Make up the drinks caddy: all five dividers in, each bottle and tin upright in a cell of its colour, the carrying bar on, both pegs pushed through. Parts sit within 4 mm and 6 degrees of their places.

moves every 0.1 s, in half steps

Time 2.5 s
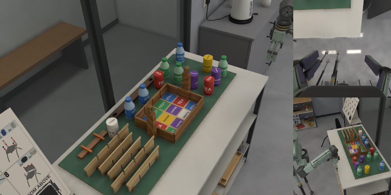C542 R648719574500600500560500580120e725691541

hold
Re498512508
Re495530518
Re490542527
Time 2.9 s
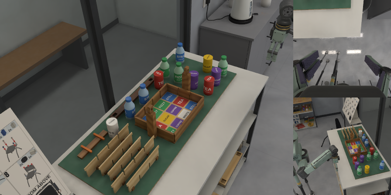C542 R648719574500600500560500580120e724694543

Re491534521
hold
hold
hold
B501502500
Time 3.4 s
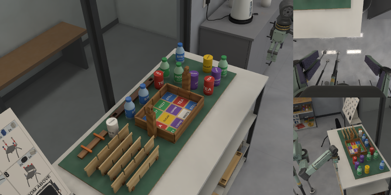C542 R648719574500600500560500580120e723698545

B502506500
B503510500
B504513501
B505517501
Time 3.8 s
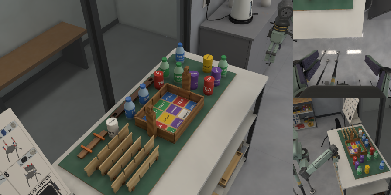C542 R645719572500600500560500580120e720698543

B506520501
B507524501
B507526501
B508529501
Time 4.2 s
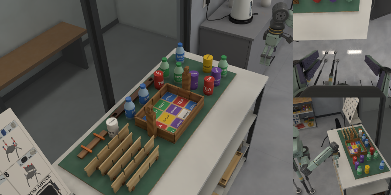C542 R636719566500600500560500580120e712698537

B509532501
B511536501
B511538501
B512540501
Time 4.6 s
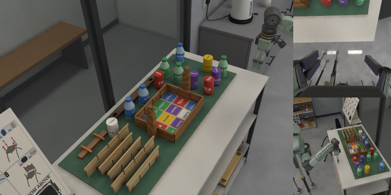C542 R624719557500600500560500580120e700698528

B512541502
B512542502
B513545502
B513546501
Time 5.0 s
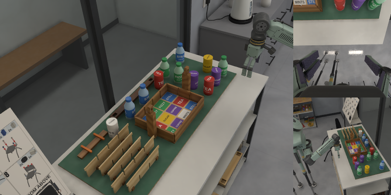C542 R609719545500600500559500581120e684698517

B513546501
B514547501
B514546502
B514546502
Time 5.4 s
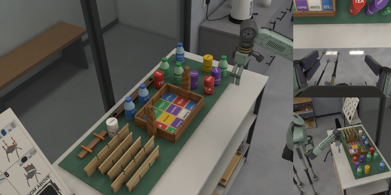C542 R592719532500600500559500581120e668698504

B513546502
B513546502
B513545502
B513543501
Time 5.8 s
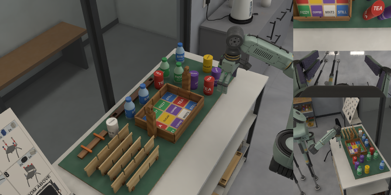C542 R575719520500600500558500581120e652698492

B512542501
B512541501
B511538502
B511536502
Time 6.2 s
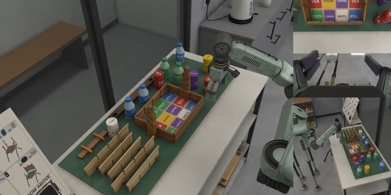C542 R561719508500600500558500581120e637698481

B510533501
B509530501
B508527501
B507525501
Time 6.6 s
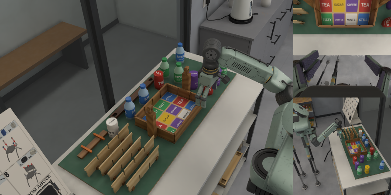C542 R550719500500600500558500582120e626698473

B506521501
B505517501
B504514500
B503511500
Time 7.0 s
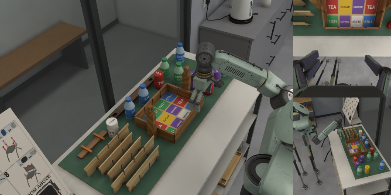C542 R544719495500600500558500582120e620698468

B502507500
hold
hold
hold
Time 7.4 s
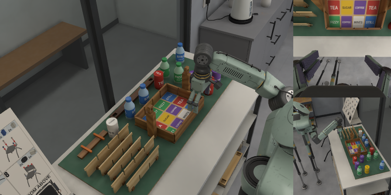C542 R542719494500600500558500582120e618698467

hold
hold
R488502493500492500460e496486496
R473506486500484500460e492474492
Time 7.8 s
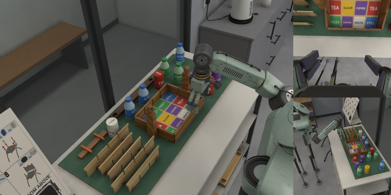C542 R540720493500600500554500584118e618698466

R455508477500474500460e480480501
R446510471500468500460e465498516
R440512467500462500460e457506523
R440514467500462500460e455506523
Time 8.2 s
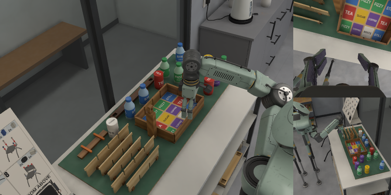C542 R529722487500600500533500594085e611695469

R440512467500464500460e453506521
R438512466500462500460e449508521
R438514468500462502460e449508519
R438512468500462502465
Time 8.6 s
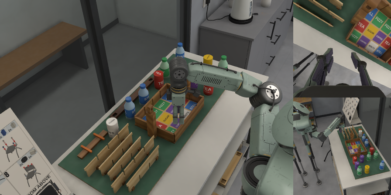C542 R516725480500600500506500600049e601697473

R440512467500464500500
R438512466500462500500
R438512466500462500500
R440512467500464500500e442504507
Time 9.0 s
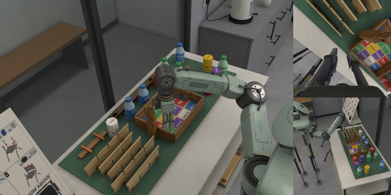C542 R503727473501600500479500598027e589699476

R438512468498462502500e442504505
R438514466498462502500e442502503
R440514465500462500500e448486495
R440516467500462500500e449480491
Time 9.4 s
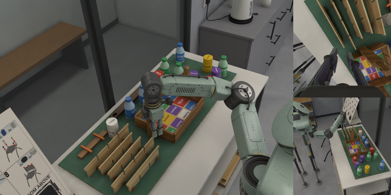C542 R490730466501600500453500588027e576698477

R438516468500462502500e444492493
R438520468500464502500
R438528468500464502500
R440536467500462502500
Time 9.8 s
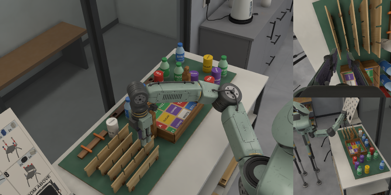C542 R477735459500600500431500573027e564699476

R442552467500464500500e444526497
R448564471500468500500e452532499
R465564482500478502500e470532502
R483556491500490502500e488526505
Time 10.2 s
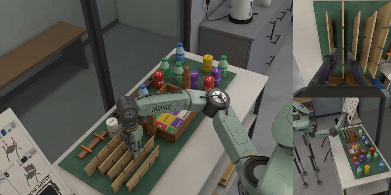C542 R468748454500600500418500558027e554705476

R496536498e502518506
R500518498
R500508502
hold
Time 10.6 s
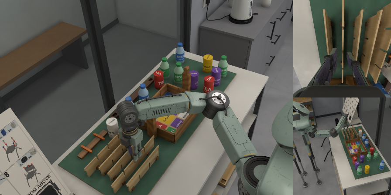C542 R468751454500600500418500558027e554708476

R500500500
hold
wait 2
R498522500
R496544498
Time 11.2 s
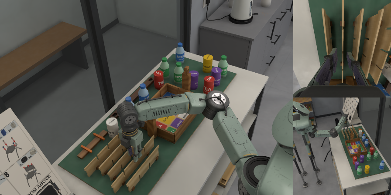C542 R468754454500600500418500558027e554709476

R498558498
R498560498e502524506
R500556500
R500548500
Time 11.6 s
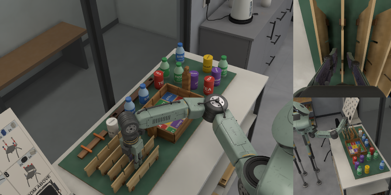C542 R467766454500600500418500558027e554714478

R500530500
hold
hold
R500498500500500500473
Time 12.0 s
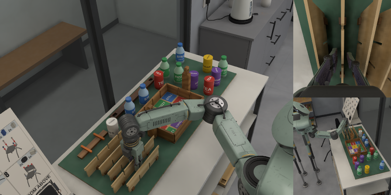C542 R467769454500600500418500558027e554716478

hold
hold
hold
hold
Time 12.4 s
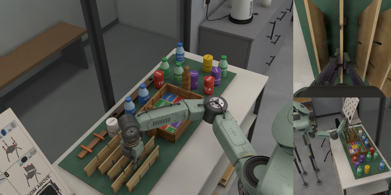C542 R467769454500600500418500558005e554716478

hold
hold
hold
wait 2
R500480500
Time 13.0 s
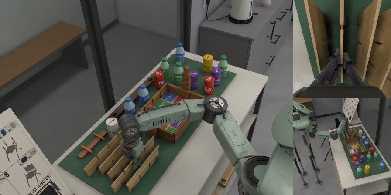C542 R467769454500600500418500558004e554716478

R502458502
R508428508e510462495
R521410519e518452495
R538410538e534454498
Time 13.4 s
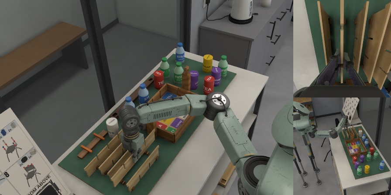C542 R469758455500600500418500558004e556710477

R553424555502500498500
R564442568
R571454576e568478504
R573466582502500498500e578464497
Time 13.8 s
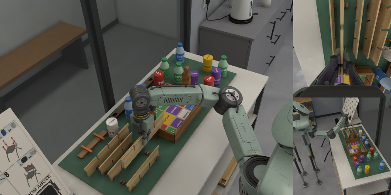C542 R482742469500600501418500558004e569704478

R569474584e572466494
R569480588e564484496
R565486590502500498500e554500499
R563490592e546504499
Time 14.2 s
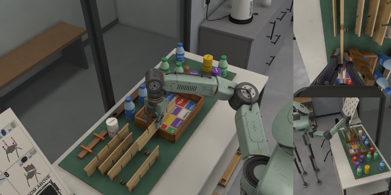C542 R497738487501600502418500557004e582701478

R562490595e538502498
R558492597502500498500e530504498
R556492599504500498500e522504499
R552494597e514502499
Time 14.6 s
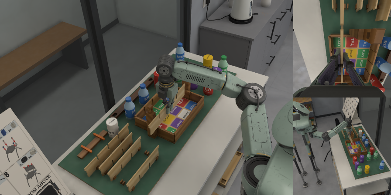C542 R509736507502600502418501557004e589702477

R550500599e504504502
R541514588e500510504
R530532572504500498500e500514504
R517546545
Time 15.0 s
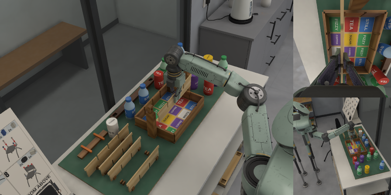C542 R518739525503600503418501557004e590704478

R505550522
R500538506
R500518500
R500508498
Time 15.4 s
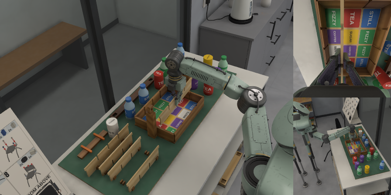C542 R519746528503600504418500557004e591708479

hold
hold
R500500500
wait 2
R498514502
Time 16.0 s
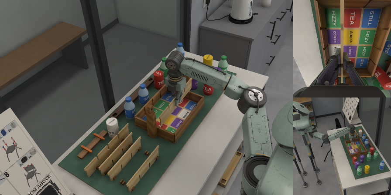C542 R519747528503600504418500557004e591708479

R498526504
R498530504498500500500
R498524502
R498514498
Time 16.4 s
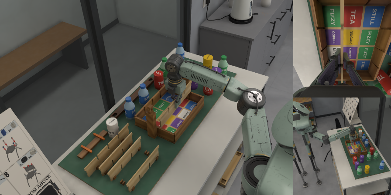C542 R519752529503600503418501557004e591711480

R496506496
R498504496498500502500
R500506500496500504500
R500510500494500504500
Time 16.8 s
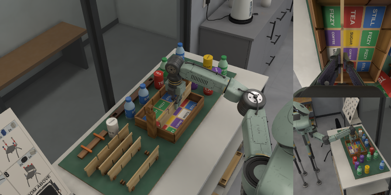C542 R519754529502600502418500557004e592712480

R500508500494500504500
R500504500
Re504496498
hold
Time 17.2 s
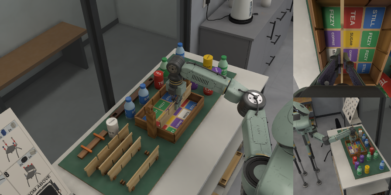C542 R519755529500600500418500557004e592713480

hold
R500502500
R500506500
R500514500
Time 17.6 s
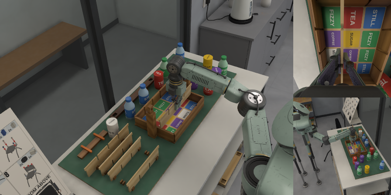C542 R519756529500600500418500557004e592713480

R500522500
R500530500
R500534500
R500532500
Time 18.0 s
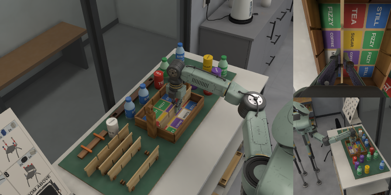C542 R519761529500600500418500557004e593717480

R500528500e506508500
R500522500
R500516500
R500512500
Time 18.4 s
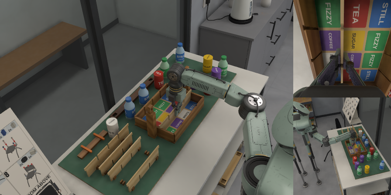C542 R519766529500600500418500557004e594718480

R500508500500500500514
hold
hold
hold
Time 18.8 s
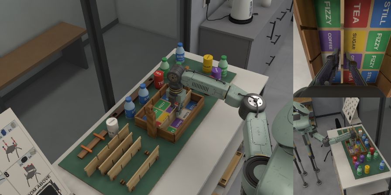C542 R519767529500600500418500557020e594719481

hold
hold
hold
hold
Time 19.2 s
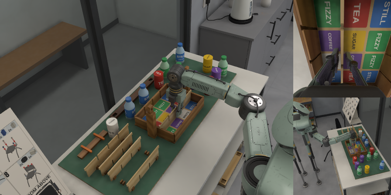C542 R519767529500600500418500557020e594719480

hold
R500476500
R500450500
R500418500
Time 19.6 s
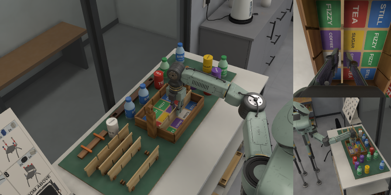C542 R519762529500600500418500557020e593717480

R498402498500500500508e482446493
R484394497e465440492
R466400494e448446493
R439416488e426456494
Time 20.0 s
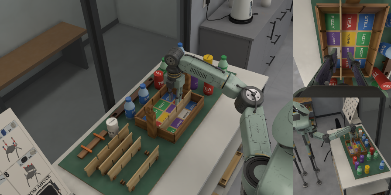C542 R516741528500600500418500557028e587706479

R417432483e409460491
R402452476e403470488
R400466470
R398474464
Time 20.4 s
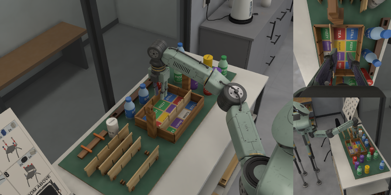C542 R497730524500600500418500557028e567700476

R397482460
R397488454
R399494448e416492469
R402498442e422492466
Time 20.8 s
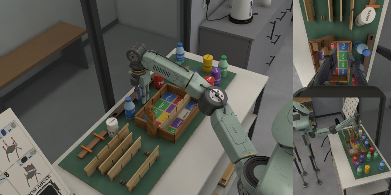C542 R476727514500600500418501557028e548698471

R406500435e426496464
R410504429e432502464
R416506429e440502463
R421512424
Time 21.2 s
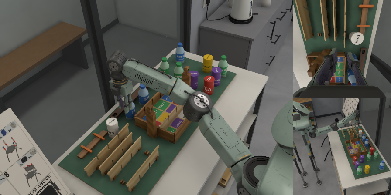C542 R457728500501600500418501558028e533698463

R423520420
R429534420
R437546422
R450564433e488530499
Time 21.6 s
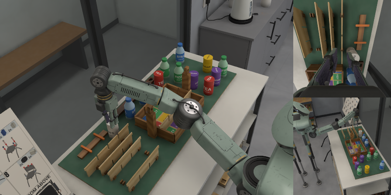C542 R442734484501600500418500558028e523702458

R463576448e494530506
R480576469
R493564486
R500538500
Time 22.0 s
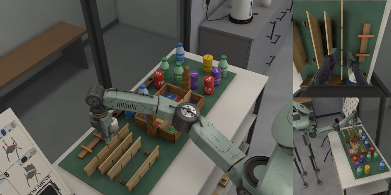C542 R437749476501600500418500558028e523708460

R500520500
R500506500
hold
hold
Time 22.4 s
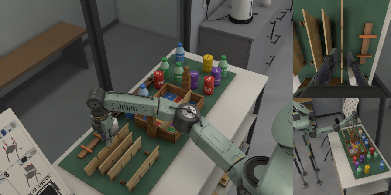C542 R437752476500600500418500557028e524710461

hold
R500522498
R500544494
R500560496
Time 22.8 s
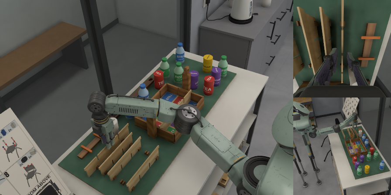C542 R437756475500600500418500557028e524712462

R500558500e507524512
R500556500e507522510
R500548498
R500530500
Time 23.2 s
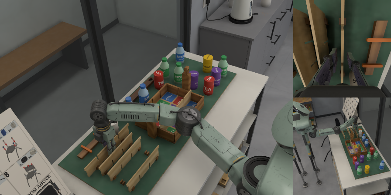C542 R437768475500600500418500557028e526717465

R500510500
hold
R500500500500500500472
hold
hold
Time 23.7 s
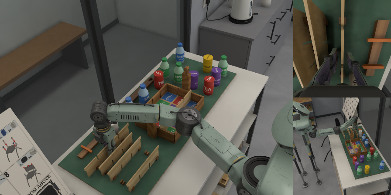C542 R437769475500600500418500557024e526718465

hold
hold
hold
hold
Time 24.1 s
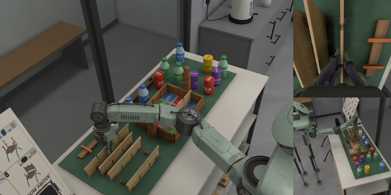C542 R437769475500600500418500557005e526718465

hold
hold
hold
R500478500
R502456502
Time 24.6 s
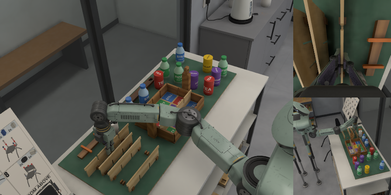C542 R437768475500600500418500557004e526717465

R511430509
R523418521
R542416542e533456510
R560432559e545460519
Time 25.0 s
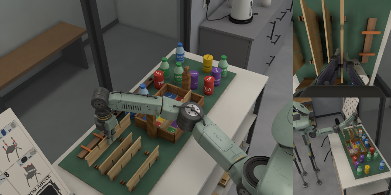C542 R441752480500600500418500557004e529710465

R570448570502500498500e555468523
R576460574
R579470576
R583474577502500498500
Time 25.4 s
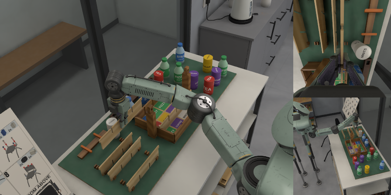C542 R457743495501600501418500557004e541705470

R583476579e557486521
R579478578502500498500e553484515
R581478579e549486513
R581478577502500498500e541492512
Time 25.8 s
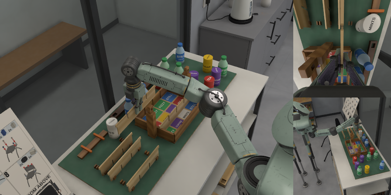C542 R474738511501600502418500557004e552703474

R583478579e541490508
R581482579e534492506
R583490579502500498500e532494506
R579502576e528500506
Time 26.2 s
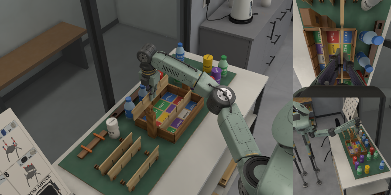C542 R491734527502600503418500557004e560701476

R570522568502500498500
R557540557
R536552536
R517552517502500500500
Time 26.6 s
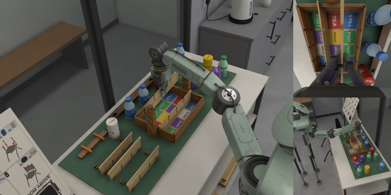C542 R503741539503600503418501557004e565705478

R504538504
R500518500
R500508500
hold
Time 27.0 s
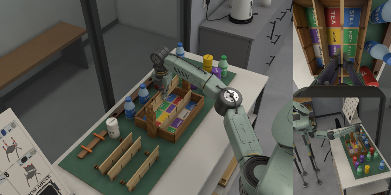C542 R504747540503600504418500557004e568708479

hold
hold
hold
R500514498
R500528498
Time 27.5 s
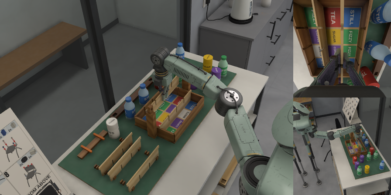C542 R504749539503600504418500557004e568709479

R500532500e510510503
R498526500
R498514498
R498508494
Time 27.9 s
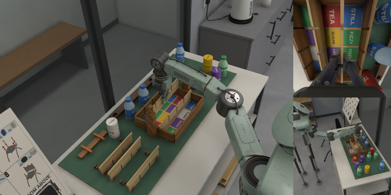C542 R504754539503600504418500557004e569711480

R500504496498502502500
R500506500496500502500
R500508502494500504500
R500508502494500504500
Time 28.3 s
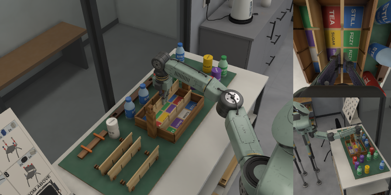C542 R504755539501600501418500557004e570712480

hold
hold
hold
R500502500
R500506500
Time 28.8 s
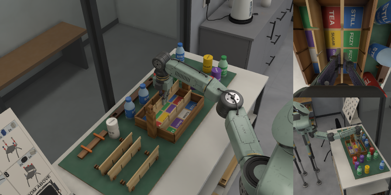C542 R504756539500600500418500557004e570713480

R500514500
R500524500
R500530500
R500532500
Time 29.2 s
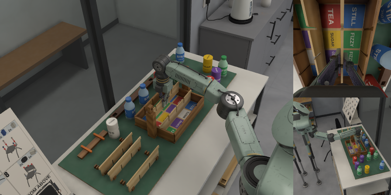C542 R504760539500600500418500558004e571715481

R500530500
R500528500
R500522500
R500516500
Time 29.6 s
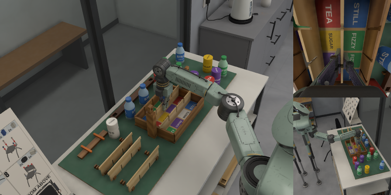C542 R504766539500600500418500558004e572718482

R500510500
R500506500500500500514
R500506500
Re500496500
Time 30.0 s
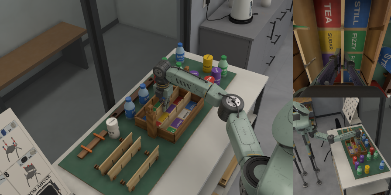C542 R504768539500600500418500557011e572719482

hold
hold
hold
hold
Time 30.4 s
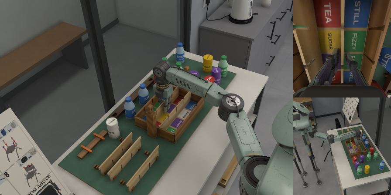C542 R504768539500600500418500558020e572719482

hold
R500476500
R500448500
R500414500
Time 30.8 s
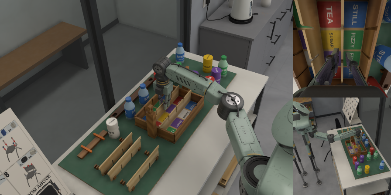C542 R504761540500600500418500558020e571716481

R498396498500500500508e475444485
R485392489e461440482
R469396478e451446479
R448416461e443456479
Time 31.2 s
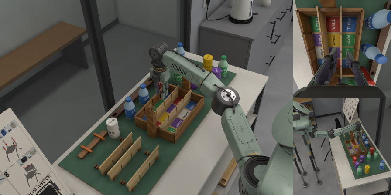C542 R500739536500600500418500558028e564705478

R433434450e442464475
R422450436e445474477
R420464427e453480481
R423476420e465486484
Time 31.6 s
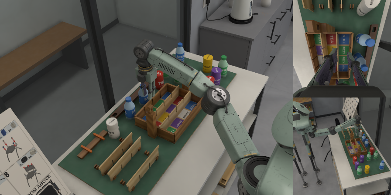C542 R483729523500600500418500558028e553699473

R427484416e471492486
R433490410e477494489
R438496405e485496491
R444500399e488498495
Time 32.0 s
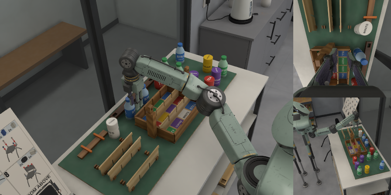C542 R470727504501600501418500558028e548697471

R452504397e490502497
R460512392e494504498
R466520392e496504498
R474532393
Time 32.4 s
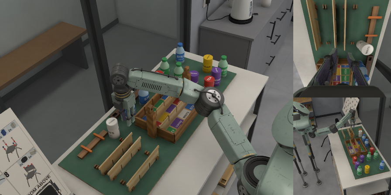C542 R461730481500600501418500558028e546698470

R480544401
R487566415
R492580434e505534514
R498580462e507534514
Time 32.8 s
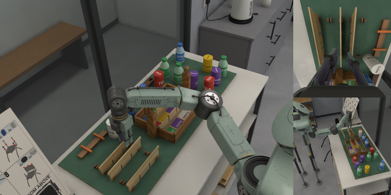C542 R459744465500600501418500558028e546703472

R499564486e507530512
R500542500e504520508
R500520500e504508504
R500506500e502506502
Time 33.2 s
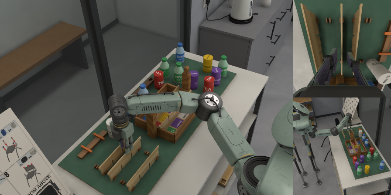C542 R459751464500600500418500558028e547707474

R500504500
hold
hold
hold
R498514494
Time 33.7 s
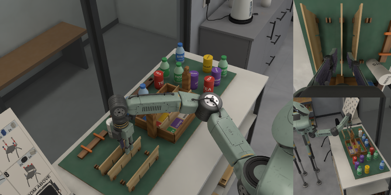C542 R459752464500600500418500558028e547708474

R493532486
R491546484
R493550488
R498548494e504520506
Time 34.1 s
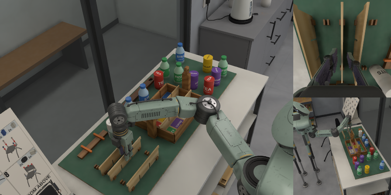C542 R457761461500600500418500558028e545712475

R500540498e502514504
R500524500e506510504
Re504504502
hold
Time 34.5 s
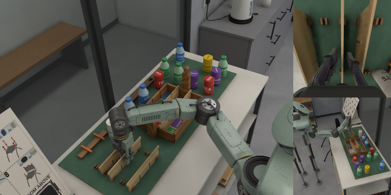C542 R457766461500600500418500558028e546715475

R500498500500500500472
hold
hold
hold
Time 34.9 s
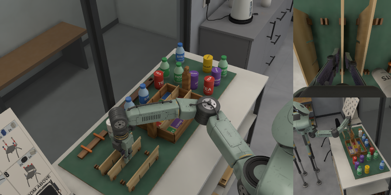C542 R457766461500600500418500558011e546714475

hold
hold
hold
hold
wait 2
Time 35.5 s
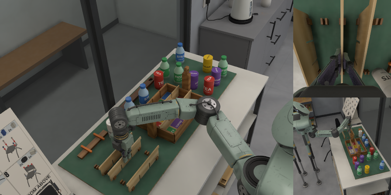C542 R457766461500600500418500558004e546714475

R500480500
R500458500
R508428498500504500500
R522410493500510500500e514452493
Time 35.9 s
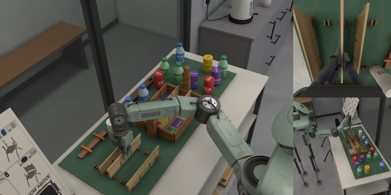C542 R458758461500600500419500558004e546711474

R541404486500520500500e532444496
R559410479500528500500e546446499
R573418478500534498500e556450501
R581426481500536496500e562454500
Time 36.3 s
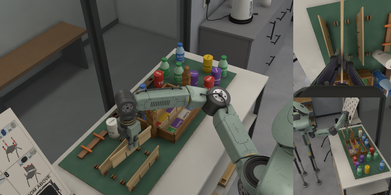C542 R469739457500600501431499572004e555700474

R586438489500538496500e568460500
R586446497500538496500e574464498
R585450511500538496500
R584452525500540498500
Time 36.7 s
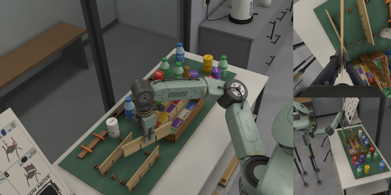C542 R486726456501600501453500588004e570692474

R573458544500540498500
R562462561500540496500e558478491
R548462573500540496500e543478487
R537464580500540498500e529480488
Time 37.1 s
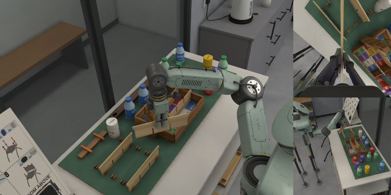C542 R500718468503600500480500598004e582688472

R525468585500538498500e512484491
R515468585502538498500e498484492
R507472586502538498500e486486493
R503474588502540498500e474488494
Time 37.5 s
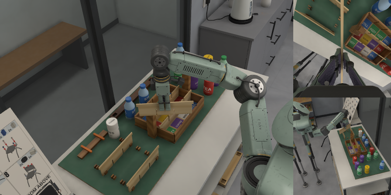C542 R504711485504600499508501600004e583685470

R499478588502540498500e466490494
R495482588502540498500e456492495
R491490587502538498500e450494495
R487500585502536498500e444496493
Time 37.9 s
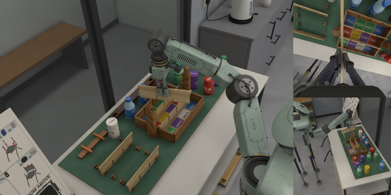C542 R503707503506600497536501593004e574683469

R487518583502536498500e444508499
R486538575502534498500e450522505
R489568551502522500500e483532517
R492590531502512500500e515538521
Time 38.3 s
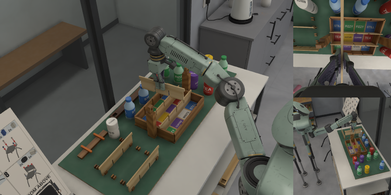C542 R501715518506600495556501583004e565687470

R497604512e536542526
R498604504e538544526
R500590500e531538520
R500568500e521528513
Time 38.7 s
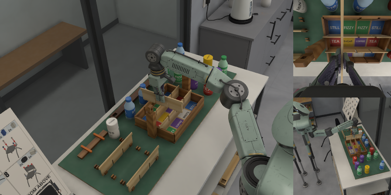C542 R501735520506600496557500582004e571695475

R498540498
R500518500
R500508500
R500504500
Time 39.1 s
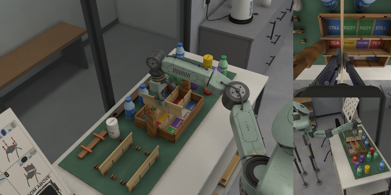C542 R501741520506600496557500582004e573698476

hold
hold
hold
R500514498
R498528498
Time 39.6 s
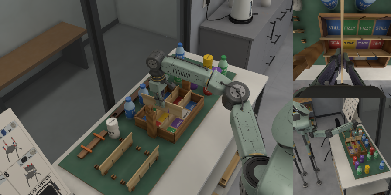C542 R501742520506600496557500582004e573698477

R498532500
R500524500498500500500
R500522498
R500522500
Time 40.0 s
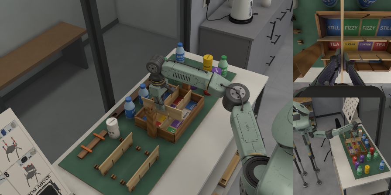C542 R500748519506600495557501582004e574702478

R498516502
R496508502
R498504502502500504500
R500506500504500506500
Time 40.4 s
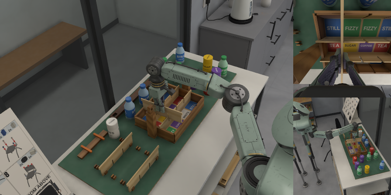C542 R500751520505600495557501582004e574703478

R502508498506500508500e530494498
R502508498506500508500
hold
hold
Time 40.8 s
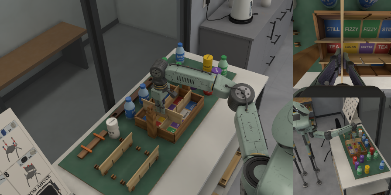C542 R501752519501600499557500582004e579702478

hold
R500502500
R500506500
R500516500
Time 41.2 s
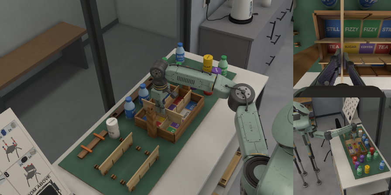C542 R501753519501600499557500582004e580703478

R500524500
R500532500
R500532500
R500530500
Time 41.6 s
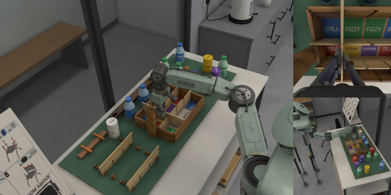C542 R501759519501600499557500582004e581706479

R500528500
R500524500
R500518500
R500512500e504496498
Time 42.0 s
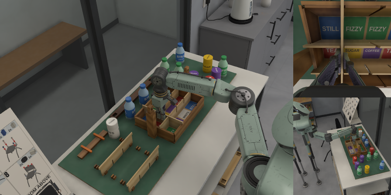C542 R501764519501600499557500582004e581708480

R500508500500500500514e504496498
hold
hold
hold
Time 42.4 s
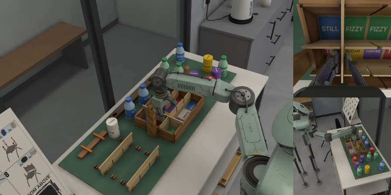C542 R501765519501600499557500582020e581708480

hold
hold
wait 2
R500474500
R500448500
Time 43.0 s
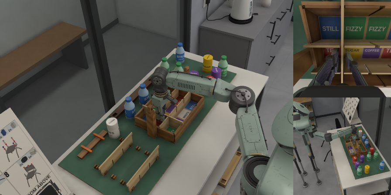C542 R501761519501600499557500582020e581707480

R496422502500498500500
R488414505500494500508e473462488
R469426512500482500500e449468489
R449446519500472500500e427484490
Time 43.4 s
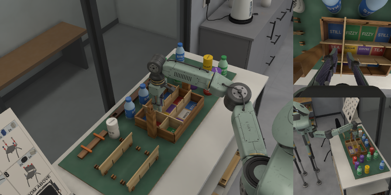C542 R497745521500600499550501587028e575700477

R435470518500464500500e413498491
R429486514500462500500
R426494502502460500500
R427496492502460500500
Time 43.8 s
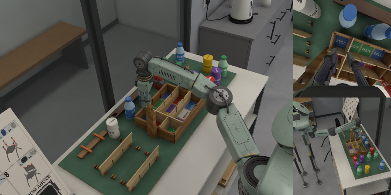C542 R482742523501600499524501597028e557701475

R429496480502460500500
R432498470502460500500
R437498458502460502500
R445496451500462502500e471492484
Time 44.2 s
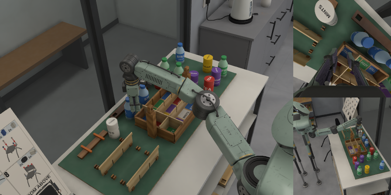C542 R468741516500600500496500600028e543703471

R453496447500462500500
R456494438500460500500
R462496436500460500500
R466496434500460502500
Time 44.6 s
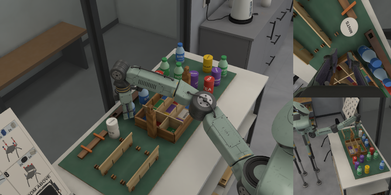C542 R459740503501600500467500595028e540701469

R468496434500462502500
R472496432500462500500e494492494
R474496427498460500500e494494494
R476496429498460500500e494496494
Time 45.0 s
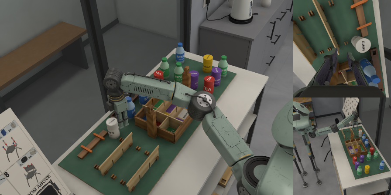C542 R453739489500600500442500582028e539700468

R478500429498460500500e494498494
R480506429500462500500
R482522431500464500500
R487538443500468500500
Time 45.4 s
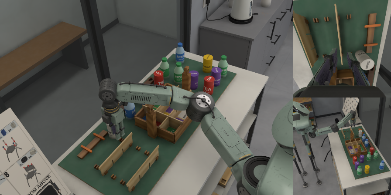C542 R449742474500600501422500563028e537701467

R492550464498480500500
R497552482498490500500e505520510
R500538494
R500518500
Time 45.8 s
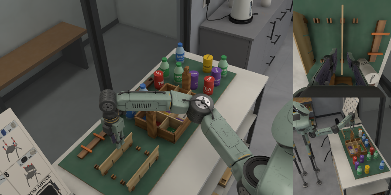C542 R449751471500600500418500557028e538705469

R500508500
hold
hold
hold
R496516494
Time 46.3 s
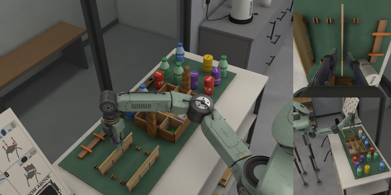C542 R449752471500600500418500557028e538705469

R493532488
R491548486
R493550490
R498548494
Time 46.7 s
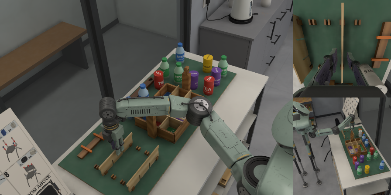C542 R447760468500600500418500557028e537710470

R500540498e506514506
R500526500
hold
hold
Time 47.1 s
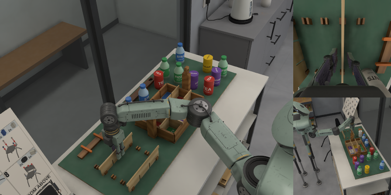C542 R447766468500600500418500557028e537712471

R500498500500502500472
hold
hold
hold
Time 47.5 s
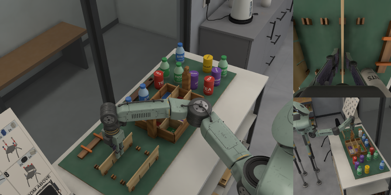C542 R447766468500600500419500558014e537712471

hold
hold
hold
hold
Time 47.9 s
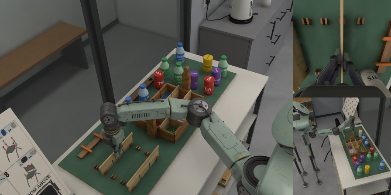C542 R447766468500600500419500558004e537712471

hold
hold
R500480500500500500500
R500456502
R497426510500506500500
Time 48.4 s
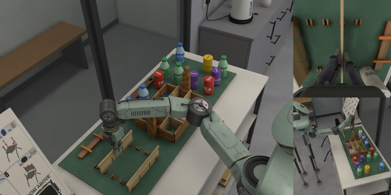C542 R447760469500600500419500558004e537710470

R491410525500512500500e485458479
R487408551502522500500e474456471
R488418571502530498500e466460464
R495436586502538498500
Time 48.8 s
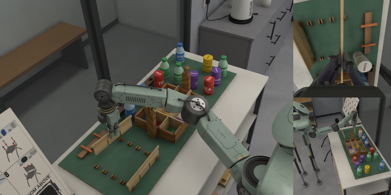C542 R445742480501600500430501572004e532702465

R505450590502540500500
R519462589502540500500
R531466586504540498500
R545474580504540498500
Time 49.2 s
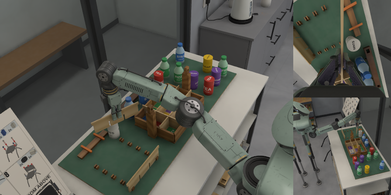C542 R450734498502600500453501588004e526700460

R552478575502540498500
R562482571502540498500
R566484562502538498500
R571484556502538498500e543486524
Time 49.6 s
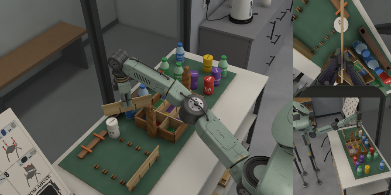C542 R463730512503600501480500598004e530699462

R575484552500540498500e547484523
R577484548500540498500
R581486545500540498500
R581486541500538498500
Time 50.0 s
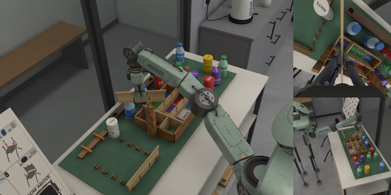C542 R479727522504600500510500600004e541696467

R580488539500538498500
R582490537498538498500
R586496535498540498500e563490518
R586504533498540498500
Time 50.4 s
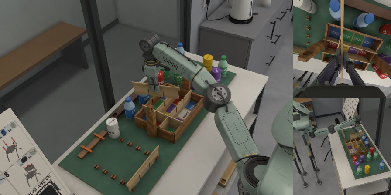C542 R497725529505600498537500593004e553694471

R584516529500538498500
R574538526500534498500
R555554519498526498500
R531562510498514498500
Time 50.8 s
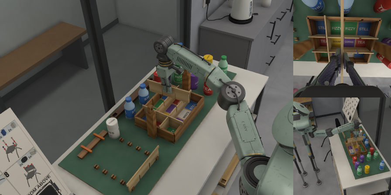C542 R511734534505600496557500582004e568697476

R512556503e533520508
R502540502
R500520500
R500508500
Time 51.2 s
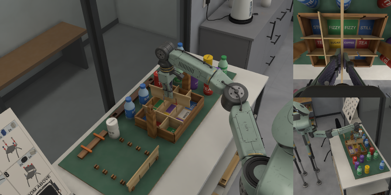C542 R511741534506600496557500582004e572700477

R500504500
hold
R500500500
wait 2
R500514500500502500500
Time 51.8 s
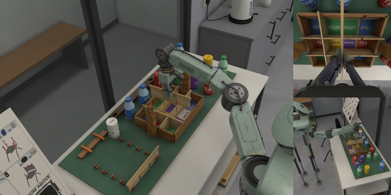C542 R511742534506600496557500582004e573700477

R500528502
R500532502
R500526500
R500522498
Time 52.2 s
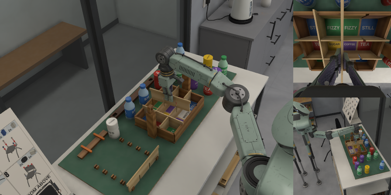C542 R511748535506600496558500582004e574703478

R500522500
R498514502
R496508502
R498506502502500504500
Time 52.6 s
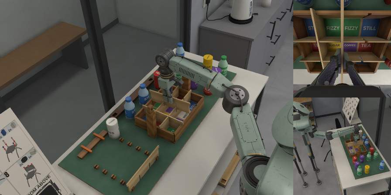C542 R511750535506600496558500582004e574705479

R500508500504500508500e526496500
R502510500507500510500
R502508498506500508500
hold
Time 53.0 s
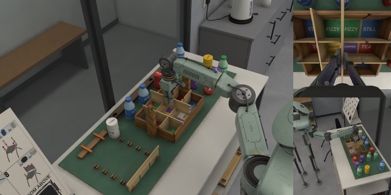C542 R512752534500600500558500582004e581705479

hold
R498500500
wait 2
R500502500
R500506500
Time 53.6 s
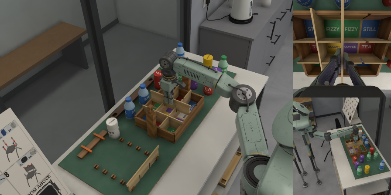C542 R512752534500600500558500582004e581705479

R500516500
R500524500
R500530500
R500530500
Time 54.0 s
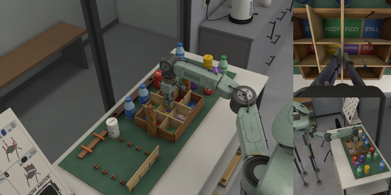C542 R512757534500600500557500582004e582707480

R500532500
R500528500
R500522500
R500516500
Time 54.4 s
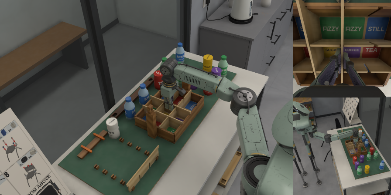C542 R512763534500600500557500582004e583710480

R500512500
R500508500500500500514
hold
hold
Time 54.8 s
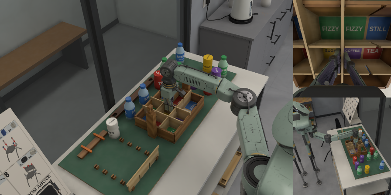C542 R511764534500600500557500582012e583711480

hold
R502500500
hold
hold
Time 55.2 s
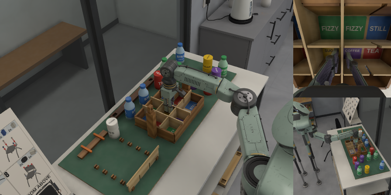C542 R512764534500600500557500582020e584711480

hold
R500476500e496482496
R500448500e492468492
R502420496500498500500e489460491
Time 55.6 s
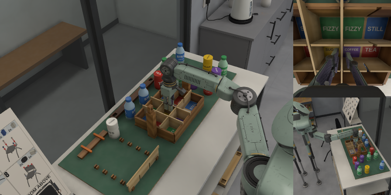C542 R512759534500600500557500582020e583708480

R505414488500494500508e497460488
R512424467500484500500e519462487
R517446447500472500500e539470488
R516468429498464500500e551478487
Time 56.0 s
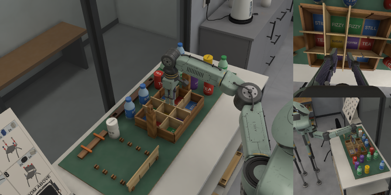C542 R514744528500600500548500588028e587700477

R507484421498462500500
R497494418500460500500
R489496418500460500500
R483498421498462500500e512496497
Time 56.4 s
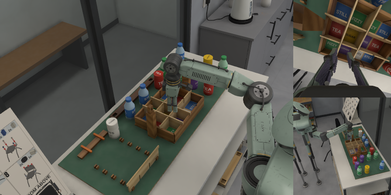C542 R514742512500600501522499598028e595699475

R477498419498460498500e504496498
R471496422498460500500e494498500
R467498422498460500500e488502503
R465498422498460500500e480500503
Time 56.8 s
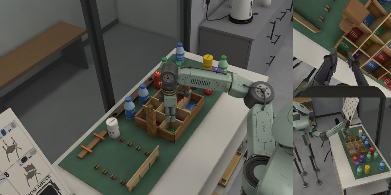C542 R508741495500600500493500600028e595698475

R464498424498460500500e474498504
R460496428500460500500
R458496428500460500500
R456496428498460500500e458500504
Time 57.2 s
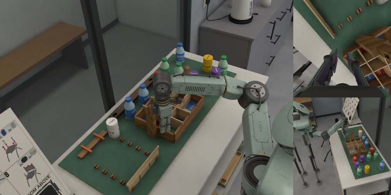C542 R500740480500600500465500594028e589698476

R456496428498460500500e454496503
R456496432500460500500e450498503
R454496431500460500500e446502503
R452500433500460500500e444504501
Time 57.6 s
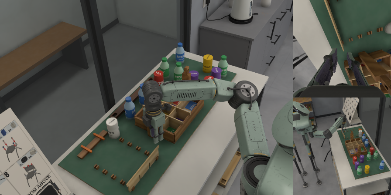C542 R491739465500600500439500580028e578697476

R450506433498460500500e442506499
R454522441498464500500e446512499
R461538448500470500500e454518501
R476550469500482502500e474524506
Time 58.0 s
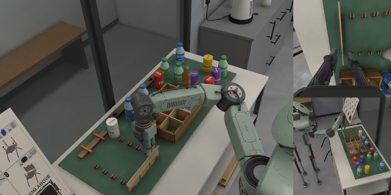C542 R481744453501600500421501561028e567699476

R489552485500490502500e490526509
R498536496e498518506
R500518498
R500508500
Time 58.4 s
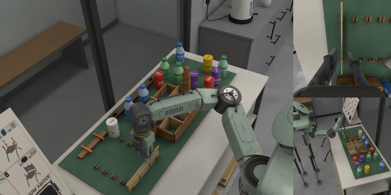C542 R480751450500600500418500558028e565703477

hold
hold
hold
R498516494
R493532488
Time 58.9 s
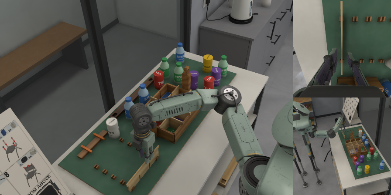C542 R480753450500600500418500558028e565704478

R493546486
R493550490e494518504
R498548494
R500538498
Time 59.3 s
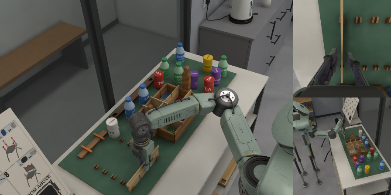C542 R478763448500600500418500558028e563708479

R500524500
hold
hold
R500498500500500500472
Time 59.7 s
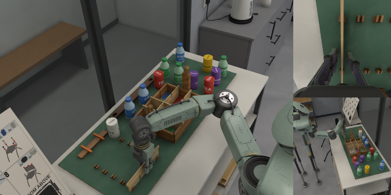C542 R478766448500600500418500558028e563710479

hold
hold
hold
hold
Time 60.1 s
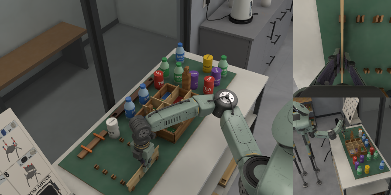C542 R478766448500600500418500558006e563710479

hold
hold
hold
hold
hold
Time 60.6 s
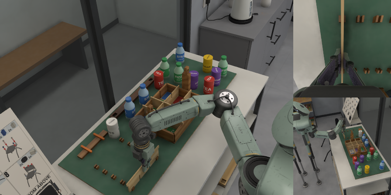C542 R478766448500600500418500558004e563710479

R500480500
R502456500500502500500
R514430505500506500500e516464493
R533418512500512500500e534456492
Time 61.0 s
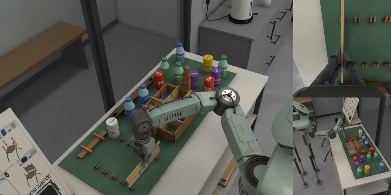C542 R480755449500600500420500560004e564706478

R559422523500522498500e562458494
R582436531500530498500e584468495
R595456543500534498500e600476494
R599468548500538498500e604486490
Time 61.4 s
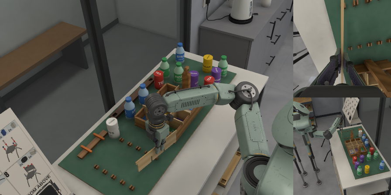C542 R497743456500600500435500576004e581699477

R599478556500540496500e603492486
R596484563502540496500e599496482
R592486571502540498500e593498479
R587486577500540498500e583500475
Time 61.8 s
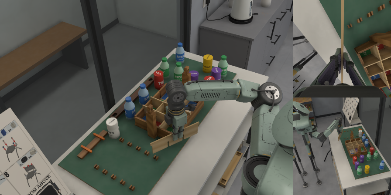C542 R517740469501600501459500591004e602698473

R575486586500538496500e567500476
R565486592500538496500e549496479
R554488599502540498500e531496486
R542488604502540498500e514492491
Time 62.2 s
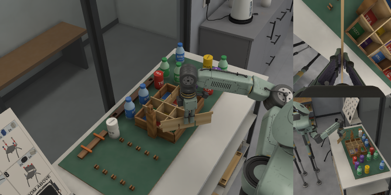C542 R530737489503600499487501599004e613698469

R530486606502538498500
R518486611502538496500
R505486614502538498500
R493486617502540498500e439490518
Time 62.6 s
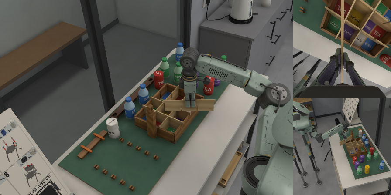C542 R534734512504600498515502599004e609697471

R483486615502540498500e421488521
R474486612502540498500e407492521
R468488608504538498500e393500520
R464492604504536498500e377504515
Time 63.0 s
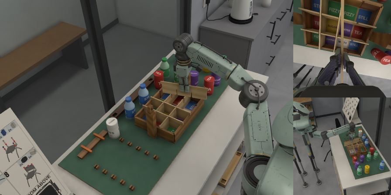C542 R529731535505600496542502591004e590696475

R463508590504532498500
R464524576502528498500
R473542550502518498500
R484550527504510498500
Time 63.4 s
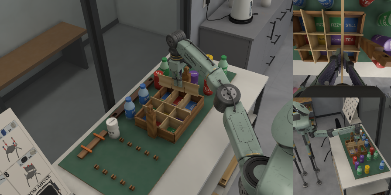C542 R523737548505600495557501582004e565701477

R493540510
R498522504
R496510500
R498506500
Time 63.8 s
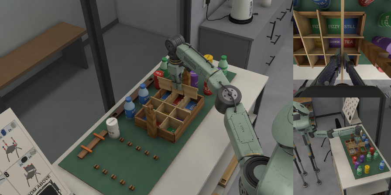C542 R523741549505600496558500582004e566703478

hold
hold
hold
R498514500
R498528500498500500500
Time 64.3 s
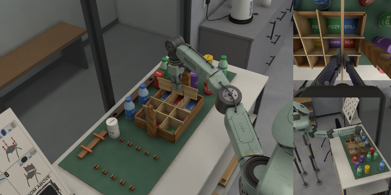C542 R523743549505600496558500582004e567704478

R498532500
R500526500
R500524500
R500522500
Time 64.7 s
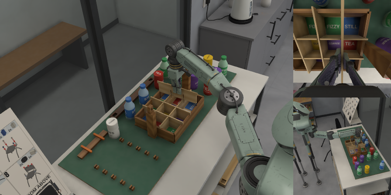C542 R523749549505600495558501582004e569707479

R496516500
R496508502
R496506502502500504500e512494499
R498510502504500508500
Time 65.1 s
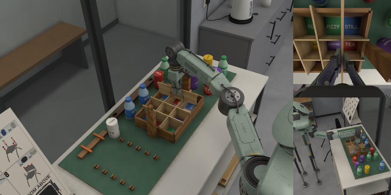C542 R523751549504600496558501582004e570708479

R500512500507500510500
R498510500506500508500
R498506500
hold
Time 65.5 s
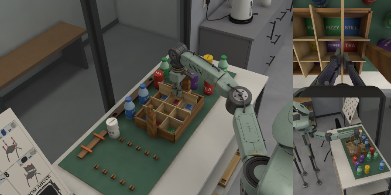C542 R523752549501600499558500582004e578708480

R496502502500500502500
hold
R496502500
R498504500
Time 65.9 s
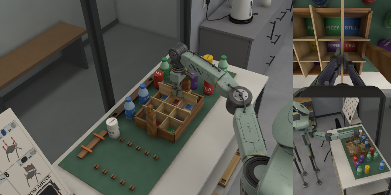C542 R523752549500600499558501582004e578708480

R498506500
R498516500
R498524500
R498532500
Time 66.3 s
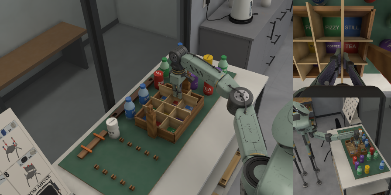C542 R523756549500600499558501582004e580709480

R498532500
R498532500
R500530500
R500524500
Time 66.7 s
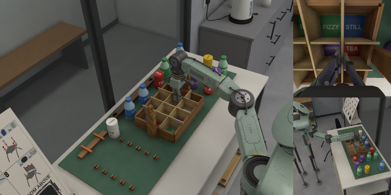C542 R523762549500600499557501582004e581713481

R500516500
R500510500
R500508500500500500514
hold
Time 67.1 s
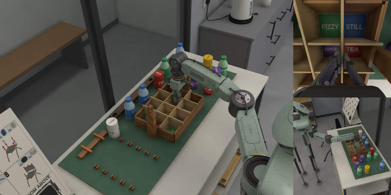C542 R523764549500600499557501582009e582714481

hold
hold
hold
hold
R498478500
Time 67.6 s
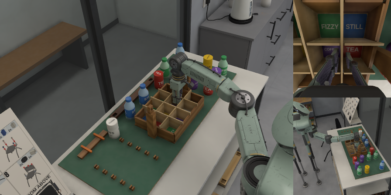C542 R523765549500600499558501582020e582714481

R498452500
R498422498e481458491
R494408496500500500540e473450488
R473410486500500500540e463454486
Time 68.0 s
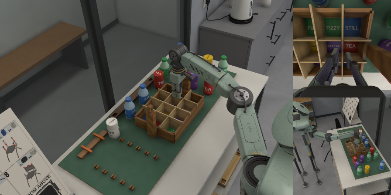C542 R523750549500600500558501582020e578707480

R450422473502500502540
R430444462502500502540
R417460455502500504540
R405474447502500504533
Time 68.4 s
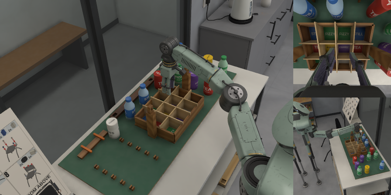C542 R509737541498600501557501582048e570701477

R405484447502500504500e459486488
R403490446504500504500
R405492447504500506500
R403494446502500506500
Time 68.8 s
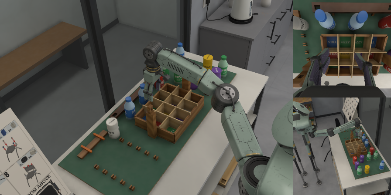C542 R489735530495600504557500582072e561699475

R403494448502500504500
R403494448502500504500e437494478
R405494447502500506500e436492476
R403492448504500506500e434496472
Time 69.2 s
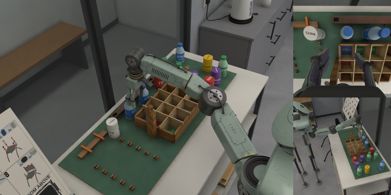C542 R469733519492600505558501582072e548698471

R403494448504500506500e428498468
R403498448
R409504449502500504500
R423522456504500504500
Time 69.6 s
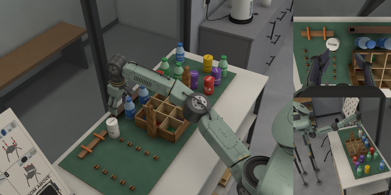C542 R449733508489599507558500582072e531699463

R442540469
R469552484502500502500
R486550495
R498534500500500502500
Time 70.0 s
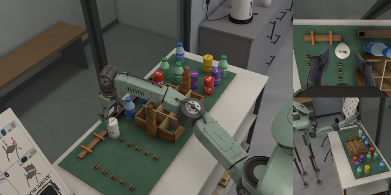C542 R441742504488599509558500582072e528704463

R500514500
hold
hold
hold
hold
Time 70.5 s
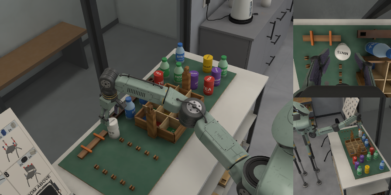C542 R440744504488599509558500582072e529705464

R500520502e506502506
R502540502
R502550502
R500546500
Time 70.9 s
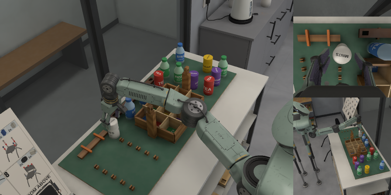C542 R441752504488599509558500582072e531707466

R498526500
R500510500
hold
R500498500500500500477
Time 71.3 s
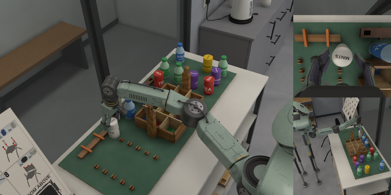C542 R441754504488599509558500582072e532709467

hold
hold
hold
hold
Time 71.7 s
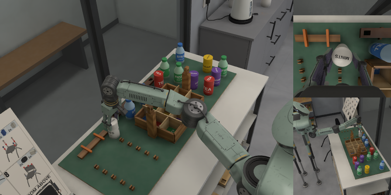C542 R441754504488599509558500582054e531709467

hold
hold
R500500500500500500494
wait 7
R502478500
R506454504500498500500
R525430513500494500500
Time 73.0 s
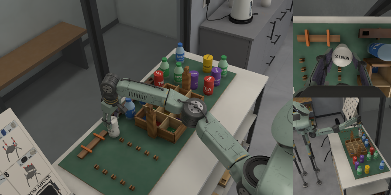C542 R441750504488599509557500582054e531707466

R548424525500488500500e530460504
R572428538500484500500e555460517
R587442541500480500500e570470526
R595460543498480500500e580482529
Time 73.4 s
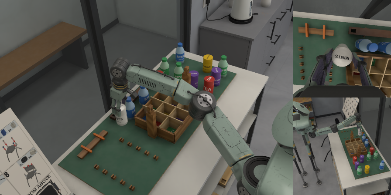C542 R455736511486599508548500588054e541700469

R599468542498478500500e586484527
R603474540500478498500
R602476538500476498500
R606478536500476500500
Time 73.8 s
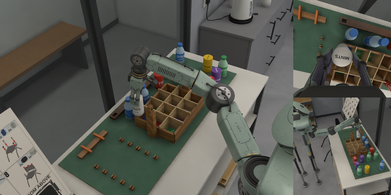C542 R475730519486599505533500594054e559697474

R608478536500476500500
R606478532500478500500e577492508
R608478530500478498500e576492502
R610478526500476498500e576494498
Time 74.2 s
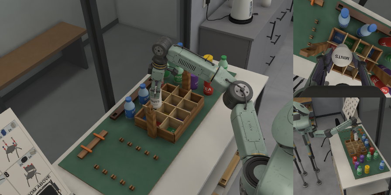C542 R498725526485599503517500599054e577697476

R609478522498476500500e574496496
R611480520498478500500
R609484518500478500500
R595504513500480498500
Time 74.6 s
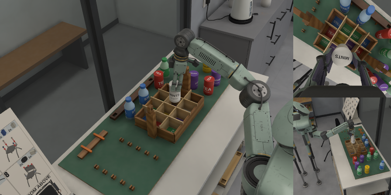C542 R521721530484599500500500600054e593697475

R575522510500484498500
R544540505500490498500e540520498
R522544503e530520498
R506532500498498500500e514514501
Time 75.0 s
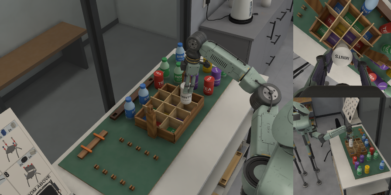C542 R532728531485599499492500600054e602701474

R502514500
R500502500500500500500
hold
hold
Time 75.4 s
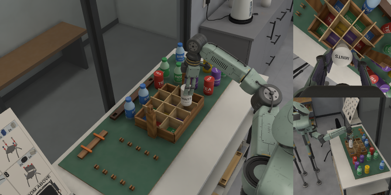C542 R532730531485599498491500600054e603702474

hold
R502522500
R502548502
R502574502
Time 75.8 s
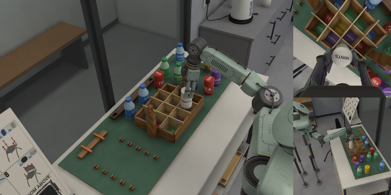C542 R532737532485599499491500600054e604704475

R500582502e518538505
R500576500e520534501
R500560500e514528501
R500536500
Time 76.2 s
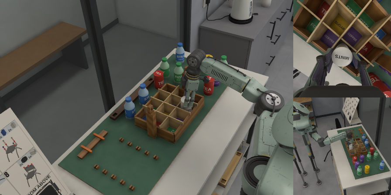C542 R532751532485599499491500600054e608712475

R500522500500500500510
R502506500500500500508
hold
hold
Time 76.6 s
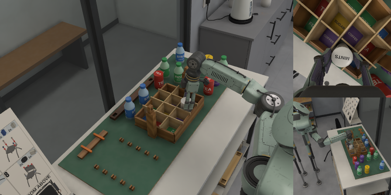C542 R533753532485599498491500600062e609713476

hold
hold
hold
R498476500
R498448498500500500510
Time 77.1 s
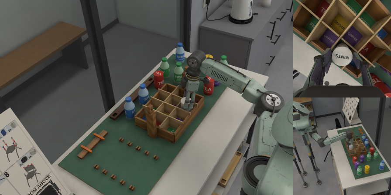C542 R532750532485599498491500600062e608713476

R487420491e478456497
R475408481500498500500e470448496
R454410469e460450498
R435422456500496500500e454456499
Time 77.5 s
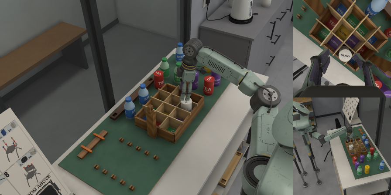C542 R526732527485599498490500600072e602703475

R423440446500494500500e450464501
R416452441500494500500e446470501
R412462439500494500500e444474499
R410470437500494500500e440478499
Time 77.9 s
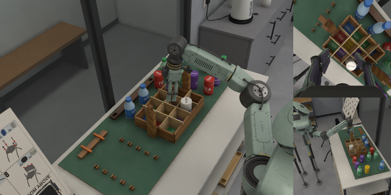C542 R508722515485599498486500599072e591696475

R410476437500494500500e438482500
R408478435500494500500e436484498
R408482435500494500500e434484494
R408486435500494500500e431486492
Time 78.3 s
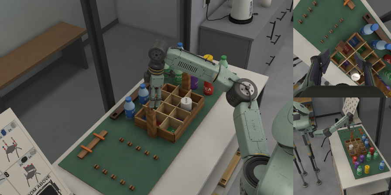C542 R489718501486599498482500598072e578693474

R406488433498494502500e427488490
R408490435498494502500e425490486
R408496435500494500500e423494482
R410506437500494500500e425500482
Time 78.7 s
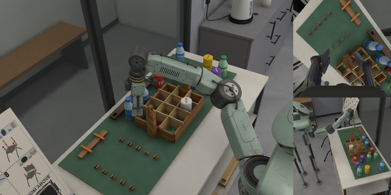C542 R469716488486599496477501597072e562690472

R416526441500494502500e435508488
R431544452500496502500e452520495
R456552470e474522502
R477552483
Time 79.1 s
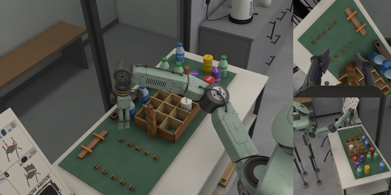C542 R457725479486599496475500597072e550693470

R494534494
hold
R500500500500498500500
hold
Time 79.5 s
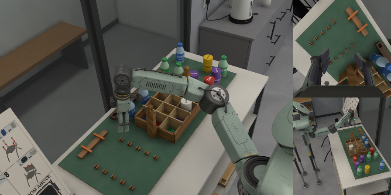C542 R456728478486599496474500597072e551695471

hold
hold
B500498500
B501495500
B502491500
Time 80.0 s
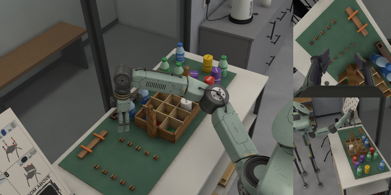C542 R457728479486599496474500597072e551695472

B504487500
B504483500
B505480500
B506477500
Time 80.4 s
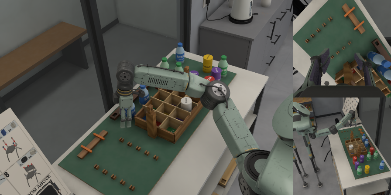C542 R459728485486599496474500597072e553695478

B507473500
B507470500
B508468500
B509465500
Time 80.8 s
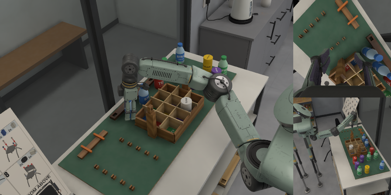C542 R464728497486599496474500597072e558695489

B510462500
B510460500
B510458500
B510458500
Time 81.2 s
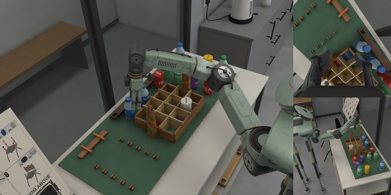C542 R470728513486599496474501597072e564695505

R500500500 B511456500
B511455500
B512454500
B512453500
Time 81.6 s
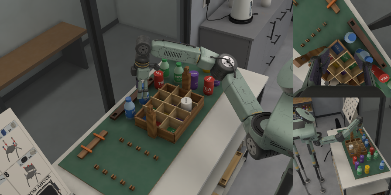C542 R476728529486599496474500597072e571695523

B512453500
B511454500
B511455501
B511455501
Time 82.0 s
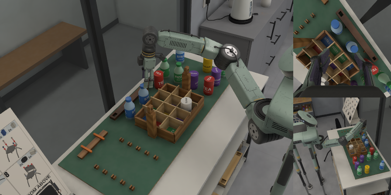C542 R484728550486599496474500597072e578695542

B511456500
B511458499
B511459500
B510462500
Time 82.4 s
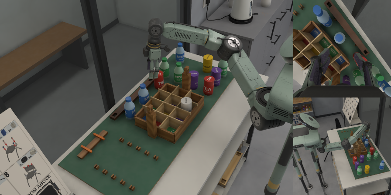C542 R490728567486599496474501597072e584695559

B509463500
B508466500
B507469500
B507472500
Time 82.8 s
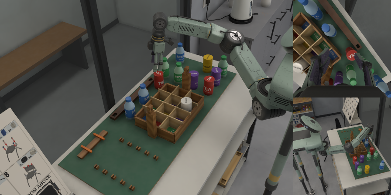C542 R496728581486599496474501597072e590695573

B507474500
B506477500
B504481500
B503486500
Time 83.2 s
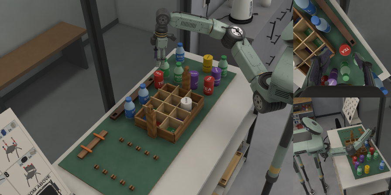C542 R499728591486599496474501597072e594695583

B503489500
B502493500
B501496500
hold
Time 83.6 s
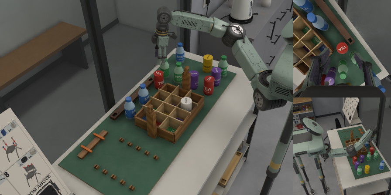C542 R501728594486599496474501597072e595695586

hold
hold
hold
R500514500
R502532502
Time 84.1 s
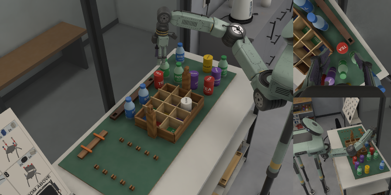C542 R501729593486599496474500597072e595696586

R502552502
R500560500
R500556500e511522511
R500544500
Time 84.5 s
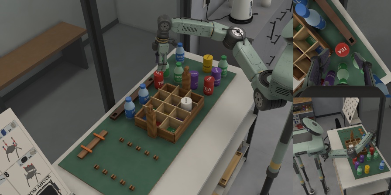C542 R501740594486599496474500597072e597701589

R502526500
R500514500
R500506500
R500504500
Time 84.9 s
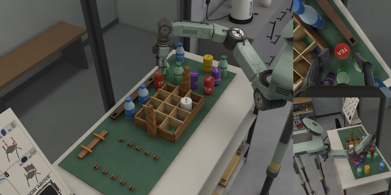C542 R501744594486599496474501597072e598703590

hold
hold
hold
R496518498
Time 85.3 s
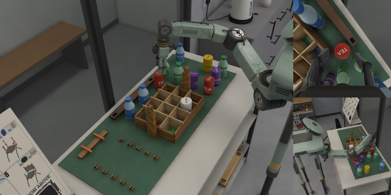C542 R501744594486599496474500597072e598703590

R494540498
R494552498
R498548500e502516506
R500528500
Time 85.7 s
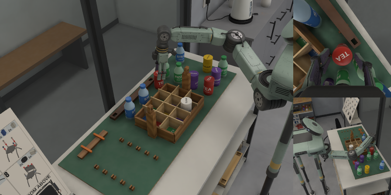C542 R500754593486599496474501597072e598707591

R500510500
hold
R500500500500500500478
hold
hold
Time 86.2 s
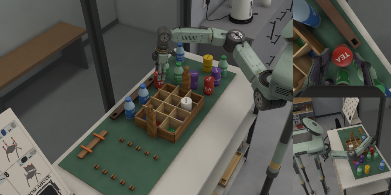C542 R500755593486599496474500597065e598707591

hold
hold
hold
hold
R500500500500500500493
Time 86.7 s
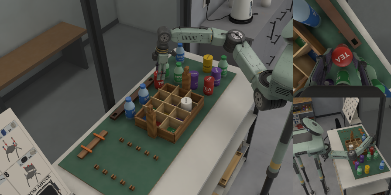C542 R500755593486599496474500597054e598707591

R500500500500500500504
hold
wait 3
R500478498
R500452494
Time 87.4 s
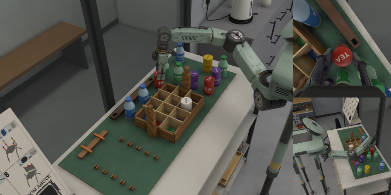C542 R500753593486599496474501597054e598707591

R497424476500498500500
R491410454500496500500e483454479
R486414433500496500500e479450475
R485424417500496500500e476454473
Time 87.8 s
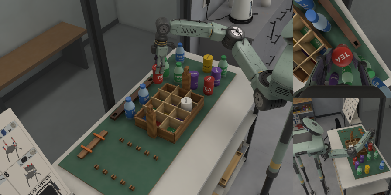C542 R498737585486599495472501596054e595699587

R484438403500494500500e472464474
R484448397500494500500e470468474
R484458393500492500500
R486464393500492500500e459496478
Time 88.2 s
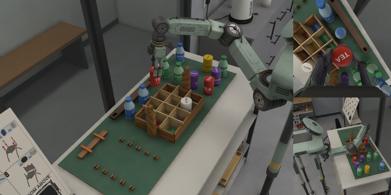C542 R495725564486599495468500595054e588692582

R488470393498494500500
R490472390498494500500
R493476388500494500500
R497480386500492500500e464478464
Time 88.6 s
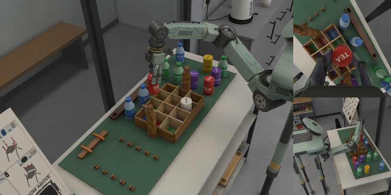C542 R493720541486599494464500593054e580690576

R501490388498492500500e460494470
R508502389498492500500e457514476
R514522405
R520540425500496500500
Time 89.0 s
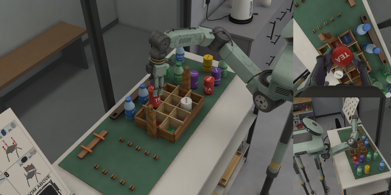C542 R494720518487599494459500591054e572691571

R516550457
R509552477498498500500
R504534496
R502514500
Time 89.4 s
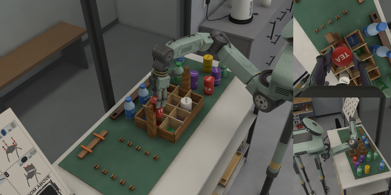C542 R496730512486599493458501591054e571695572

hold
hold
hold
R500522500e502504504
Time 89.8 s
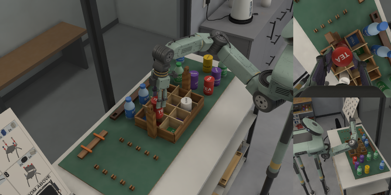C542 R496730512486599493458501591054e571695572

R500548500500500498500e501518510
R500572502e499530514
R500580502e499536516
R502574500e499534514
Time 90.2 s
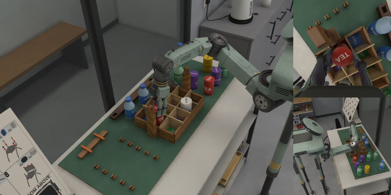C542 R496746512487599493458501591054e570701575

R502558498e501528512
R500536500e500516506
R500520500500500500510
R500506500500500500508
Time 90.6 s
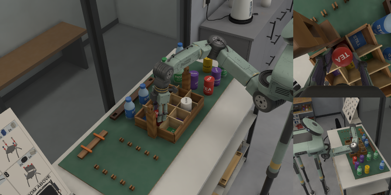C542 R496753512487599493458501591059e570705576

hold
hold
hold
hold
R500476500
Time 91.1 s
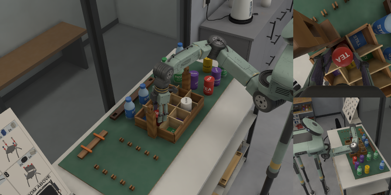C542 R496752512488599493458501591062e570705577

R502452502500500500510
R512428507
R529424516502498500500e526462502
R554430531502496498500e547464517
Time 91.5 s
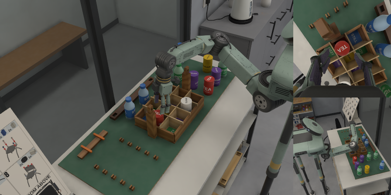C542 R501738514487599494457500590072e573700576

R577446544502496496500e564478532
R589464553502496496500e577492542
R594480559502494496500e583502543
R596490563502494494500e587512543
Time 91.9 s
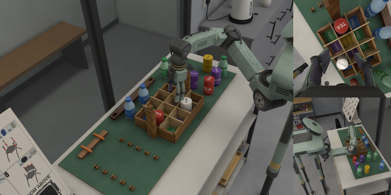C542 R519731525489599494454500589072e589697584

R592494565502494494500e584518537
R588496569504494494500e586522533
R586498573504494494500e592520529
R583498579504494494500e607500518
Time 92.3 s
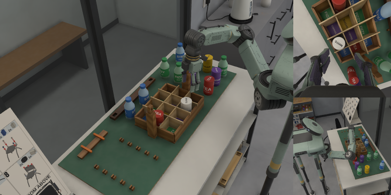C542 R537730540493600496450500587072e608701591

R575496584502494494500e609494510
R567496590502496494500e608486498
R558498595502496494500e596492494
R542500602504494494500e579486487
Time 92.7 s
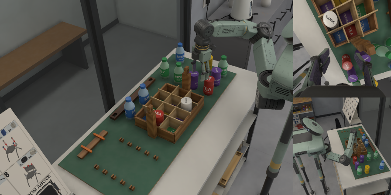C542 R551729559496600497447501585072e630699592

R526502605504494496500e554494491
R506510608504494496500e528502496
R490522605504496496500e510494495
R477540591504496496500e496496498
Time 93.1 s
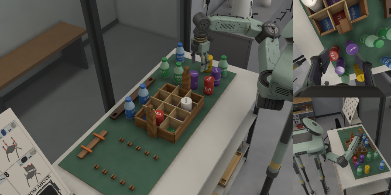C542 R552732580499600498444501583072e638699590

R474552568504496498500e486512507
R478560541e489528513
R487558519e495526510
R494536504
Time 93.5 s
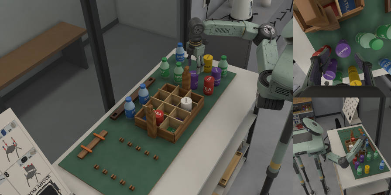C542 R548743588500600499442501582072e636702592

R498514502
R500504500
hold
hold
hold
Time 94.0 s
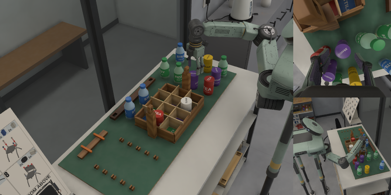C542 R548744588500600500443500582072e636703592

R498520500
R496540500
R496550502
R498546500
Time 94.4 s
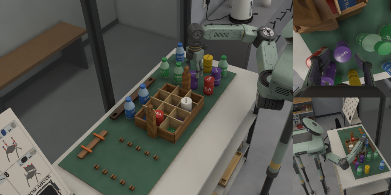C542 R548751588500600500443500582072e636707593

R500528500
hold
hold
R502500500500500500478
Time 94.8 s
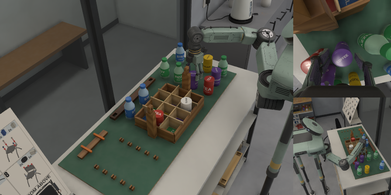C542 R548754588500600500443500582072e637709594

Re502494498
R500500500
hold
hold
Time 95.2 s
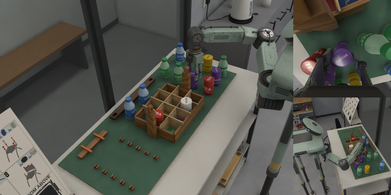C542 R548754588500600500443500582054e637708594

R500500500500500500493
hold
hold
R500482500
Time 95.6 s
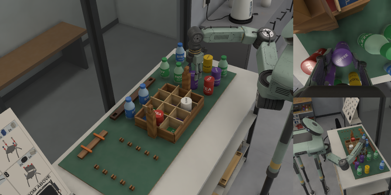C542 R548754588500600500443500582054e637708594

R500460500
R500432500e491464490
R500412498e491452486
R507400486e493450484
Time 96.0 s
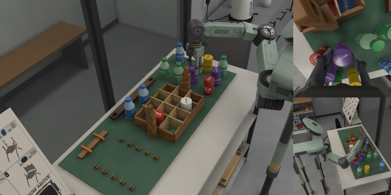C542 R548742588500600500443500582054e636702592

R514402469e497450482
R523420447e507456482
R528434426e513458479
R529452412
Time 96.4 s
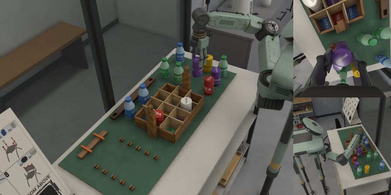C542 R552724578500600500443500582054e637693588

R524466402
R516476395e495466482
R504486392e483462483
R490492392e456478495
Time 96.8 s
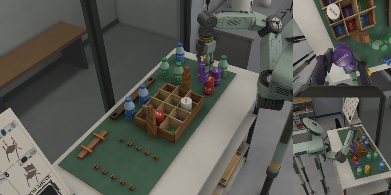C542 R555719557500600500443500582054e637686584

R476496393e428494504
R460500402e402504508
R446500405e382508505
R433502416e379504493
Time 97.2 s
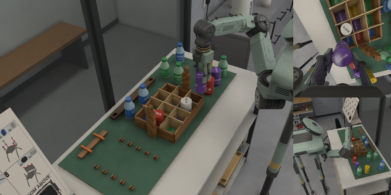C542 R548718536500600500443500582054e618685585

R423502420e375506483
R418504431e382508475
R412508439
R421524455
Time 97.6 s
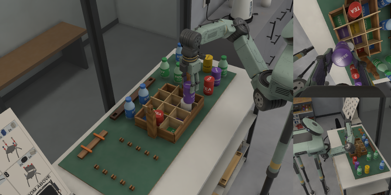C542 R531719521501600500443501582054e594685580

R434540466
R459550480
R477550491e484516501
R494532500
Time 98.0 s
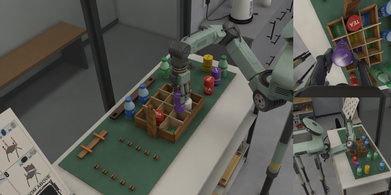C542 R522728516500600500443500582054e584688577

R500512502
R500502502
hold
hold
hold
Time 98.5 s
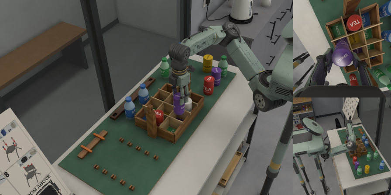C542 R521730516500600500443500582054e585689578

R498522500
R498548500
R498572500e497528514
R500580500e497530514
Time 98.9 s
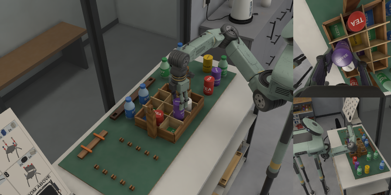C542 R521741516500600500443500582054e584692579

R502576500e497528512
R500562500e497526510
R500536502e498516506
R500518500500500500510
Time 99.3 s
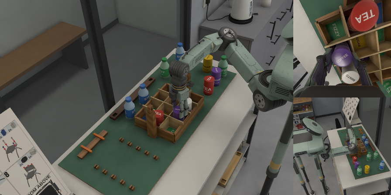C542 R521752516500600500443500582054e583697582

R500506500500500500508
hold
hold
hold
hold
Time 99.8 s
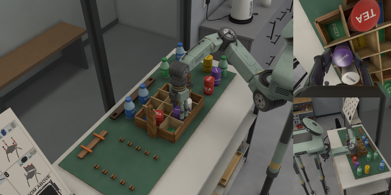C542 R521753516500600500443500582062e583698582

R500474500
R502448502500500500510
R511428513502500498500e518468495
R522422529502498496500e530466498
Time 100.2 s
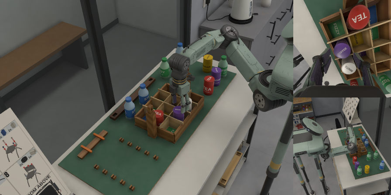C542 R523742518501600500442500582070e585694581

R539430554504496494500e549476511
R556446573506494492500e563488520
R567464586507492490500e572498526
R571476592509492489500e576506528
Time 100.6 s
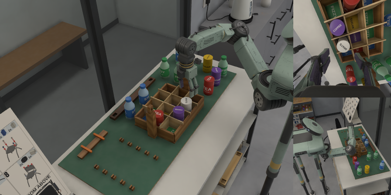C542 R534731533506600504439500579072e597691585

R571488592509492487500e576512526
R571494592509492487500e576516524
R571498592509492489500e587500513
R571500592509492489500e594488503
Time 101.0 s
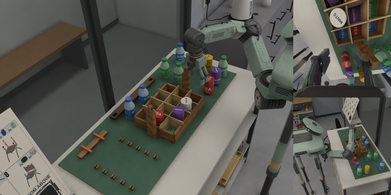C542 R549730552513599511434500575072e614693589

R574508594511492489500e600482494
R569518588509492489500e594488491
R563536580509494489500e580508497
R550552565508496492500e566514498
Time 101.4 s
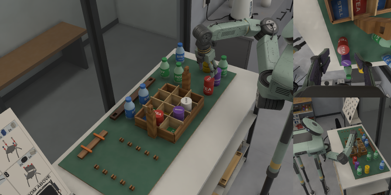C542 R563735570519597518431500572072e634692588

R530560540e548502493
R513556519504498498500e526498494
R504536506
R500516502
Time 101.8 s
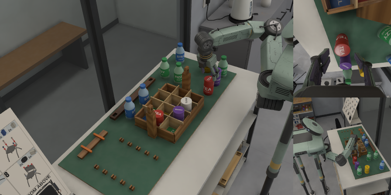C542 R566744574520596520430500571072e640693588

hold
hold
R500520502
R502538502
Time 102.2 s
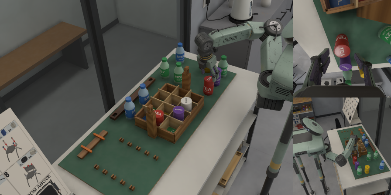C542 R566746574520596520430500571072e640694588

R502550502
R500544500
R500528500e502508504
hold
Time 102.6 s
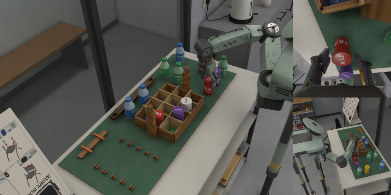C542 R566755574520596520430500571072e640698590

hold
R500498500498500500478
hold
hold
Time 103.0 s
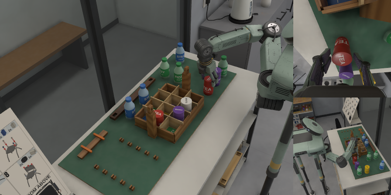C542 R566754574520596519430500571062e640698590

hold
hold
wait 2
R500500500500500500494
hold
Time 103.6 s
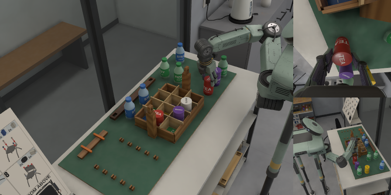C542 R566754574520596519430501571054e640698590

hold
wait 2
R500478500
R498454496
R489426483e485462487
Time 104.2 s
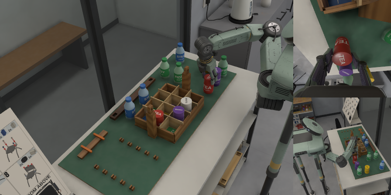C542 R566750574520596519430500571054e640696589

R478410467e469446482
R463408450e447440479
R450422439e431446478
R438436429e416448475
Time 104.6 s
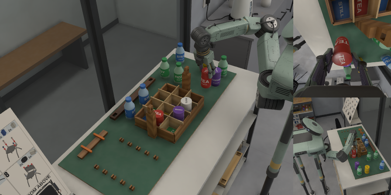C542 R559732565520596519430501571054e631685585

R428448430e401470484
R420458441e391490490
R413468455
R413478477
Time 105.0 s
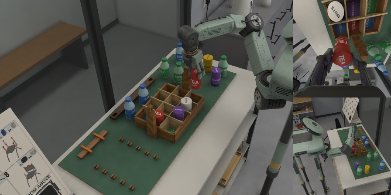C542 R543723552521596519430501571054e609681582

R418486501
R431504520
R448524529e466514498
R469540526e484516505
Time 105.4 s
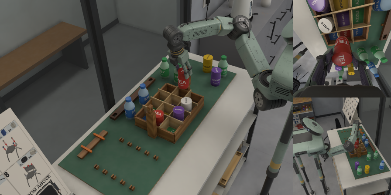C542 R528723554521596519430501571054e597682579

R487546515e495518510
R496536506e498516508
R498516504e500508504
R500502502e500502500
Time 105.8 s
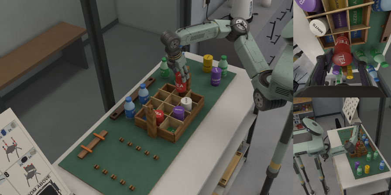C542 R526730556520596519430501571054e596685580

Re500498500
hold
hold
R502522500498500502500
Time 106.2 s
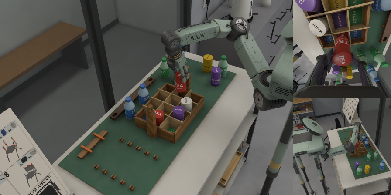C542 R526730556520596519430501571054e596684580

R502548502496500504500
R502572504e505532520
R500582502e501532518
R500576500e497530514
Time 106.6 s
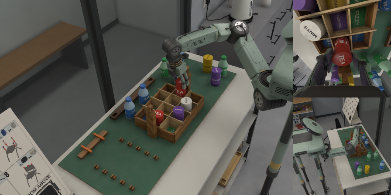C542 R527744557518597518430500571054e597691584

R500560498e497526512
R500538500e498518508
R500518500500500500510e500508504
R500506500500500500508
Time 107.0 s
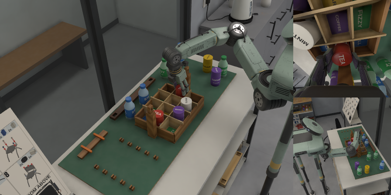C542 R527752557518597518430500571054e596694586

hold
hold
hold
hold
hold
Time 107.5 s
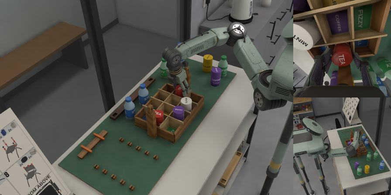C542 R527753557518597517430500571062e596695586

R500474500
R500446500500500500510
R500416500e505464484
R502396502e507454478
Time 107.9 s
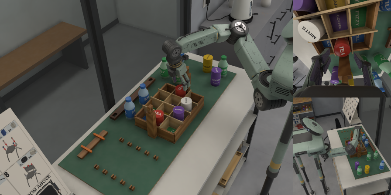C542 R527740557518597517430500571071e597691584

R510386507498504500500e517452477
R523390515498508502500e529458484
R546412531496518504500e554470497
R567434546494526506500e581480507
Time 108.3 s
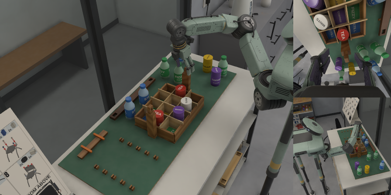C542 R533719561517598513436500577072e604682581

R584462559494532508500e603496514
R592482563494534508500e611508516
R596498567492536508500e619520515
R596510567493536510500e621528509
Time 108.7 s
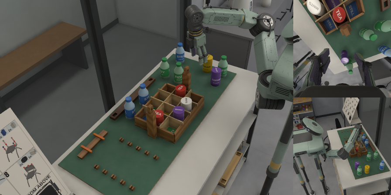C542 R552716574512599505457500590072e627683584

R592522565495534510500e616536503
R592532565497534510500e614542497
R586544561497534510500e606548494
R577558556498530508500e598554490
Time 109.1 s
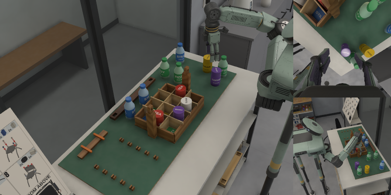C542 R571723587504600500480500598072e651692584

R565578546498524508500e585554487
R548592533498518506500e575530476
R529584520500512502500e551516479
R515568509e526516492
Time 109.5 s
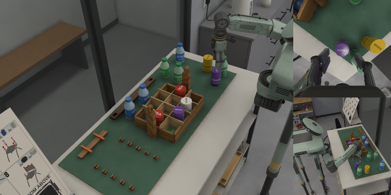C542 R580741593501600500492500600072e666700580

R502536502500500500500e508516502
R498516500
R500502500
hold
hold
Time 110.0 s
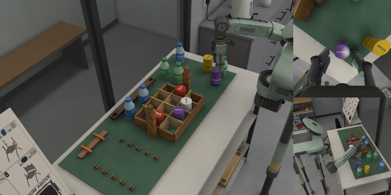C542 R580744593500600500491500600072e667702580

R500520498
R500540498
R500552498
R500546500e508516502
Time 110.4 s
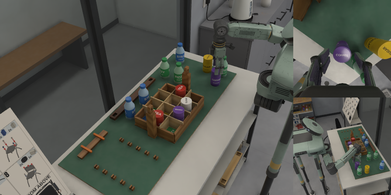C542 R580751593500600500491500600072e668705581

R502528500e506508500
hold
R500500500
R500500500500500500478
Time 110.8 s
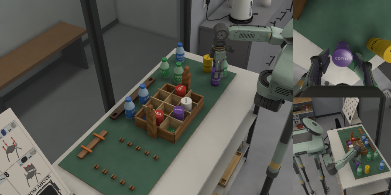C542 R580755593500600500491500600072e669707581

hold
R500500500
hold
hold
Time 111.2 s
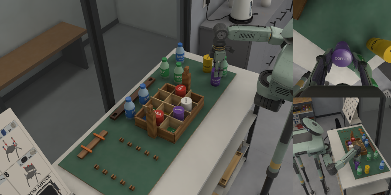C542 R580755593500600500491500600054e669707581

hold
hold
R500500500500500500494
hold
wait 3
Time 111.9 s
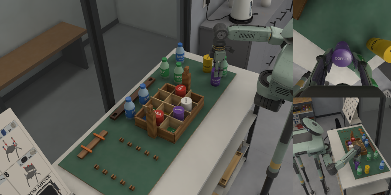C542 R580755593500600499491501600054e668707581

R498476498
R498452494
R491426477e488460493
R481412457e479446491
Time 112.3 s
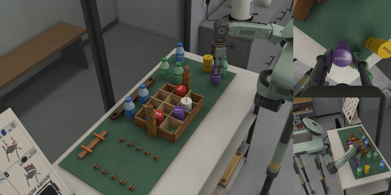C542 R579746591500600499491501600054e667702581

R466416436e468440494
R457430422e458446498
R447446413500500500500e441466513
R439458411e425480524
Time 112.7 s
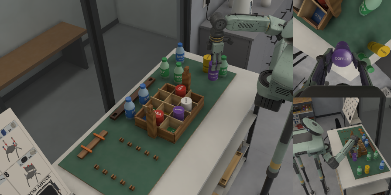C542 R571731576500600500492500600054e658692581

R429466414e415472519
R423472420e405474518
R415476423e393482518
R410482429e381494519
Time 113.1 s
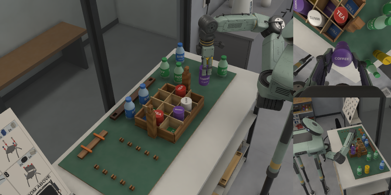C542 R555724559501600500491500600054e638687585

R404484437e376496509
R399484444e370504504
R395486454e374508495
R394492460
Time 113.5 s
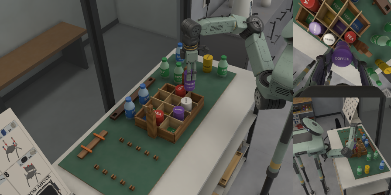C542 R534721547501600500491500600054e611687586

R404508472
R421526479
R449542491
R474548498e484518503
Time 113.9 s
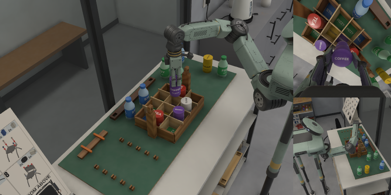C542 R518726542501600500491500600054e595688582

R492534502e500510506
hold
hold
hold
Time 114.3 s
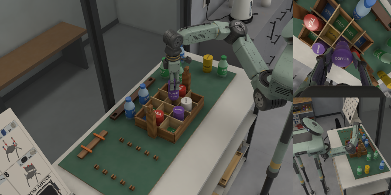C542 R517730542500600500491500600054e595689583

R500524500498500500500
R500550500
R500574502e503530516
R500580500e503530514
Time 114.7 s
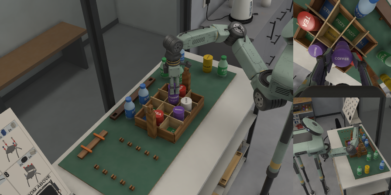C542 R517739542500600499492501600054e595694585

R502576500e503530514
R500560500
R500536500
R500518498500500500510
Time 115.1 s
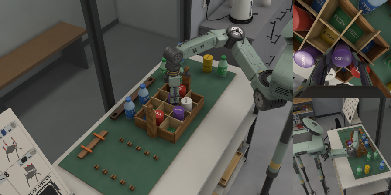C542 R517752542500600499491501600054e595699587

R500506500500500500508
hold
hold
hold
hold
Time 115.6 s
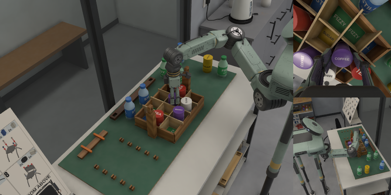C542 R517753542500600499491501600062e595700588

R500478500
R498452502500500500486
R488428505e493466482
R473418512e483462477
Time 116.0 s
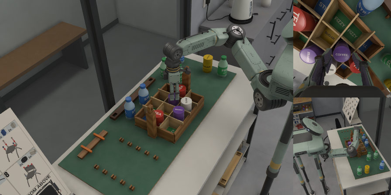C542 R516745543500600499492501600056e594696586

R447420521e462468470
R428432530e446478465
R412452537502500500500e434488460
R406464540e427494456
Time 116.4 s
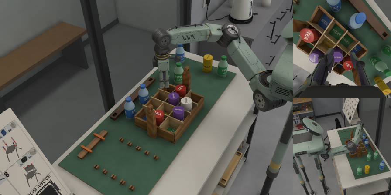C542 R502730548501600499491502600048e584691579

R402476542e423502452
R402486542e421508449
R414508537e429516454
R432528528e446520465
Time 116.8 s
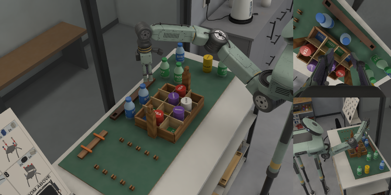C542 R483727556501600498491502600048e568693569

R459542518
R480546509
R494534504
R498516502
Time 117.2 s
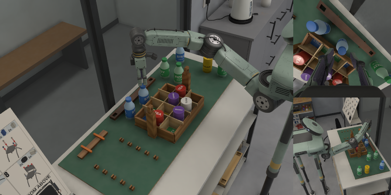C542 R478735559501600499491501600048e564697568

hold
hold
R500520500
R500538498
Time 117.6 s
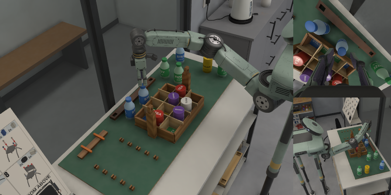C542 R478736559500600499491501600048e564698569

R500546498
R500540500
R500526500
R500510500
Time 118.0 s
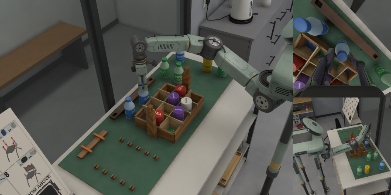C542 R478745559500600500491501600048e565702571

hold
R500500500500500500477
hold
hold
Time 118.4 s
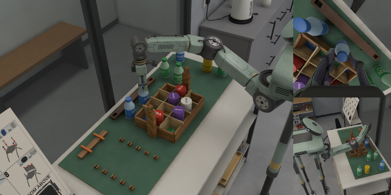C542 R478745559500600500491501600040e565702571

hold
hold
R500500500500500500493
hold
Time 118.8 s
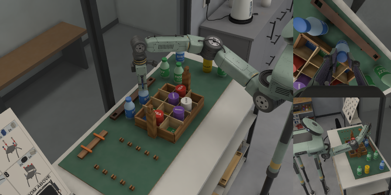C542 R478745559500600499491501600029e565702571

hold
R500480500502500500504e502482492
R500458500
R502424494
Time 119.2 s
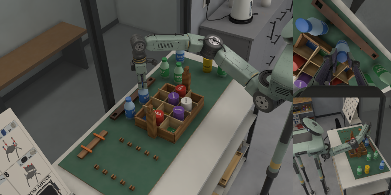C542 R478741559501600500491500600029e565699570

R501406486
R502402466e490454461
R505412442e490454459
R505426420e490460459
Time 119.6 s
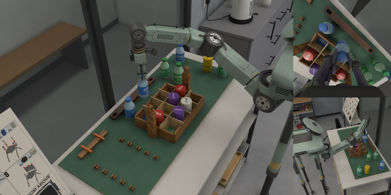C542 R478722552500600500491500600029e563691562

R507442409e488470463
R508456399498500500500e488476465
R508470401e488482467
R507494417e489492479
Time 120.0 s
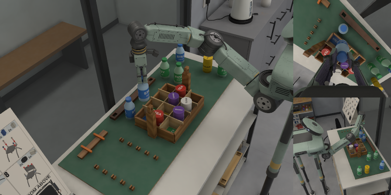C542 R480713532500600500491500600029e560685555

R504516434e491502490
R504536460e496512506
R503542482e499516514
R500530498e501512512
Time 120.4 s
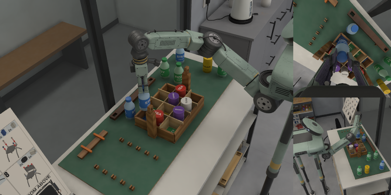C542 R480719523500600500491500600029e559687555

R500512502
hold
hold
hold
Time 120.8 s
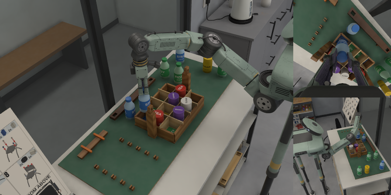C542 R480721523500600500491501600029e559688556

R502522498
R504546498
R502572498
R500580500e506530528
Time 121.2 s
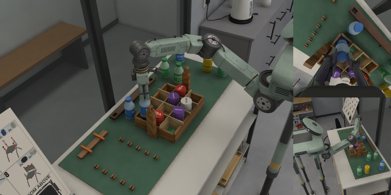C542 R480732522500600500491500600029e560692559

R500576500e503528524
R502558500e501524518
R502536500e501516510
R500520500500500500510
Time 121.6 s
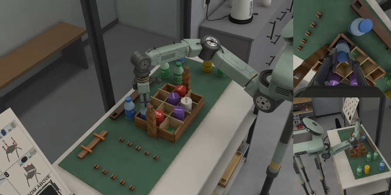C542 R481743522500600500492500600029e560697563

R500506500500500500509
hold
hold
hold
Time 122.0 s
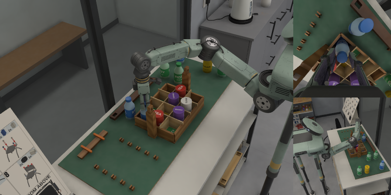C542 R481743522500600500492500600039e560697563

hold
hold
hold
hold
R500476500
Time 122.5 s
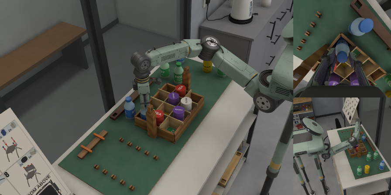C542 R481743522500600500492500600038e560697563

R502452502500500500534
R507438514500502500500
R514442533500506500500e522470505
R528456560500510500500e539474524
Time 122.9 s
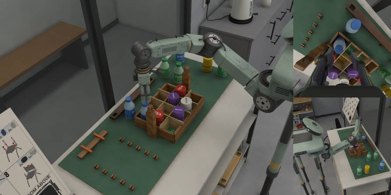C542 R483731527500600499494501600053e562693563

R543474584500514500500e555484545
R552492597500516500500e565496556
R554500595500516500500e567500554
R556504597500516498500e571502552
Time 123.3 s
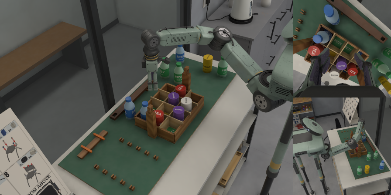C542 R493729546499600500505500600072e575691573

R560504597500516498500e571502546
R562504595500516498500e577504544
R563504590500516500500e574504538
R565504590500516500500e576502534
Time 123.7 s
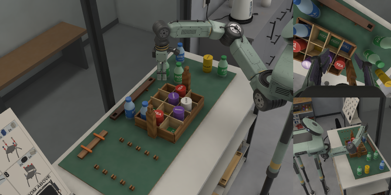C542 R506730566499600499517501599072e590691582

R569504588500516498500e576504530
R571504586502516498500e574504526
R571504584502516498500e575506522
R575504582500516500500e575506518
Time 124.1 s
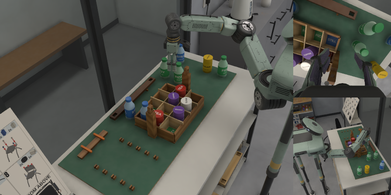C542 R521731584500600500528500596072e607692588

R577504580500516500500e577508514
R581504577500516498500e575508510
R583504575500516498500e574508506
R582502573500516500500e572508502
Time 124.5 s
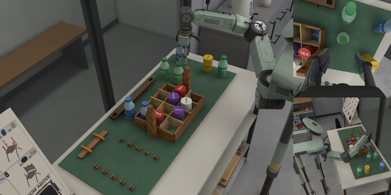C542 R538732600500600499539501592072e623694590

R584502571500516500500e572510500
R588504569500516498500e570508496
R592506569502516498500e570508494
R590506565502514498500e568508490
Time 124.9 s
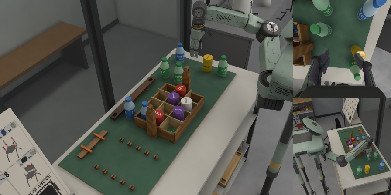C542 R557732614500600500550500587072e638696589

R590510561500516500500e565510488
R579526551500514500500
R566540540500512498500
R542550526
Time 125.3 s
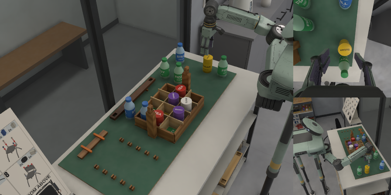C542 R573738624500600499557501582072e651700588

R519548511
R506534504
R500516500
Re502494498
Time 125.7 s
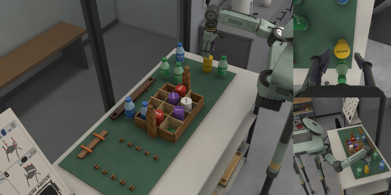C542 R574744625500600499558500582072e653705588

hold
hold
hold
R498520500
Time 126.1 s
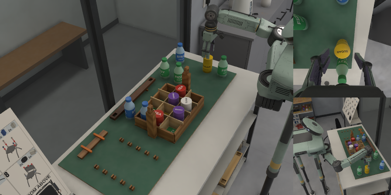C542 R574745625500600500557500582072e654704588

R498540500
R498550502500502500500
R500544502
R500528500
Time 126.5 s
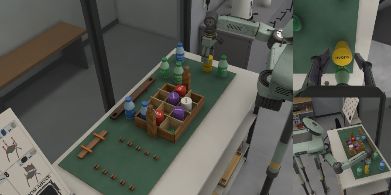C542 R574754625501600500558500581072e654709589

hold
hold
R500500500500500502478
hold
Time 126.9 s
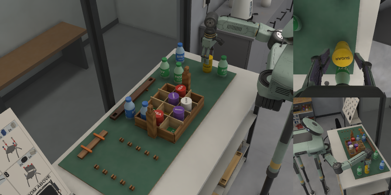C542 R574755625500600500558500581068e655709589

hold
hold
hold
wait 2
R500500500500500500494
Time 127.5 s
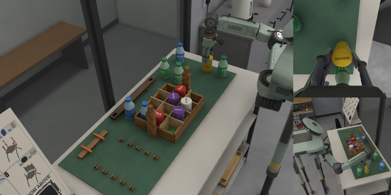C542 R574755625500600500558501581054e655710589

hold
hold
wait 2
R500480498e498482496
R500456494
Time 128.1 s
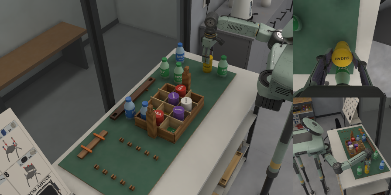C542 R574754625500600500558501581054e655708589

R501428478
R499414456
R496420432e507452480
R493432414
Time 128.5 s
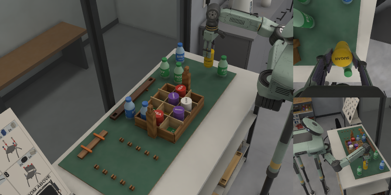C542 R573738617499600500558500581054e655700586

R488448403
R486460399e501466484
R480470395e495466486
R474476393e487470491
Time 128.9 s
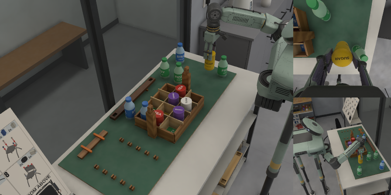C542 R570729596500600501558500581054e656693582

R466482396e472488506
R460486396e457498517
R454488399
R448490401
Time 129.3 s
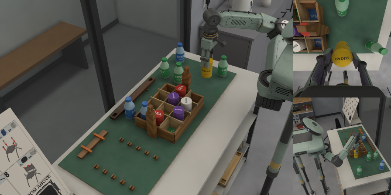C542 R562725575500600500558500581054e649690584

R442490403e424480508
R437490408e412488511
R431490414e399498514
R425490418e390498508
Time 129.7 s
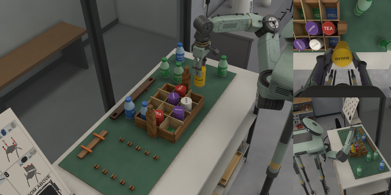C542 R549723555500600500558500581054e631686586

R419490423e382504503
R414490429e379504493
R412490433
R410490437e390498474
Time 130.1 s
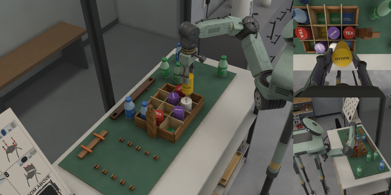C542 R532721540500600500558500581054e606686584

R407492443e386508471
R405498449
R415514459
R432530470
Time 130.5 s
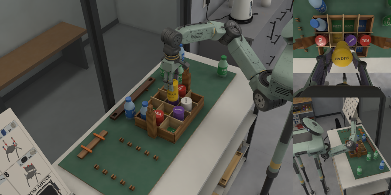C542 R513721529501600500558500581054e585687577

R455544483
R478548493
R494534500
hold
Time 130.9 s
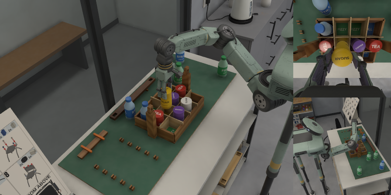C542 R507730527500600500558500581054e579691576

R500502502
hold
hold
hold
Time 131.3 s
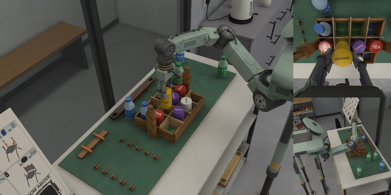C542 R507730527500600500558501581054e579691576

R500520498e502502502
R498546498e502514508
R498572500e501528514
R498582500e499536518
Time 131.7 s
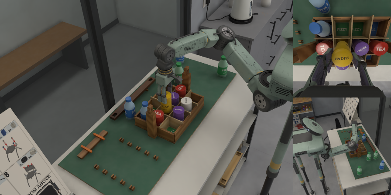C542 R506737526499600500558500581054e579694578

R500574500e499532516
R502560500
R502538500
R500520500500500502510
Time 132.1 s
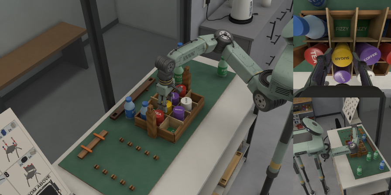C542 R506752526500600500558500581054e579700580

R500504500500498502508
hold
R500500500
hold
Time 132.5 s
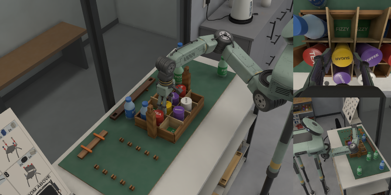C542 R506753526499600500557501582062e579700581

hold
R500478500
R500452502500500500486
R503430514e512468491
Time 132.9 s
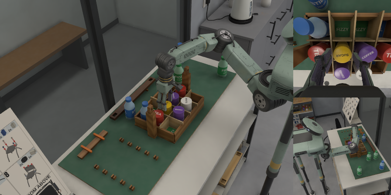C542 R506746527499600500557501582058e579699580

R510422529e522464495
R517428555e536472506
R523440577
R528456597
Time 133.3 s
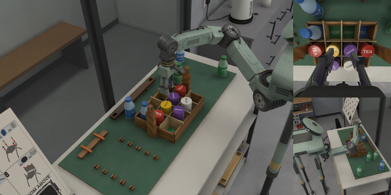C542 R510732540499600500557501582048e586693581

R528470603500500498500
R528482603e551504523
R530486604e553502521
R532488604e551504519
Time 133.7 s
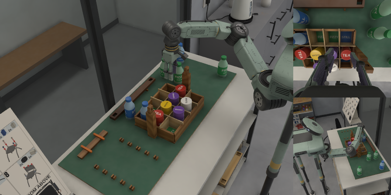C542 R517728561499600499557501582048e598694586

R530490604e545508515
R528490605
R528490603
R530492602
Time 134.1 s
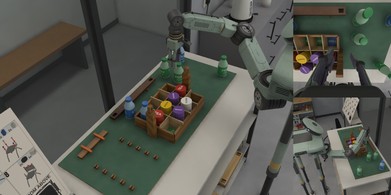C542 R523726583499600499557501582048e607697590

R530498600502500498500e528504506
R525514591e524506507
R520530571
R513544543
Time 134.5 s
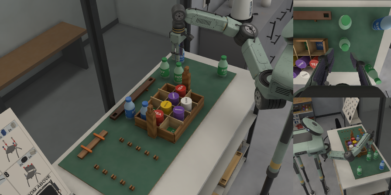C542 R528730600500600499557501582048e612699591

R505546520
R500534506
hold
R500502500
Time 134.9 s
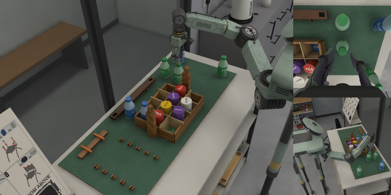C542 R528735602500600500557500582048e613703593

hold
hold
R500518500e510490497
R500538500e516488497
R500546502e514500501
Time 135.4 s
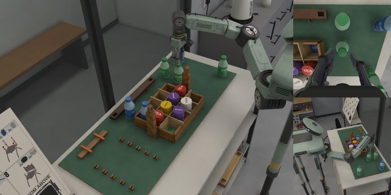C542 R528739602500600500557500582048e615702593

R500542502
R500526500
hold
hold
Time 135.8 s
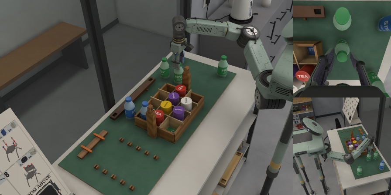C542 R528745602500600500557500582048e616704593

R500498500500500500477
R500500500
hold
hold
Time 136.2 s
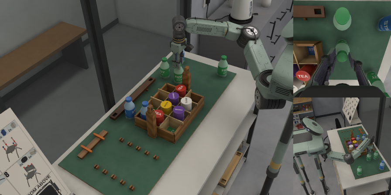C542 R528745602500600500557500582033e616704593

hold
hold
hold
R500500500500500500493
R500500500500500500504
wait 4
R500480500
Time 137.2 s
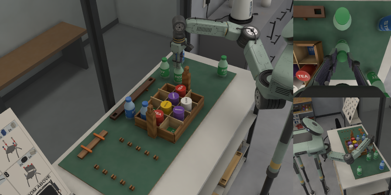C542 R528745602500600500557500582029e616704593

R500456498
R495426486e487462485
R488410471e479450479
R481408447e473450476
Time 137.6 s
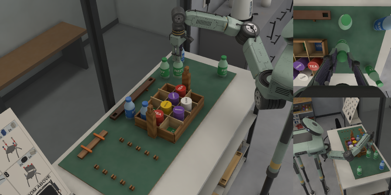C542 R527729598500600500557500582029e613697591

R476420427e467456476
R471436410e464458474
R468448402
R470458396
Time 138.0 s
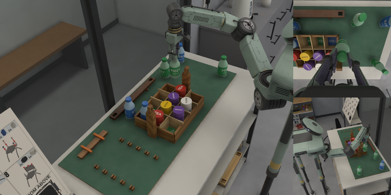C542 R521717579500600500557500582029e606689586

R472466395
R476472393e464472474
R478478391e464470470
R480480391e460476470
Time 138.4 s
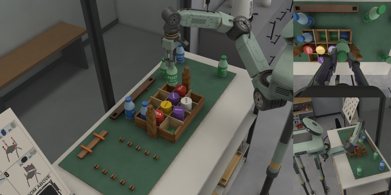C542 R516711557500600500557500582029e598683580

R479482387e447498477
R482484389e444500475
R485484389
R489484388e446494465
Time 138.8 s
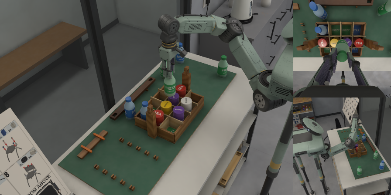C542 R512708533500600500558500582029e587681574

R491488386e440502465
R493498386
R495508388e444506461
R498526402e444522471
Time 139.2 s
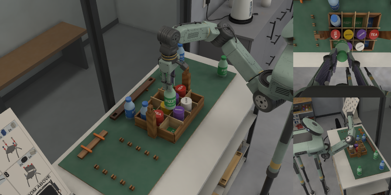C542 R511709510500600500557500582029e575681566

R499544422
R501554450
R501550478
R500532496
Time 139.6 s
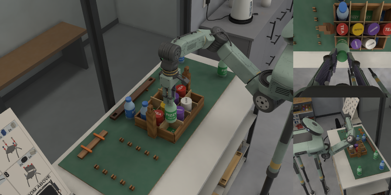C542 R511719501500600500557500582029e568686564

R500514500
hold
hold
hold
R504520498
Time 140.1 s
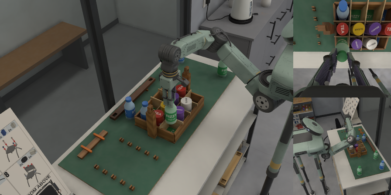C542 R511720501500600500557500582029e568687565

R510544495
R508570496
R504582498500502500500e499530518
R500576500e499526514
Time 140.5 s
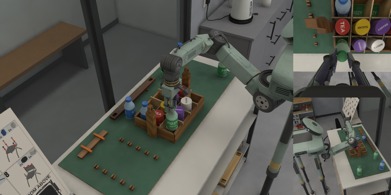C542 R512734500500600500558500582029e567693568

R500560500500500500500e499524512
R500536500
R500520500500500500510
R500506500500500500509
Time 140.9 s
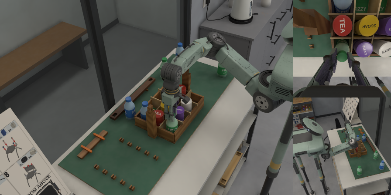C542 R512743500500600500558500582030e567696570

hold
hold
hold
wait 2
R500498500500500500486
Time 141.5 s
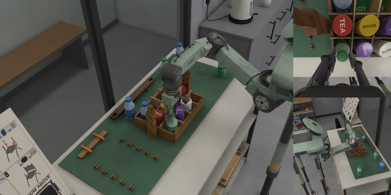C542 R512743500500600500558500582038e567697570

hold
hold
hold
hold
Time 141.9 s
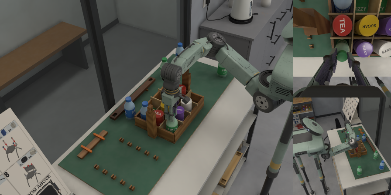C542 R512743500500600500558500582029e567697570

R500500500500500500493
R500500500500500500504
R500498500
R498496500
R496494502
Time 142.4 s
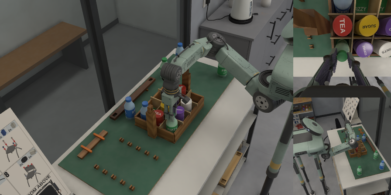C542 R512743500500600500558500582029e567697570

R494496504
R496502504
R498506502500500500510
R500504500500500500509
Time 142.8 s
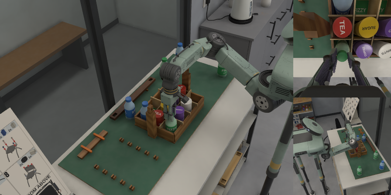C542 R511743501500600500558500582032e567697570

hold
R500500500
hold
hold
R500476500
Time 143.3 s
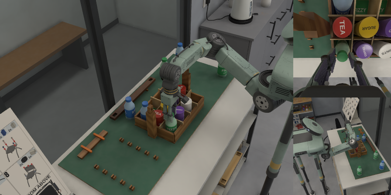C542 R511743501500600500558500582038e567697570

R498452502500500500510
R489436513500500502500
R474436530502500502500e507472490
R453450551504500504500e506478492
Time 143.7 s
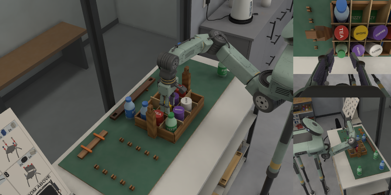C542 R507730505499600501558500582048e568693568

R434466566504500506500e500490494
R418482573504500508500e490502493
R412490571506498508500e481504485
R406494566506498508500e471506476
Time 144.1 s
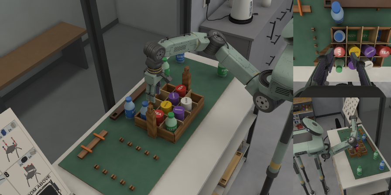C542 R490726520495600504557500582048e566692566

R401494560506500508500e464504466
R397496552504500508500e457506456
R396500544505498510500e453508451
R406516534506498508500e455518451
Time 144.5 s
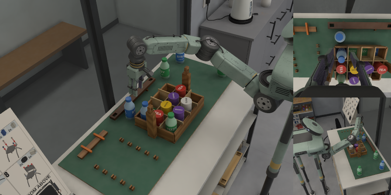C542 R470725530490599506557500582048e557693558

R421534525506500508500e462522460
R449548513e477524483
R474550506e492522504
R492534500
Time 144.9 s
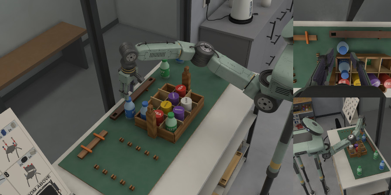C542 R461735533488599508557500582048e551698553

R498516500
hold
hold
hold
R498518504
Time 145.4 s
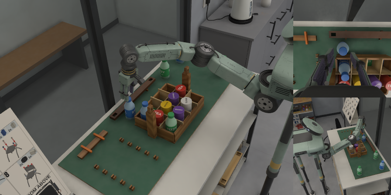C542 R461735533488599509557500582048e551699554

R496536508500498500500
R496548508
R498542504
R500528500
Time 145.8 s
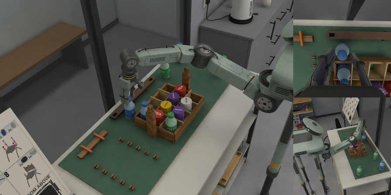C542 R460744534488599509556500583048e551703556

hold
R500500500
R500498500500500500476
hold
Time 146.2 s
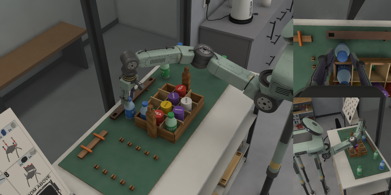C542 R460745534488599509556500583046e551704557

hold
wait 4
R500500500500500500494
hold
hold
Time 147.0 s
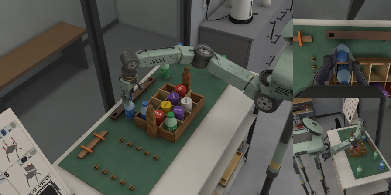C542 R460745534488599509556500583029e551704557

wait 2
R500480502
R502456504
R513428515e512462493
R526414531e524452503
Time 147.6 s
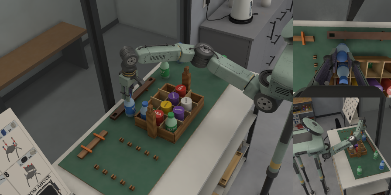C542 R461737535488599508556500583029e552700555

R543416546
R561430551
R579444547
R591452541
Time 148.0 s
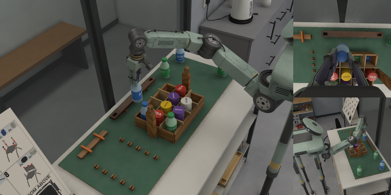C542 R473722545487599509556500583029e562693563

R598462528e582476559
R603470522e587476555
R605476514e585484549
R605480508e581490543
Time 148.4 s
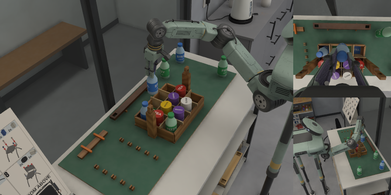C542 R494716550487599509556500583029e580688575

R606482502e582492539
R610484496e584494535
R610484492e582496529
R608484490e580500525
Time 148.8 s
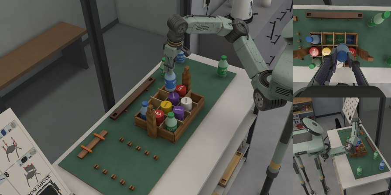C542 R516712549487599509556500583029e598687583

R607488488e577502522
R603494486e575506520
R589510487e565514518
R571528488e553522517
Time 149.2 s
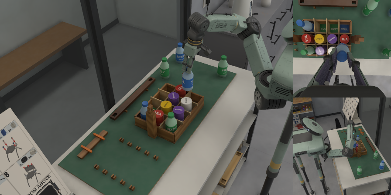C542 R537711546487599509556500583029e614689587

R544542491e535526516
R522544497e519524513
R506530500
R502514500
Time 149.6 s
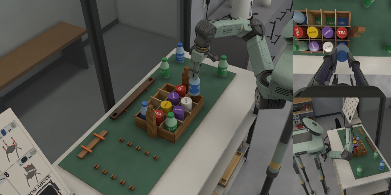C542 R544720546488599509556500583029e619693589

hold
hold
hold
R498520500
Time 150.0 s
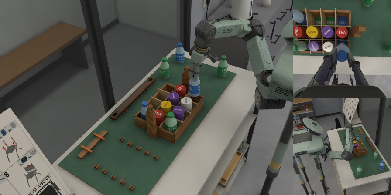C542 R544720545488599509556500583029e619693590

R498546500
R498572502
R500580500
R502576500e509532512
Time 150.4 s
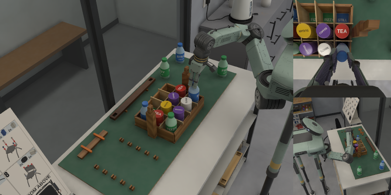C542 R543736545488599509556500583029e619700592

R502560498
R500534500
R500518500500500500510
R500506500500500500509
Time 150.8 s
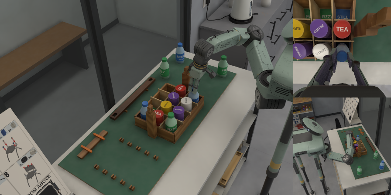C542 R543743546488599509556500583030e620704594

hold
hold
hold
hold
R500476500
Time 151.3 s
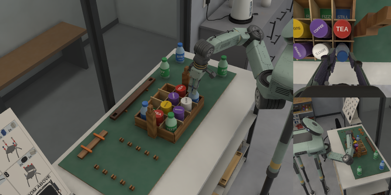C542 R543743546488599509556500583038e620704594

R500448502500500500510
R495422512
R486410529
R473412552498502498500e489466487
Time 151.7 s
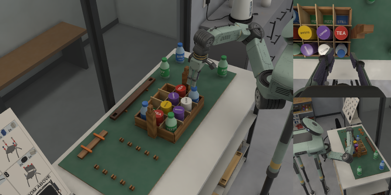C542 R542728548487599509556500583048e619699592

R464426572498502496500e485472487
R455444589498500494500e477484491
R451462595498500494500e474490494
R450476599498500494500e481472487
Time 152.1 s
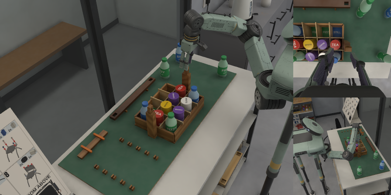C542 R534716565491599506557500582048e615695590

R450484601498500496500e477472485
R450490603498500496500e463486488
R448498601498500496500
R446506603500502496500
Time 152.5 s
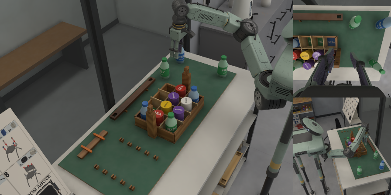C542 R523713586495600502557501582048e607692587

R448514603500502496500
R450528601500500496500e435512488
R453544593500500496500e437516486
R460564578500500496500e449526491
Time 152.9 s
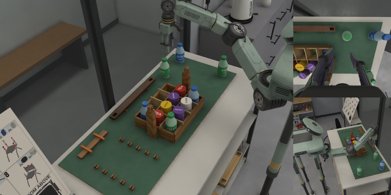C542 R513718606499600500557501582048e593694585

R470580562
R480580537
R491568517
R498538504
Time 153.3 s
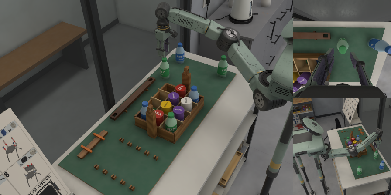C542 R509733615500600500557500582048e589702586

R500516502
hold
hold
hold
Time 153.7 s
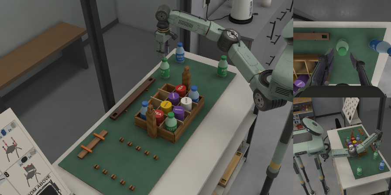C542 R509735615500600500557500582048e590703587

R500518500
R500536502
R500546502
R500542502
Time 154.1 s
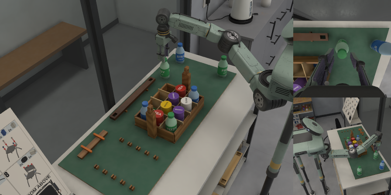C542 R509741616500600500557500582048e591707589

R500528500
R500510500
hold
R500498500500500500477
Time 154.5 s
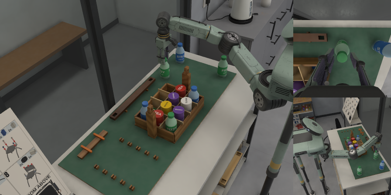C542 R509745616500600500557500582048e592709589

R500500500
hold
hold
hold
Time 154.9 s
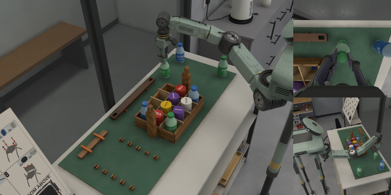C542 R509745616500600500557500582029e592709589

hold
hold
R500500500500500498494
hold
R500500500500500500500
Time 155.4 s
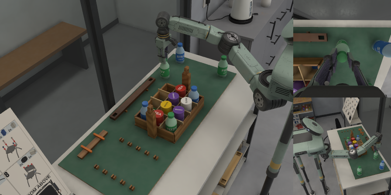C542 R509745616500600500557500582029e591709589

hold
hold
hold
R500478498e496482494
R498456492e491470488
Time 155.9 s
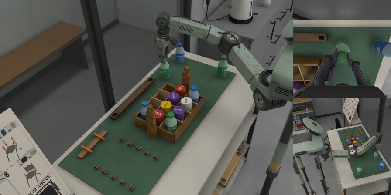C542 R509744616500600500557500582029e591708589

R494430472e487460483
R489420451e485460481
R484424429e485462479
R481436413e485466481
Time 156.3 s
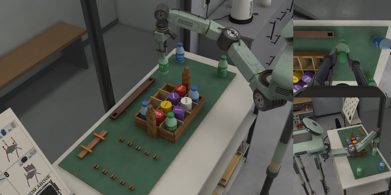C542 R507729606500600500557500582029e589700585

R480454403e485474483
R478460399e483478483
R478468397e479482481
R476470393e475482477
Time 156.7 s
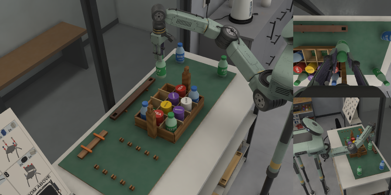C542 R502721586500600501557500582029e585695582

R476474393e472480474
R478474397
R478474397
R478472393
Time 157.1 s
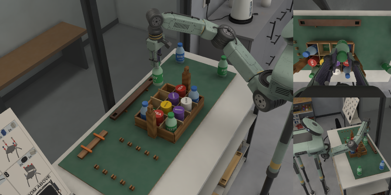C542 R497715564500600500557500582029e579691576

R478474393e462478460
R478482399e468482462
R481500411e468492470
R484520429e475504481
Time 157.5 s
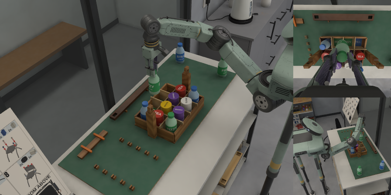C542 R493712543500600501557500582029e571688568

R492536458
R497542482
R500530496
hold
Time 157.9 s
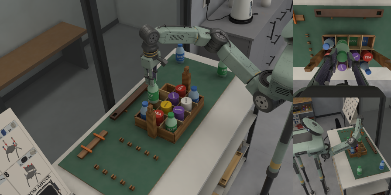C542 R491720537500600500557500582029e569691569

R500500500
hold
hold
R500522500
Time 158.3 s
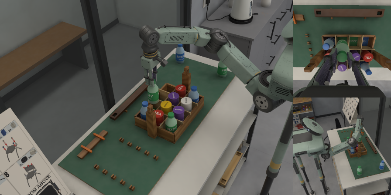C542 R491720537500600500557500582029e569691569

R500546500500500502500
R500572502e505532524
R500580502e507534524
R502576500e503534520
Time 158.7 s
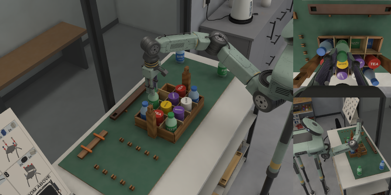C542 R491736537499600500557500582029e570698573

R502560500e503528516
R500536498e500516508
R500518500500500500510
R500506500500500500509
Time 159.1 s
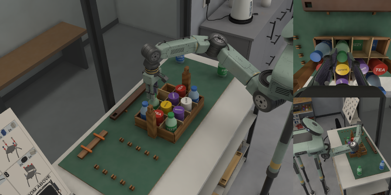C542 R491743537499600500557500582031e571702576

hold
hold
hold
hold
R500476500
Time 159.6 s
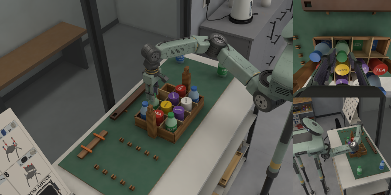C542 R491743537499600500557500582038e571702576

R502452500500500500510
R512426507
R527416520e524458497
R550418537e545458511
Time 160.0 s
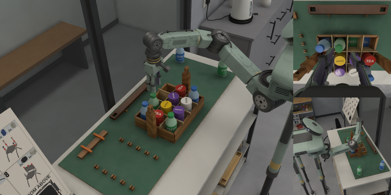C542 R495727540499600500557501582048e573696575

R567436550e562472526
R578454560e572484536
R584468563e580492539
R586480563e582498537
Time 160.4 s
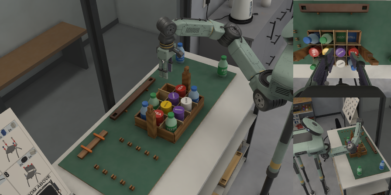C542 R511718552498600500557501582048e588692581

R590488565
R590496567
R590498567e590512529
R590502569e605492516
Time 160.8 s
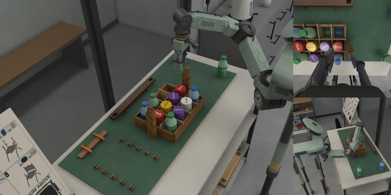C542 R530717565498600500557501582048e607694588

R590504567e605494510
R592504567e599504506
R590504567e600498496
R588504567500500498500e598498490
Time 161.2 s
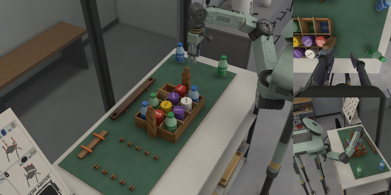C542 R549718579499600500557501582048e629694589

R590502567e595494482
R588504565e589494479
R588504565e581504481
R588506565e579504475
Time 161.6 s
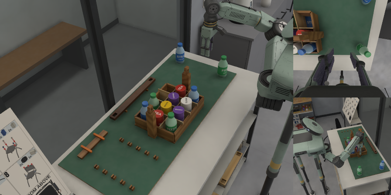C542 R568718593499600500557501582048e648694586

R588510567e576500470
R586516565e567510474
R584526563e564510472
R575546556500500498500e560510470
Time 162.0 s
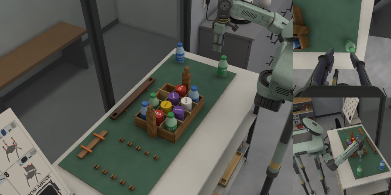C542 R585723606499600500557501582048e663696580

R561558545e551518477
R538562526
R517554513
R504534504
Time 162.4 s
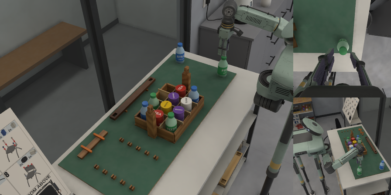C542 R592735611500600500557500582048e671701577

R500516500
hold
R500500500
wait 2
R502518500
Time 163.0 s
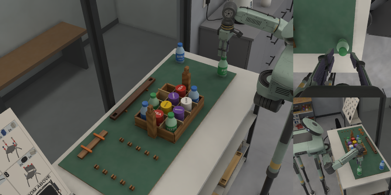C542 R592735611500600500557500582048e672702577

R504536502
R504546502e512516497
R502540502e510500493
R500526500e506492494
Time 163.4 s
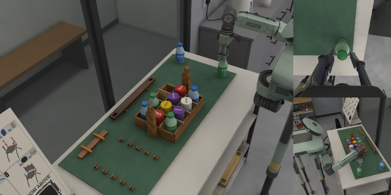C542 R593744611500600500557500582048e674704577

R500508500
hold
R500498500500500500477
hold
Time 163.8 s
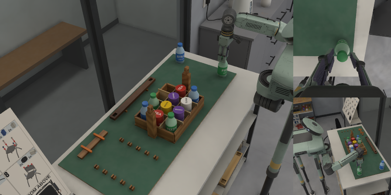C542 R593745611500600500557500582048e674704577

R500500500
hold
hold
hold
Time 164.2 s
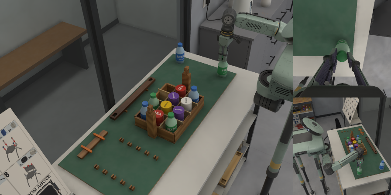C542 R593745611500600500557500582029e674704577

hold
R500500500500500500493
R500500500500500500504
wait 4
R498478500
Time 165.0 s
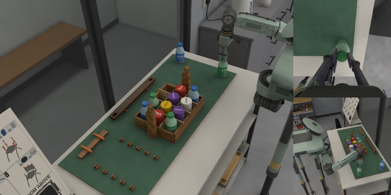C542 R593745611500600500557500582029e674704577

R492456500
R472432502
R450424501e447452513
R424430498e427450520
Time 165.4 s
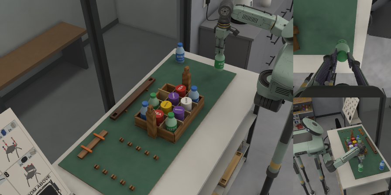C542 R586731612500600500557500582029e668698578

R406444495e415456525
R395460490e407466527
R395470486e409472521
R395478478e409478517
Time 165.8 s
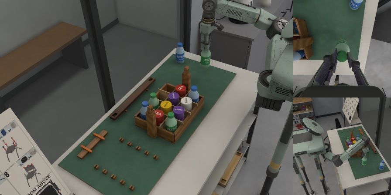C542 R564723610500600499557500582029e648690584

R394480472e411482513
R396482464e412482507
R399480458e412480501
R403480450e416482495
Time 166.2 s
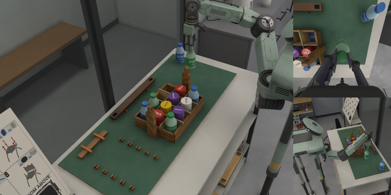C542 R545720603500600500557500582029e629686586

R409480443e414498499
R412482435e414508501
R416482431
R421482424
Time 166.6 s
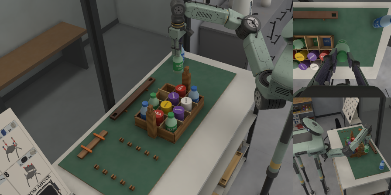C542 R524716588500600500557500582029e611685585

R429480418e430484474
R433480412e434480470
R441482411e434494476
R444484407e431508480
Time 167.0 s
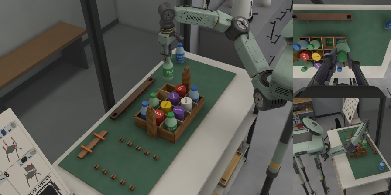C542 R510712570500600500557500582029e596683579

R448490405e436504474
R459504414
R472522432
R486538459
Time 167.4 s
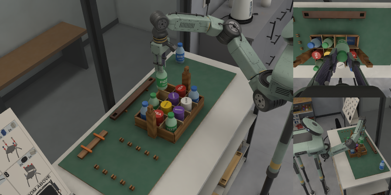C542 R502714553500600500557500582029e585684575

R493546480
R500532496
R500512500
R500500500
hold
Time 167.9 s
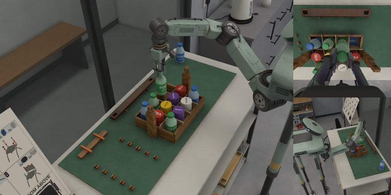C542 R502720552500600500557500582029e584687577

hold
hold
R502520500e506504506
R502546500e509514514
R500570502e509526520
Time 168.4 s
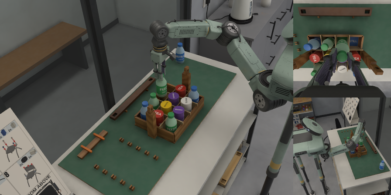C542 R502725552500600500557500582029e585688578

R500580502e507534522
R500576500e505532520
R500560498
R500536498
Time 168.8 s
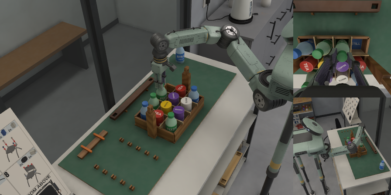C542 R502740552500600500557500582029e586695582

R500518500500502502510
R500506502500502502509
R502502500500500500500
hold
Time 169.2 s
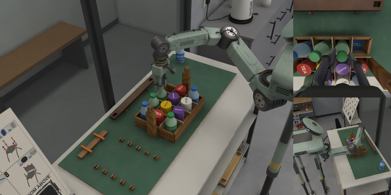C542 R502743552499600500558500581038e586696583

R500500500
hold
hold
hold
R500476500
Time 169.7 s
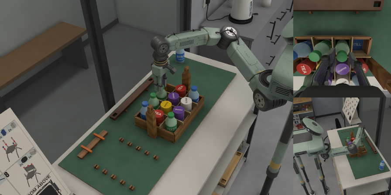C542 R502743552499600500558500582038e586696583

R502454502500500500510
R505436516
R510438535e518472493
R520450563502500502500
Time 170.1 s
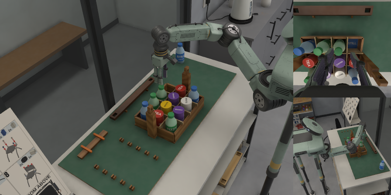C542 R504730557499600500558500582048e588692581

R527468587502500504500
R532484602502500504500e549504521
R532492606502500504500e549504521
R532496604504500504500e545506517
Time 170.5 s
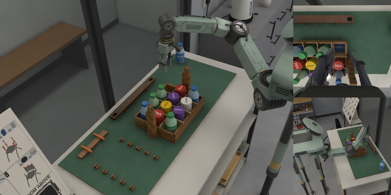C542 R510727578496600501558501582048e598692585

R534496604e541508516
R534498608504500502500e539510514
R532496606504500504500e533508512
R532496604504500504500e529510510
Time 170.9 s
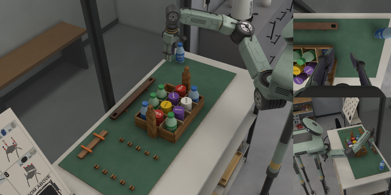C542 R517726600494600504558501582048e605693588

R534496606504500504500e525508509
R534496606504500504500e518508507
R532496604e508510506
R532496606504500504500e504506504
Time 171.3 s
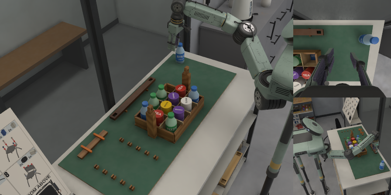C542 R524725622491599505557501582048e609696590

R532498604504500504500e498504502
R532500604504500504500e492506500
R532504604504500504500e482508501
R527520593e484514501
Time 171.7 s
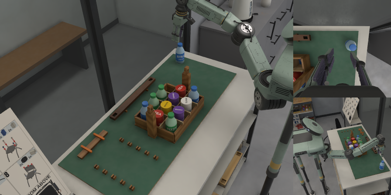C542 R532726644489599507557501582048e607697590

R520536573504500502500
R511546545
R505548522502502502500
R500532506
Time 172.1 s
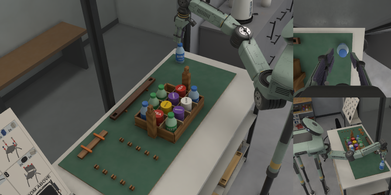C542 R534735652488599508558500582048e607702592

R500514500
hold
R500500500
hold
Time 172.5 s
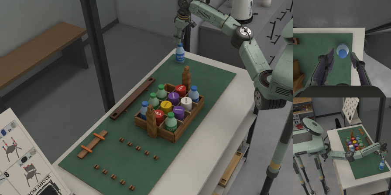C542 R534736652487599509558500581048e608703592

hold
R504516498
R508534498
R508544500
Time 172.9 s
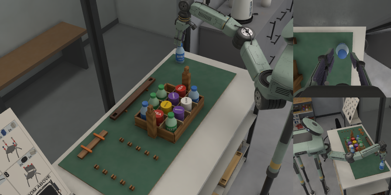C542 R535740652488599509558500581048e610705593

R502540500500498500500
R500524498
hold
hold
R500498500500500500476
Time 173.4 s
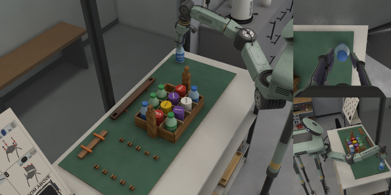C542 R535744652488599509557500582048e612708594

hold
hold
hold
hold
hold
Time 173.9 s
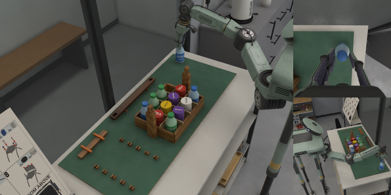C542 R535744652488599509557500582038e612708594

hold
hold
hold
R500500500500500500493
R500500500500500500504
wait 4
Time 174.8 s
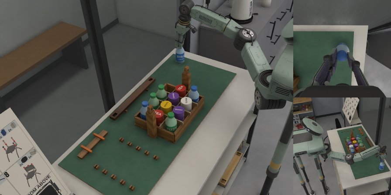C542 R535744652488599509557500582029e612708594

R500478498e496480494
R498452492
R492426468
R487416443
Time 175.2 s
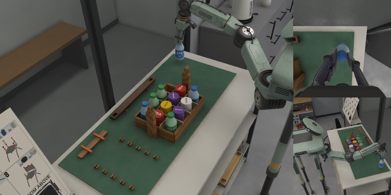C542 R534734648488599509557500582029e611703593

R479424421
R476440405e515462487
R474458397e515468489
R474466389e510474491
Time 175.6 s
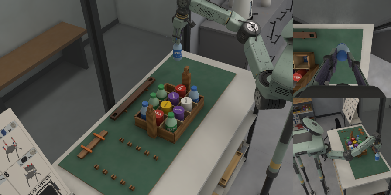C542 R529722628488599509557499582029e614695590

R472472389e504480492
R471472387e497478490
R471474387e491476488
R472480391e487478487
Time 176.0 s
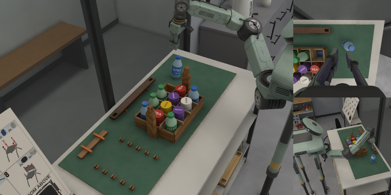C542 R523717605488599510557499582023e614690588

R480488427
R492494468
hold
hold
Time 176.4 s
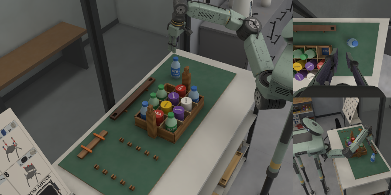C542 R521715598488599509557500582023e613688587

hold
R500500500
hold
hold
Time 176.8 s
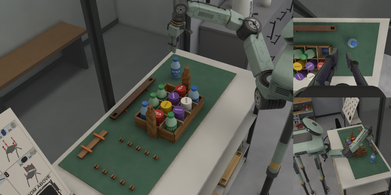C542 R521715598488599509557500582023e613688587

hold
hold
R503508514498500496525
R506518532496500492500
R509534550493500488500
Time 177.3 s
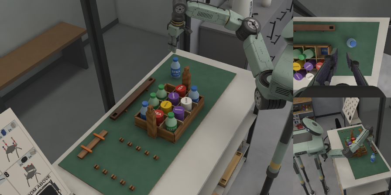C542 R522717601490599507557500582028e611690587

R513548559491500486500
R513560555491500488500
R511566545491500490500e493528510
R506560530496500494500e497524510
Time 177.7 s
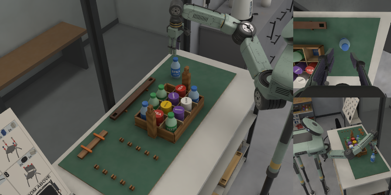C542 R525729612499600500557501582048e608696590

R501544512e501522510
R500524502e502512506
R502512500
R500502500500500500500
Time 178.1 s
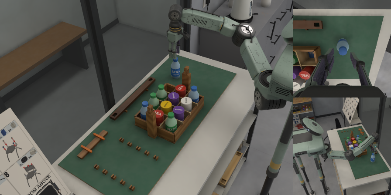C542 R525735614500600500557500582048e609699591

hold
hold
hold
R500518502
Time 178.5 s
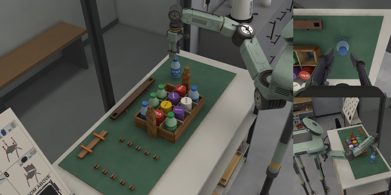C542 R525735614500600500557500582048e608699591

R500538504
R500548504
R500544502
R500526500
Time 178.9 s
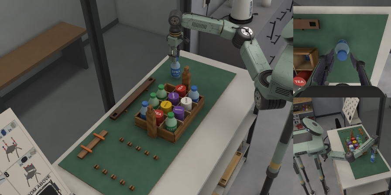C542 R525744615500600500557500582048e610704593

hold
hold
R500500498500500500476
hold
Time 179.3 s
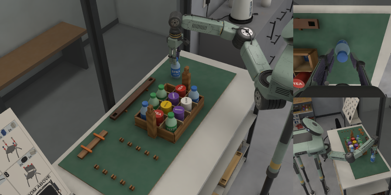C542 R525745614500600500557500582047e610704593

R500500500
hold
hold
hold
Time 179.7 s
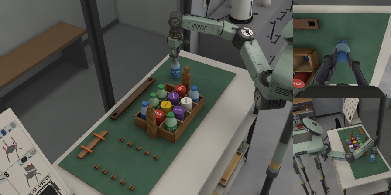C542 R525745614500600500557500582029e610704593

hold
R500500500500500498493
R500500500500500498504
hold
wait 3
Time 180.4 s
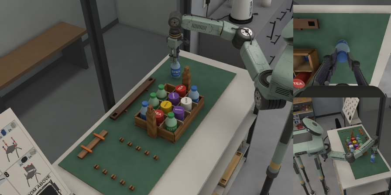C542 R525745614500600500557500582029e610704593

R500480500e500482494
R500458496
R495428484
R492412470
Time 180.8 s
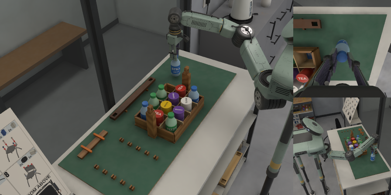C542 R524737613501600500557500582029e608700591

R487410451e483454477
R484420433e483454475
R479434421e483458475
R477444413
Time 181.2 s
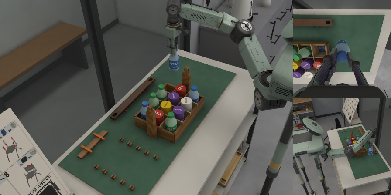C542 R521721601500600500557500582029e604691586

R477452407
R476460405
R474470403e477478479
R476480405e477478479
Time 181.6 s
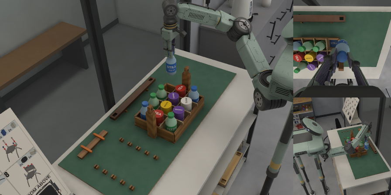C542 R516712581500600500557500582029e599686582

R481502423e483490487
R485522441e488504497
R490538469e500516508
R495544486e503518512
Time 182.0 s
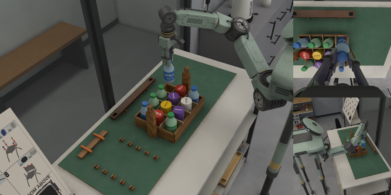C542 R512716568500600500557500582029e596685581

R500530498e505512510
R500512500e504506504
hold
hold
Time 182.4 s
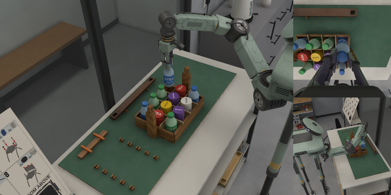C542 R512720567500600500557500582029e597687582

hold
hold
R502522500
R502546498500500502500
R502570500e513530521
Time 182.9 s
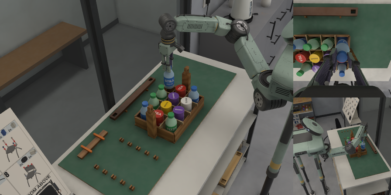C542 R513725567500600500557500582029e598689584

R500580500e511532519
R500576500e507532518
R500562500e505528514
R500536500e502516508
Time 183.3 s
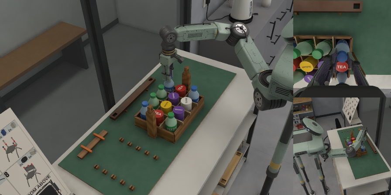C542 R512741567499600500557501582029e599696587

R500518500498500500510e500508504
R500504500498502500509
hold
hold
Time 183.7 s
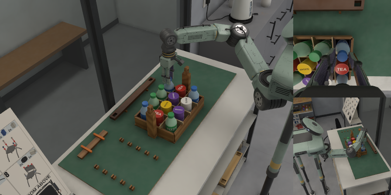C542 R513743567499600499558501581038e600697588

R500500500
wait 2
R500476500
R500452502500496500516
R497440514502488500500
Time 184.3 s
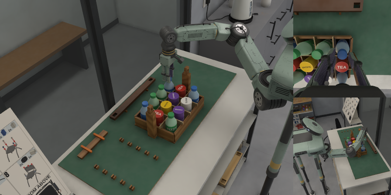C542 R513738568499600499557501582039e599695587

R494446526500476500500
R492462541500468500500
R491480545500464500500e490502497
R491494547502462500500e490504499
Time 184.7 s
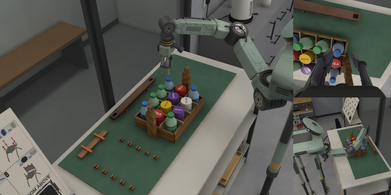C542 R511730575500600499539501592054e597694586

R489500547502460500500e488510501
R489502549500460500500e488514503
R491506549500460500500e488514503
R491506549502460500500
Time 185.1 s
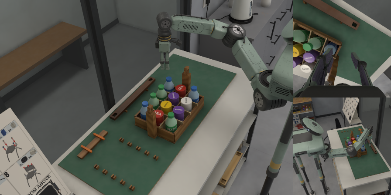C542 R509730585500600499511501599054e595697587

R491506547502460500500
R489506547502462500500
R491508547500462500500
R491508547500460502500
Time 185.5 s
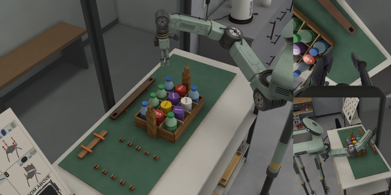C542 R507731595501600499483501599054e592700587

R491510545502462502500
R489510549502460500500e486504493
R489512549502460500500e482502493
R489514547502462500500e482506493
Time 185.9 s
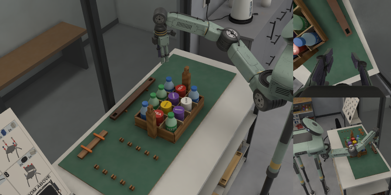C542 R505734604501600499456501590054e588701586

R491518547500462502500
R491522547500460502500
R491526547502460500500
R491536547502462500500
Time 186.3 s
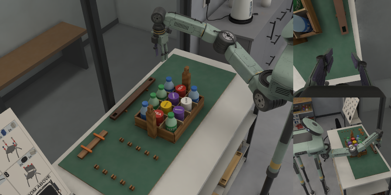C542 R503738615500600499432501574054e583704585

R490546543502464500500
R492554535502472500500
R493554520500482500500
R498534508
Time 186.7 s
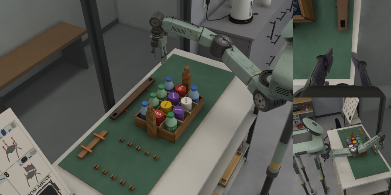C542 R501749621501600500419501558054e580710584

R500512502
R500498500502500502500
hold
hold
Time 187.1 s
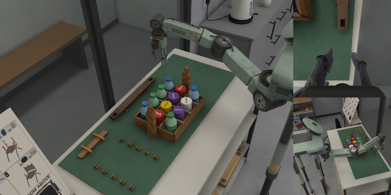C542 R501750622500600500418500558054e581711585

hold
B500503500
B500509500
B500517500
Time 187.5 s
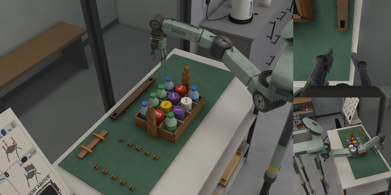C542 R500750620500600500418500558054e580711584

B500523500
B500528500
B500533500
B500537501
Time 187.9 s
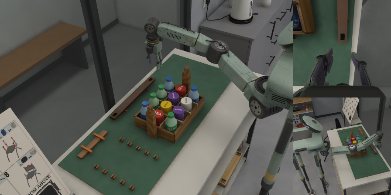C542 R494750611500600500418500558054e574711575

B500540501
B500542500
B500543500
B500542500
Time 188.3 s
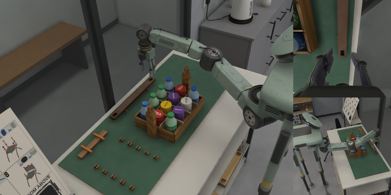C542 R483750595500600500418500558054e564711560

B500539501
B500537500
B500533500
B500528500
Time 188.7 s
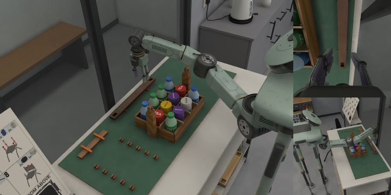C542 R474750582500600500418500558054e555711547

B500522501
B501516500
B501509500
hold
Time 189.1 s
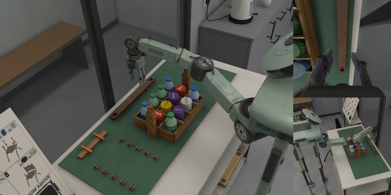C542 R470750578500600500418500558054e550711542

hold
hold
hold
hold
R500508498
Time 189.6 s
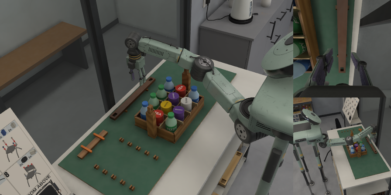C542 R470750578500600500418500558054e550711542

R500516496
R500524498
R500526500
R500522500
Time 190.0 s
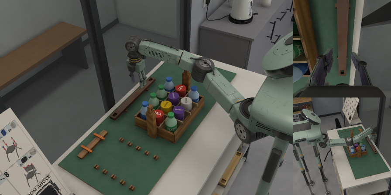C542 R470755577500600500418500557054e551713543

R500514500
R500506500
hold
hold
R491510488
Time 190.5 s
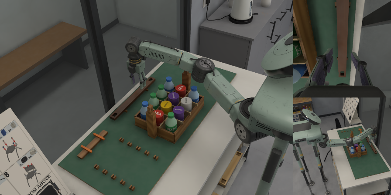C542 R470756578500600500418500558054e552715543

R483522477
R476530467
R476534465
R478536467
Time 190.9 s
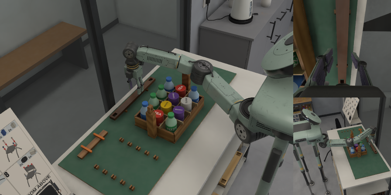C542 R466762572500600500418500558054e550718543

R483540475e494518500
R489542485e498516502
R496538494e502514502
R498524498
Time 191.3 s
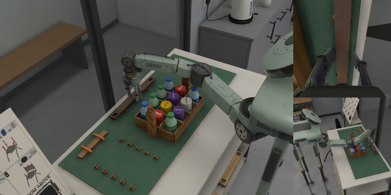C542 R463770568500600500418500557054e549721543

R500508500
hold
R500500500500502500460
R500500502500502500460
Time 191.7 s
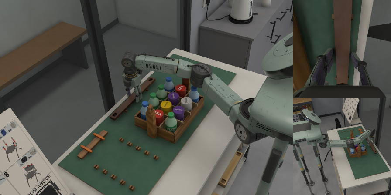C542 R463771568500600500418500558054e549722543

R500500500500500500460
R500500500500500500460
R500500500500500500460
R500500500500500500464
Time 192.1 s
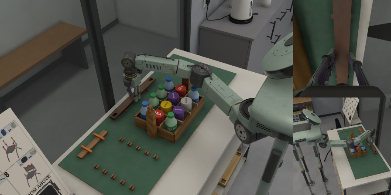C542 R463771568500600500419500558036e549722543

hold
hold
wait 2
Re500490500
Re502480500
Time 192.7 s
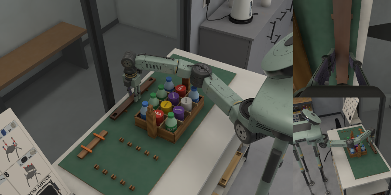C542 R463771568500600500419500558035e550721543

Re502470498
Re502466496
hold
hold
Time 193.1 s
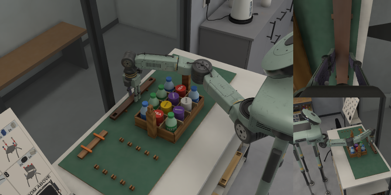C542 R463771568500600500419500558035e550716543

R500496500
R502480500
R504458498
R512430491e510458495
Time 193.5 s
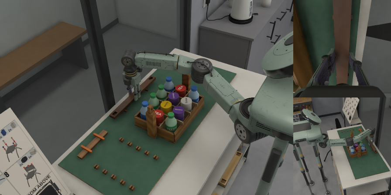C542 R464767568500600500419500558035e550714542

R521410485e520448497
R535404476e534448502
R544410469e544450505
R552414465e552452507
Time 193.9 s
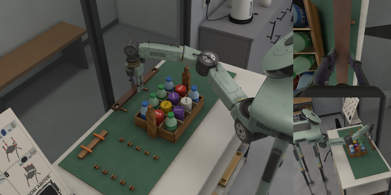C542 R470749563500600501419499558035e557703543

R558418461e554454505
R562424456e558456503
R565426454e560458501
R567428452e560460499
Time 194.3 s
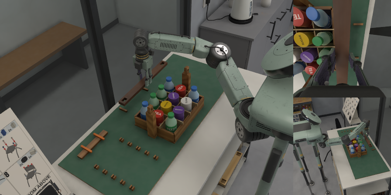C542 R483732554499600501419499558035e570694543

R569432452498498498500e560462497
R569434452e560464493
R571436450e560466491
R573440448e561468488
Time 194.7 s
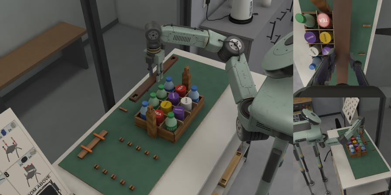C542 R497719544500600501418499557035e583686542

R571448450e561472488
R560472458e552486493
R546498467e542498500
R529524478e530510504
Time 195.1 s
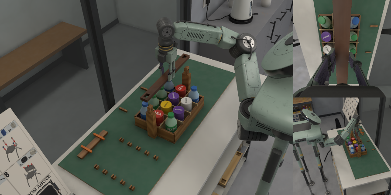C542 R509712535500600501418499557035e594683540

R515536489e519516509
R506530498e510514507
R500518500e504508506
R500508500e500504502
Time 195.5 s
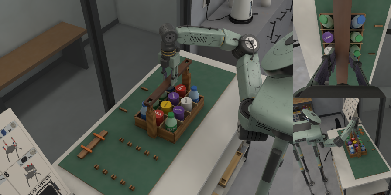C542 R511718534500600500418500557035e597685542

R500504500e500502500
hold
hold
hold
R500510502
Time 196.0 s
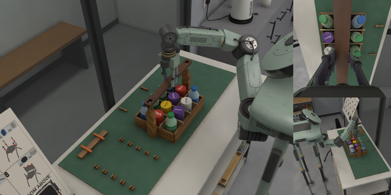C542 R511719534500600500418500557035e597685542

R500520502500502498500
R500522502
R498518500
R500516500
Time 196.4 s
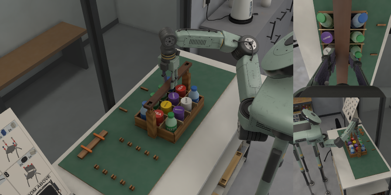C542 R511723534501600500419501558035e597687543

R500514500
R500508500
hold
hold
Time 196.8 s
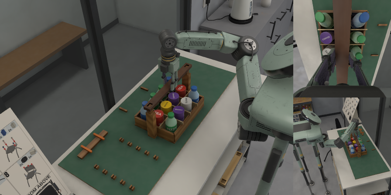C542 R511725534501600500418501558035e597688543

R500512500e504498500
R500522498
R500528498
R500526500
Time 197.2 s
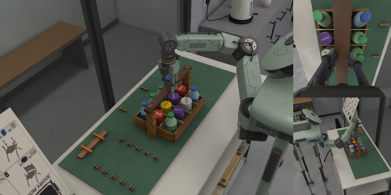C542 R511729534501600500418501558035e598689544

R500522500
R500516500
R500510500
R500506500500500500510
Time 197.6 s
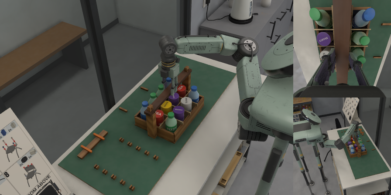C542 R511733534501600500419501558035e598691545

R500504500
hold
hold
hold
hold
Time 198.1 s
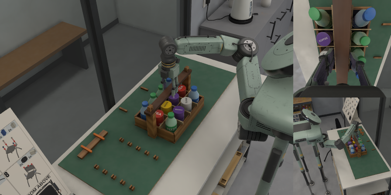C542 R511733534501600500418501558046e598691545

R500474500e500484492
R498450500500502500480e495474486
R486442503500510502500e483470485
R472452508500520500500e469478490
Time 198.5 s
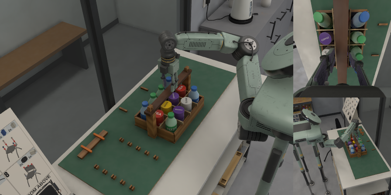C542 R510725534501600500420501560038e597687543

R459472512500530500500e452498501
R449492517500536500500e446508505
R445510517500540500500
R445516517500542500500
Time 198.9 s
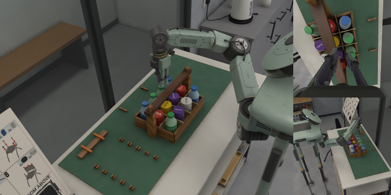C542 R501722538501600499437501578026e586687543

R447520517502540502500
R447520517502540502500e454512499
R447522517502540502500e448524503
R445522517500540500500
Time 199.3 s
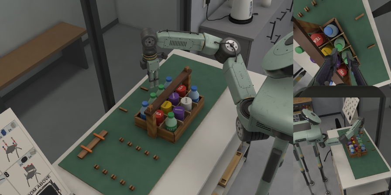C542 R489726541501600500463501593026e576690543

R447522517500538500500
R447522517500540502500
R447522517502540502500
R445524517502540502500
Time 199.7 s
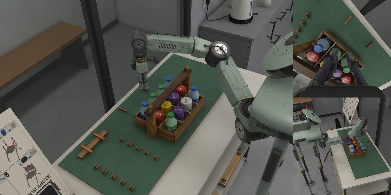C542 R478731545501600499491501600026e565692541

R445524517502540502500e451508485
R447526517500540502500e451508483
R447528517500540500500e449512481
R447532515502538500500e447516481
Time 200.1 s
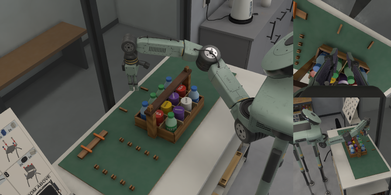C542 R467736549501600499520501598026e554695538

R445536517502540502500e447522481
R445542517502540502500e447528479
R447556517500540502500e447536481
R451568515500536500500e451538479
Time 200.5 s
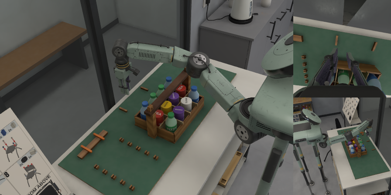C542 R456745552500600499547500588026e542701533

R465570512502526500500
R478560507502514502500
R492536502
hold
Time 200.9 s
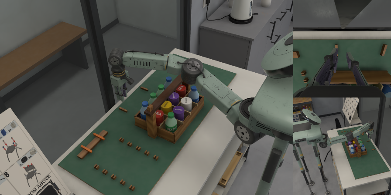C542 R450758554500600500558500581026e537707532

R500500500500500500500
hold
hold
hold
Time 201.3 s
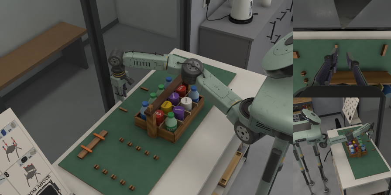C542 R450758554500600500558500581026e537707532

B499503500
B498508500
R500500498 B496515500
B495521500
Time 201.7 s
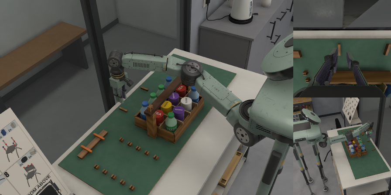C542 R449758550500600500558500581026e536707529

B494527500
B493531500
B491536500
B490539500
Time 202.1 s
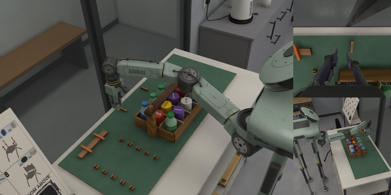C542 R444758537500600500558500582026e532707517

B490542500
B490543500
B490543501
B490542501
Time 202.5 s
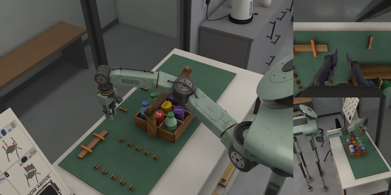C542 R437758519500600500558500582026e525707500

B490541500
B490538500
B491535500
B492532500
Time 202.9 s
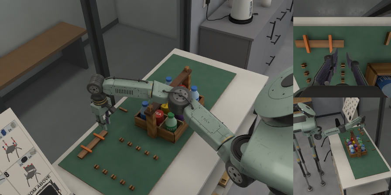C542 R431758504500600500558500582026e519707484

B494527500
B495521500
B496515500
B498509500
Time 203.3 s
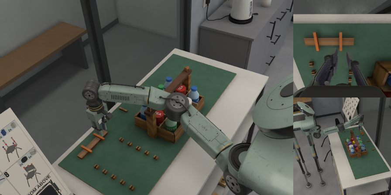C542 R428758496500600500558500582026e515707475

hold
hold
hold
hold
hold
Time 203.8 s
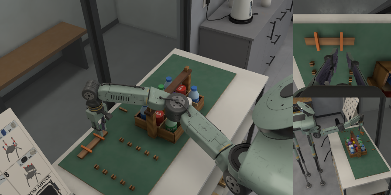C542 R428758496500600500558500582026e515707475

hold
R500508498
R500516496
R500524496
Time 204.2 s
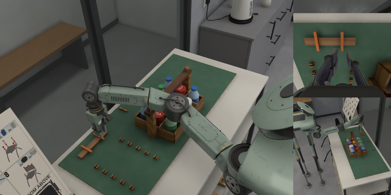C542 R428760495500600500558500582026e515708475

R500524500
R500520500
R500514500
R500508500
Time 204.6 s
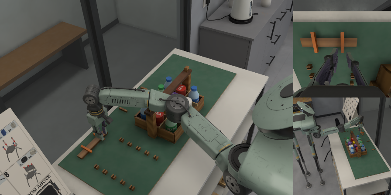C542 R428764495500600500558500582026e516710476

hold
hold
R500516500
R500530498
R502538498
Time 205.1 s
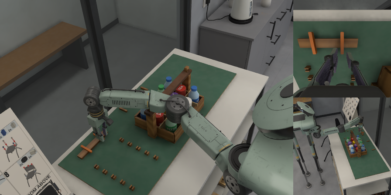C542 R428767495500600500558500582026e516711477

R500534498
R500522500
hold
hold
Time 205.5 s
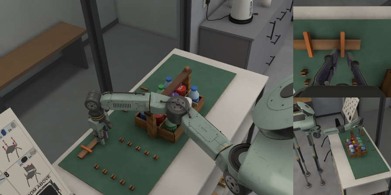C542 R428771495500600500558500582026e516714478

R500504502500500500474
hold
hold
hold
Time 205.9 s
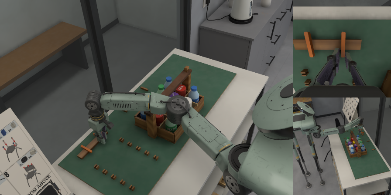C542 R428771495499600499558501582011e517714478

hold
R502502502
hold
hold
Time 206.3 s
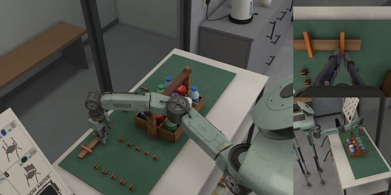C542 R428771495499600500558501582009e517714478

R502482502e496482494
R506458500
R516426493
R531412488
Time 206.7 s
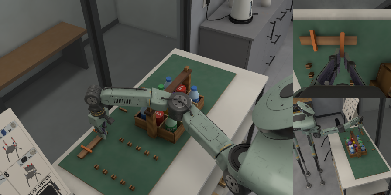C542 R430761494499600500558500582009e518709477

R547410483
R561416480e559444517
R573422480e571444518
R581428477e577448518
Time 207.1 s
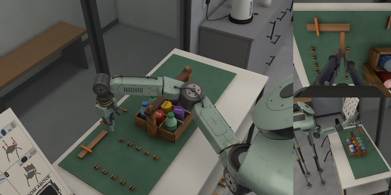C542 R443744490499600501558500582009e530698481

R585434479e581460517
R589438481e579480521
R593444485e579488521
R595448486e583482515
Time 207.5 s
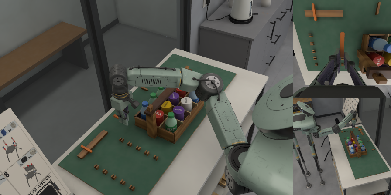C542 R462731487499600501558500582009e548692485

R595450488e584476505
R596452492e586478501
R598456496e588482497
R602460498e590486495
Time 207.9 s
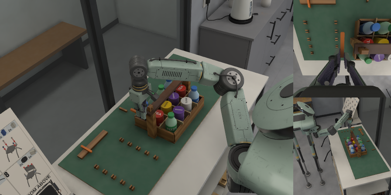C542 R482722485499600501558500582009e567687485

R602470502e592494493
R603480506
R589502509
R569524508
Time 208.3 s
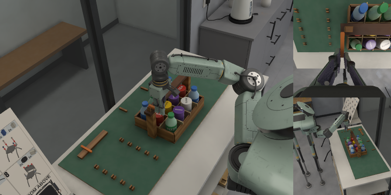C542 R501719486499600500558500582009e585687484

R540540506
R518546503e526520504
R504534502
R500520500
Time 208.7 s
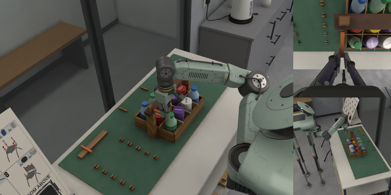C542 R505727486500600500558500582009e592692485

R500508500
R500504500
hold
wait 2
R498500508498498498500
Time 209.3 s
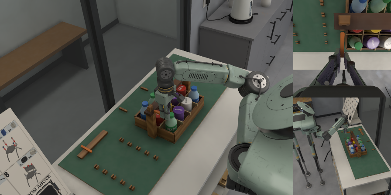C542 R505728486500600500558500582009e592692485

R497502514
R495502514498498498500
R492502508
R486500509
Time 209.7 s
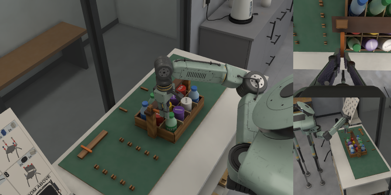C542 R504728489501600498557501582009e590693486

R482500509
R488500507
hold
hold
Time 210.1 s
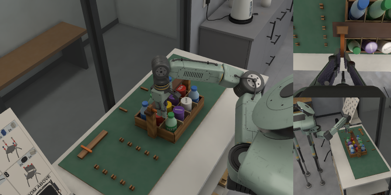C542 R502728490501600498557501582009e588693486

R490500507
R479500513
R471502520
R471500520e472494502
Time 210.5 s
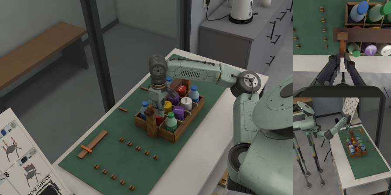C542 R498728493501600498557501582009e584693487

R477500517
R483500513
R488500509
R492500504500500500510
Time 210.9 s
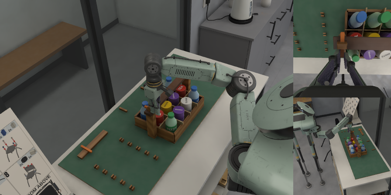C542 R494728495501600498557501582009e580693488

R496500502500500500509
hold
hold
hold
hold
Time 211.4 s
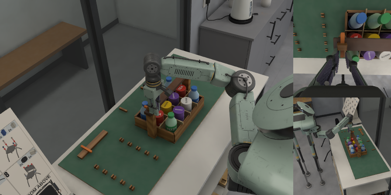C542 R494728496501600498557501582018e579693488

R500476500
R498454500
R490440497
R476444493500500500508e465468486
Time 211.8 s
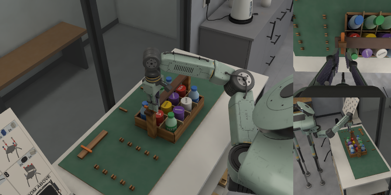C542 R493721496501600498557501582018e577690487

R447464487e445472487
R423488480
R405514478502500500500
R398530476
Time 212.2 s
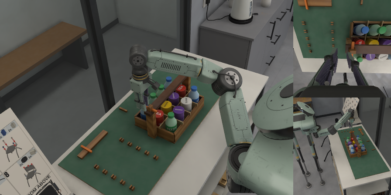C542 R479717492501600498557501582026e562687485

R396536476502502502500e409510491
R396538476e409512487
R396538476e409518483
R396542476e407526479
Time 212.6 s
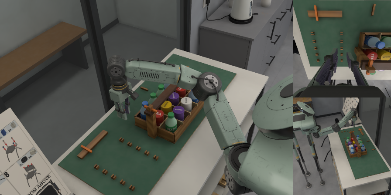C542 R457724487501600499557500582026e543690482

R398546476e408526473
R398548476e408528467
R401554478e412532463
R405560478502500502500
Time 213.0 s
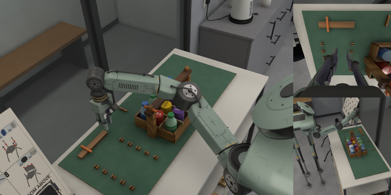C542 R436734482501600499557500582026e523695475

R411566479
R417574481502502504500
R431586486
R445590489
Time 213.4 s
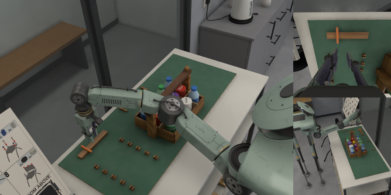C542 R420749478500600499558500581026e507705467

R466582494e473536488
R484566497
R496538500
R500520502
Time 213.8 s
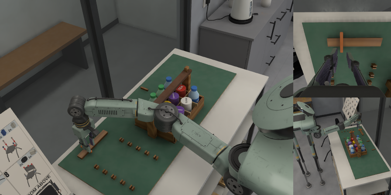C542 R415763477500600500558500581026e504711466

R500508502
hold
hold
hold
R500514498
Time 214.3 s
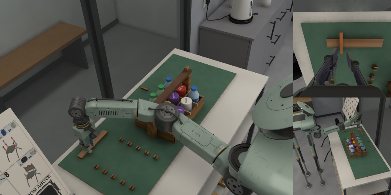C542 R415764478500600500558500581026e504712466

R502530494500498500500
R502540496
R500534498
R500520498
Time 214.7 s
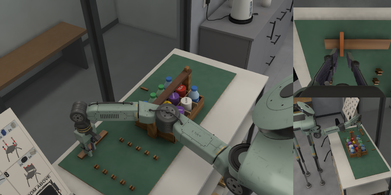C542 R415770477500600500558500582026e505715468

hold
hold
R500504500500500498474
hold
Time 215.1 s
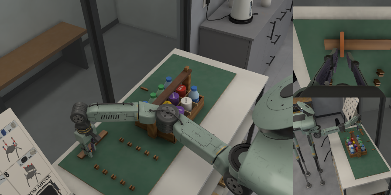C542 R415771477500600500558500582026e505715468

hold
hold
R502502504
hold
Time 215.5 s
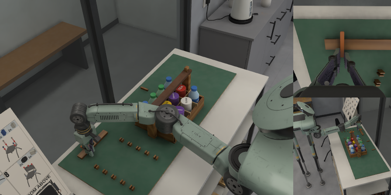C542 R415771476500600500557500582010e505716468

hold
hold
hold
hold
R500480502
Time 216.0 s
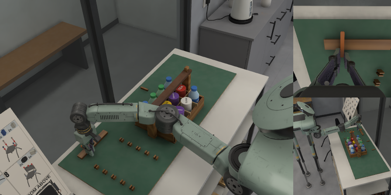C542 R415771477500600500558500582009e505716468

R504454504
R515426513
R530414530e520452507
R547414547
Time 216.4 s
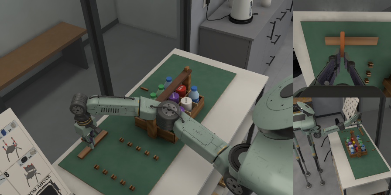C542 R418758480500600500557500582009e507709468

R559424557
R568440562
R574448568
R576456568e566472534
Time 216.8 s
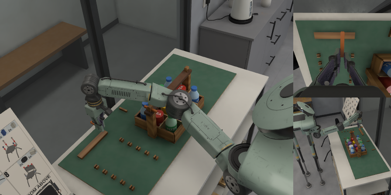C542 R432744493500600500558500582009e519702475

R580460569e568472532
R584464569e572478532
R586470569e572486530
R590474567e572486528
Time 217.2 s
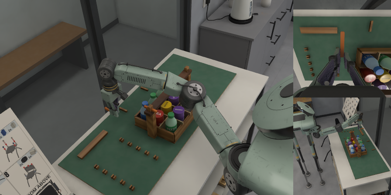C542 R449737507500600500557500582009e533697482

R592474567e572488524
R590474563e571488518
R590476561e567488514
R594476561e569488512
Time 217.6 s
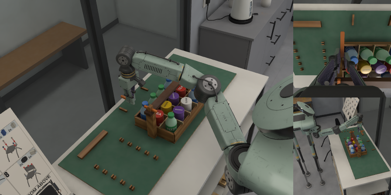C542 R468731520500600500558500582009e549695487

R593476557e563492510
R595476555e564492506
R597476552e562490502
R597474550e560490501
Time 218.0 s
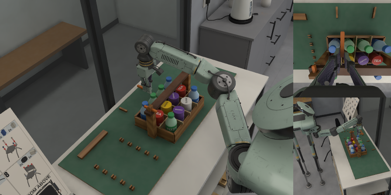C542 R489726532500600500557500582009e563693488

R597476548e556492499
R599476548e554492497
R601476546e552492495
R603474544e550492493
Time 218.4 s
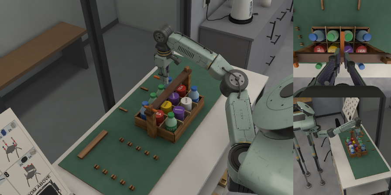C542 R509721542500600500557500582009e574691487

R603476540e546492491
R604478538e544492491
R602480538e541494490
R606488536e542498494
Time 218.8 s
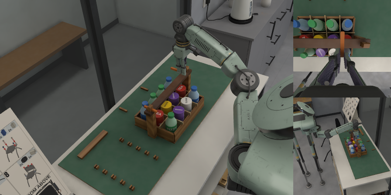C542 R528717549500600500558500582009e584690485

R604500532e546504493
R592520527e550512493
R575538522e548518495
R545552513e540524500
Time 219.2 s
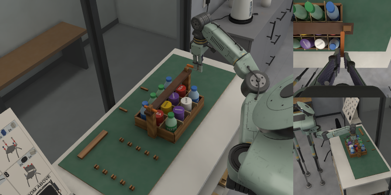C542 R551720556500600500558500582009e594692484

R520552507e530524502
R506538502e520516501
R502520500
R500506500
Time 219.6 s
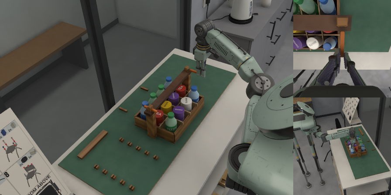C542 R553727556500600500557500582009e599696484

R500504500
hold
hold
hold
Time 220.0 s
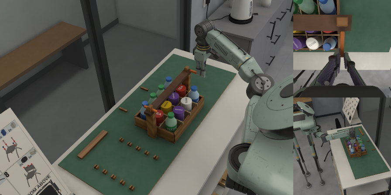C542 R553728556500600500558500582009e599696484

R496502504498498498500
R490504509496498498500
R485504511498498498500
R483500511
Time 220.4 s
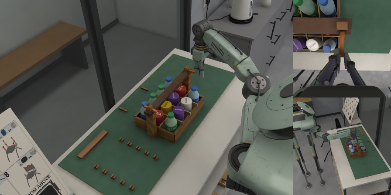C542 R551729558501600498556501583009e595696486

R488498507
R496500504
hold
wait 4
R500500502
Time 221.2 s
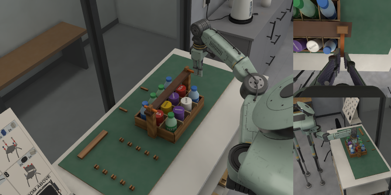C542 R550728559501600499556500583009e593696486

hold
hold
R492502508
R481502515
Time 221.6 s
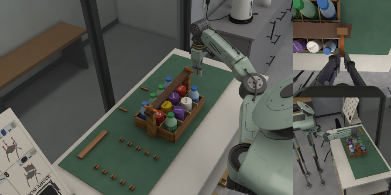C542 R549728560501600498556501583009e592697487

R473502520
R471500522
R475500519
R479500515
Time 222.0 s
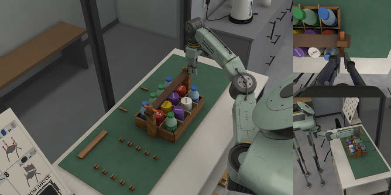C542 R543729564502600498556501583009e583697489

R489500511
R494500506500500500510
R498500504500500500509
hold
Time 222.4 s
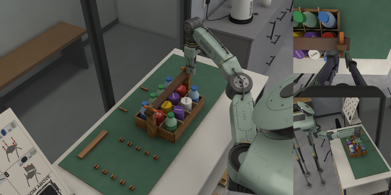C542 R542729565502600498556501583018e579698490

hold
hold
hold
R500484498
R502466498500500500540
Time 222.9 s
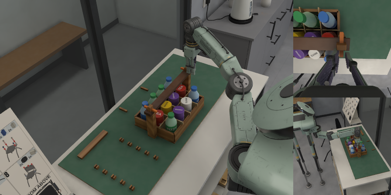C542 R542728565502600498556501583018e579697490

R510444493500500500540
R519432487500500500540
R533432478500500500540e511462479
R542444471500500500540e535460478
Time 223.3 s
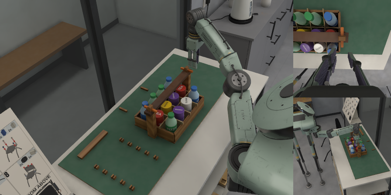C542 R546715562501600498556501583038e577691487

R541458474500500500540e539468478
R531470478500500500540e531476484
R515486489500500500540e516488493
R506496496498500498540e502498496
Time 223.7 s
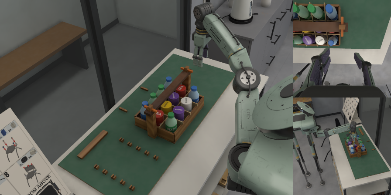C542 R552708558501600499556500583074e584686483

R500500500498500500540e496500500
R498500500500500500537e496498500
hold
hold
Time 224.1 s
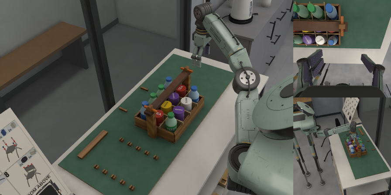C542 R552708558502600498556501583109e583686483

hold
hold
hold
hold
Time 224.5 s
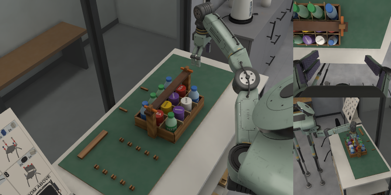C542 R552708558502600498556501583120e583686483

hold
hold
hold
hold
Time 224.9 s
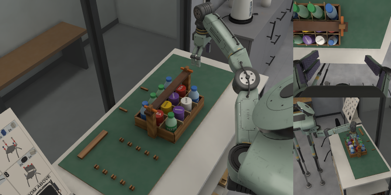C542 R552708558502600498556501583120e583686483

hold
hold
hold
hold
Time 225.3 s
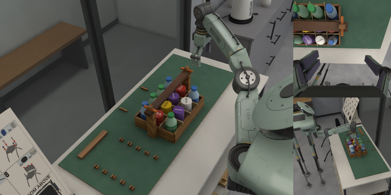C542 R552708558502600498556501583120e583686483

done
